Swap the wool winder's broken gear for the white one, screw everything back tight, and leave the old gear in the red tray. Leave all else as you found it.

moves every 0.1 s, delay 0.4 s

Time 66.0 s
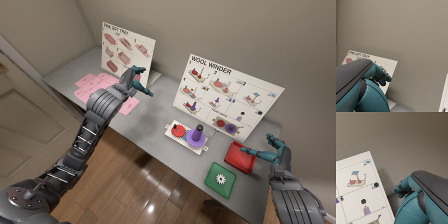C556 R580620299475563574592491539096t515488623i521606624m504606625r487607622e588634174 L474599357558566548534534412096t515512623i521394624m504394625r487393622e401642275 E532556

hold
E492499
E470498
E438496
E403494
E374492
E353491
E345490
E349490
E365491
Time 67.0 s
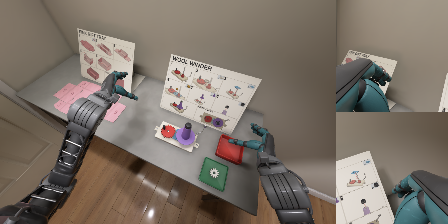C555 R566620314461563568583491556096t515488623i521606624m504606625r487607622e598635193 L451599350547566558550535421096t515512623i521394624m504394625r487393622e395642256 E521555

E392493
E428495
hold
hold
hold
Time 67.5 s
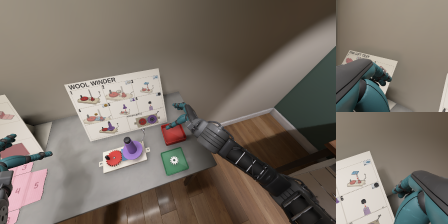C553 R494620339425563522522491597096t515488623i521606624m504606625r487607622e600635273 L385600286494566575591535477096t515512623i521394624m504394625r487393622e409642179 E477553

hold
hold
hold
hold
hold
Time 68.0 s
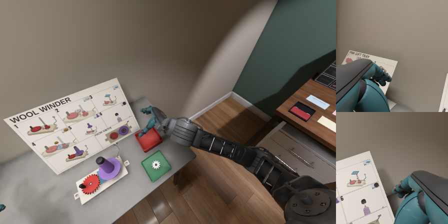C552 R468621335422563503497491600096t515488623i521606624m504606625r487607622e587636297 L376600256476566571594535500096t515512623i521394624m504394625r487393622e426643159 E463552

Li501500500r500511501
Li502500500m501500500r500542494
Li502500500m502500500r502563467
Lr503550448
Lr502522457
Lr501502478
Lr500500492
Lr500500496
Lr500500498 B500497502
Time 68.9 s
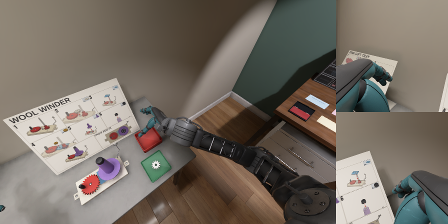C552 R468621335422563503497491600096t515488623i521606624m504606625r487607622e587636297 L376600256476566571594535500096t515512623i523395624m506394625r489457590e426643159 E463552

B500489505
B500478511
B499467517
B498457522
B498448526
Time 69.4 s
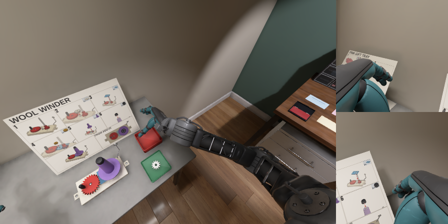C552 R468621335422563503497491600096t515488623i521606624m504606625r487607622e587635298 L376600256475566571594535500096t515512623i523394624m506394625r490460566e426643159 E463552

B497440530
B495434534
B492431536
B491430536
B489430536
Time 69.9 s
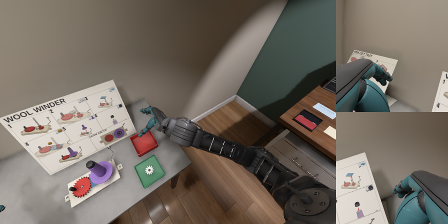C552 R468621335422563503497491600096t515488623i521606624m504606625r487607622e587635298 L376600256476566571594535500096t515512623i523394624m506394625r490460566e426643159 E463552

B488433535
B487437533
B487443530
B487450526
B488459522
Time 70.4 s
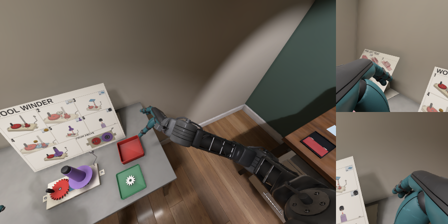C552 R468621335422563503497491600096t515488623i521606624m504606625r487607622e587636297 L376600256476566571594535500096t515512623i523394624m506394625r490460566e426643159 E463552

B490469517
B494480511
B497491505
hold
hold
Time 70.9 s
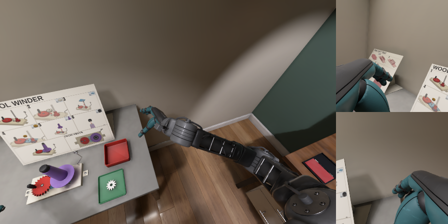C552 R468621335422563503497491600096t515488623i521606624m504606625r487607622e587636297 L376600256476566571594534500096t515512623i523394624m506394625r490460566e426643158 E463552

hold
hold
hold
hold
hold
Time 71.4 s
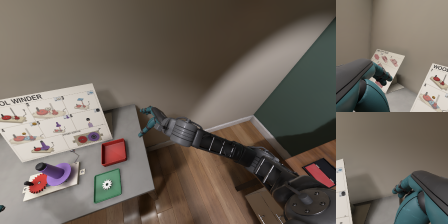C552 R468621335422563503497491600096t515488623i521606624m504606625r487607622e587635298 L376600256475566571594535500096t515512623i523394624m506394625r490460566e426643159 E463552

hold
E505501
E523501
E553502
E588503
E619505
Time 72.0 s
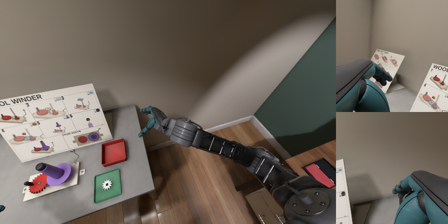C552 R468621335422563503497491600096t515488623i521606624m504606625r487607622e587636297 L376600256476566571594535500096t515512623i523394624m506394625r490460566e426643159 E463552

E640506
E647506
E640506
E620505
E589503
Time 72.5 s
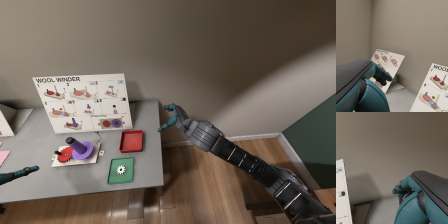C552 R498621339426563525525491596096t515488623i521606624m504606625r487607622e601635269 L387600290497566575590535473096t515512623i523394624m506394625r490460566e407642182 E480552

hold
hold
hold
hold
hold
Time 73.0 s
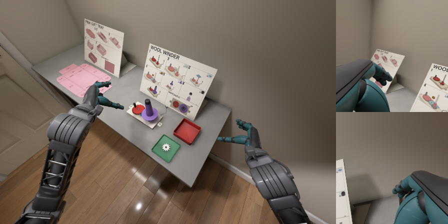C554 R563620316459563566580491559096t515488623i521606624m504606625r487607622e600635196 L446600348545566560553535422096t515512623i523394624m506394625r490460566e394642251 E519554

hold
hold
L504501501500507504500t500492501i500511501m500508500
L509502503501513508500t500488501i500515501m500512500
L510503504501516509500t500487501i501513500m500512500
L511503504500517509500t500489500i501504500m500511500
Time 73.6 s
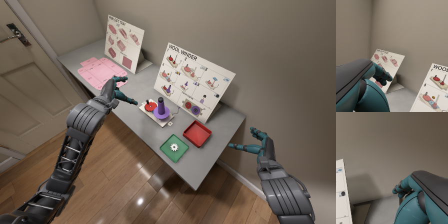C554 R570620310465563569585491552096t515488623i521606624m504606625r487607622e596635188 L456600352550566556546535418096t515512623i523394624m506394625r490460566e396642260 E523554

L511502503500517509500t500494500i500503500m500505500
L511502504501517510500t500499500i500501500m501500500
L511503504501517510500t500492500i500506500m500503500r500500499
L512503504501517509500t500499500i500501500m500501500r500500501
L512502503500517509500t500492500i500503500m500505500r500500499
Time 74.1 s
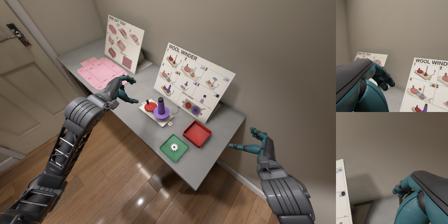C554 R570620310465563569585491552096t515488623i521606624m504606625r487607622e596635188 L461601353552573544521539410071t515496624i524410625m506410625r490460566e390638263 E523554

L512503503500517509500t500503500i500498500m500501500r500500501
L511502504501517509500
L512503504501517509500m500499500
L512502504501517509500
L512502503500516509500
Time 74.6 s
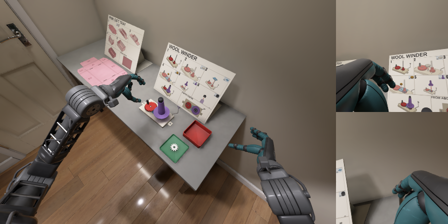C554 R570620310465563569585491552096t515488623i521606624m504606625r487607622e596635188 L466603354550582530486541410062t515490624i524414625m506413625r490460566e383629269 E523554

L512502503500516509500
L512503503501517510500
L512503503501517510500
L512503503501517509500
L513503504500517509500
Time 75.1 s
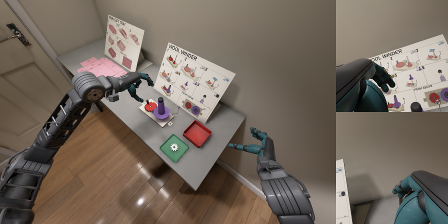C554 R570620310465563569585491552096t515488623i521606624m504606625r487607622e596635188 L472605355542589517454537419067t515494624i524412625m506413625r490460567e381620278 E523554

L513503504500516509500
L513503503501516510500
L512503502501517510500
L512503502500517509500
L513503503500517509500
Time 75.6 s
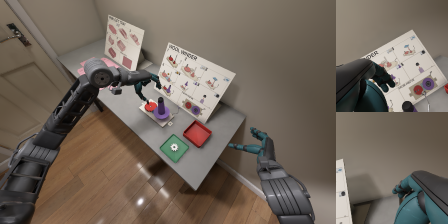C554 R570620310465563569585491552096t515488623i521606624m504606625r487607622e596635188 L478606357529595506427527438067t515494624i524412625m506413625r490460567e386614288 E523554

L513503503501516509500
L513503502501516509500
L513504502501516510500
L512503502501516509500
L508502502500510506500
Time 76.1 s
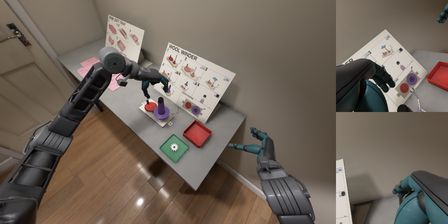C554 R570620310465563569585491552096t515488623i521606624m504606625r487607622e596635188 L484608358514599501408513463067t515494624i524412625m506412625r490460567e396610297 E523554

L503501501500504502500
hold
L499500499
L499501500t500495500i500505500m500505500
L499504501
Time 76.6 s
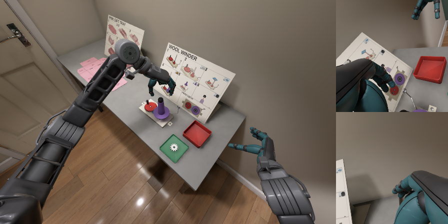C554 R570620310465563569585491552096t515488623i521606624m504606625r487607622e596635188 L488610359500600500401500485067t515494624i524412625m506412625r490460567e408604304 E523554

L499508501t500495500i500505500m500505500
L498510502t500496500i500505500m500505500
L498511502t500496500i500505500m500505500
L498512502t500496500i500505500m500505500
L498512501t500496500i500505500m500505500
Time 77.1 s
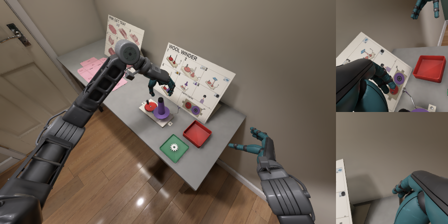C554 R570620310465563569585491552096t515488623i521606624m504606625r487607622e596635188 L488611359500600500401500485059t515490624i524416625m506417625r490460567e407605304 E523554

L497511502t500496500i500505500m500505500
L498510502t500496500i500505500m500505500
L499510501t500496500i500505500m500505500
L499509500500501501500t500496500i500505500m500505500
L499507500t500496500i500505500m500505500
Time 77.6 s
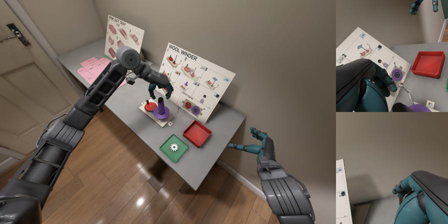C554 R570620310465563569585491552096t515488623i521606624m504606625r487607622e596635188 L487617360500600500401500485045t515484624i524424625m506424625r490460567e406607302 E523554

L500505501t500495500i500505500m500505500
L501505500t500495500i500505500m500505500
L500504500t500495500i500505500m500505500
Lt500495500i500505500m500501500
Lt500495500i500506500
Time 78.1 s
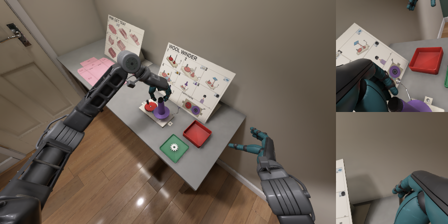C554 R570620310465563569585491552096t515488623i521606624m504606625r487607622e596635188 L486621361500600500401500486031t515478625i524432625m506432625r490460567e406608301 E523554

Lt500495500i500501500
Lt500499499i499502499m500502499
Lt501487496i498509497m500508497r500500498
Lt502475490i497516494m500514494r500500497
Lt503467485i497520492m499518492r500500497
Lt503468486r500500497
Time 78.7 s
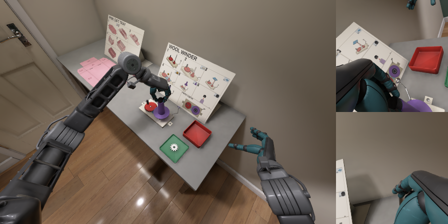C554 R570620310465563569585491552096t515488623i521606624m504606625r487607622e596635188 L487622361500600500401500486020t515471625i524437626m506435626r490460567e406609301 E523554

Lt503472489i497517494m499514494r500500497
Lt502478492i497514495m500511495r500500497
L500500500500499500500r500500497
L500500499500492500500r500499497
L500500499500484500500
L500500499500480500500r500499498
L500500500500480500500
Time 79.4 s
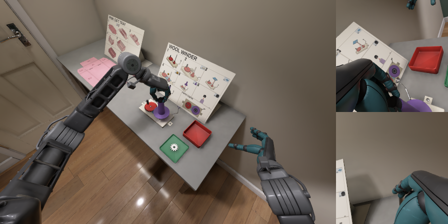C554 R570620310465563569585491552096t515488623i521606624m504606625r487607622e596635188 L487622361500600500401500486016t516469624i525439625m505437625r490460561e405609301 E523554

L500500500500480500500
L500500500500479500500t508474490i497514495m500514494r500499499
L500500501500479500500t510471488i496515494m500516493
L500500501500479500500t512468486i496516493m500518492r500499499
L500500501500479501500t513468486m499518492r500499499
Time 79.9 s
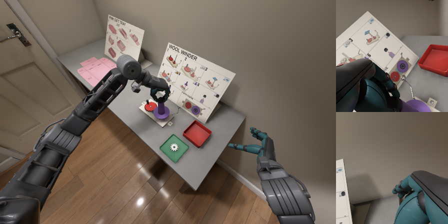C554 R570620310465563569585491552096t515488623i521606624m504606625r487607622e596635188 L487622360500600500408500462016t511469624i525440625m505436625r490459557e402611299 E523554

L500500501500479501500t514468486
L500500501500479500500
L500500501500479500500
L500500500500480500500t510470488i495516494m499515494
L501500499500481500500t507469487i495518493m500515493
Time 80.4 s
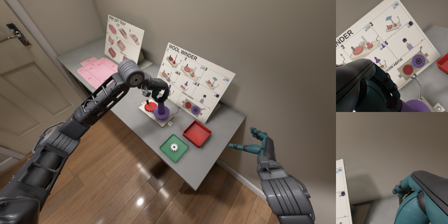C554 R570620310465563569585491552096t515488623i521606624m504606625r487607622e596635188 L487622360500600500427500432015t509468623i525442625m507436625r490457556e401612298 E523554

L501500499500488500500t505471488i496518493m500513494
L501500499500495501500t503470487i497520492
Lt503468485m500514493
Lt503468486
L502500497t502475490i497515494m500511495
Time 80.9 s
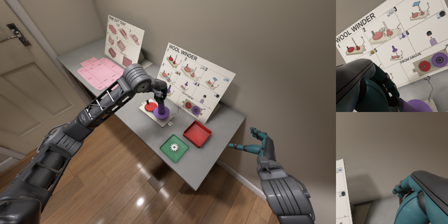C554 R570620310465563569585491552096t515488623i521606624m504606625r487607622e596635188 L487622361500600500456500410016t519469624i524438626m505438625r490457556e404613298 E523554

L506500490t501491498i499505499m500504499
L508500484t500501500i500499500m500499500
L500500488t502504500i500498500m500499499
L488502497t501509501i500495500m500502498
L478502504t499508501i500492500m501504497r500502504
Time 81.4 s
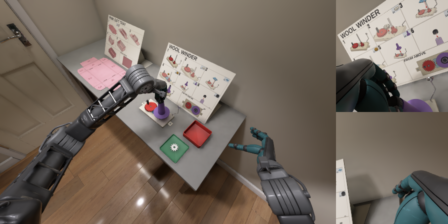C554 R570620310465563569585491552096t515488623i521606624m504606625r487607622e596635188 L487622361500600501461500408016t518469624i525438626m505438625r490457556e405613298 E523554

L475501509t498505500i499495499r500501505
L489502518t497502500i497502498m502504497r500501505
L509501525i496507498m501501500r500501506
L521500515i499503500m501500501
L521499500m500499501r500501504
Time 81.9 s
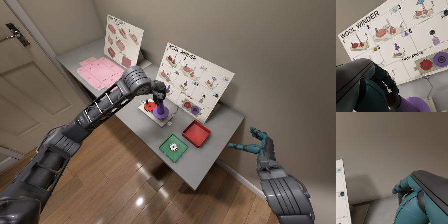C554 R570620310465563569585491552096t515488623i521606624m504606625r487607622e596635188 L485621359500600501460501408031t518474624i527427627m505428626r490457556e402614297 E523554

L518500491
L520500489t507496500
L512500481500500499500t510492500e499502499
L498499475t510489500
L481500484t503495500
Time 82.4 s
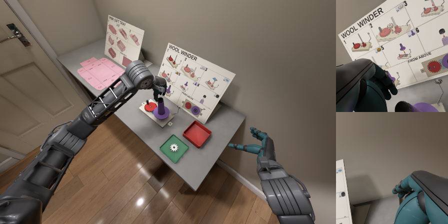C554 R570620310465563569585491552096t515488623i521606624m504606625r487607622e596635188 L487622366499600500460500408034t509479624i523430625m506431625r490459565e407613300 E523554

L476500500t499500500
L474501509t497502500m499506499
L476501510m499509498
L490502518i499506499m499506499
L510502524i499508499m500501500
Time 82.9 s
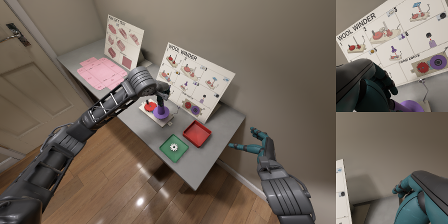C554 R570620310465563569585491552096t515488623i521606624m504606625r487607622e596635188 L489621357500600501460501408031t518474624i524431625m507425626r490460566e405613298 E523554

L522500515m500499501
L521499499i499500500m500498500
L518500491i500499500m500499500
L520500489t507496500
L512499482t510493500
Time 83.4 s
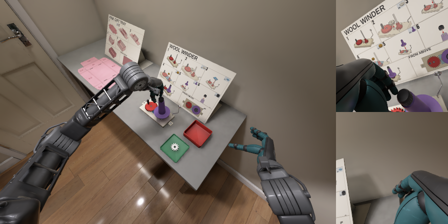C554 R570620310465563569585491552096t515488623i521606624m504606625r487607622e596635188 L483622365500600500460500408029t515476624i524431625m506432625r490460566e403612299 E523554

L497499475t509489499
L482500484t503495499
L476500500t499500500
L474501509t497502500
L476501510m499509498
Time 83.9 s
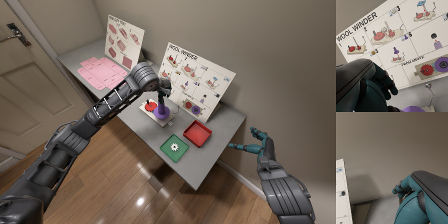C554 R570620310465563569585491552096t515488623i521606624m504606625r487607622e596635188 L491621361500600500460500408033t514478625i524431625m506431625r490460566e409613300 E523554

L491502518
L510502524i498509499m500501500
L521500515i499503499m500499500
L521499499i500501500
L519500491i500499500
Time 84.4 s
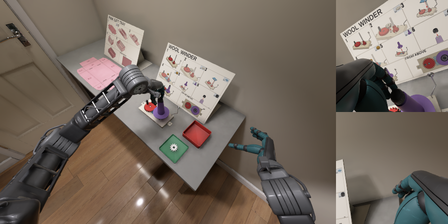C554 R570620310465563569585491552096t515488623i521606624m504606625r487607622e596635188 L482621360500600500460501408033t515475624i525424626m506431625r490460566e400613297 E523554

L520500489t507497500
L512499482t510493500e499501499
L497499475t510489500
L482500484t503495500
L476501500t499500500
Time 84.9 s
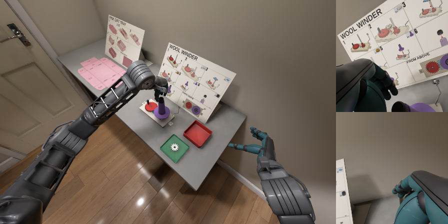C554 R570620310465563569585491552096t515488623i521606624m504606625r487607622e596635188 L488621364499600500460500408035t507481624i523432625m506431625r490460566e408613300 E523554

L474501509
L476501510t498502500m499509498
L491502517
L510502524i499508499m500501500
L521500515i500503500m500499500
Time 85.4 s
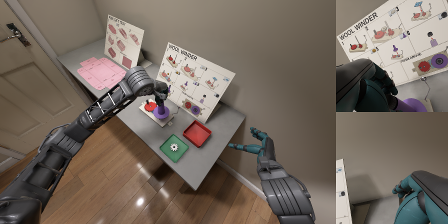C554 R570620310465563569585491552096t515488623i521606624m504606625r487607622e596635188 L487621358500600501460501408032t517474624i524431625m507424627r490460566e403613298 E523554

L521499500i500500501
L519499491t502498500i500499500
L520500489t507496500
L512500481t510492500
L497499475t509489499
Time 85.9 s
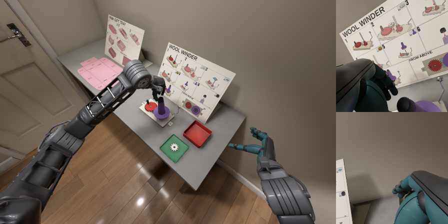C554 R570620310465563569585491552096t515488623i521606624m504606625r487607622e596635188 L485621366500600500460500408031t513478624i524432625m506432625r490460566e405612299 E523554

L482500484t503495499
L476500500t499500500
L474501509t497502500
L476501510m500509498
L491502518
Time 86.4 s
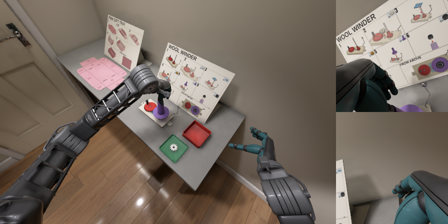C554 R570620310465563569585491552096t515488623i521606624m504606625r487607622e596635188 L490621358500600500460500408029t517475624i524431625m506431625r490460566e407614299 E523554

L510501524i499509499m500501500
L521499515i500504500m500499501
L520499500i500501500
L519500491i500499500
L520500489t507496501
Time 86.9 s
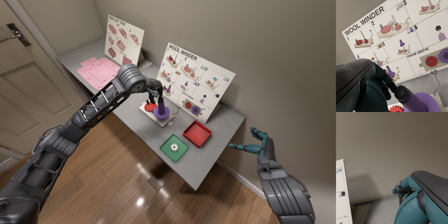C554 R570620310465563569585491552096t515488623i521606624m504606625r487607622e596635188 L481621362500600500460500408030t515475624i524429625m506432625r490460566e401613297 E523554

L512500481t510493501i500499500
L498500475t510489500e485503494
L482501484t503495499
L476500500t499500500
L474501509
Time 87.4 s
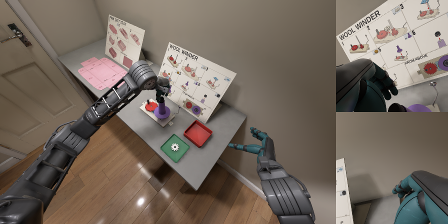C554 R570620310465563569585491552096t515488623i521606624m504606625r487607622e596635188 L490621363499600500460499408037t509484624i524431625m506431625r490460566e410613300 E523554

L476501510t498502500m498509498
L491502518m499506498
L510502524i498508499m500501499
L521499515m500499500
L520499499i500501500
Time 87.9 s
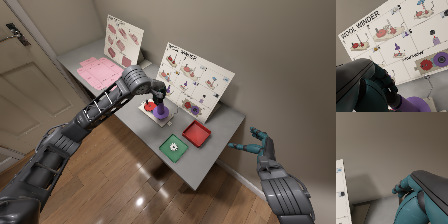C554 R570620310465563569585491552096t515488623i521606624m504606625r487607622e596635188 L484621359501600501460501409033t516475625i525426626m507427626r490460566e401613297 E523554

L519500491i500499501
L519500491t507496500i500499500
L507499491t509493500
L490499492t509489499
L484500495t505490499
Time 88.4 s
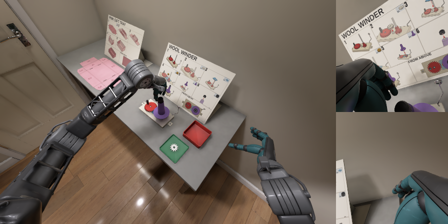C554 R570620310465563569585491552096t515488623i521606624m504606625r487607622e596635188 L486621365500600500460500408032t509479624i523432625m506431625r490460566e406612300 E523554

L491500498
Lt498500500
Lt496503500
L501500498t496503500
L504500490t498502500
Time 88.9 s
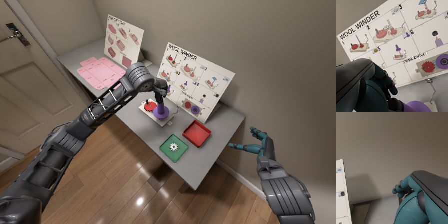C554 R570620310465563569585491552096t515488623i521606624m504606625r487607622e596635188 L487621361500600500460500408028t518474624i523431625m506431625r490460566e405613299 E523554

L508500483
L500500490
L487501501m501504499
L476502508
L475501510m500508498
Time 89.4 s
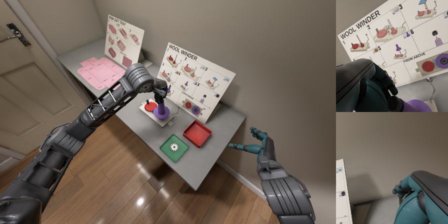C554 R570620310465563569585491552096t515488623i521606624m504606625r487607622e596635188 L487621360500600500460500408029t515475624i523431625m506431625r490460566e405613299 E523554

L492501517
L512501523i500507499m500501500
L522500515i500502500m500499501
L520500500
L518500491t504498500i500499500m500499500
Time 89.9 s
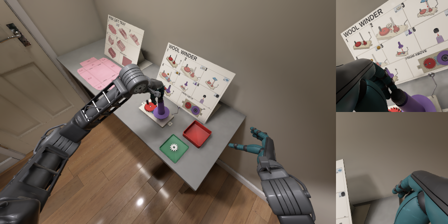C554 R570620310465563569585491552096t515488623i521606624m504606625r487607622e596635188 L482621360500600500460500408032t515476624i524426626m507431625r490460566e401613297 E523554

L520500489t508495500
L511500482t509491500
L495500476t505490499
L480501484t500497500
L477500500t498501500e479496495
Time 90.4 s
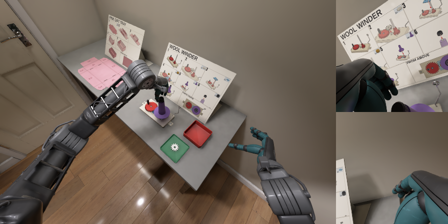C554 R570620310465563569585491552096t515488623i521606624m504606625r487607622e596635188 L489621364499600500460499408037t509483624i523431625m507431625r490460566e409612300 E523554

L476500509
L477501510m499508498
L492502517i499505500
L511502523i499507499m500501500
L522499515i500502500m500499501
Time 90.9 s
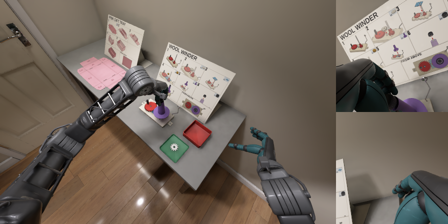C554 R570620310465563569585491552096t515488623i521606624m504606625r487607622e596635188 L487621358500600501460501408032t517474624i524430625m507424626r490460566e404614298 E523554

L521499500
L519500491i500499500
L519500491t506493500
L505499493t506490499
L487499493t503490499
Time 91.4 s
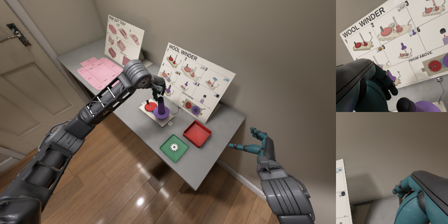C554 R570620310465563569585491552096t515488623i521606624m504606625r487607622e596635188 L485621366500600500460500408032t512478625i523432625m506431625r490460566e406612300 E523554

L482500493t501494499
L491500497
Lt499500500
Lt498503500
Li500504500m500506499
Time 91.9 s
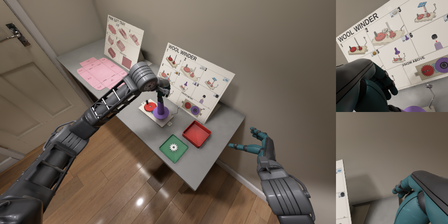C554 R570620310465563569585491552096t515488623i521606624m504606625r487607622e596635188 L489621362500600500460500408030t517475624i523431625m506431626r490460566e407613299 E523554

Lt499501500
Lt499501500i500504500m500505500
Li500504500m500504500
Li500504500m500504500
Li500504500m500499500
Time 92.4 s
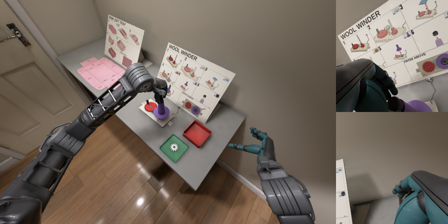C554 R570620310465563569585491552096t515488623i521606624m504606625r487607622e596635188 L487621361500600500460500408028t516474624i523432625m506432625r490460566e405613299 E523554

Lt500499500i500501500m500501499
Lt501494499i500502499m500504498r500500499
Lt501486497i499506498m500507497r500500497
Lt502480495i498509497m499510496
L500500499500499500500i498509497m499510496r500500497
L500499500500492500500t502482495i499510497m499512496r500500497
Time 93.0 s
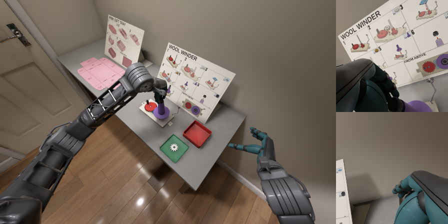C554 R570620310465563569585491552096t515488623i521606624m504606625r487607622e596635188 L487621361500600500460500408023t515475624i524438626m506437625r490460566e405613299 E523554

L500499500500486500500i499511497
L500499500500489500500r500500497
L499498500t504482494i498509497
L499498500r500499497
L499497500
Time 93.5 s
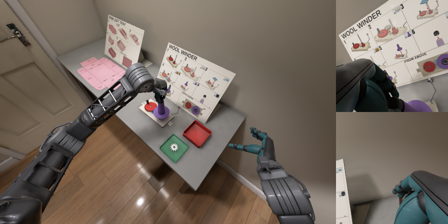C554 R570620310465563569585491552096t515488623i521606624m504606625r487607622e596635188 L487621361500600500464500407017t515471624i524439625m506438625r490460562e406613299 E523554

hold
L499496500t505482494r500499498
L500494500
L500492500
L500489500
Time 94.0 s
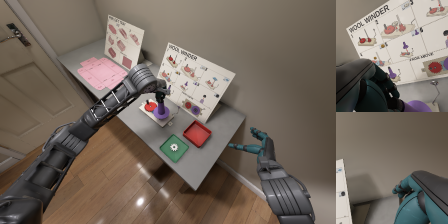C554 R570620310465563569585491552096t515488623i521606624m504606625r487607622e596635188 L487621361500600500473500404017t513471624i524439625m506438626r490459558e408613299 E523554

L500488500t500482494i498510496r500499500
L500491500
hold
hold
hold
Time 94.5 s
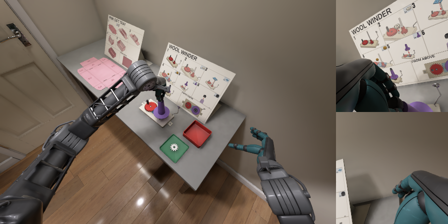C554 R570620310465563569585491552096t515488623i521606624m504606625r487607622e596635188 L487617361500600500473500404016t517471624i524439625m505440625r490458556e408612300 E523554

L493500485500503500500
L485501470500507500500
L481508460500510500500t499482494
L483517459500512500500
L490529464500513500500e465508477
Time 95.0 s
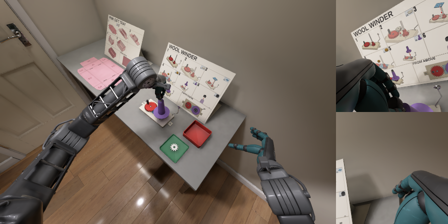C554 R570620310465563569585491552096t515488623i521606624m504606625r487607622e596635188 L487615361500600500473500404016t516471624i524439625m505440625r490457556e409611301 E523554

L496539471500512500500
L501546476499511500500
L503548479499511500500
L504548482500511500500
L503548484500511500500
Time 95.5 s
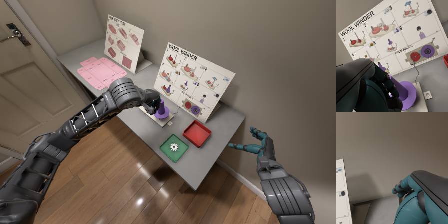C554 R570620310465563569585491552096t515488623i521606624m504606625r487607622e596635188 L480623342500600501455501411017t515471624i524439625m505440625r490457556e393615292 E523554

L502546488500507500500
L501541492500504500500
L501531496
L500520499
L500510500
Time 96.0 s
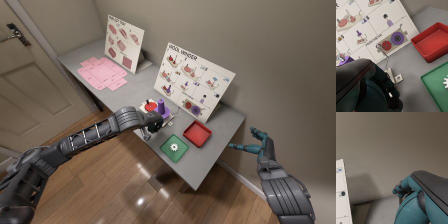C554 R570620310465563569585491552096t515488623i521606624m504606625r487607622e596635188 L481648332500600500438500421017t515471624i524440625m505440625r490457556e384620281 E523554

hold
hold
hold
Lt500491498i499504499m500505498
L500499500t501500500i500501500m500501500
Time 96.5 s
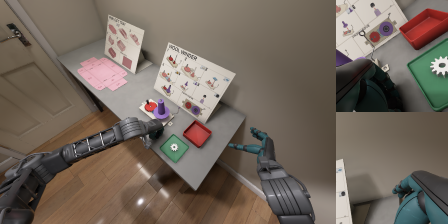C554 R570620310465563569585491552096t515488623i521606624m504606625r487607622e596635188 L482660331500600500437500423017t515471624i524440625m505440625r490457556e383623277 E523554

Lt500502500i500498500m500498500
Lt500504500i500496500m500496500
Lt499509500i500488500m500486500r500501502
Lt500519500i500479500m500477499r500502506
Lt500514500m501482499r500503507
Li500490500m501491500r500502506
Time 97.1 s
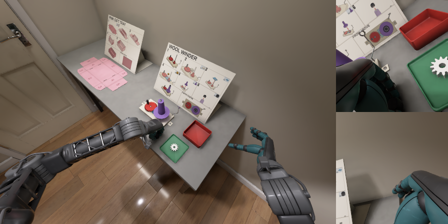C554 R570620310465563569585491552096t515488623i521606624m504606625r487607622e596635188 L482659331500600500437500422021t515474624i524438625m505438625r490457556e383623277 E523554

Lt500501500r500500504
Lr500500503
hold
hold
L499493501
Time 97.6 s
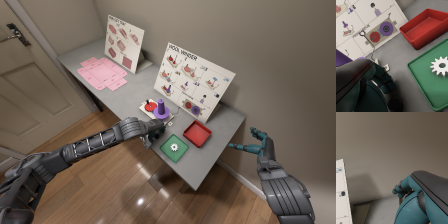C554 R570620310465563569585491552096t515488623i521606624m504606625r487607622e596635188 L482659331500600500437500422059t515490624i524417625m506417625r490460564e383623277 E523554

L498481503m500499500
L494473508498499497500
L489472513494498491500
L483475517491496487500
L481477519490496485500
L480478521490496484500
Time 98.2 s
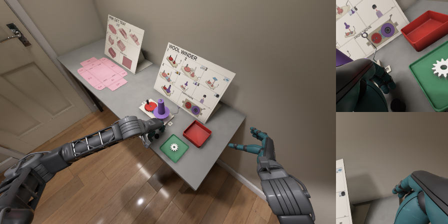C554 R570620310465563569585491552096t515488623i521606624m504606625r487607622e596635188 L481656331500600500437500422059t515490624i524416625m506416625r490460566e382622277 E523554

L480479522490496484500
L480479523490496485500
L483480523490496485500
L487482523490496485500
L492485524490496485500
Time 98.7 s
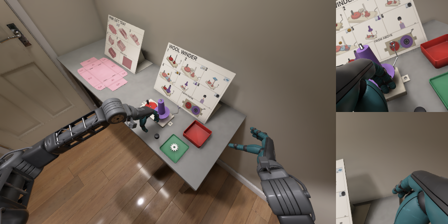C554 R570620310465563569585491552096t515488623i521606624m504606625r487607622e596635188 L474643339522597487442502419059t515490624i524416625m506416625r490460566e374615276 E523554

L498487526490496485500
L504490527490496485500
L510492528491495485500
L514494529491495485500
L516497525491496486500
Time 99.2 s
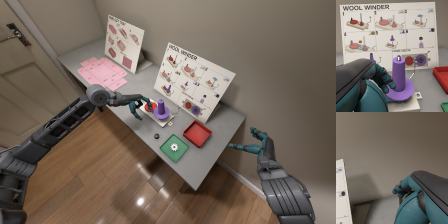C554 R570620310465563569585491552096t515488623i521606624m504606625r487607622e596635188 L467633350548584474448503414059t515490624i524416625m506416625r490460566e373614275 E523554

L518502517493497489500
L514504508496498494500
L507503502
hold
hold
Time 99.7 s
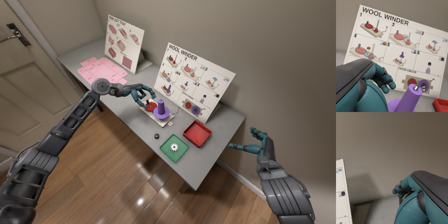C554 R570620310465563569585491552096t515488623i521606624m504606625r487607622e596635188 L473628364570563465455501411059t515490624i524416625m506416625r490460566e385621282 E523554

hold
L505504498t500494500i500505500m500505500
L511508495
L515512493i500505500m500505500
L515512492t500496500i500505500m500505500
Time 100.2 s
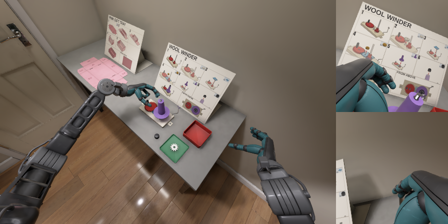C554 R570620310465563569585491552096t515488623i521606624m504606625r487607622e596635188 L477629366574558465457500410059t515490624i524416625m506416625r490460566e389623283 E523554

L514511493t500496500i500505500m500505500
L512509494i500505500m500505500
L509507496t500497500i500505500m500505500
L506505497t500496500i500505500m500505500e500500500
Li500505500m500505500
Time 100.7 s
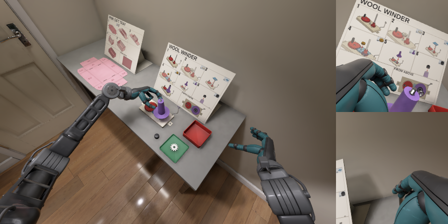C554 R570620310465563569585491552096t515488623i521606624m504606625r487607622e596635188 L482633364574558465457500410047t515484624i524422625m506422625r490460566e391625282 E523554

Lt500496500i500505500m500505500
Lt500496500i500505500m500501500
Lt500499500i499500500m500501499
Lt500493499i499503499m500504498r500500499
Lt501487497i499506498m500508497r500500497
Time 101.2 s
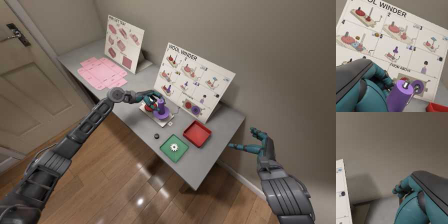C554 R570620310465563569585491552096t515488623i521606624m504606625r487607622e596635188 L486636362574558465457500410033t515479624i524431625m506430626r490460566e392626282 E523554

Lt501483496i499508498m500509497
Lr500500497
Lt501483496i499509498m500509498r500500497
hold
Lr500500497
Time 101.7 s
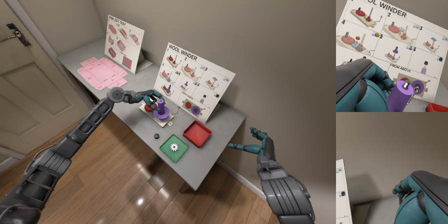C554 R570620310465563569585491552096t515488623i521606624m504606625r487607622e596635188 L486636362574558465457500410030t515477624i524433625m506432625r490460565e392626282 E523554

hold
Li499508498r500499497
hold
L500499500
L500494500r500499499
L500487500
L500476500
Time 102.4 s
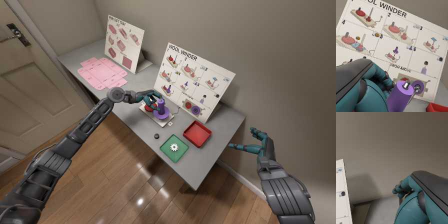C554 R570620310465563569585491552096t515488623i521606624m504606625r487607622e596635188 L486636362574558465457500410029t515477624i524433625m507432625r490459558e392626282 E523554

L500466500t502483496r500499499
L500457500500500499500
L500453500
L500454500
L498458500
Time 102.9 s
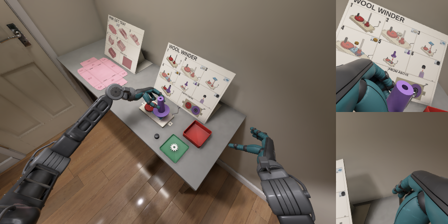C554 R570620310465563569585491552096t515488623i521606624m504606625r487607622e596635188 L486630362574558465457500410029t515477624i524433625m507432626r490458556e391624283 E523554

L488468500
L475479501
L462497501
L454511501
L451520501
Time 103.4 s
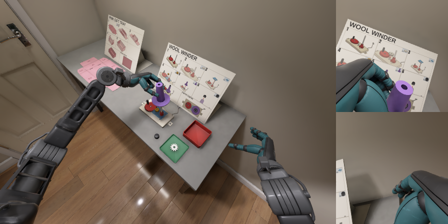C554 R570620310465563569585491552096t515488623i521606624m504606625r487607622e596635188 L485607362574557465457501410029t515477624i524433625m507432626r490457556e390617288 E523554

L451522501
L453526501
L457532501
L465540501
L474546501e496509486
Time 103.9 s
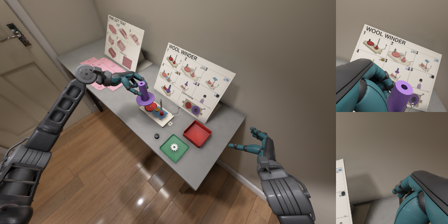C554 R570620310465563569585491552096t515488623i521606624m504606625r487607622e596635188 L464609362574557465457500410029t515477624i524433625m507432626r490457556e381615282 E523554

L484550501
L491551501
L497547500
L500540499
L500528500
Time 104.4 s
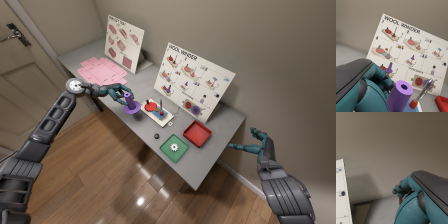C554 R570620310465563569585491552096t515488623i521606624m504606625r487607622e596635188 L446629362574557465457500410029t515477624i524433625m507432626r490457556e375619273 E523554

L500517500
L500507501
hold
hold
hold
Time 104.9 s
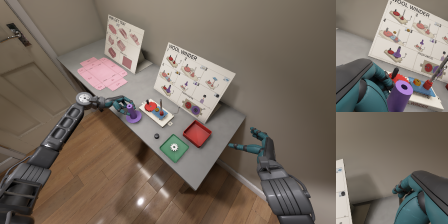C554 R570620310465563569585491552096t515488623i521606624m504606625r487607622e596635188 L445649362574557464456500410029t515477624i524433625m507432626r490457556e379625270 E523554

Lt501491498i499504499m500504498
Lt501500500i500501500m500501500
L499499500t500502500i500498500m500498500
Lt500504500i500496500m500496500
Lt500509500i500488500m500488500r500501502
Lt500507500m500490500r500501505
Lt500503500i500493500m500494500r500501506
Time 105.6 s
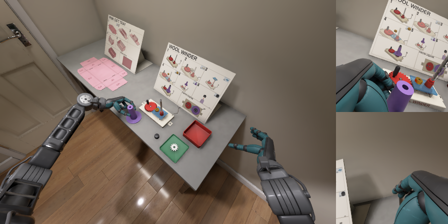C554 R570620310465563569585491552096t515488623i521606624m504606625r487607622e596635188 L445650362574557465457500410031t516479624i524433626m507432626r490457556e380626270 E523554

Lr500501506
Lr500501505
hold
L494495504r500500502
L483486509r500500501
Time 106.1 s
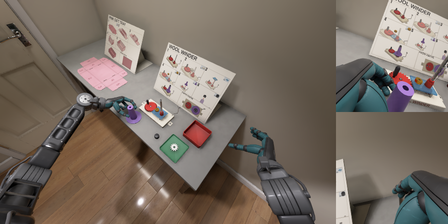C554 R570620310465563569585491552096t515488623i521606624m504606625r487607622e596635188 L444649362574557465457500410050t516486624i524421626m507421626r490459561e379626270 E523554

L477475512502501502500
L479467510504502506500
L489463506507503511500
L499463502509504514500
L509469500510505515500
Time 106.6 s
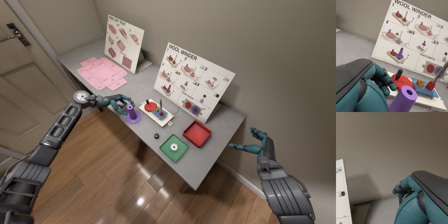C554 R570620310465563569585491552096t515488623i521606624m504606625r487607622e596635188 L440646364574557465457500410050t516485624i524421626m507421626r490459566e379624271 E523554

L518477500510505515500
L527486500510505514500
L535494500510505514500
L539500500510505515500
L541502500511505515500
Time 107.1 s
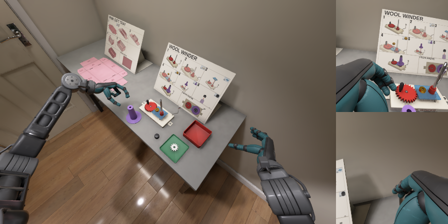C554 R570620310465563569585491552096t515488623i521606624m504606625r487607622e596635188 L437630367557576470450503413050t516485624i524421626m507421626r490460566e373614276 E523554

L541502500511504515500
L541502499510504514500
L541503499510505514500
L541503500510505515500
L538507499510504514500
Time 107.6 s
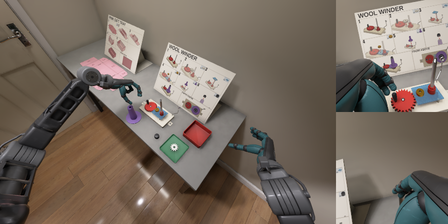C554 R570620310465563569585491552096t515488623i521606624m504606625r487607622e596635188 L455628368532593481442503418050t516485624i524421626m507421626r490460566e378611283 E523554

L535513498509504513500
L526521497506503509500
L517525497503502505500
L507522497
L502512498
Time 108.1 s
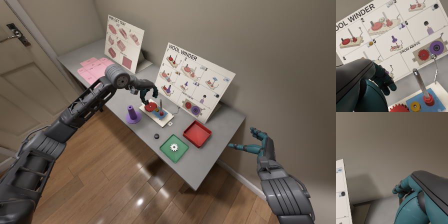C554 R570620310465563569585491552096t515488623i521606624m504606625r487607622e596635188 L474631368507600496436501423050t516485624i524421626m507421626r490460566e390611293 E523554

hold
hold
hold
hold
L500505500501507499500t499495500i500505500m500506500
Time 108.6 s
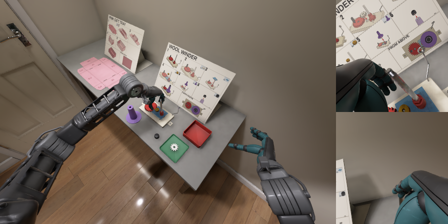C554 R570620310465563569585491552096t515488623i521606624m504606625r487607622e596635188 L480640367499600500434499425050t516485624i524421626m507421626r490460566e396615294 E523554

L500510500501513499500
L499514500500517500500t500495500i500506500m500506500
L500514499500518500500t500496500i500506500m500506500
L501514499500518500500t500496500i500506500m500506500
L501513499500517500500t500496500i500506500m500506500
L500511500500517500500t500496500i500506500m500506500
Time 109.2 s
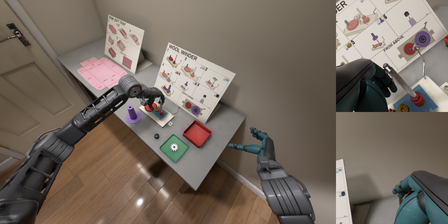C554 R570620310465563569585491552096t515488623i521606624m504606625r487607622e596635188 L480642367500600501425501433041t515481624i524425626m507426626r490460566e395615293 E523554

L500509500500517500500t500495500i500506500m500506500
L500507500500517500500t500495500i500506500m500506500
L500505500500516500500t500495500i500506500m500506500
L500503500500511500500t500495500i500506500m500501500
Lt500499500i500506500
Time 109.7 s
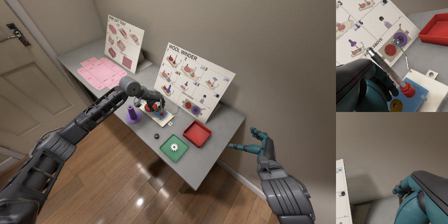C554 R570620310465563569585491552096t515488623i521606624m504606625r487607622e596635188 L480649367500600501408500460026t515476625i524435626m507435626r490460566e397615294 E523554

Lt500493498i499504498m500505498
Lt501480493i498510496m499512495r500500498
Lt503468487i496515493m499517492r500500497
Lt503465485i496517493m499517491
Lt503467485r500500497
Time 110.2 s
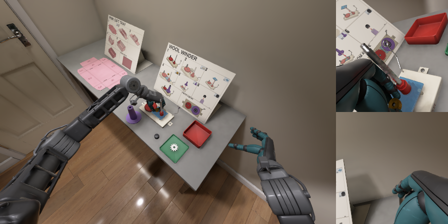C554 R570620310465563569585491552096t515488623i521606624m504606625r487607622e596635188 L480650367500600501402501478015t516471625i524441626m507440626r490460566e400615295 E523554

L499500499r500500497
L499499499500498500500
L500499498500492500500m496518491r500500497
L500499498499485500500
L500499499499481500500
L500499500500480500500t504468486i498518492r500499498
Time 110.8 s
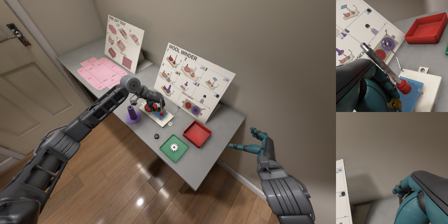C554 R570620310465563569585491552096t515488623i521606624m504606625r487607622e596635188 L480650367500600501403500478014t516469624i523441626m509440625r490459561e400615295 E523554

L500499500500480500500t503471488i498516493m503514493
L500499500500480500500t503470487i497517493m503515492e493499497
L500499500500480500500t504468486m502516492r500499499
L500499500500480500500m501517491
L500499500500480500500i498518492r500499499
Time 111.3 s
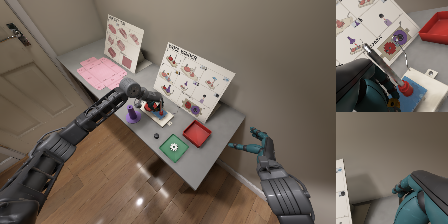C554 R570620310465563569585491552096t515488623i521606624m504606625r487607622e596635188 L480650367500600500412500452012t515469624i524442625m502442625r490459557e397616293 E523554

L501499500500481500500
L501499499500481500500
L502499499500481500500i494515494
L502499499499480500500
L501499499499482500500
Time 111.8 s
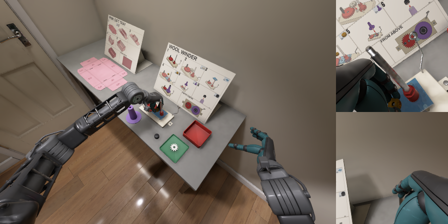C554 R570620310465563569585491552096t515488623i521606624m504606625r487607622e596635188 L480650367501600501434501425013t515469624i526443625m509440626r490457556e395617292 E523554

L501499500500488501500t508468486i496515493m495520490
hold
hold
L500499500t506467485i496517492m505513493
L501499498500502500500t504475490i497513494m505510495
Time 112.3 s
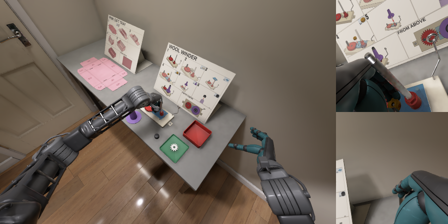C554 R570620310465563569585491552096t515488623i521606624m504606625r487607622e596635188 L480650367501600501462501408013t512469624i524443625m509439626r490457556e398620291 E523554

L501499491500508500500t501491498i499505499m501503499
L500498485499515500500t499502500i499500500m497501499
L495499490499519500500t499505500i499499499m496500498
L489501500499520500500t499509501i499499499m499501498
L482501509499517500500i499496498m503499497r500502504
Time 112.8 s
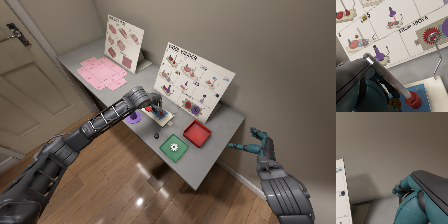C554 R570620310465563569585491552096t515488623i521606624m504606625r487607622e596635188 L480650367500600501462501407012t516468624i525441625m504442625r490457556e399620291 E523554

L481500514500512500500i498498498m507497498r500503506
L496501520500506500500m505496500r500503507
L516501520i497505498m504498501r500500506
L525501508i499502500m502499501
L518500494i500501501
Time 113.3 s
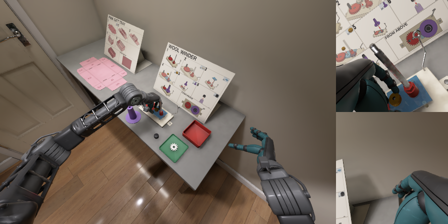C554 R570620310465563569585491552096t515488623i521606624m504606625r487607622e596635188 L476650367501600500437501423027t515474624i526427626m500436624r490459558e392617290 E523554

L512501486r500500501
L513501484t507496500
L505501480t510495500
L492501477t511491500
L480500490
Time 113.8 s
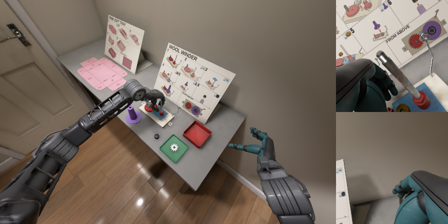C554 R570620310465563569585491552096t515488623i521606624m504606625r487607622e596635188 L481649371500600501434501425030t508477624i523432625m506432625r490459565e399617293 E523554

L479500505t499499500
L480501513t497501500m500505499
L482501515m500507498
L498501518m500502499
L517501519i499507499
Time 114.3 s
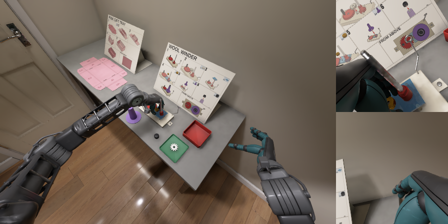C554 R570620310465563569585491552096t515488623i521606624m504606625r487607622e596635188 L479649364501600501434501425028t518472624i524432625m506427627r490460566e393617290 E523554

L525500508i500502499
L518500495i500501500
L512500487i500499501
L513501485500500500500t507496500i500499500
L505500480t510495500
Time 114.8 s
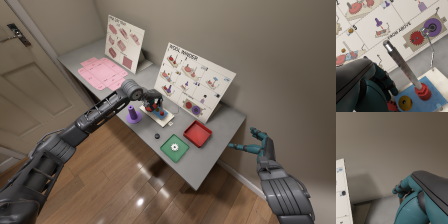C554 R570620310465563569585491552096t515488623i521606624m504606625r487607622e596635188 L480650372501600500434501425026t515474624i524433625m506433625r490460566e396617293 E523554

L492500477t512491500
L481500489e477494492
L479501505t499499500
L480501513t497502500m500505499
L482501514t497502500m500506499
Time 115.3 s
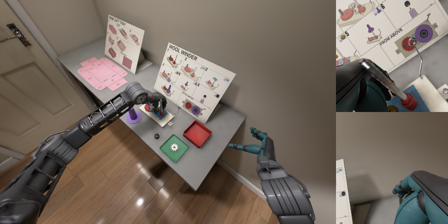C554 R570620310465563569585491552096t515488623i521606624m504606625r487607622e596635188 L483649366500600501434501425028t515476625i524432625m506433625r490460566e398618292 E523554

L498501518i499505500
L516501520i498508499
L525499509i499503500m500499500
L518500495
L513500487i500499500
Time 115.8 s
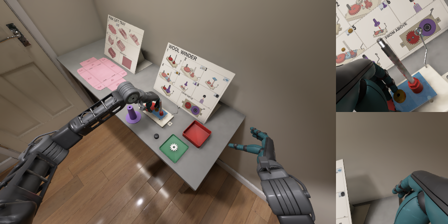C554 R570620310465563569585491552096t515488623i521606624m504606625r487607622e596635188 L475650368500600500434501425029t516474624i525428626m506433625r490460566e391616290 E523554

L513500484t507497500
L505500479t510495500
L492500477t511491499
L480501490t505494499
L479500505t499500500
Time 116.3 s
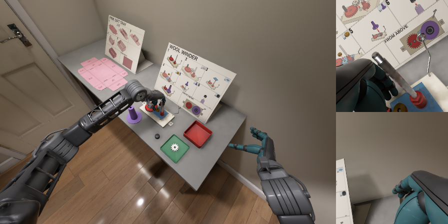C554 R570620310465563569585491552096t515488623i521606624m504606625r487607622e596635188 L482649370499600501434500425032t507479624i523433625m506432625r490460566e399617294 E523554

L480501513m499505499
L482501515t497501500i500501500m499507498
L498501518i499505499
L517501520i499508499m500501500
L525500509i500503500m500499501
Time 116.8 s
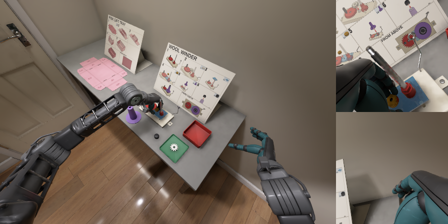C554 R570620310465563569585491552096t515488623i521606624m504606625r487607622e596635188 L478649365501600501434501425030t517473624i524429626m507428626r490460566e392617290 E523554

L518499495i500500501
L512500486t503498500i500499500
L513501484
L505500480t510496501
L492500478t511492500
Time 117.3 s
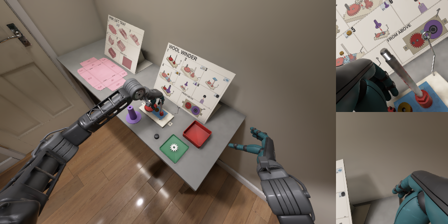C554 R570620310465563569585491552096t515488623i521606624m504606625r487607622e596635188 L481650372500600500434500425029t511477624i524433625m506432625r490460566e398616294 E523554

L480500490
L479501505t499499500
L480501513m500505498
L482501515m500507498
L498501518t499501500m500503499
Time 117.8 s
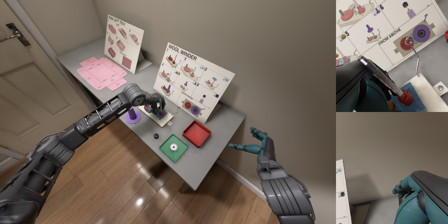C554 R570620310465563569585491552096t515488623i521606624m504606625r487607622e596635188 L481649364500600501434501425028t517474625i524433625m506430626r490460566e395618291 E523554

L517501519i498507499m500501500
L525500508m500499501
L518499495i500501500m500499500
L513500487i501499500
L513500485t506496500
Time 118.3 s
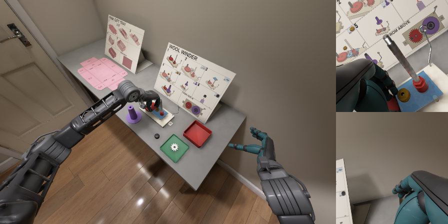C554 R570620310465563569585491552096t515488623i521606624m504606625r487607622e596635188 L476649371500600500434500425027t516474625i524432625m506433625r490460566e393616291 E523554

L505500480t509494499i500499500
L491500478t510490499
L480500490t504494499
L480500505t499500500
L480501513
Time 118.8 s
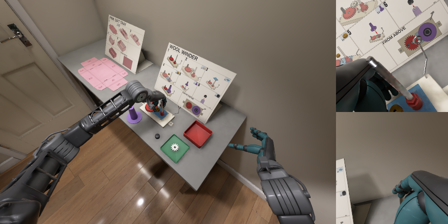C554 R570620310465563569585491552096t515488623i521606624m504606625r487607622e596635188 L484649368500600500434500425034t510481625i524432625m506432625r490460566e399617293 E523554

L482501515m500507499e493492501
L498501518t499501500i499505499
L517501520i499507499m500501500
L525500509m500499500
L518500495i500500501
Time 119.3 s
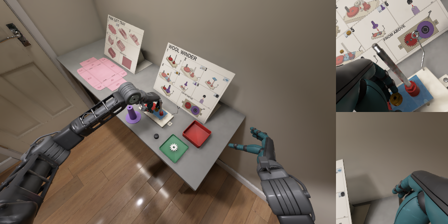C554 R570620310465563569585491552096t515488623i521606624m504606625r487607622e596635188 L476649367501600501434501425029t516473624i525427626m506431625r490460566e392617290 E523554

L513500486i500499500
L513500486t507497500
L505500489t510495501
L493500492t511491500
L488500497t508489499
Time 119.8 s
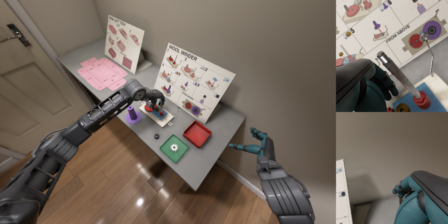C554 R570620310465563569585491552096t515488623i521606624m504606625r487607622e596635188 L481649371500600500434500425029t508477624i524433626m506432625r490460566e399616294 E523554

Lt504493499
Lt498500500
L500500500t496502500
L500500499t495502500
L499500491
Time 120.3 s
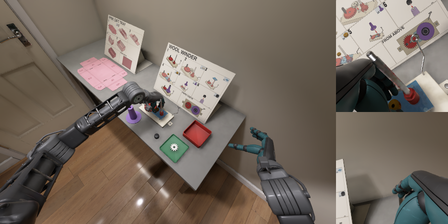C554 R570620310465563569585491552096t515488623i521606624m504606625r487607622e596635188 L480649367500600500434500425025t519472624i524432625m507432625r490460566e396617292 E523554

L498500485t499501500
L493501492
L487501505
L482502512m500507498
L481501515m499507498
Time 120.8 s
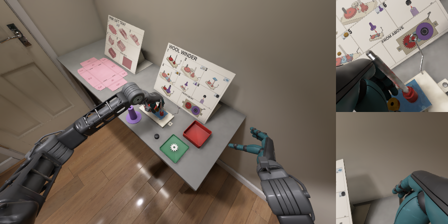C554 R570620310465563569585491552096t515488623i521606624m504606625r487607622e596635188 L480649365500600501434501425027t515474624i524432625m507431625r490460566e395617291 E523554

L497501518i499506499
L517501519i499508499m500500501
L525500508i500502500m500499501
L518499495
L512500487i500499500m500499500
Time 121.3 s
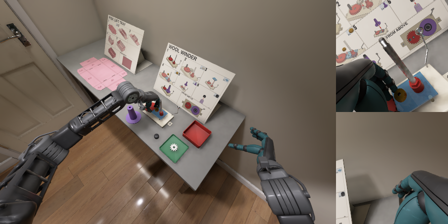C554 R570620310465563569585491552096t515488623i521606624m504606625r487607622e596635188 L474649369500600500434501425028t515474624i524429626m506433625r490460566e391616290 E523554

L513501485t506497500
L505500480t509496500
L491500477t511492500
L480500490
L479500505t500499500
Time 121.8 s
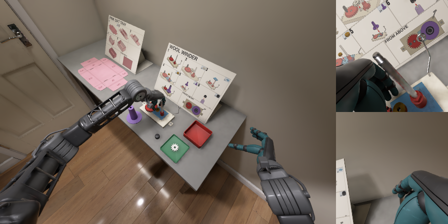C554 R570620310465563569585491552096t515488623i521606624m504606625r487607622e596635188 L482649370499600501434500425031t508479624i524433625m506432626r490460566e399617293 E523554

L480501514t497501500m500506498
L482501515m500508498
L498501518m500503499
L518501518i499507499
L526500508i499502500m500499500
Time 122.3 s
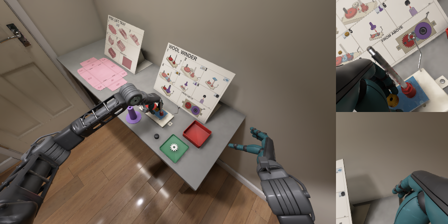C554 R570620310465563569585491552096t515488623i521606624m504606625r487607622e596635188 L478649365501600501434501425029t517473624i525429626m506428626r490460566e392617290 E523554

L518499495
L512500487
L512501485t506497500i501499500
L504501481t507494499
L490500479t506491499
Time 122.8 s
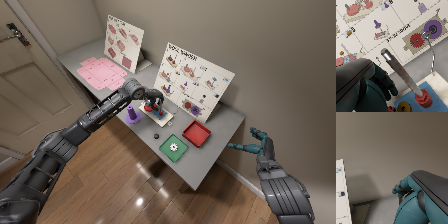C554 R570620310465563569585491552096t515488623i521606624m504606625r487607622e596635188 L481649372500600500434500425028t511476625i523433625m507433625r490460566e398617293 E523554

L479500491t502496499
L479500505t499500500
L481501513
L483501514i499502500m499506499
L499502517i498506499
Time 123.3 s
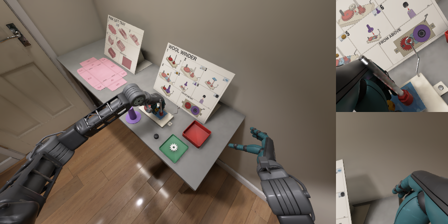C554 R570620310465563569585491552096t515488623i521606624m504606625r487607622e596635188 L481649364500600501434501425027t517473624i524432625m507430626r490460566e395618291 E523554

L518501518i499507499m500501500
L526500508i500502500m500499500
L518499495e508500504
L512501487t502499500i500499500
L512501486t506498500
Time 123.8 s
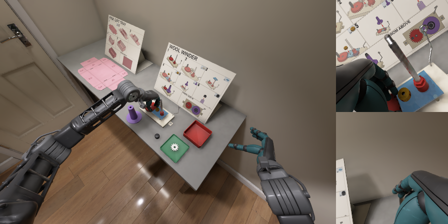C554 R570620310465563569585491552096t515488623i521606624m504606625r487607622e596635188 L476650371500600500434500425026t515474624i524432625m506433625r490460566e393616291 E523554

L504502489t508495500
L491502494t507491500
L485502498t503492499
hold
Lt498501500
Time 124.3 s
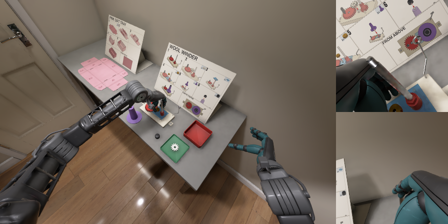C554 R570620310465563569585491552096t515488623i521606624m504606625r487607622e596635188 L484649368500600500434500425033t513481625i524433625m506432625r490460566e399617294 E523554

hold
L500500500t498497500i500504500m500505500
Lt499496500
Lt499496500i500504500m500505500
Lt499501500i500504500m500505500
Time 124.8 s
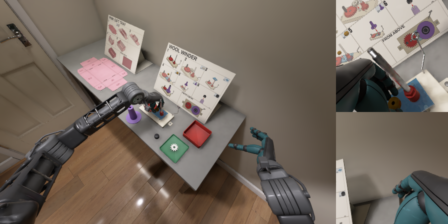C554 R570620310465563569585491552096t515488623i521606624m504606625r487607622e596635188 L480650367500600500434501425025t517472624i524433625m506432625r490460566e395617292 E523554

Li500505500m500505500
Lt500496499i500501499m500501499
Lt501486497i499503499m500503498r500500498
Lt502479493i499506497m500506496r500500497
L500500500500499500500t502479493i498510497m500509496r500500497
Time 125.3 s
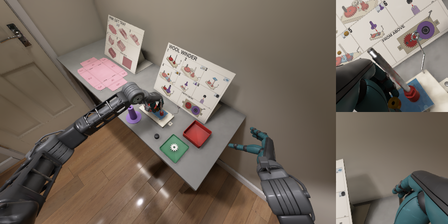C554 R570620310465563569585491552096t515488623i521606624m504606625r487607622e596635188 L480650367500600500434500425018t515471625i524438625m506438626r490460566e395617292 E523554

L500499500500492500500t502480493i498511497m500510496r500500497
L500499501500486500500r500500497
L501498501500489500500r500500497
Lt501480493m499509496r500500497
L500498500
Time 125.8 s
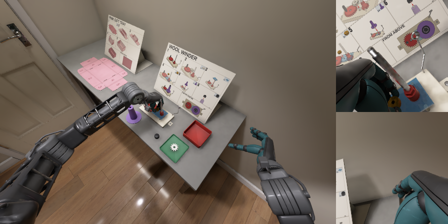C554 R570620310465563569585491552096t515488623i521606624m504606625r487607622e596635188 L480650367500600500435500424014t516467624i524438625m506439625r490460563e395617292 E523554

L500498500r500499498
L500498500
L500498500
L500495500r500499499
L500492500
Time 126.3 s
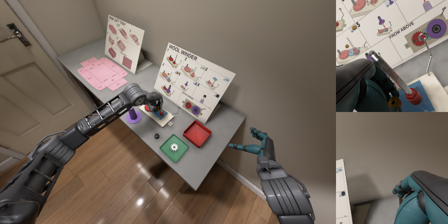C554 R570620310465563569585491552096t515488623i521606624m504606625r487607622e596635188 L480649367500600500445500416014t516468624i523438625m506439625r490460558e396618292 E523554

L500489500
L500488500t500480493r499499499
L500491500
hold
hold
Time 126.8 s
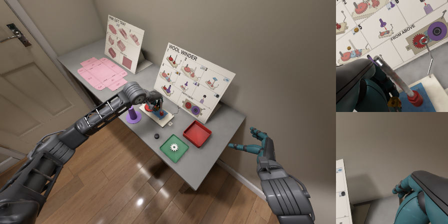C554 R570620310465563569585491552096t515488623i521606624m504606625r487607622e596635188 L480647367500600500445500417014t516468624i523438625m506439625r490458556e396617292 E523554

hold
L488499486500503500500
L476500470500506500500
L468507458500507500500
L471516456500508500500
L479527463499507500500
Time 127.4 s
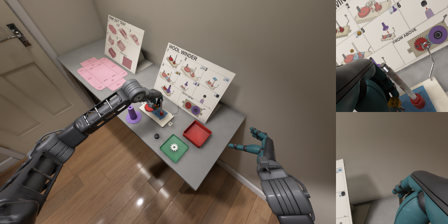C554 R570620310465563569585491552096t515488623i521606624m504606625r487607622e596635188 L480644367500600500445500417014t515468624i523438625m506439625r489457556e396616293 E523554

L486534473499505500500
L493532485e487497488
L497523494
L499511500
hold
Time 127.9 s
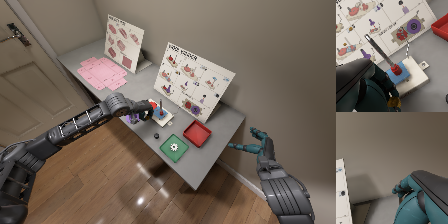C554 R570620310464563569585491552096t515488623i521606624m504606625r487607622e596635188 L467650349500600501436501424014t515468624i523438625m506439625r489457556e376612280 E523554

L500500500
hold
Lt500485495i499508497m500506497
Lt500495499i500503499m500502499
Lt500501500i500499500m500499500
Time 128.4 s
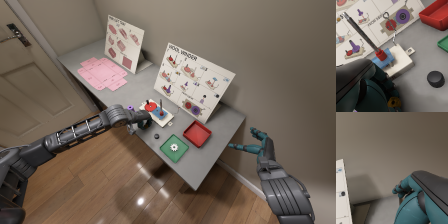C554 R570620310465563569585491552096t515488623i521606624m504606625r487607622e596635188 L465660345500600500434500425014t515468624i523438625m506439625r489457556e373612277 E523554

Lt500503500i500497500m500497500
Lt500505500i499495500m500495500
Lt500517500i500483500m500483500r500502504
Lt500527500i500474500m500473500r500501505
Lt500525500i500476500m500475500r500500506
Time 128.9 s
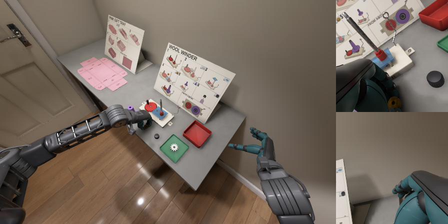C554 R570620310465563569585491552096t515488623i521606624m504606625r487607622e596635188 L465660345500600500434500425018t515470624i524437626m506438625r489457556e373612277 E523554

Lr501501506
L501499501m500489500
Lm500489500r500501503
Lm501488500
L502497502m501487500
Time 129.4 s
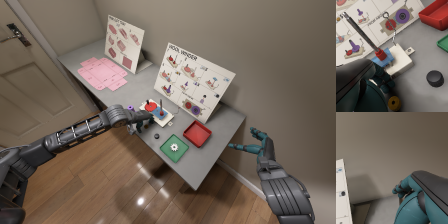C554 R570620310465563569585491552096t515488623i521606624m504606625r487607622e596635188 L465660344500600500434500425071t515497625i524408626m506414625r489458562e373612277 E523554

L502488502m501486499
L503477503m500486499
L505466507m500491499
L509461512m500501500
L517468523m500507500
L524481532
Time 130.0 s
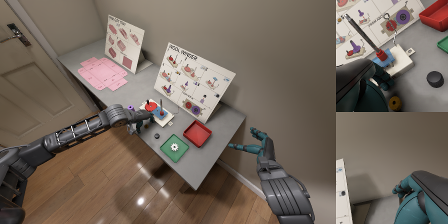C554 R570620310465563569585491552096t515488623i521606624m504606625r487607622e596635188 L465658345500600500434500425080t515501624i523406626m507406626r490459565e373611277 E523554

L528492536m500505500
L527497536
L521503529
L515505520
L507505510
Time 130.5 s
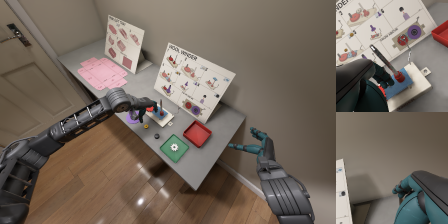C554 R570620310465563569585491552096t515488623i521606624m504606625r487607622e596635188 L472643353500600500434500425081t515501624i523406626m507404625r490459565e381612286 E523554

hold
hold
L500500500
L500501500t500495500i500504500m500505500
L500508500
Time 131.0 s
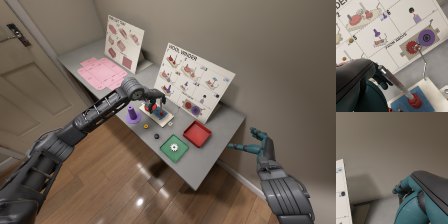C554 R570620310465563569585491552096t515488623i521606624m504606625r487607622e596635188 L481643366500600500434500425080t515501624i523406626m507406625r490459565e396615293 E523554

L499516500t500495500m500505500
L499520499t500495500i500504500m500505500
L500519499t500495500m500505500
L500515500t500495500i500504500m500505500
L500511500t500496500i500504500m500505500
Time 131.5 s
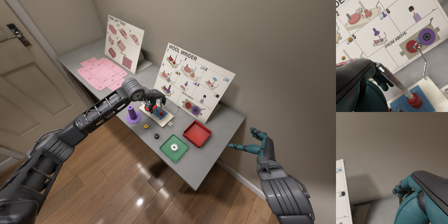C554 R570620310465563569585491552096t515488623i521606624m504606625r487607622e596635188 L481646367500600500434500425072t515497624i523410626m507410625r490459565e396615293 E523554

L500506500t500496500i500504500m500505500
Lt500496500i500504500m500505500
Lt500501500i500504500m500499500
Lt500501500i500504500m500499500
Li500505500
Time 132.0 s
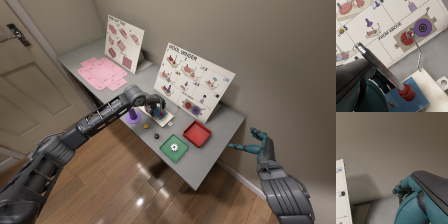C554 R570620310465563569585491552096t515488623i521606624m504606625r487607622e596635188 L481653366500600500434500425058t515490624i523415626m507418625r490459565e396618291 E523554

Lt500496500i500501500m500502500
Lt500491500i500503500m500504500r500500498
Lt501487499i500505499m500506499r500500497
hold
Lt501488499i499507499m500507499r500500497
Lr500500497
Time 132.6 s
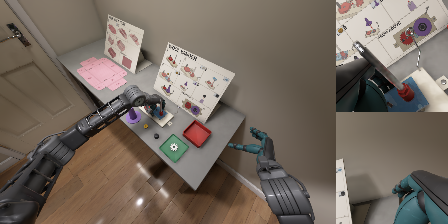C554 R570620310465563569585491552096t515488623i521606624m504606625r487607622e596635188 L481654366500600500434500425056t515490624i524419626m507419625r490459565e396618291 E523554

hold
Lr500499497
hold
L500499500
L500493500t500488499r500499498
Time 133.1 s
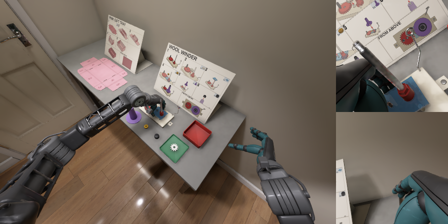C554 R570620310465563569585491552096t515488623i521606624m504606625r487607622e596635188 L481654366500600500434500425054t515488624i523420625m507420625r490459561e396618291 E523554

L500484500
L499470501
L500459500
L500450500
L500447500
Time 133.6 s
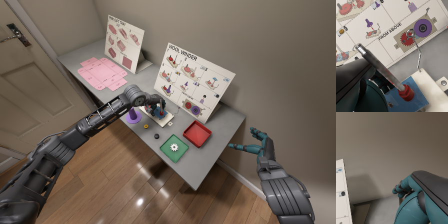C554 R570620310465563569585491552096t515488623i521606624m504606625r487607622e596635188 L481652366500600500434500425054t515488624i523420625m507420625r490458557e396618291 E523554

L500448500
L499454498
L492463490
L482474481
L472490470
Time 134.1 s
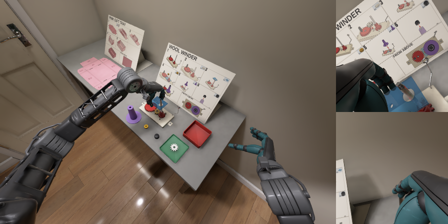C554 R570620310465563569585491552096t515488623i521606624m504606625r487607622e596635188 L481629366500600500434500425053t515488624i523420625m507420625r490457557e396612296 E523554

L467505464e454493475
L468521465
L473534472
L484546482
L493552492
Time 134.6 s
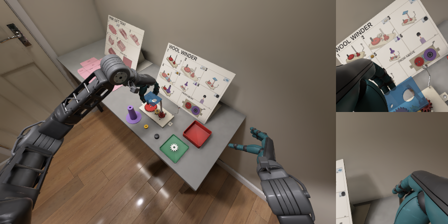C554 R570620310465563569585491552096t515488623i521606624m504606625r487607622e596635188 L473616357500600501434501425053t515488624i523420625m507420625r490457557e390606295 E523554

L499555498
L500555500
L500550500
L500541500
L500529501
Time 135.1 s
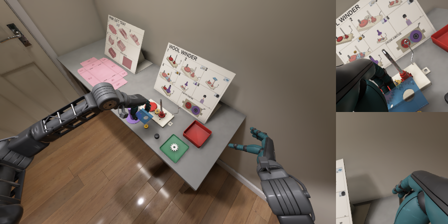C554 R570620310465563569585491552096t515488623i521606624m504606625r487607622e596635188 L463636347500600500434500425053t515488624i523420625m507420625r490457556e372605281 E523554

L500518501
L500508500
hold
L500500500
hold
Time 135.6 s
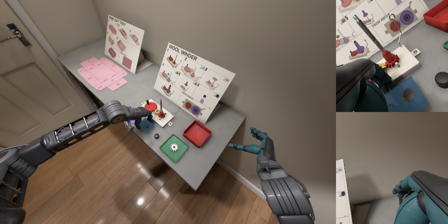C554 R570620310465563569585491552096t515488623i521606624m504606625r487607622e596635188 L464657347500600500434500425053t515488624i523420625m507420625r490457556e373612277 E523554

hold
L500500500
Lt500494500i500503500m500503500
Lt500499500i500501500m500501500
L500499500t500502500i500498500m500498500
Lt500504500i500496500m500496500
Lt500506500i500493500m500492500r500501502
Lt500504500m500494500r500501505
Lr500501505
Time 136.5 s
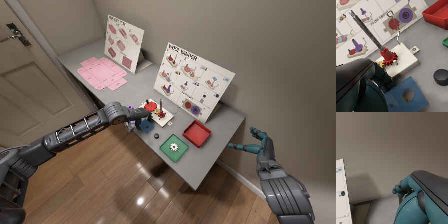C554 R570620310465563569585491552096t515488623i521606624m504606625r487607622e596635188 L464659347500600500434500425055t515489625i524419625m507419626r490457556e373612277 E523554

Lr500501506
Lr500501505
Lt500499500m499500500
L500495500
L500487500
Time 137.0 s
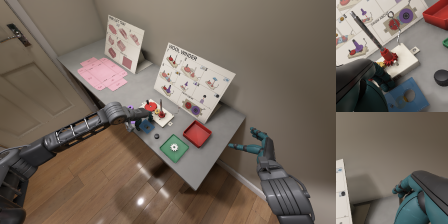C554 R570620310465563569585491552096t515488623i521606624m504606625r487607622e596635188 L464658347500600500434500425068t515495625i524412625m507412626r490459561e373612277 E523554

L502477503
L506468507
L513468516
L522477526
L529489533
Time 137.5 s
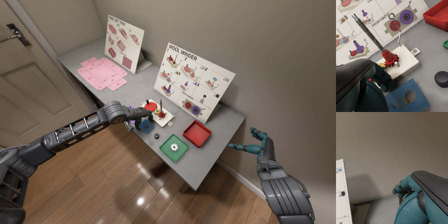C554 R570620310465563569585491552096t515488623i521606624m504606625r487607622e596635188 L464656347500600500434500425067t515494625i524412625m506412626r490460566e373612277 E523554

L531496535
L527501531
L519504523
L511505514
hold
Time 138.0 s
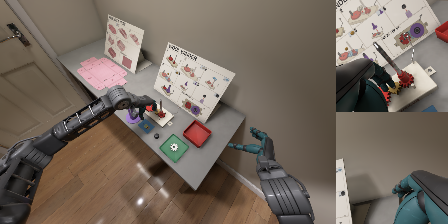C554 R570620310465563569585491552096t515488623i521606624m504606625r487607622e596635188 L471644357500600500434500425067t515494625i524412625m506412626r490460566e384614286 E523554

L501502501
hold
hold
L500505500t500496500i500505500m500505500
L499511500
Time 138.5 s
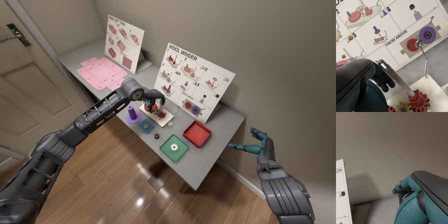C554 R570620310465563569585491552096t515488623i521606624m504606625r487607622e596635188 L480645367500600500434500425067t515494625i524412625m506412626r490460566e396616293 E523554

L499516499t500496500i500505500m500505500
L500517499t500496500i500505500m500505500
L500515500t500496500i500505500m500505500
L500512501t500496500i500505500m500505500
L500509500t500496500i500505500m500506500
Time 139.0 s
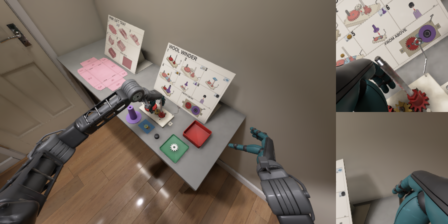C554 R570620310465563569585491552096t515488623i521606624m504606625r487607622e596635188 L480647367500600500434500425061t515491625i524416625m506416626r490460566e396617292 E523554

L500507500t500496500i500505500m501506500
Lt500496500i500505500m501506500
L500501500t500496500i500505500m500506500
Lt500495500i500505500m500506500
Lt500495500i500505500m500506500
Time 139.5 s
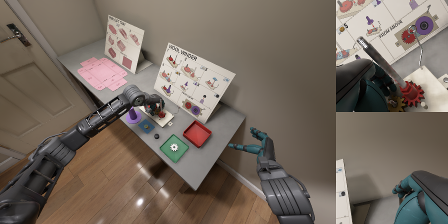C554 R570620310465563569585491552096t515488623i521606624m504606625r487607622e596635188 L480654367500600500434500425048t515486625i524423625m506423626r490460566e396619290 E523554

Lt500499500i500505500m500501500
Li500505500
Li500505500
Lt500497500i500501500m500503499
Lt500491499i500502499m500505498
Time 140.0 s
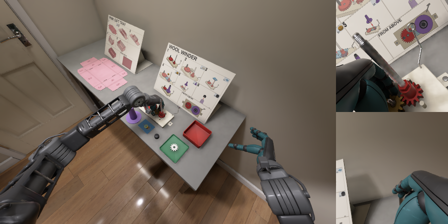C554 R570620310465563569585491552096t515488623i521606624m504606625r487607622e596635188 L480655367500600500434500425034t515481625i524431625m507431626r490460566e396619290 E523554

Lt501486497i499505498m500507497r500500497
Lt501485497i499506498m500508497
Li499507498m500508498r500500497
Lt502493499i499508498r500500497
Lt502492498i499508498m500507498
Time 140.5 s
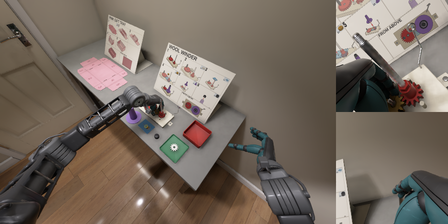C554 R570620310465563569585491552096t515488623i521606624m504606625r487607622e596635188 L480655367500600500434500425032t515480625i524435626m506431626r490460566e396619290 E523554

Lt503490498i499509498r500499497
Lr500499497
L501500498t503488498i498510498m499508498
L501495498i498510497r500499497
L501489498
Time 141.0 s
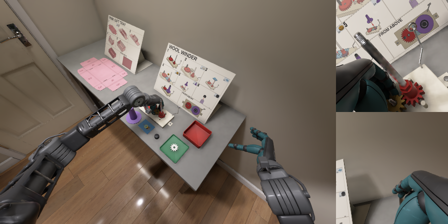C554 R570620310465563569585491552096t515488623i521606624m504606625r487607622e596635188 L480655368500600500434500425025t514475624i524436625m507434625r490460561e396619290 E523554

L500481498
L498476496
L491475490t502491498i499506498m501504498r500499499
L483479481t502489497i499507498
L477488468t501490498m500503499
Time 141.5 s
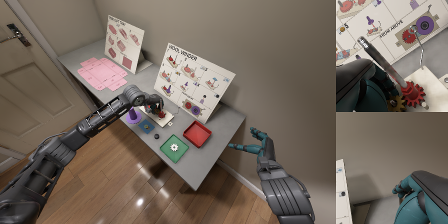C554 R570620310465563569585491552096t515488623i521606624m504606625r487607622e596635188 L480653368500600500434500425024t514475624i523436626m506435626r490458556e396619291 E523554

L479496458
L497500453500499500500t501488498m500504499
L518501454t501486497i499508498m500505498
L534500457
L540500462t501485496i499510497m500506498
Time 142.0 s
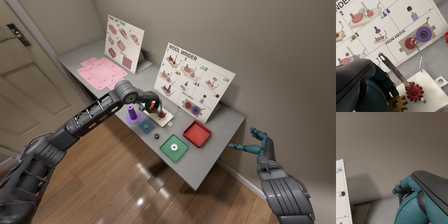C554 R570620310465563569585491552096t515488623i521606624m504606625r487607622e596635188 L474643360500600501434501425025t516476624i523437625m506436625r490457555e387615288 E523554

L545500472499499500500
L550500482
L555500492t501487497e550514517
L556500497t501489498i498508498m500504499
L555500500500499500500
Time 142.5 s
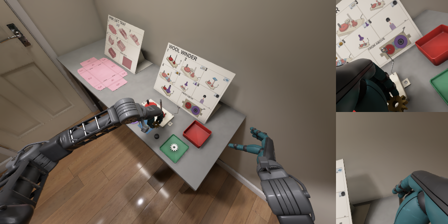C554 R570620310465563569585491552096t515488623i521606624m504606625r487607622e596635188 L483643338500600501435501424024t516476624i524437625m506436625r490457555e386618284 E523554

L555501500
L555501500
L553501500t501487497m500505498
L542504500t501485497i499509497
L529507500501499500500t502484496i499510497m500506498
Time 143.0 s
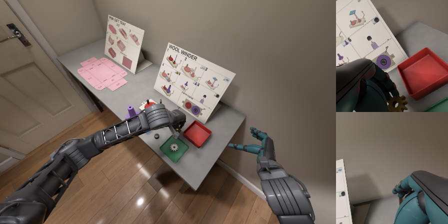C554 R570620310465563569585491552096t515488623i521606624m504606625r487607622e596635188 L510643333500600500436500423025t515476624i524437626m506436626r490457555e411625292 E523554

L514506500
L505503500t502489498i499508498m500504499
hold
hold
hold
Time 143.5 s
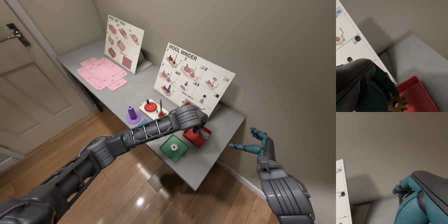C554 R570620310465563569585491552096t515488623i521606624m504606625r487607622e596635188 L534644334500600500437500423024t515476624i524437625m507436625r490457555e433625294 E523554

hold
L499510499
L499520498
L499528498
L500528499
L499524500
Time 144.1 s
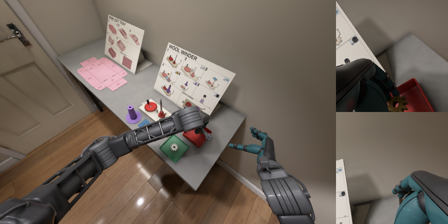C554 R570620310465563569585491552096t515488623i521606624m504606625r487607622e596635188 L535645334500600501437500422025t515476625i524438626m507436626r490457555e435625294 E523554

L500516500
L500508500
hold
Lt502486497i498508497
Lt502485497i498509497
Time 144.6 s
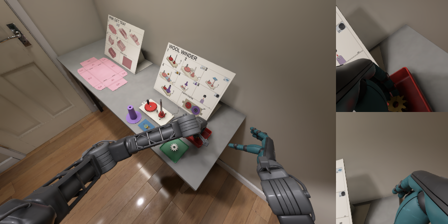C554 R570620310465563569585491552096t515488623i521606624m504606625r487607622e596635188 L535657333500600501437500422025t515476625i524438626m507436626r490457555e433629291 E523554

L500500500t502483496m500505498
hold
hold
hold
Lt502486497i498508498m499504499
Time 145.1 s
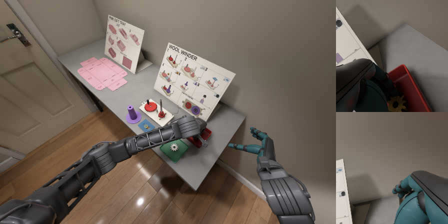C554 R570620310465563569585491552096t515488623i521606624m504606625r487607622e596635188 L535659333500600501437500422024t515477625i524438625m507437626r490457555e433629290 E523554

Lt501494499i499503499m500502499
L500501500t500501500i500499500m500499500
Lt500503500i500497500m501497500
Lt500505500i500496500m500495500
Lt500510500i500486500m500487500r500502504
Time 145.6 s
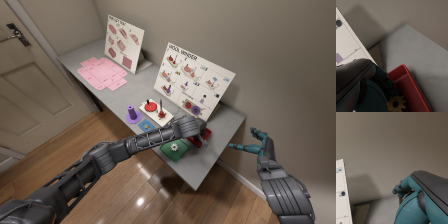C554 R570620310465563569585491552096t515488623i521606624m504606625r487607622e596635188 L535659333500600501437500422024t515476625i524437626m506436626r490457555e433629290 E523554

Lt500510499i500485499m500486499r501503506
Lt500508499i500486499m499488499r501503507
Lt500499500i500492499m499493499r500501506
Lt500498500i500499500m499495500r500500505
Lt500494500i500503501m500500501
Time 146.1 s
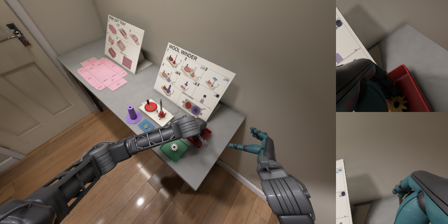C554 R570620310465563569585491552096t515488623i521606624m504606625r487607622e596635188 L535659333500600501437500422041t515484625i524428626m507427625r490458557e433629290 E523554

Lt500490499i500506500m500505500r500499499
Lt501485498i499508500m500508499r500500497
Lt501489498m500507499r500500497
L499499500t500509501i500500501m500498501r500500502
L499488499t499513502m501495502r500500503
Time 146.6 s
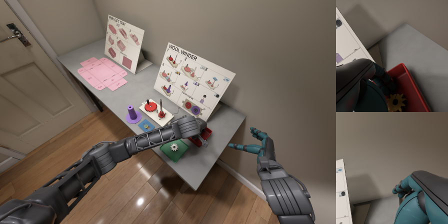C554 R570620310465563569585491552096t515488623i521606624m504606625r487607622e596635188 L535659333500600501437500422045t515481624i524420625m506422625r490460566e433629290 E523554

L499475499
L491467494500498500500
L478469487500495500500
L463481479500492500500
L455494474499491500500
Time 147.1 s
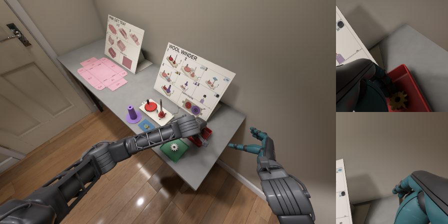C554 R570620310465563569585491552096t515488623i521606624m504606625r487607622e596635188 L534656333500600501437500422041t515481624i523424626m506424625r490460565e433629291 E523554

L452502472499490500500
L452504472500490501500e459506486
L461508477500491501500
L474513484499494501500
L487512492499497500500
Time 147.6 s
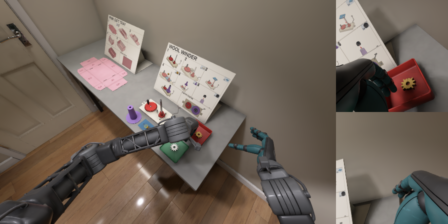C554 R570620310465563569585491552096t515488623i521606624m504606625r487607622e596635188 L519646324501600500446501416044t515483624i523424626m507423626r490460566e423630290 E523554

hold
L499501500
hold
L500501500t500502500i500497500m500498500
L499507500t500503500
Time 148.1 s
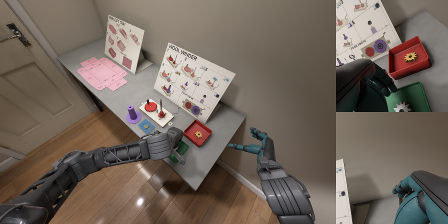C554 R570620310465563569585491552096t515488623i521606624m504606625r487607622e596635188 L505650315501600500456501410044t515483624i523424626m507423626r490460566e408633283 E523554

L498513500500501501500
L498518499
L499518500
L499515500
L499510500
L500505500
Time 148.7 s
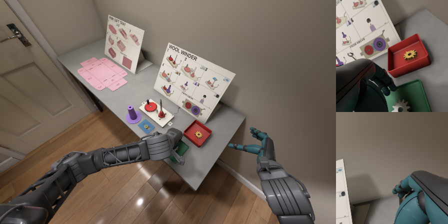C554 R570620310465563569585491552096t515488623i521606624m504606625r487607622e596635188 L505653315500600500455500410049t515485624i523421626m507421626r490460566e407633282 E523554

Lm499499500
L500502500
hold
Lt500496500i501504500m500503500
Lt500495500i501506500m500505500
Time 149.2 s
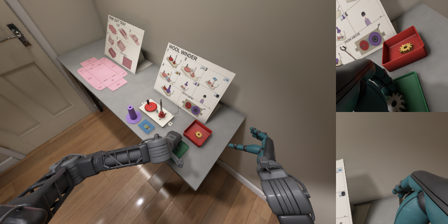C554 R570620310465563569585491552096t515488623i521606624m504606625r487607622e596635188 L504659315500600500455500411049t515486624i523421626m507422626r490460566e405634280 E523554

Lt500495500m500505500
Lt500495500i500506500m500505500
Lt500495500i499507500m500505500
Lt500495500i499507500m500505500
Lt500500499i500508500m500502500
Lt500496499i500504499m500502499
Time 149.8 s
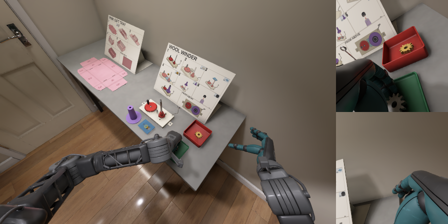C554 R570620310465563569585491552096t515488623i521606624m504606625r487607622e596635188 L504659315500600501455501411041t515482625i524426626m506426625r490460566e405634280 E523554

Lt501489498i499505498m500504498r500500498
Lt502483497i499506498m500506498r500500497
Li499508498r500500497
Lt501485497m500506498r500500497
Lm500507498r500500497
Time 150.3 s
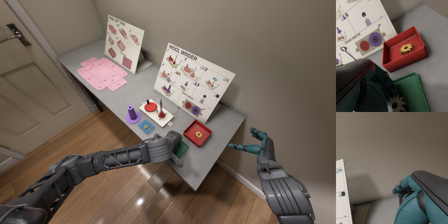C554 R570620310465563569585491552096t515488623i521606624m504606625r487607622e596635188 L504659315500600501455501411035t515480624i524431626m506430625r490460566e405634280 E523554

Lr500500497
Lr500500497
hold
Li498509498r500499498
hold
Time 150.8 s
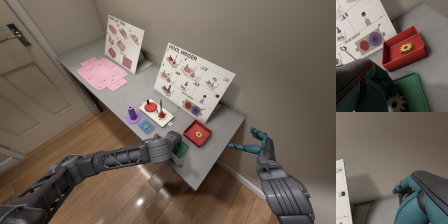C554 R570620310465563569585491552096t515488623i521606624m504606625r487607622e596635188 L504659315500600501455501411032t515478624i525431626m506431625r490460561e405634280 E523554

hold
Lr500499499
L499500499
L499491499
L498478501500501500500r499499499
L492466509500503500500
L483462518500505500500
L471473529500507500500e472477511
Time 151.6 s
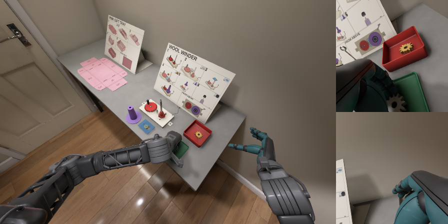C554 R570620310465563569585491552096t515488623i521606624m504606625r487607622e596635188 L504659315500600500455500411032t515478624i524431626m506431625r490458557e405634280 E523554

L463488537500510500500
L459497541500511500500
L459499542500512500500
L460500542500512500500
L461499542500511500500
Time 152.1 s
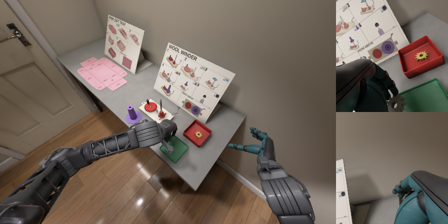C554 R570620310465563569585491552096t515488623i521606624m504606625r487607622e596635188 L496645323500600501448500415032t515478624i524431626m506431625r489457556e400628285 E523554

L468499545500512500500
L480500549500513499500
L503501550500513499500
L522502545500512500500
L527506533501509500500
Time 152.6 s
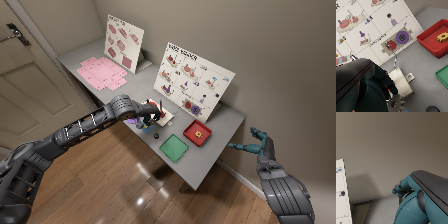C554 R570620310465563569585491552096t515488623i521606624m504606625r487607622e596635188 L475644345500600500431500427032t515478624i524431626m506431625r489457556e382615283 E523554

L519509521501505500500
L508508509
L503504502500501501500
hold
L500500500
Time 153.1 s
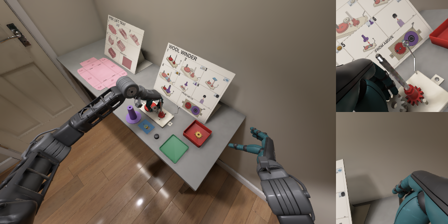C554 R570620310465563569585491552096t515488623i521606624m504606625r487607622e596635188 L479645366501600500418501442032t515478624i524431626m506431625r489457556e393615292 E523554

L499500500501498500500
L499501499501492499500
L500502498500487499500
L500503498500489500500
L500504499
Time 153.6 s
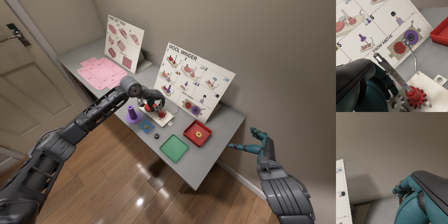C554 R570620310465563569585491552096t515488623i521606624m504606625r487607622e596635188 L480647368500600500418500443032t515478624i524431626m506431625r489457556e397615294 E523554

L500505500
L500505500
L501505500
L500506500
L500506500
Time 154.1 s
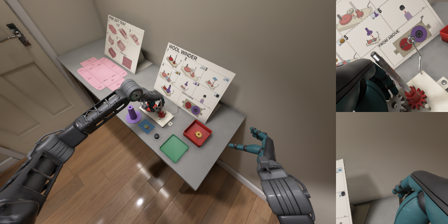C554 R570620310465563569585491552096t515488623i521606624m504606625r487607622e596635188 L480648367500600501426501432032t515478624i524431626m506431625r489457556e395617292 E523554

L499506500
L500505500
L500505500
L500505501
L500505500
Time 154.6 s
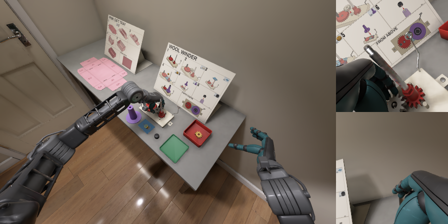C554 R570620310465563569585491552096t515488623i521606624m504606625r487607622e596635188 L480651367500600501426501432032t515478624i524431626m506431625r489457556e396617292 E523554

L500505500
L500504500
hold
hold
hold
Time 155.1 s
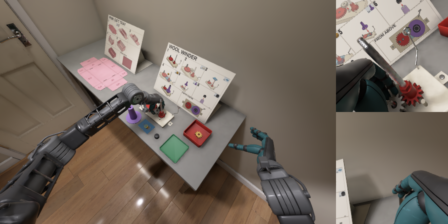C554 R570620310465563569585491552096t515488623i521606624m504606625r487607622e596635188 L480654367500600501426501432032t515478624i524431626m506431625r489457556e396618291 E523554

Lt501493499i499504499m500503499
Lt500499500i500501500m500501500
Lt500502500i500498500m500498500
Lt500504500i500496500m500496500
Lt500510500i500488500m500489500r500501502
Lt500521499i500478499m500478500r501502506
Lt500515500i500483500m500483500r501503507
Lr500501506
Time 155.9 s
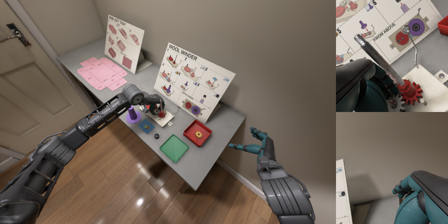C554 R570620310465563569585491552096t515488623i521606624m504606625r487607622e596635188 L480654367500600501426501432036t515480624i524429626m506429625r489457556e396618291 E523554

Lr500500504
Lm501499500r500500503
L500499500
hold
L500491500
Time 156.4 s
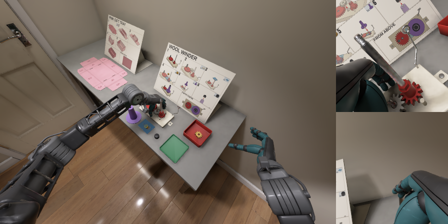C554 R570620310465563569585491552096t515488623i521606624m504606625r487607622e596635188 L480654367500600501426501432075t515499624i524408626m506409625r490460564e396618291 E523554

L499478499
L492472490500499500500
L479479476500496500500
L468492462499494500500
L463499456499493500500
L469507462499495500500
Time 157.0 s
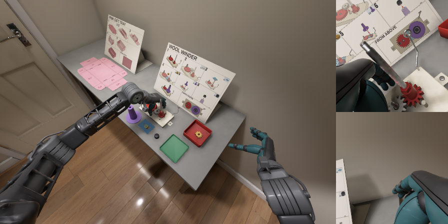C554 R570620310465563569585491552096t515488623i521606624m504606625r487607622e596635188 L480650367500600501426501433075t515499625i524408626m507408625r490460566e395617292 E523554

L479515475500497500500
L490517487
L496510495499499500500
hold
hold
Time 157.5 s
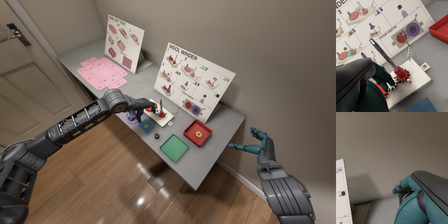C554 R570620310464563569585491552096t515488623i521606624m504606625r487607622e596635188 L466646350500600501433501426075t515499625i524408626m507408625r490460566e376611281 E523554

hold
L501507500t500496500i499503500m500505500
L501514501
L500518501t500496500i500503500m500505500
L499516501t500496500i500503500m500505500
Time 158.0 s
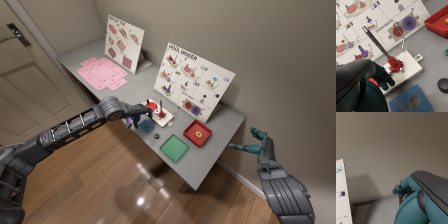C554 R570620310465563569585491552096t515488623i521606624m504606625r487607622e596635188 L463650347500600500434500425075t515499625i524408626m507408625r490460566e372610277 E523554

L499513500t500496500i500503500m500505500
L500509500t500496500i500503500m500505500
Lt500496500i500503500m500505500
Lt500496500i500504500m500505500
L500500500t500501500m500501500
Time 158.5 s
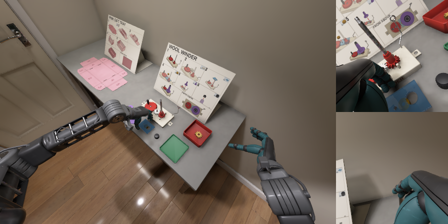C554 R570620310465563569585491552096t515488623i521606624m504606625r487607622e596635188 L463656347500600500434500425066t515494625i524412626m507414625r490460566e373612277 E523554

Li500504500
Li500504500m500499500
Li500505500
Li500505500
Lt500496500i500501500m500502500
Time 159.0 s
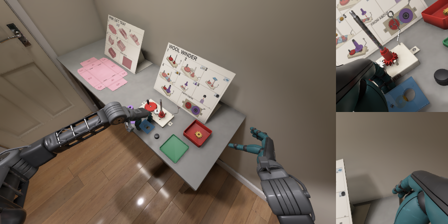C554 R570620310465563569585491552096t515488623i521606624m504606625r487607622e596635188 L463659347500600500434500425057t515491625i524417626m507420626r490460566e373613276 E523554

Lt501491499i500502499m500504499r500500498
Lt501486499i500504499m500506499r500500497
Lt501488499i499506499r500500497
Lt500488499i499508499m499507498r500500497
Lr500500497
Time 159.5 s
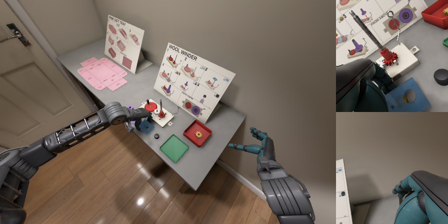C554 R570620310465563569585491552096t515488623i521606624m504606625r487607622e596635188 L463659347500600500434500425057t515492624i524422626m507419626r490460566e373613276 E523554

Lm500507499r500500497
L500499500r500499497
L500493500
L500485500m500506499r500499497
L500472500
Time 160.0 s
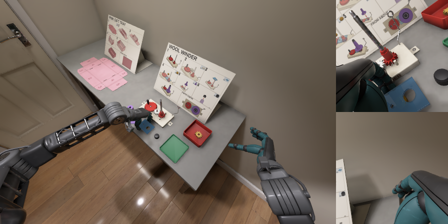C554 R570620310465563569585491552096t515488623i521606624m504606625r487607622e596635188 L463659347500600500434500425053t515490624i524421625m506421625r490460561e373613276 E523554

L500460500e498485509
L500451500r500499499e498483511
L500447501
L502446502
L505447505
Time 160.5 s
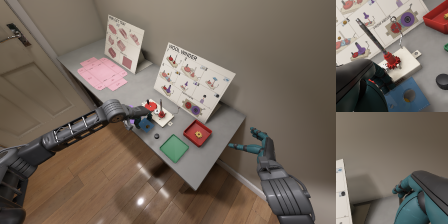C554 R570620310465563569585491552096t515488623i521606624m504606625r487607622e596635188 L464653347500600500434500425053t515490624i524421625m507421625r490459557e373611277 E523554

L515455515
L524466526
L532482533
L534495535
L529502530
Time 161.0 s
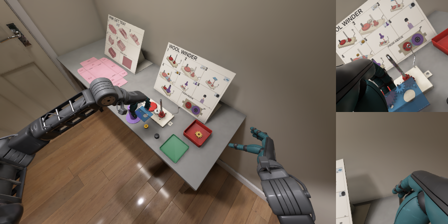C554 R570620310465563569585491552096t515488623i521606624m504606625r487607622e596635188 L464626348500600500434500425053t515490624i524421625m507421625r490458556e374604284 E523554

L521502522
L510502512
hold
L500501500
L500500500
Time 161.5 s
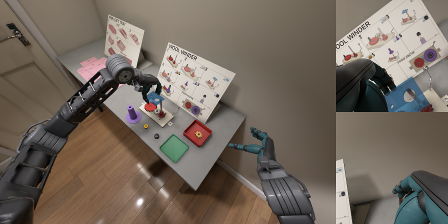C554 R570620310465563569585491552096t515488623i521606624m504606625r487607622e596635188 L478617363500600499434500425053t515490624i524421625m507421625r490458556e395607298 E523554

L500501501
L500507501
L500515501
L501528501
L500539501t502487500r500499500
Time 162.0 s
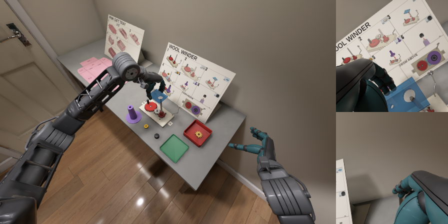C554 R570620310465563569585491552096t515488623i521606624m504606625r487607622e596635188 L481618366500600500434500425053t515490624i524421625m507421625r490458556e398607299 E523554

L500545500
L500545500
L500537500
L500526500
L500513500
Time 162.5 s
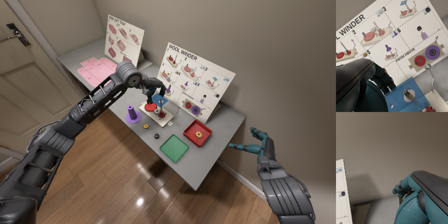C554 R570620310465563569585491552096t515488623i521606624m504606625r487607622e596635188 L481628367500600500434500425054t515490624i524422625m507421625r490457556e397611297 E523554

L500505500
Lt500487499
hold
hold
L499500500500501500500
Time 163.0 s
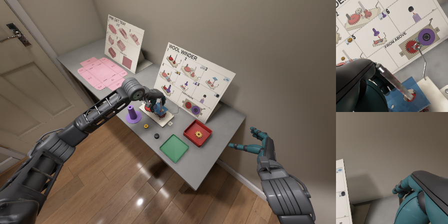C554 R570620310465563569585491552096t515488623i521606624m504606625r487607622e596635188 L481644367500600500434500425053t516490625i524421625m507421625r490457556e396616293 E523554

L499501501500502500500
L499503501
L500503500
L500504499
L500505500
L500506500
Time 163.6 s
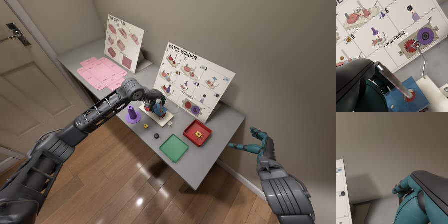C554 R570620310465563569585491552096t515488623i521606624m504606625r487607622e596635188 L481645367500600500433500426053t515490625i524421625m507421625r490457556e396616293 E523554

L500505500
L500505500
L500505500
L500506500
L500506500
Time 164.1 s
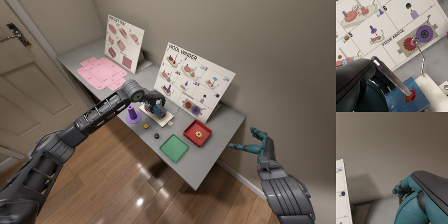C554 R570620310465563569585491552096t515488623i521606624m504606625r487607622e596635188 L481647367500600500432500426053t515490625i524421625m507421625r490457556e396616292 E523554

L500506500
L500506500
L500506500
L500505500t499487499i500506500
L500504500
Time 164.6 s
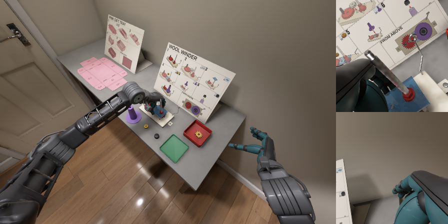C554 R570620310465563569585491552096t515488623i521606624m504606625r487607622e596635188 L481650367500600500433500426053t515490625i524421625m507421625r490457556e396617292 E523554

L500503500
hold
hold
hold
Lt500494500i500503500m500503500
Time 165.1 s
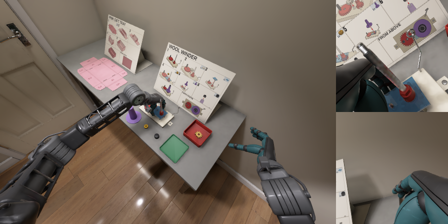C554 R570620310465563569585491552096t515488623i521606624m504606625r487607622e596635188 L481653367500600500433500426054t515490625i524421626m507421625r490457556e396618291 E523554

L500499500t500499500i500500501m500501500
Lt500502500i500498500m500498500
Lt500504500i500496500m500496500
Lt500504500i500496500m500496500
Li500494500m500495500r500501501
Lt500499500r500501505
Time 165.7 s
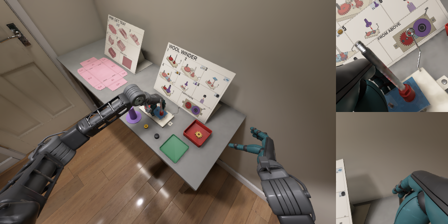C554 R570620310465563569585491552096t515488623i521606624m504606625r487607622e596635188 L481653367500600500433500426055t515490625i524420626m507421626r490457556e396618291 E523554

Li500498500r500503507
Li500500499r500502507
Lr500501505
L500495500
L500487500
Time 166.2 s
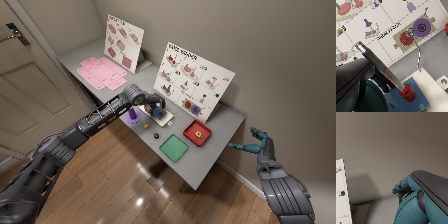C554 R570620310465563569585491552096t515488623i521606624m504606625r487607622e596635188 L481653367500600500432500426065t515494625i524414626m507414626r490458558e396618291 E523554

L496480495r500500501
L489479486
L481485475500499500500
L476494466e463488483
L473502462
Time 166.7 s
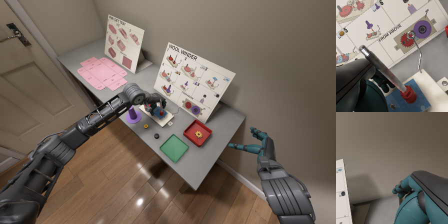C554 R570620310465563569585491552096t515488623i521606624m504606625r487607622e596635188 L481651367500600500432500426064t515493625i524414625m507414626r490459565e396618292 E523554

L473505462500499501500
L478510469
L487516481
L494516492
hold
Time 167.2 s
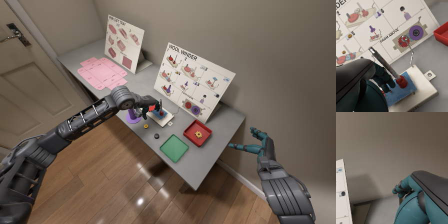C554 R570620310465563569585491552096t515488623i521606624m504606625r487607622e596635188 L472645354500600501433501426064t515493625i524414625m507414626r490460566e381613285 E523554

hold
hold
L500500500
L500501500t500497500i499506501m500505500
L500503500
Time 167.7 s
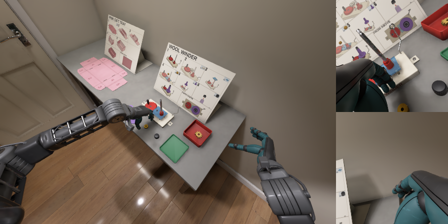C554 R570620310465563569585491552096t515488623i521606624m504606625r487607622e596635188 L465651345500600501434500425064t515493625i524414625m507414626r490460566e372609278 E523554

L500506500t500497500i500505500m500505500
L500508500t500497500i500504500m500506500
L500508500t500497500i500505500m500506500
L500508501t500497500i500505500m500506500
L500509501t500496500i500506500m500506500
L500509500t500496500i500506500m500506500
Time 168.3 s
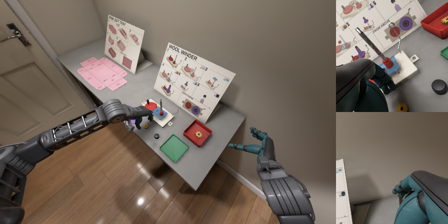C554 R570620310465563569585491552096t515488623i521606624m504606625r487607622e596635188 L465652345500600501434500425056t515490625i523419626m507419626r490460566e372609278 E523554

L501508500t500496500i500506500m500506500
L501507500t500495500i500507500m500506500
L500506500500500499500t500495500i500507500m500506500
L499505500t500494500i500507500m500506500
L499504500t500494500i500507500m500506500
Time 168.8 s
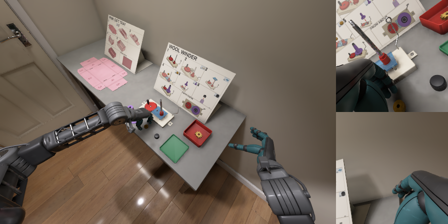C554 R570620310465563569585491552096t515488623i521606624m504606625r487607622e596635188 L465656345499600501434500425042t515485625i524428626m507428626r490460566e373611278 E523554

L500503500t500494500i500507500m500506500
L500502500t500493499i500507499m500506499
L500502500t500493499i500507499m500506499
L500501500t500497499i500503499m500502499
Lt501492498i499504498m499503498r500500499
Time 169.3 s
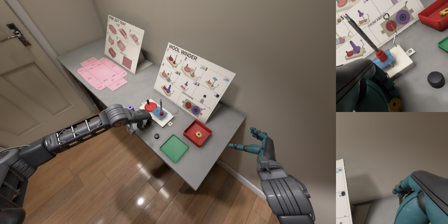C554 R570620310465563569585491552096t515488623i521606624m504606625r487607622e596635188 L465659345500600501434501425024t515477625i524438626m507438626r490460566e373612277 E523554

Lt501488497i498505498m499505498r500500497
Lt501486497m499505498
Li499506498m500506498r500500497
Lr500500497
Li499507498
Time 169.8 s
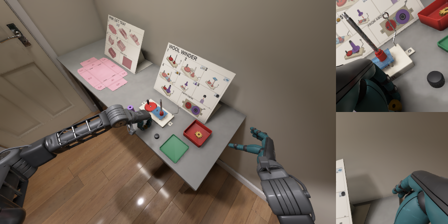C554 R570620310465563569585491552096t515488623i521606624m504606625r487607622e596635188 L466660345500600501434501425016t515474624i524444625m506442625r490460565e373612277 E523554

Lr500500497
hold
L500499500r500499497
L500492500
L500481501
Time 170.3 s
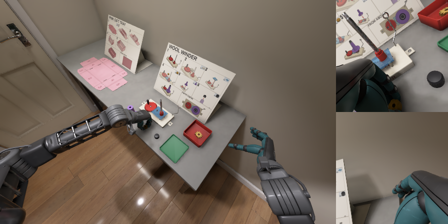C554 R570620310465563569585491552096t515488623i521606624m504606625r487607622e596635188 L466660345500600501434501425015t515473624i524444626m507443626r490459561e373612277 E523554

L503468505r500499498
L507461510
L516469522
L523483534
L528494540
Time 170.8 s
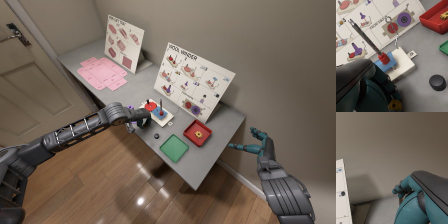C554 R570620310465563569585491552096t515488623i521606624m504606625r487607622e596635188 L465655345500600501434501425015t515473624i524444626m507442626r490458557e373611277 E523554

L527498540
L520504530
L512507519
L505507509
hold
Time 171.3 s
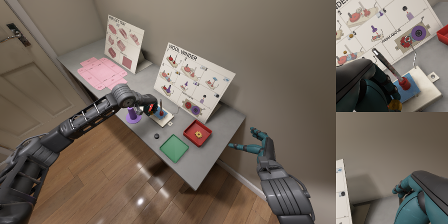C554 R570620310465563569585491552096t515488623i521606624m504606625r487607622e596635188 L475644360500600500434500425015t515473624i524444626m507442626r490458556e385614287 E523554

hold
hold
L502502501
L504504503
L503504502
L501504501
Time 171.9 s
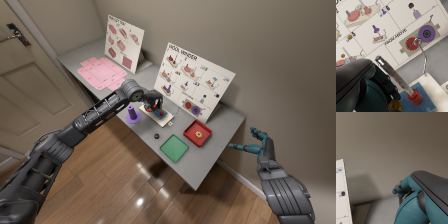C554 R570620310465563569585491552096t515488623i521606624m504606625r487607622e596635188 L480646367500600500434500425015t515473624i524444626m507442626r490458556e395616292 E523554

L499505500
L500505500
L500504500
L500503500
hold
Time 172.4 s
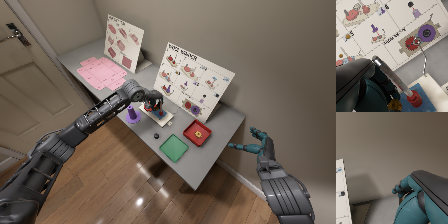C554 R570620310465563569585491552096t515488623i521606624m504606625r487607622e596635188 L481648368500600501434501425015t515473624i524444626m507442626r490458556e396616293 E523554

hold
hold
L485499502t500494499i499503499m500503499
L474499502t500499500i500499500m500501500
L481500498t500504500i499500499m500499499
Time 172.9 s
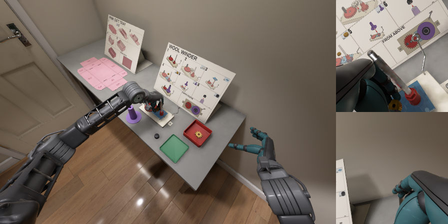C554 R570620310465563569585491552096t515488623i521606624m504606625r487607622e596635188 L481649368500600501434501425015t515473624i524444626m507443626r490458556e396617292 E523554

L497501491t500508501i497505498m500495500
L511501485t500508500i498500497m500489500r500501502
L516502485t500501500i497504496r500501505
L521502496t500498500i497505496m500494500r500501505
L523502510i498504498m500501499r500501506
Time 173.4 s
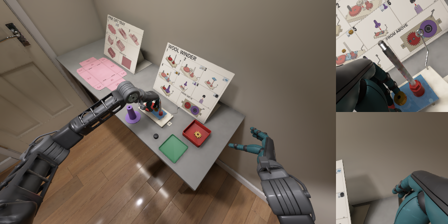C554 R570620310465563569585491552096t515488623i521606624m504606625r487607622e596635188 L476649368501600501434502425020t515472624i527430628m507443625r490458556e391616290 E523554

L511500517t500498500i500500501m500502499r500501505
L495499516r500501504
L486499515t498496499m500501500
L484499515t493494499r500500501
L477499505t490492498
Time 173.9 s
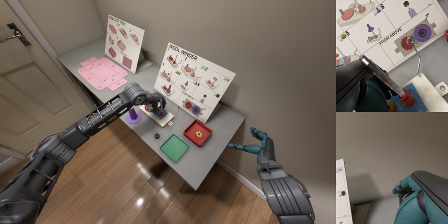C554 R570620310465563569585491552096t515488623i521606624m504606625r487607622e596635188 L484649367500600500434501425029t515476625i523433624m506430626r490459562e398618293 E523554

L472499491t490487498
L486500482t497494499
L505501482t501500500
L519500484t502502501
L523502483
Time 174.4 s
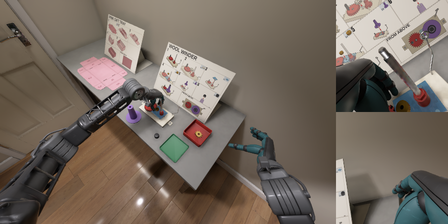C554 R570620310465563569585491552096t515488623i521606624m504606625r487607622e596635188 L478649372500600501434501425030t515477625i524432625m506432625r490460566e397616293 E523554

L522503496i501507499
L520502512t501501500m501504499
L509499519i500501500
L496499516i500499500
L487500515
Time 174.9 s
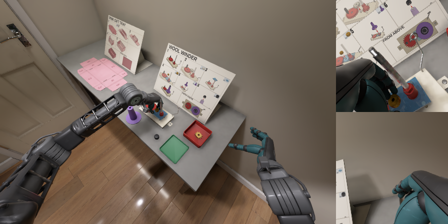C554 R570620310465563569585491552096t515488623i521606624m504606625r487607622e596635188 L479649364500600501434501425029t514473624i524430626m506429626r490460566e393617290 E523554

L485500515t494493499
L477499505t491490498
L474498490t492487498
L487500481t498495499e478496491
L506502482t501501500
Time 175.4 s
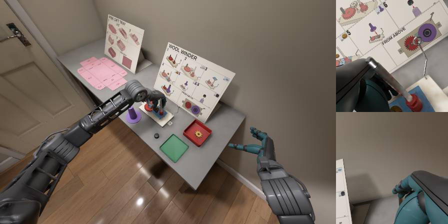C554 R570620310465563569585491552096t515488623i521606624m504606625r487607622e596635188 L482650370500600500434500425034t522481625i524432625m507433625r490460566e399617294 E523554

L518501485t502503501
L521502484i500506499
L520502497i500507499
L521502511
L510500518i500500501
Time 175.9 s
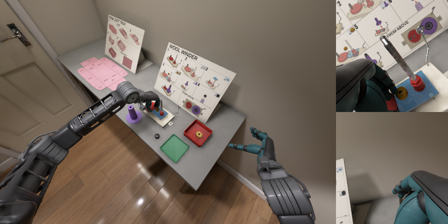C554 R570620310464563569585491552096t515488623i521606624m504606625r487607622e596635188 L475649367500600501434501425027t513472624i523427626m507433625r490460566e391616290 E523554

L496499516i500499500
L487499515i500499500
L484499515t495493499
L477499505t491491498
L473498491t492487498
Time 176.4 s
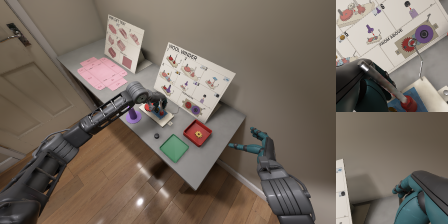C554 R570620310465563569585491552096t515488623i521606624m504606625r487607622e596635188 L484649368500600500434500425030t516478625i524433625m507432625r490460566e399617293 E523554

L487501482t498495499
L505501483t501501500
L518501484
L522502483
L522503496i500507499
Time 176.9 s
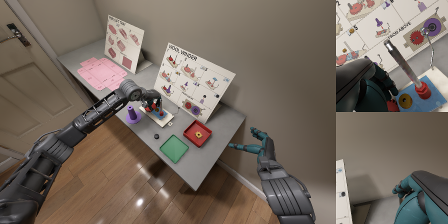C554 R570620310465563569585491552096t515488623i521606624m504606625r487607622e596635188 L475649370500600501434501425025t513473624i524433625m507433625r490460566e393616291 E523554

L521502511t501501500
L510500519i500501500
L496499516i500499500
L487500515t498496500
L484500515t494493500
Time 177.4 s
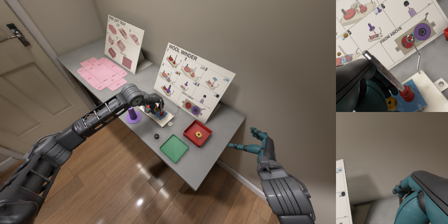C554 R570620310465563569585491552096t515488623i521606624m504606625r487607622e596635188 L481649364500600501434501425028t514474624i524432625m507430626r490460566e395617291 E523554

L477499505t491491499
L473498491t492487498
L487500481t498495499
L506501482t501501500
L518501484
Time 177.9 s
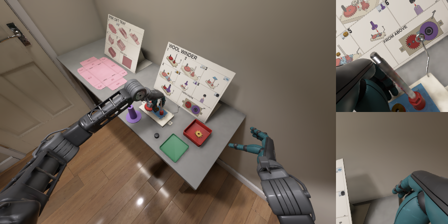C554 R570620310465563569585491552096t515488623i521606624m504606625r487607622e596635188 L481650371500600500434500425036t520483626i524432625m507433625r490460566e398617294 E523554

L522502484t502502500i501505499
L521502496i501507499
L521502511
L510500519i500501500
L496499517i500499500
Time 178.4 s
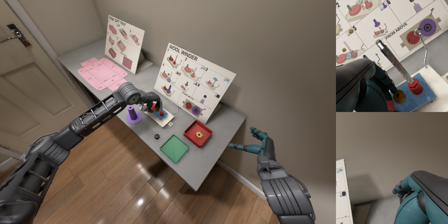C554 R570620310465563570585491552096t515488623i521606624m504606625r487607622e596635187 L477649366500600501434501425028t514473624i523427626m507433625r490460566e392617290 E523554

L487500515
L484500515t494494499
L477499505t490491499
L473498491t490487498
L487500481t497495499
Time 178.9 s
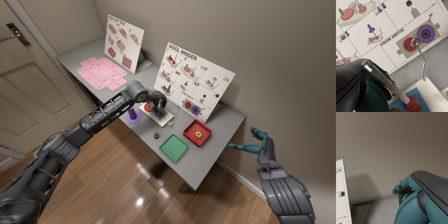C554 R570620310465563569585491552096t515488623i521606624m504606625r487607622e596635188 L484649369500600500434500425031t520479625i524433625m507432625r490460566e399618293 E523554

L506502482t501500500
L518501484t503502501i500502500e504501501
L522502483t502502501i500506499
L521502497i500507499
L521502512m500504499
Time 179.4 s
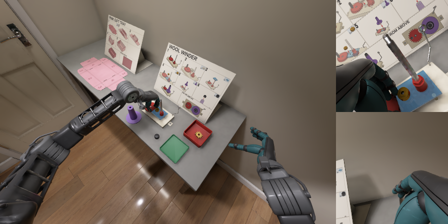C554 R570620310464563569585491552096t515488623i521606624m504606625r487607622e596635188 L474649368500600501434501425025t512472624i524430626m507433625r490460566e392616290 E523554

L510500519i500500501
L496499516i500499500
L487499515
L486499515t495493499
L491499503t491491498
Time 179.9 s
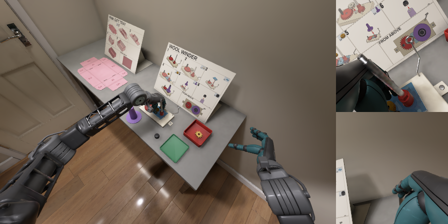C554 R570620310465563569585491552096t515488623i521606624m504606625r487607622e596635188 L483650366500600500434500425026t514474625i524434625m507432625r490460566e398618293 E523554

L496498488t491487497
L500500484t496489497
L501501491t500493498
hold
Lt502498500
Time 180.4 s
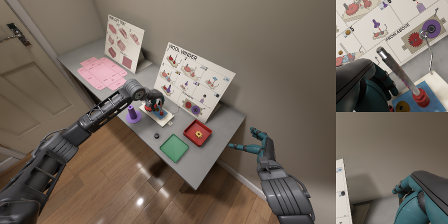C554 R570620310465563569585491552096t515488623i521606624m504606625r487607622e596635188 L480650371500600500434500425032t515480625i524433625m506432625r490460566e398617293 E523554

L498500500t503499501
L487500502t503499501
L477499503t503500501
L487499498t502503501
L504500490t501504501
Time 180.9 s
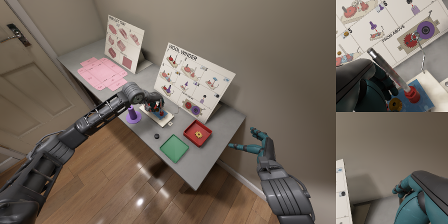C554 R570620310465563569585491552096t515488623i521606624m504606625r487607622e596635188 L480650367500600501434501425023t512471623i524433625m506432625r490460566e395617292 E523554

L516501484i499506499
L520502483t500502500i500508499
L521503497i500509499
L521503511
L510501518i500499500
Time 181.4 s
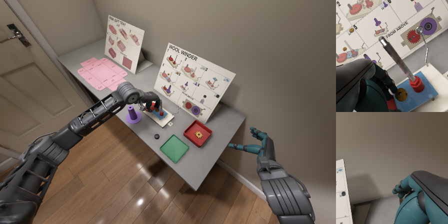C554 R570620310465563569585491552096t515488623i521606624m504606625r487607622e596635188 L475649367500600501434501425028t515472624i524427626m506432625r490460566e392616290 E523554

L496499516
L487499515500500500500
L484500514t494494499i500499500
L477499504t490492499
L473498491t491488498
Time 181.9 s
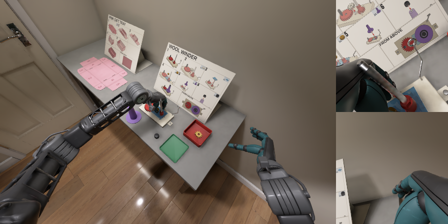C554 R570620310465563569585491552096t515488623i521606624m504606625r487607622e596635188 L484650368500600500434500425029t516477625i524435625m506432625r490460566e399618293 E523554

L487500482t498495499
L506502482t501500500
L518501484t502502501
L522502483
L521503496t501501500i500507499
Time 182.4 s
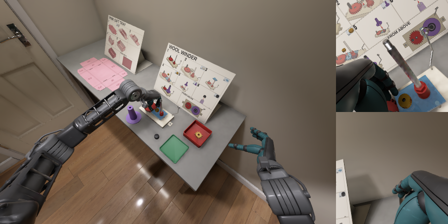C554 R570620310465563569585491552096t515488623i521606624m504606625r487607622e596635187 L475649370500600500434500425026t513473624i524433625m506432625r490460566e393616291 E523554

L521503511
L510501518i500501500
L496499516i500499500
L487500514
L485500514t494494499
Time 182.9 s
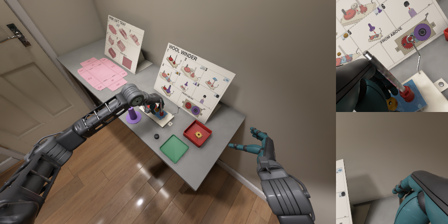C554 R570620310465563569585491552096t515488623i521606624m504606625r487607622e596635188 L481650364500600500434501425028t515474625i524432625m506430626r490460566e395618291 E523554

L477499505t491492499
L473498491t491488498
L486500482t498495499
L506501482t501500500e494499497
L519501484t502502501
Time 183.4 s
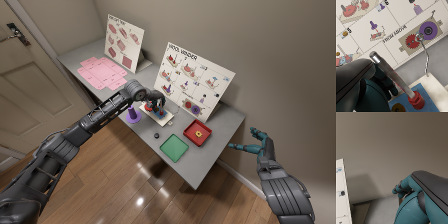C554 R570620310465563569585491552096t515488623i521606624m504606625r487607622e596635188 L481650371500600499434500425035t521482625i524432625m506432625r490460566e399617294 E523554

L522502483i501507499
L521503496i501507499
L521504511i500503500
L510502518i500500501
L496499516500499500500
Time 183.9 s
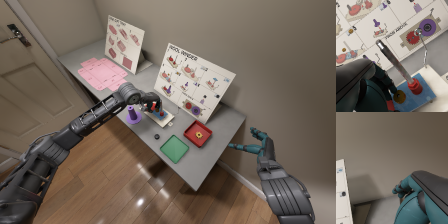C554 R570620310465563570585491552096t515488623i521606624m504606625r487607622e596635187 L477649366500600501434501425028t514473624i523427626m506432625r490460566e392617290 E523554

L486499515501493500500i500499500
L486499515501486501500t494496498
L490500503501482501500t489495498
L492500490501482501500t486492498
L493500489501482501500t487491498
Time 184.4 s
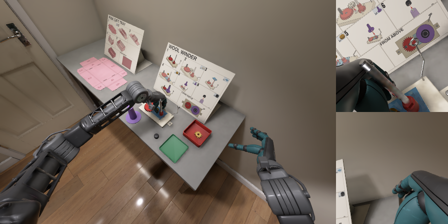C554 R570620310465563569585491552096t515488623i521606624m504606625r487607622e596635188 L484650369500600499434500425030t520478626i524433626m506432625r490460566e399617293 E523554

L497499495500483500500t490493498
L502499499500489500500t499499500
Lt502502501
Lt505503502
hold
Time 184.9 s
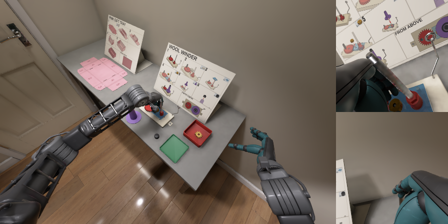C554 R570620310465563569585491552096t515488623i521606624m504606625r487607622e596635188 L480650368500600500458500409026t514473624i524432625m506432625r490460566e398619291 E523554

Lt502496500i500505500m500505500
Lt500493500
Li500506500m500505500
Lt500500499i500506500m500505500
Lt500501499i500506500m500505500
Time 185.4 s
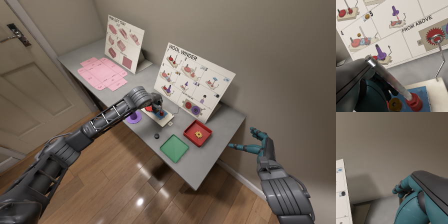C554 R570620310465563569585491552096t515488623i521606624m504606625r487607622e596635188 L480650367500600500467500406027t515474625i524432625m506432625r490460566e399620291 E523554

Lt500497499i500501499m500501499
Lt501482496i499505498m500505497r500500499
Lt503470489i497511495m499510494r500500497
L500500500500502500500t504463484i497517493m499516492
L500500500500508500500t504465484i497517493r500500497
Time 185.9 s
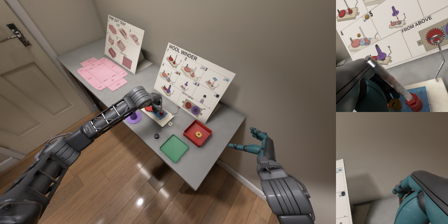C554 R570620310465563569585491552096t515488623i521606624m504606625r487607622e596635188 L480650367500600500467500406017t515472624i524440626m506439626r490460566e399620291 E523554

L499500500500516500500t504466485r500500497
L499500500500520500500
L500500500500520499500r500500497
L500500500500515499500
L500500500500510500500r500499497
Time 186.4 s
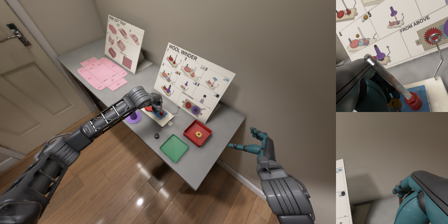C554 R570620310465563569585491552096t515488623i521606624m504606625r487607622e596635188 L480650367500600500463500407013t515468624i525441625m506439625r490460563e399620291 E523554

L500500500500508500500
L501500500500507500500
L501500500500507500500t500467485i496518493m499514493r500499499
L501500500500507500500
L500500500500506500500
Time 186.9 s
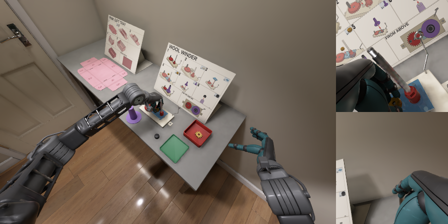C554 R570620310465563569585491552096t515488623i521606624m504606625r487607622e596635188 L480650367500600500438500421013t518468624i525440625m506440625r490460558e395618291 E523554

L500500500500505500500t499467484r500499499
L500500500500504500500
L500500500500504500500
L500500500500504500500t498468485
L501499501500505500500
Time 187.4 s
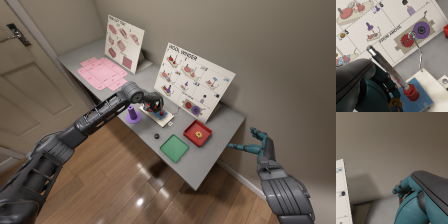C554 R570620310465563569585491552096t515488623i521606624m504606625r487607622e596635188 L480650367500600500429500429012t518468624i526440625m506440625r490458556e395617292 E523554

L501499501500507500500
L501499501500509500500
L501499501500511499500t496469486m500515493
L501499501500511499500
L501499501500508500500
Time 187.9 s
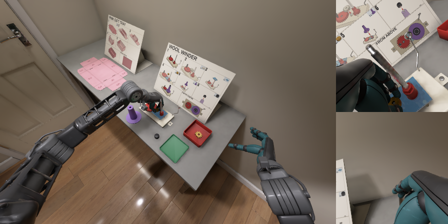C554 R570620310465563569585491552096t515488623i521606624m504606625r487607622e596635188 L480650367500600500425500434011t519467624i526440625m505440625r490457556e395616292 E523554

L501499501500506500500
L501500501500505500500
L500500500500499500500
Lt495468485i494518492
hold
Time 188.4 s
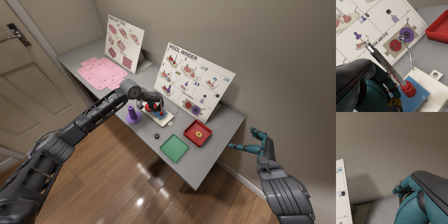C554 R570620310465563569585491552096t515488623i521606624m504606625r487607622e596635188 L480650367500600500415500447011t519467624i526441625m505440625r490457556e396616293 E523554

L500500501
Lt495468485
Lt496480493i499511496m501510496
Lt500496499i500502499m500502499
L499500502t501501500i500498500m500499500
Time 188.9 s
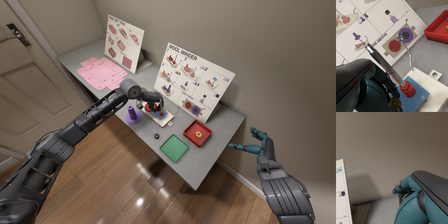C554 R570620310465563569585491552096t515488623i521606624m504606625r487607622e596635188 L480650367500600500415500447012t518467624i524440625m505440625r490457556e396616293 E523554

Lt500503500i499496500m499497500
Lt499507500i500492500m500492500r500501502
Lt497507500i500492500m501492500r500501505
Lt498505500i500495500m501496500r500501505
Lt498501500i500499500r500501506
L500500500500497500500m501501500r500501505
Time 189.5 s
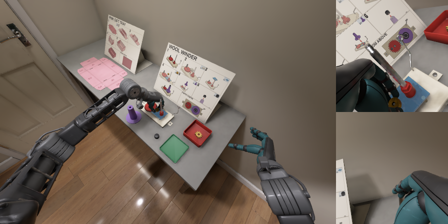C554 R570620310465563569585491552096t515488623i521606624m504606625r487607622e596635188 L480650367500600500415500448019t518471624i523437625m504437625r490457556e396616293 E523554

L501500500500490500500r500501504
L501500500500484500500t500499500
L501500500500481500500r500500501
L500500501501481500500r500500501
L501500500500481500500
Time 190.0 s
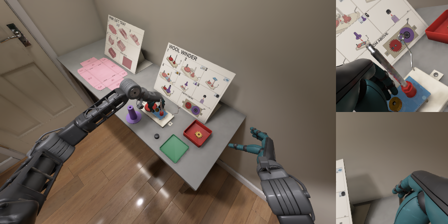C554 R570620310465563569585491552096t515488623i521606624m504606625r487607622e596635188 L480650367500600500416500445030t515476625i524431625m506431625r490459564e396616293 E523554

L500500499500481500500
L500500500500481500500
L500500500500481501500
L501500500500481501500
L501500500500484500500
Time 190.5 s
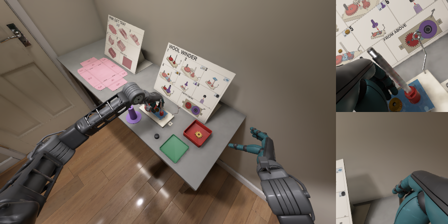C554 R570620310465563569585491552096t515488623i521606624m504606625r487607622e596635188 L480650367500600500439500421029t515475625i524431625m506431625r490460566e396617292 E523554

hold
hold
hold
hold
Lt500495500i500505500m500505500
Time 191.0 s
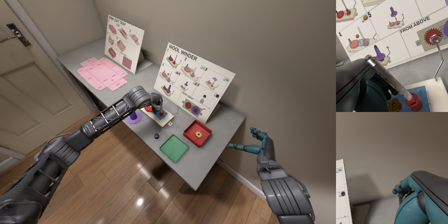C554 R570620310465563569585491552096t515488623i521606624m504606625r487607622e596635188 L480650367500600500466500406029t515475624i524431625m506431625r490460566e399620291 E523554

hold
Lt500495500i500505500m500505500
Lt499500500i500505500m500505500
Lt500501500i500505500m500505500
Li500506500m500505500
Li500506500m500500499
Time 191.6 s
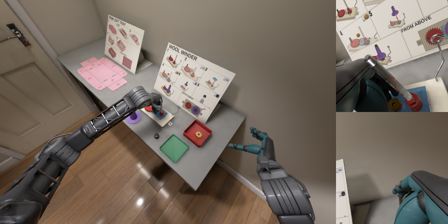C554 R570620310465563569585491552096t515488623i521606624m504606625r487607622e596635188 L480650367500600500466500406022t515472625i524435626m506435625r490460566e399620291 E523554

Lt501487497i499505498m500505498r500500499
Lt502474492i498510496m499511495r500500497
Lt503469488i497513494m499514494
L500500500500502500500t502475491i498512495m499512494r500500497
L499500501500510500500t501476491r500500497
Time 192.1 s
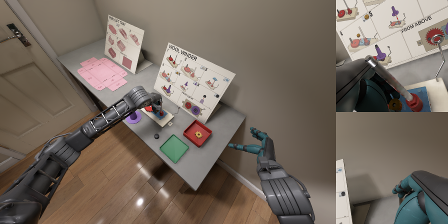C554 R570620310465563569585491552096t515488623i521606624m504606625r487607622e596635188 L480650368500600500466500406018t515474625i524441626m506440626r490460566e399620291 E523554

L499500501500517500500r500500497
L499499501500520500500t501475490m500513494r500500497
L499499501501521500500t500472489i497513495m500514494r500499497
L499499501501521500500t500469487i496515494m500515493
L500499501500520500500t499467485i496516493r500499498
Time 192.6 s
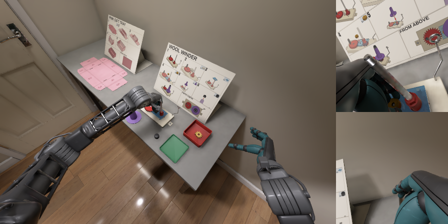C554 R570620310465563569585491552096t515488623i521606624m504606625r487607622e596635188 L480650367500600500461500408014t516470624i525442625m506440625r490460562e399620291 E523554

L500500501500516500500i496517493r500499498
L500499501500513499500t497468485
L500499500500511500500
L501499500500510500500
L501499500500507500500t494469486i496519492r500499499
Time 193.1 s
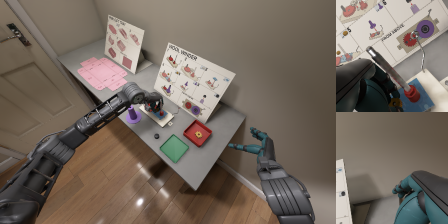C554 R570620310465563569585491552096t515488623i521606624m504606625r487607622e596635188 L480650368499600500431500428012t519469624i524441625m506442625r490459558e396617292 E523554

L501499500500505500500
L501499500500504500500
L500500500500499500500t492469486m499512494
hold
hold
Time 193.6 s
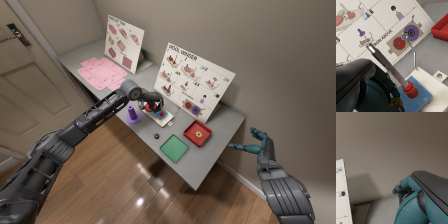C554 R570620310465563569585491552096t515488623i521606624m504606625r487607622e596635188 L480650368500600501419500441012t522468624i525440626m506443624r490458556e396616293 E523554

Lt491469486
hold
L500500500500501500500
L501500500500504500500
L501499500500508500500t491469486
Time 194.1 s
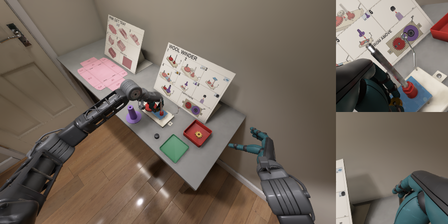C554 R570620310465563569585491552096t515488623i521606624m504606625r487607622e596635188 L480650368500600500419500441011t520468624i525440626m505443624r490457555e396616293 E523554

L501499500500509500500
L501500500499509500500
L501500500499507500500
L500500500501497500500t491469486
hold
hold
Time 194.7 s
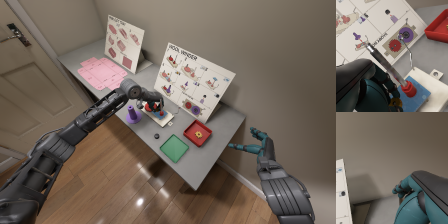C554 R570620310465563569585491552096t515488623i521606624m504606625r487607622e596635188 L480650368500600500414500449012t519468624i525440626m505443625r490457555e396616293 E523554

hold
hold
Lt495484494i498510496m500506497
Lt501500500i500501500m500501500
L500499500t500502500i500498500m500498500
Lt500503500i500496500m500496500
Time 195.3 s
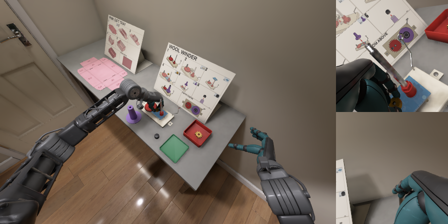C554 R570620310465563569585491552096t515488623i521606624m504606625r487607622e596635188 L480650367500600501415500447012t516469624i525440626m505443625r490457555e396616293 E523554

Lt498509500i500490500m500487500r500501503
Lt498522499i499478499m501475499r500502506
Lt499518500m501477500r500502508
Lt499510500i499488500m501487500
Li499497500r500501504
hold
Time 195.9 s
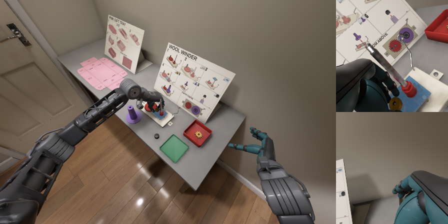C554 R570620310465563569585491552096t515488623i521606624m504606625r487607622e596635188 L480650367500600501415500448029t516476624i525432626m505433625r490458557e396616293 E523554

Lm500501500r500500502
hold
L500492500499497500500
L500479501499491500500
L499467501500485500500
L496463501500482500500
L490466500498483498500
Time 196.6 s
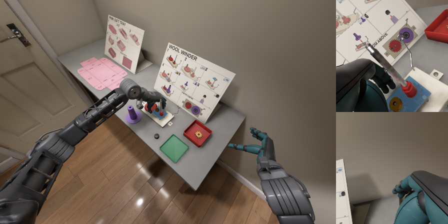C554 R570620310465563569585491552096t515488623i521606624m504606625r487607622e596635188 L480650367500600501415500448060t515491624i524416625m506416625r490460566e396616293 E523554

L481473500495486493500
L472481500492489489500
L464489500490491486500
L460493500490492485500
L457495500490493484500
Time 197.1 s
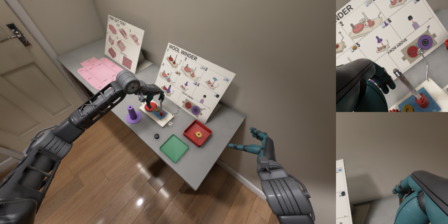C554 R570620310465563569585491552096t515488623i521606624m504606625r487607622e596635188 L478636368501600499430500429059t515491624i523416625m506416625r490459566e394612294 E523554

L457495500490493484500
L457495501490493484500
L458495501491493484500
L458496500491493484500
L461501500490493484500
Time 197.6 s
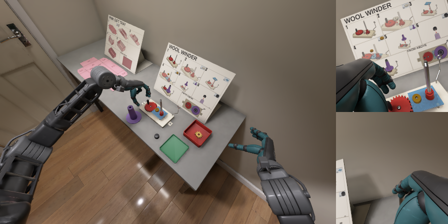C554 R570620310465563569585491552096t515488623i521606624m504606625r487607622e596635188 L461629367526596486443504418059t515491624i523416625m506416625r490459566e380610286 E523554

L466509500490493484500
L475520500490493484500
L484531501490492484500
L492535500491493486500
L500533499493495489500
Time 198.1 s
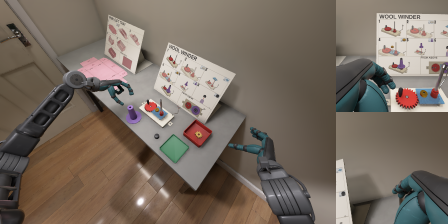C554 R570620310465563569585491552096t515488623i521606624m504606625r487607622e596635188 L441627366554581477455504411059t515491624i523416625m506416625r490459566e369609275 E523554

L503524498496497493500e506512495
L503512499e502504498
hold
hold
hold
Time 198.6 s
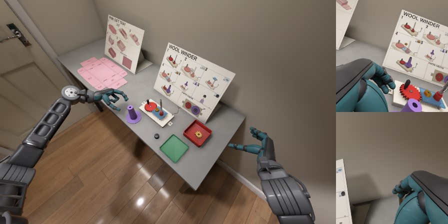C554 R570620310465563569585491552096t515488623i521606624m504606625r487607622e596635188 L434640366576560473466501406059t515491624i523416625m506416625r490459566e372619268 E523554

L506504497t500495500i500505500m500505500
L511508495
L515512493t500495500i500505500m500505500
L515512493t500496500i500505500m500505500
L514511493t500496500i500505500m500505500
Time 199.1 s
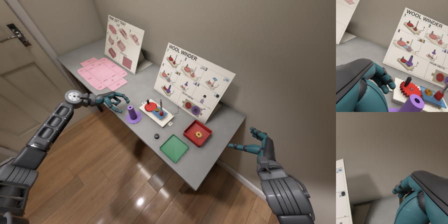C554 R570620310465563569585491552096t515488623i521606624m504606625r487607622e596635188 L435643366578557473468500405059t515491624i523416625m506416625r490459566e373620267 E523554

L512508495t500496500i500505500m500505500
L509506497t500496500i500505500m500504500
L506505498t500496500i500505500m500504500
Lt500496500i500505500m500504500
Lt500496500i500505500m500504500
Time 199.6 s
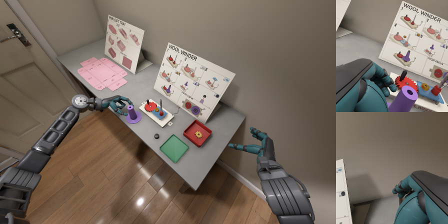C554 R570620310465563569585491552096t515488623i521606624m504606625r487607622e596635188 L442648363577557473468500405044t515484624i523424625m506425625r490459566e374623265 E523554

Lt500495500i500505500m500504500
Lt500501500i500499500m500505500
Lt500495499i500502499m500501499
Lt501488497i499505498m500503498r500500498
Lt501481495i499508498m500506497r500500497
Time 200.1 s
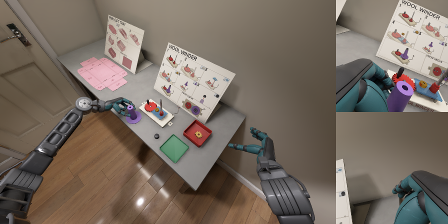C554 R570620310465563569585491552096t515488623i521606624m504606625r487607622e596635188 L444650362578557473468500405032t515479625i524432626m506431625r490459566e375624265 E523554

Lt501482496m500507498r500500497
Li499509498m500508498r500500497
Lr500500497
Lr500500497
Lr500500497
L500498500
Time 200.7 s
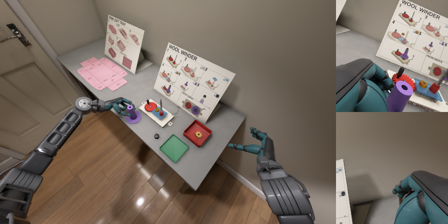C554 R570620310465563569585491552096t515488623i521606624m504606625r487607622e596635188 L444650362578557473468500405029t515476624i524432625m506432625r490459563e375624265 E523554

L500489500r500499497
L500478500
L500463501
L500451501t502484496r500499499
L501444501
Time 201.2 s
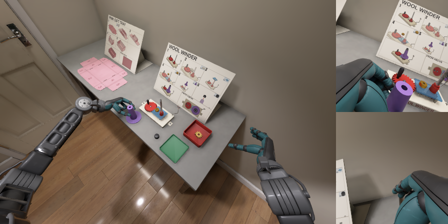C554 R570620310465563569585491552096t515488623i521606624m504606625r487607622e596635188 L444649362578557473468500405029t515476624i524433625m506432625r490459559e375624265 E523554

L503444500e488476510
L510445500
L519449500499501500500
L532459500499505500500
L543470500500510500500
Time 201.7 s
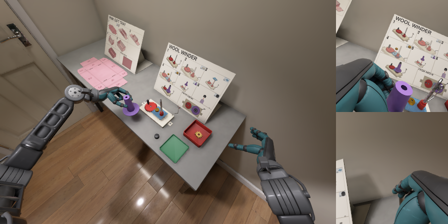C554 R570620310465563569585491552096t515488623i521606624m504606625r487607622e596635188 L445627362577558474468500405029t515476624i524433625m506432625r490458556e370617267 E523554

L552482501500512499500
L556491501500511499500
L557497500500511499500
L554499499501510500500
L541503499501508500500
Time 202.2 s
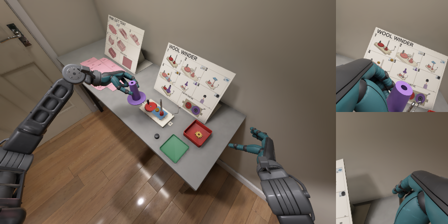C554 R570620310465563569585491552096t515488623i521606624m504606625r487607622e596635188 L459606362574558466459499409029t515476624i524433625m506432625r490458556e372609278 E523554

L527506500500504500500
L512507500500502500500
hold
hold
hold
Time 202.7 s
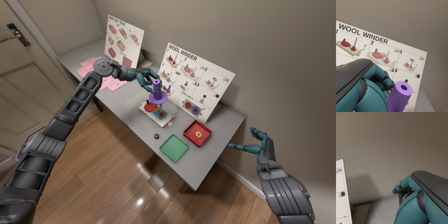C554 R570620310465563569585491552096t515488623i521606624m504606625r487607622e596635188 L484606362568557454444500417029t515476624i524433625m506432625r490458556e391612292 E523554

L500502500501498501500
L500503500502497502500
L500505500
L500505500
L500507500
L500507500
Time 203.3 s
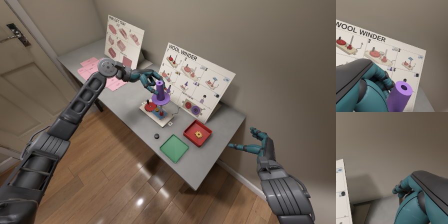C554 R570620310465563569585491552096t515488623i521606624m504606625r487607622e596635188 L486607362568558455444500417029t515476624i524433625m506432625r490458556e393613293 E523554

L499509500
L500510500
L500514500
L500518500
L500522500
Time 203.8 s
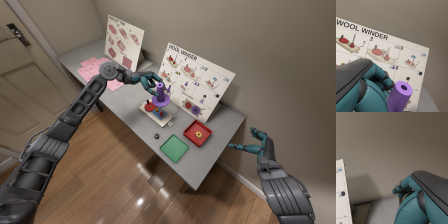C554 R570620310465563569585491552096t515488623i521606624m504606625r487607622e596635188 L486610362568559456446500416029t515476624i524433625m506432625r490458556e392614292 E523554

L500525500
L500526500
L500527500
L500523500
L500520500
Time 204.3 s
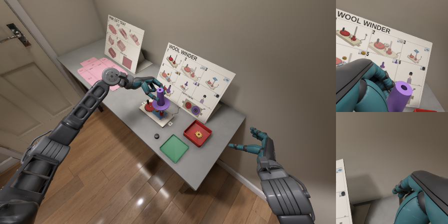C554 R570620310465563569585491552096t515488623i521606624m504606625r487607622e596635188 L486618362568559456446500416029t515476624i524433625m506432625r490458556e392617290 E523554

L500514500
L500511500
L500508500
L500507500
L500506500
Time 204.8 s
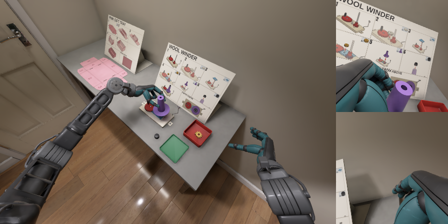C554 R570620310465563569585491552096t515488623i521606624m504606625r487607622e596635188 L486630362568559456445500416029t515476624i524433625m506432625r490458556e393621287 E523554

L500505500
L500505500
L500503500
hold
hold
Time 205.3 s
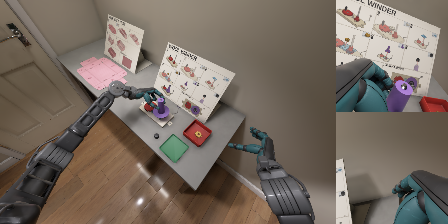C554 R570620310465563569585491552096t515488623i521606624m504606625r487607622e596635188 L486635362568559456446501416029t516477624i524433625m506432625r490458556e394623286 E523554

Lt502488498i499506499m500506498r500499500
Lt501496499i500502499m500502499r500499500
L499500500t500501500i500499500m500499500r500501500
Lt500503500i500497500m500497500r500501500
Lt500505500i500495500m500495500
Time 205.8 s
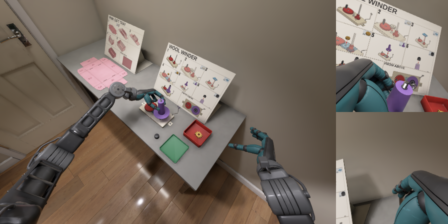C554 R570620310465563569585491552096t515488623i521606624m504606625r487607622e596635188 L486636362568559456445501416029t516477624i524433625m506432625r490458556e394623286 E523554

Lt499508500i500490500m500491500r500501504
Lt499505500i500493500m500493500r500502506
Lt500502500r500502506
Lr500501506
Lr500500504
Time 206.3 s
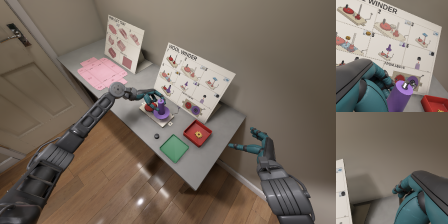C554 R570620310465563569585491552096t515488623i521606624m504606625r487607622e596635188 L486636362568560456445500416038t516481624i524428625m506428625r490458556e394623286 E523554

L498498502
L489490507
L479482512500500501500
L472480508503501504500
L471485497506501508500
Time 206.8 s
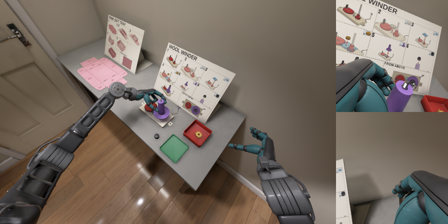C554 R570620310465563569585491552096t515488623i521606624m504606625r487607622e596635188 L486636362568560456445500416047t515485624i524423625m506422625r490460565e394623286 E523554

L473493483509502512500e467482490
L478499474510502515500
L484503471511502516500
L490505471512502515500
L498507471512503515500
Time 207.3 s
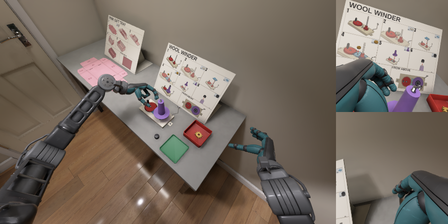C554 R570620310465563569585491552096t515488623i521606624m504606625r487607622e596635188 L474629363562567459445501417047t515485624i524423625m506422625r490460566e389618287 E523554

L505510472511503515500
L513513473511502516500
L519515473511502516500
L523516473511502516500
L523517473511503515500
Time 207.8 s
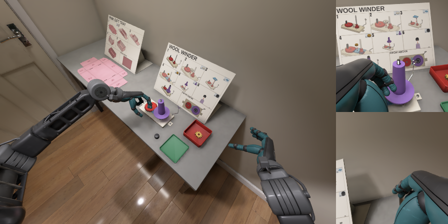C554 R570620310465563569585491552096t515488623i521606624m504606625r487607622e596635188 L468632349539588473441502419047t515485624i524423625m506422625r490460566e373609279 E523554

L522518474512503515500
L520519477511502515500
L515523483507501510500
L509524491504501505500
L502517496
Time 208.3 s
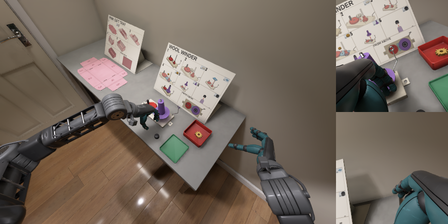C554 R570620310465563569585491552096t515488623i521606624m504606625r487607622e596635188 L477641336512599491438500422047t515485624i524423625m506422625r490460566e375610281 E523554

L500506499500500500500
hold
hold
L500506499t500495500i500505500m500505500
L499511499
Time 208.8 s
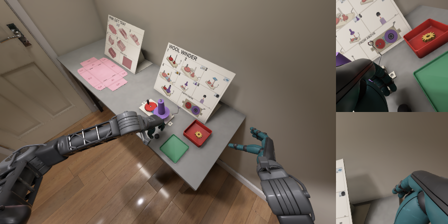C554 R570620310465563569585491552096t515488623i521606624m504606625r487607622e596635188 L482650331499600500437500423047t515485624i524423625m506422625r490460566e381616282 E523554

L499515498t499495500i500505500m500505500
L499514499t499496500i500505500m500505500
L500514499t500496500i500505500m500505500
L500512500t500496500i500505500m500505500
L500509500t500496500i500505500m500505500
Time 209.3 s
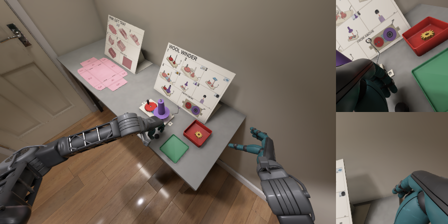C554 R570620310465563569585491552096t515488623i521606624m504606625r487607622e596635188 L481653330500600499437499423039t516481624i524427625m506426625r490460566e381617281 E523554

L500505500t500496500i500505500m500505500
Lt500496500i500505500m500505500
L500501500t500496500i500505500m500505500
Lt499500500i500505500m500505500
Lt500497499i500501499m500501499
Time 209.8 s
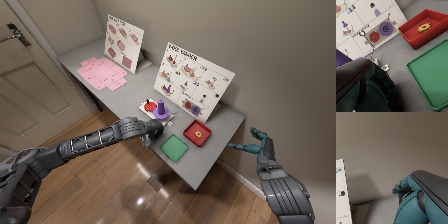C554 R570620310465563569585491552096t515488623i521606624m504606625r487607622e596635188 L481659330500600499437500423026t515475624i524435625m506434625r490460566e380618279 E523554

Lt501492498i499502499m500502499r500500499
Lt502486497i499503499m500503498r500500497
Li499504499m500504498
Lt501488497i499506498m500506498r500500497
Lr500500497
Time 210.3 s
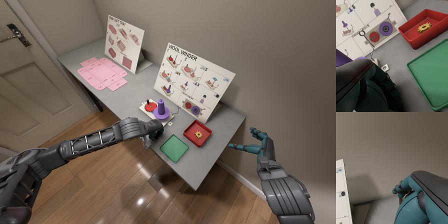C554 R570620310465563569585491552096t515488623i521606624m504606625r487607622e596635188 L481660330500600500437500423020t515474624i524439625m506438625r490460566e380619279 E523554

hold
Lr500500497
hold
L500498500r500499497
L500490500
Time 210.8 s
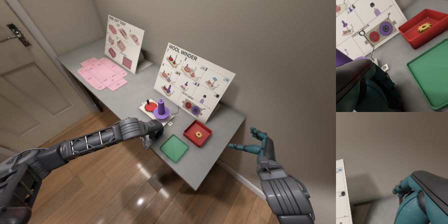C554 R570620310465563569585491552096t515488623i521606624m504606625r487607622e596635188 L481660330500600500437500423018t515471624i524438625m507438625r490460561e380619279 E523554

L500478500
L501463502500499500500r500499499
L501451505500498500500
L502446508500496500500
L502445512500494500500r500499499
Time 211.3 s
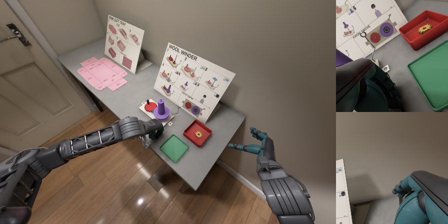C554 R570620310465563569585491552096t515488623i521606624m504606625r487607622e596635188 L481657330500600499437500423018t515471624i524439625m507438625r490459557e380618279 E523554

L503446514500492500500
L504448518500492500500
L506455527500491500500
L507463538500491501500
L509475546500492501500
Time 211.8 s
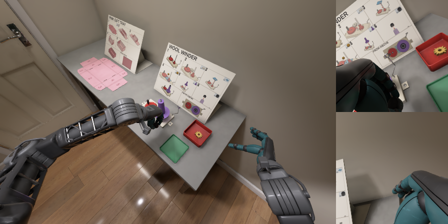C554 R570620310465563569585491552096t515488623i521606624m504606625r487607622e596635188 L482632334500600500442500418018t515471624i524439625m507438625r490457556e384614287 E523554

L510485548500493500500
L508496539500494500500
L505501527501496500500
L503503514501498500500
L501502505
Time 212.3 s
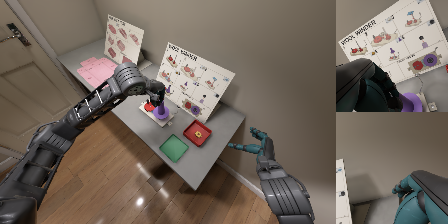C554 R570620310465563569585491552096t515488623i521606624m504606625r487607622e596635188 L485613351500600499455499411018t515471624i524439625m507438625r490457555e398609298 E523554

hold
hold
L500506500
L501512499
L501514499
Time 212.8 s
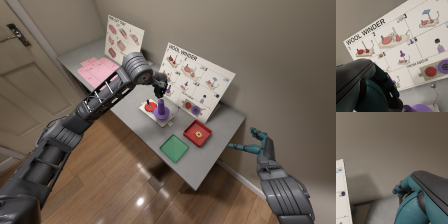C554 R570620310465563569585491552096t515488623i521606624m504606625r487607622e596635188 L487613361500600499460499408018t515471624i524439625m507438625r490457555e405607302 E523554

L500512499
L500508500
L500506500
L500504500
L500504500
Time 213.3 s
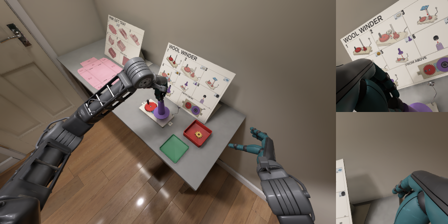C554 R570620310465563569585491552096t515488623i521606624m504606625r487607622e596635188 L487617361500600500460500408018t515471624i524439625m507438625r490457555e405609301 E523554

L500504500
L500504500
hold
hold
L500501500
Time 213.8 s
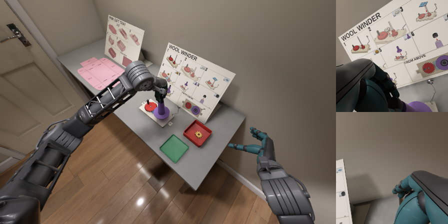C554 R570620310465563569585491552096t515488623i521606624m504606625r487607622e596635188 L487619361500600500460500408018t515471624i524439625m507438625r490457555e404610300 E523554

hold
L498500499t501492498i499504499m499505498
L486500497t500497500i500501500m500502500e484497496
L477501495t500501500i500499500m500499500
L487502493t499505500i499500499m500497499
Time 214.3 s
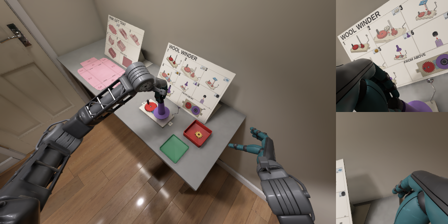C554 R570620310465563569585491552096t515488623i521606624m504606625r487607622e596635188 L487621361500600500460500408018t515471624i524439625m507438625r490457555e404610300 E523554

L506502491t500507500i498504498m500494500
L520502488t500504500
L523502489500500500500i499509498
L523502502i499509498
L517502517m501507498
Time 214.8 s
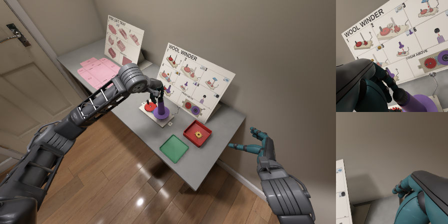C554 R570620310465563569585491552096t515488623i521606624m504606625r487607622e596635188 L483620360500600500460500408028t515473624i526424627m506436625r490457555e398609298 E523554

L502500521i500499500m501503499r500500501
L488499515i500497501m500499500r500502505
L481500510i500497501r500501505
L478500509r500501504
L475500498t490494499
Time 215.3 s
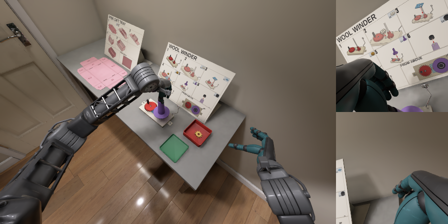C554 R570620310465563569585491552096t515488623i521606624m504606625r487607622e596635188 L492621362500600500460500408027t515476624i524435624m507432625r490457555e407610301 E523554

L477499483t491489499
L495500478t497495500r500501502
L513501484t501500500r500501503
L525501488t502501500
L527502488t502501500i501507499
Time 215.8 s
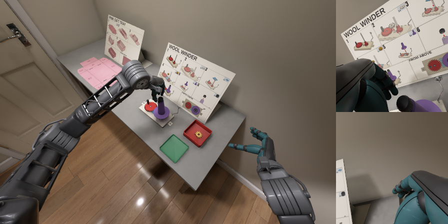C554 R570620310465563569585491552096t515488623i521606624m504606625r487607622e596635187 L482621364500600500460500408031t514477624i524431625m507431625r490459561e402609299 E523554

L523502502t501501500i500508498
L517502519i500502499m500506498
L502500522i500499500
L488499514r500500501e492494500
L480500510
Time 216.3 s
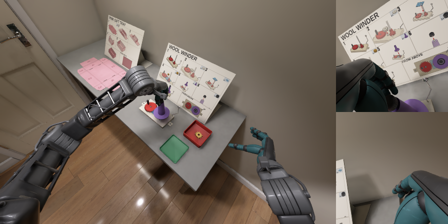C554 R570620310465563569585491552096t515488623i521606624m504606625r487607622e596635188 L489621357500600501460501408032t514475624i524431625m506426627r490460564e403611299 E523554

L478500510r500500501
L476499498t491494499
L478499483t492489499
L495500478t498495499
L513501484t501500500r500500501
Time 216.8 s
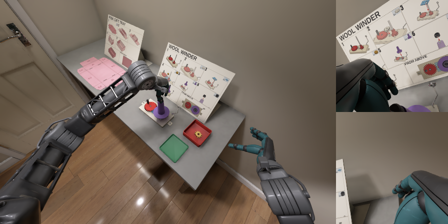C554 R570620310465563569585491552096t515488623i521606624m504606625r487607622e596635188 L487621365500600500460500408037t522483625i524431625m506431625r490460565e405609301 E523554

L525501488i500503500
L527501489t502502500i500508499
L522501502t501501500i500508499m501502500
L517502518i500502500
L503500522i500499500
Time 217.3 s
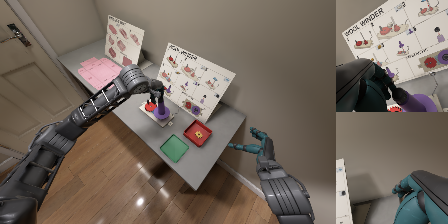C554 R570620310465563569585491552096t515488623i521606624m504606625r487607622e596635187 L484621359500600501461501408032t514475624i524424626m506431625r490460566e399610298 E523554

L488499515
L480500510
L478500509t494497500
L476500498t491493499
L478499483t492489499
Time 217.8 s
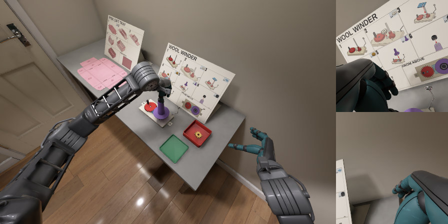C554 R570620310465563569585491552096t515488623i521606624m504606625r487607622e596635188 L491621363500600500460500408032t518478625i524432625m507431625r490460566e407610301 E523554

L495500478t498495499
L513501484t501500500
L525501488t502502500
L527501489i501508499
L523502502i500508499
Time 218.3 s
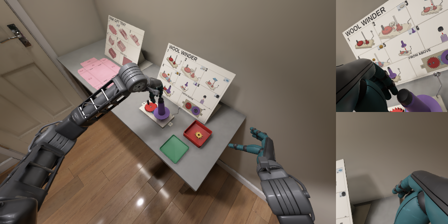C554 R570620310465563569585491552096t515488623i521606624m504606625r487607622e596635187 L481621361500600501460501408029t513474624i524430625m507431625r490460566e399610298 E523554

L517502518i500502500e519494510
L502500522i500499500
L488498515
L480500510
L478500510t494497500
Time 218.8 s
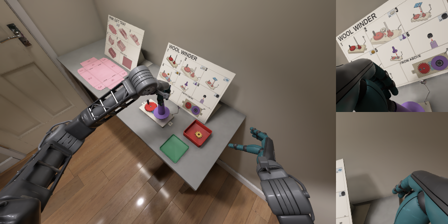C554 R570620310465563569585491552096t515488623i521606624m504606625r487607622e596635188 L491622359500600500460500408029t514476624i524433625m507430625r490460566e405611300 E523554

L475499498t491494499
L478499483t492489499
L495501478t498495499
L513501484t501500500
L525501488i500503500
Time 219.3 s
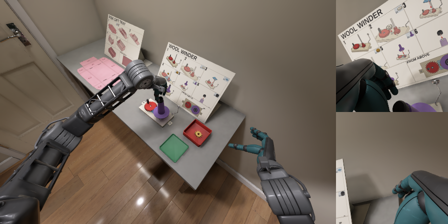C554 R570620310465563569585491552096t515488623i521606624m504606625r487607622e596635188 L485621365500600500460500408036t517482625i524431625m507431625r490460566e404609301 E523554

L527501488t502502500i500507499
L523501502i499508499
L516502518i500502500
L502500522
L488499515i500499500
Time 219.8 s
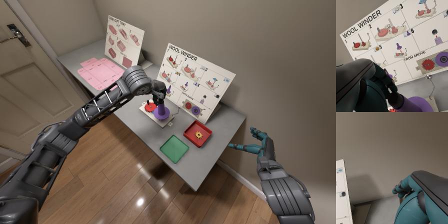C554 R570620310465563569585491552096t515488623i521606624m504606625r487607622e596635187 L487621358500600501461501408033t514475624i524428626m506426626r490460566e400610298 E523554

L481500510i500499500
L478500510t494497500
L476499498t491493499
L478499483t492489499
L495500478t498495499
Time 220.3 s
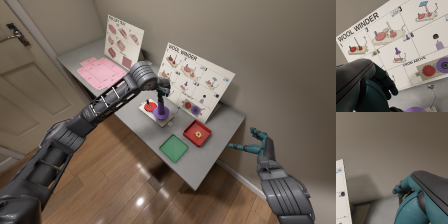C554 R570620310465563569585491552096t515488623i521606624m504606625r487607622e596635188 L489621364500600500460500408033t522480625i524432625m507431625r490460566e406609301 E523554

L513501484t501500500
L525501488
L527501489t502502501i501508499
L523501502i500508499
L519501517
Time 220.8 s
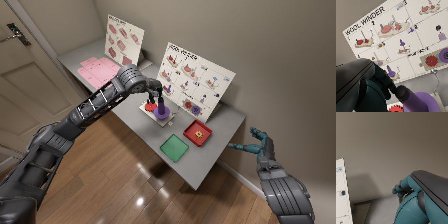C554 R570620310465563569585491552096t515488623i521606624m504606625r487607622e596635188 L482621360500600501461501408030t513474624i523426626m507431625r490460566e398610298 E523554

L503500521i500499500e506494505
L488499515
L480500510
L480501510t493498499
L488500500t489497499
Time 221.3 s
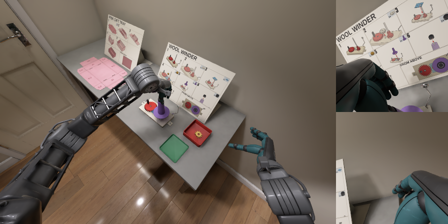C554 R570620310465563569585491552096t515488623i521606624m504606625r487607622e596635188 L492621362500600500460500408029t515476625i524433625m507431625r490460566e407610301 E523554

L496499489t488494499
L500499488t486491498
hold
Lt500499500
Lt504502501
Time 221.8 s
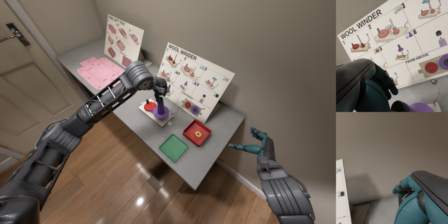C554 R570620310465563569585491552096t515488623i521606624m504606625r487607622e596635188 L486622364500600500460500408034t519480625i524431625m507431625r490460566e403609300 E523554

L498500499
L488500497
L479500494
L489501493
L509501491i499505499
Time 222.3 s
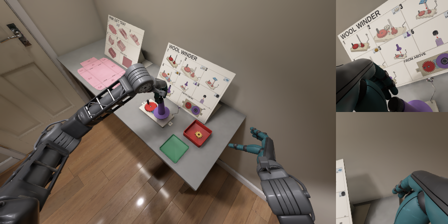C554 R570620310465563569585491552096t515488623i521606624m504606625r487607622e596635188 L487621361500600500460500408029t514475624i524431625m507431625r490460566e403610300 E523554

L522501489i498510499
L525501489i499511499
L524501502i499511499
L519502516i499506499
L503500521i500499500
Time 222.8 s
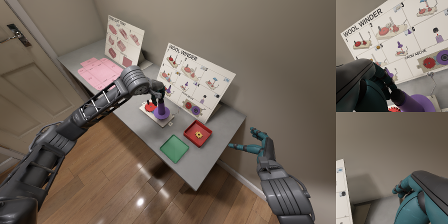C554 R570620310465563569585491552096t515488623i521606624m504606625r487607622e596635187 L484621359500600501461501408034t515476625i524423626m506431625r490460566e399610298 E523554

L488499515500499500500i501496500
L481500510500495500500
L481500509500490500500t495498499
L488500500501487500500t490496499
L495500489501486501500t488495499
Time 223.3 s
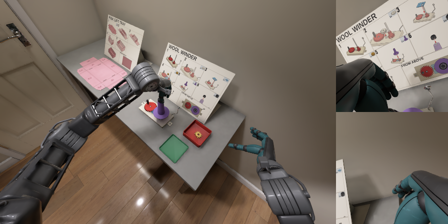C554 R570620310465563569585491552096t515488623i521606624m504606625r487607622e596635188 L491622363500600500460500408030t517477625i523434625m507431625r490460566e407610301 E523554

L500500488500487501500t487492498
L502500493500488500500t494495499
L502500498500492500500t500499500
Lt503501501
Lt504502501
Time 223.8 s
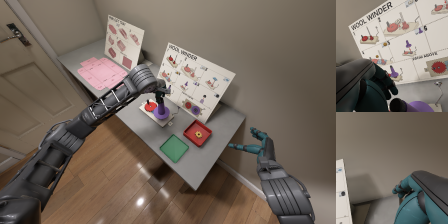C554 R570620310465563569585491552096t515488623i521606624m504606625r487607622e596635188 L487622362500600500478500402031t515477624i524431625m507431625r490460566e406611300 E523554

hold
Lt501495500i500504500m500505500
Lt500494500
Lt500494500i500504500m500505500
Lt500500499i500504500m499500500
Lt500500499i500504500
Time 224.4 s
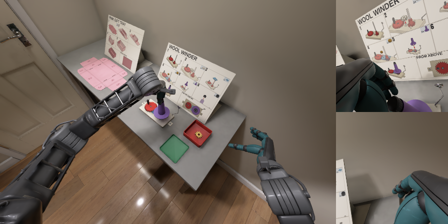C554 R570620310465563569585491552096t515488623i521606624m504606625r487607622e596635188 L487622361500600500487500401030t515476625i524431625m507431625r490460566e408611301 E523554

Lt500499499i499500500m500501499
Lt501486497i499504499m500507498r500500499
Lt502478494i498508497m500511496r500500497
L500500500500501500500t502476492i498511496m499511495
L500500500500508500500t502476491i498511496m499512495r500500497e492496500
L500500500500516500500r500500497
L499499500500520500500t502475491m500512495
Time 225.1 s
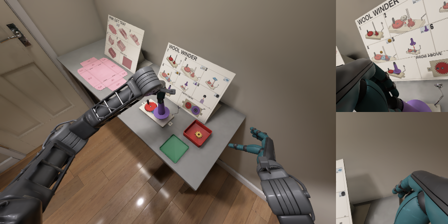C554 R570620310465563569585491552096t515488623i521606624m504606625r487607622e596635188 L487622361500600500487500401019t515470624i524436625m506436625r490460565e408611301 E523554

L500499500500521500500i499512496r500500497
L501499500500521500500
L501499500500520499500t499473488i498514495m500513494r500499497
L501499500500517499500t498470486i497516494m500515493
L501499500500513499500t497469486r500499498
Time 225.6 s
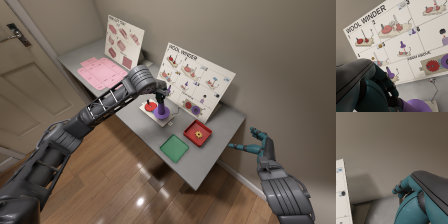C554 R570620310465563569585491552096t515488623i521606624m504606625r487607622e596635188 L487622361500600500466500406017t518468624i523437625m505437625r490460561e404610300 E523554

L501499500500509500500i498517494r500499499
L502499500500506500500t496470486r500499499
L502499500500504500500
L501499500500504499500t495470486i497516494r500499499
L501499500500504499500
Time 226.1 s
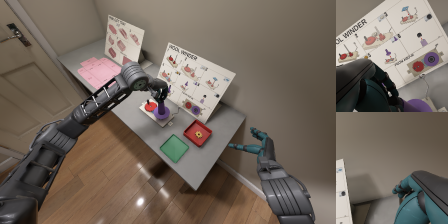C554 R570620310465563569585491552096t515488623i521606624m504606625r487607622e596635188 L487622361500600500440500420015t520467624i523437625m504438624r490459557e400609299 E523554

L502499500500504500500t494470486
L502499500500504500500
L502499500499504500500t493470486
L501499500499504500500
L501499500500505500500
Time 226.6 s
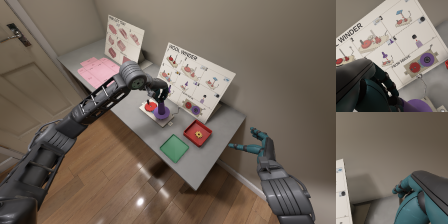C554 R570620310465563569585491552096t515488623i521606624m504606625r487607622e596635188 L487622361500600501435500424015t520467624i523437625m504438624r490457556e399609299 E523554

L501499500500505500500t492470486m502515493
L501499500500505500500
L501500500500500500500
hold
Lt490470486m501514493
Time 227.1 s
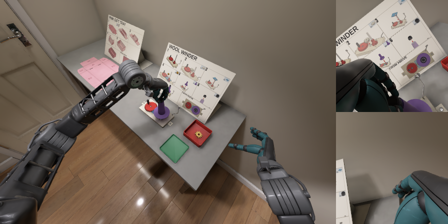C554 R570620310465563569585491552096t515488623i521606624m504606625r487607622e596635188 L487622361500600501430500429015t519467624i523437625m504438625r490457556e399608299 E523554

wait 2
Lt494472488i498515495m500513494
Lt494487496i499507498m500506498
L501499499t500501500i500499500m500499500
Lt500503500i500497500m500497500
Lt500504500i500495500m500495500
Lt498514500i500487500m501487500r500501503
Lt497525500i500477500m501474499r500502506
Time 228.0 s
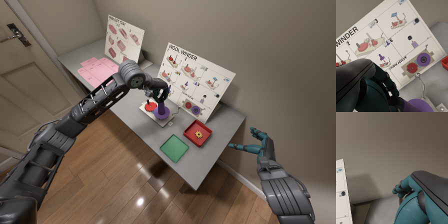C554 R570620310465563569585491552096t515488623i521606624m504606625r487607622e596635188 L486622361500600501430500429016t519468624i524437625m505438625r490457556e399608299 E523554

Lt497522500m501479500r500503507
Lt497513500m500489500r500501506
Lr500500504
Lr500500503
hold
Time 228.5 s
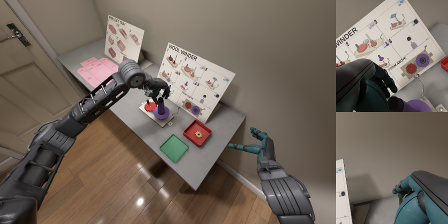C554 R570620310465563569585491552096t515488623i521606624m504606625r487607622e596635188 L487622361500600501429500429046t518483625i524422625m506422625r490458559e399608299 E523554

Lm501500500
hold
L500499500
L499490501
L498478502
L494474504498499497500
L491478505494497492500
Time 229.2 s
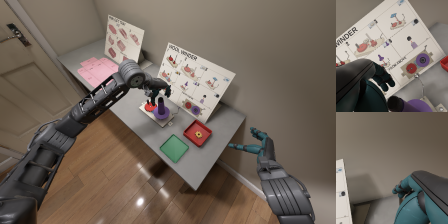C554 R570620310465563569585491552096t515488623i521606624m504606625r487607622e596635188 L487622361500600500429500429070t515496625i524411625m506411625r490460566e399608299 E523554

L488486506491495489500
L487491507490495487500
L487494507490495486500
L487495507490494486500
L486496507490494486500
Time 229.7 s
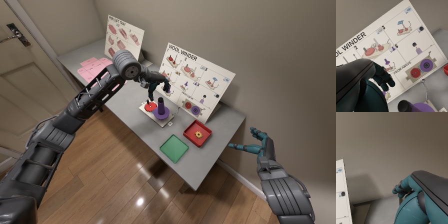C554 R570620310465563569585491552096t515488623i521606624m504606625r487607622e596635188 L485613362505600497430501428070t515496625i524411625m507411625r490460566e399606300 E523554

L485496508489494486500
L485497508489495486500
L485497508489495486500
L485497508490495486500
L485497507490494486500
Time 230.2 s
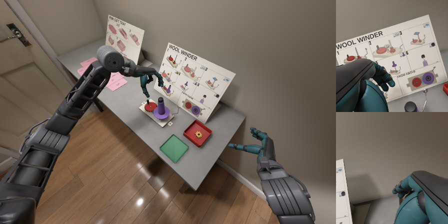C554 R570620310465563569585491552096t515488623i521606624m504606625r487607622e596635188 L479609365529594482439504421070t515496625i524411625m507411625r490460566e394608297 E523554

L486498507490494486500
L486498507489494486500
L486498507489495486500
L486498507490495486500
L490498505493496490500
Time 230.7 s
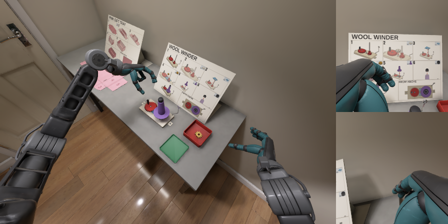C554 R570620310465563569585491552096t515488623i521606624m504606625r487607622e596635188 L472607368554579469447503415070t515496625i524411625m507411625r490460566e391611293 E523554

hold
hold
L500500500
hold
hold
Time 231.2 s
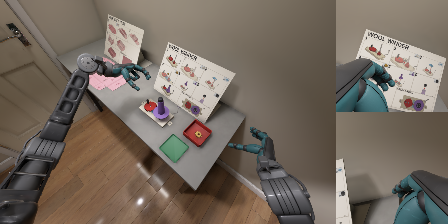C554 R570620310465563569585491552096t515488623i521606624m504606625r487607622e596635188 L466605371573558464456500410070t515496625i524411625m507411625r490460566e390616290 E523554

hold
hold
hold
hold
hold
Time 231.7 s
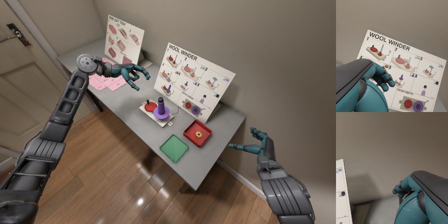C554 R570620310465563569585491552096t515488623i521606624m504606625r487607622e596635188 L466605371574557464456500410070t515496625i524411625m507411625r490460566e390616290 E523554

hold
hold
hold
hold
hold
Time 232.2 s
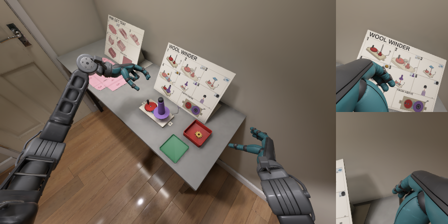C554 R570620310465563569585491552096t515488623i521606624m504606625r487607622e596635188 L466605371574557464456500410070t515496625i524411625m507411625r490460566e390616290 E523554

done
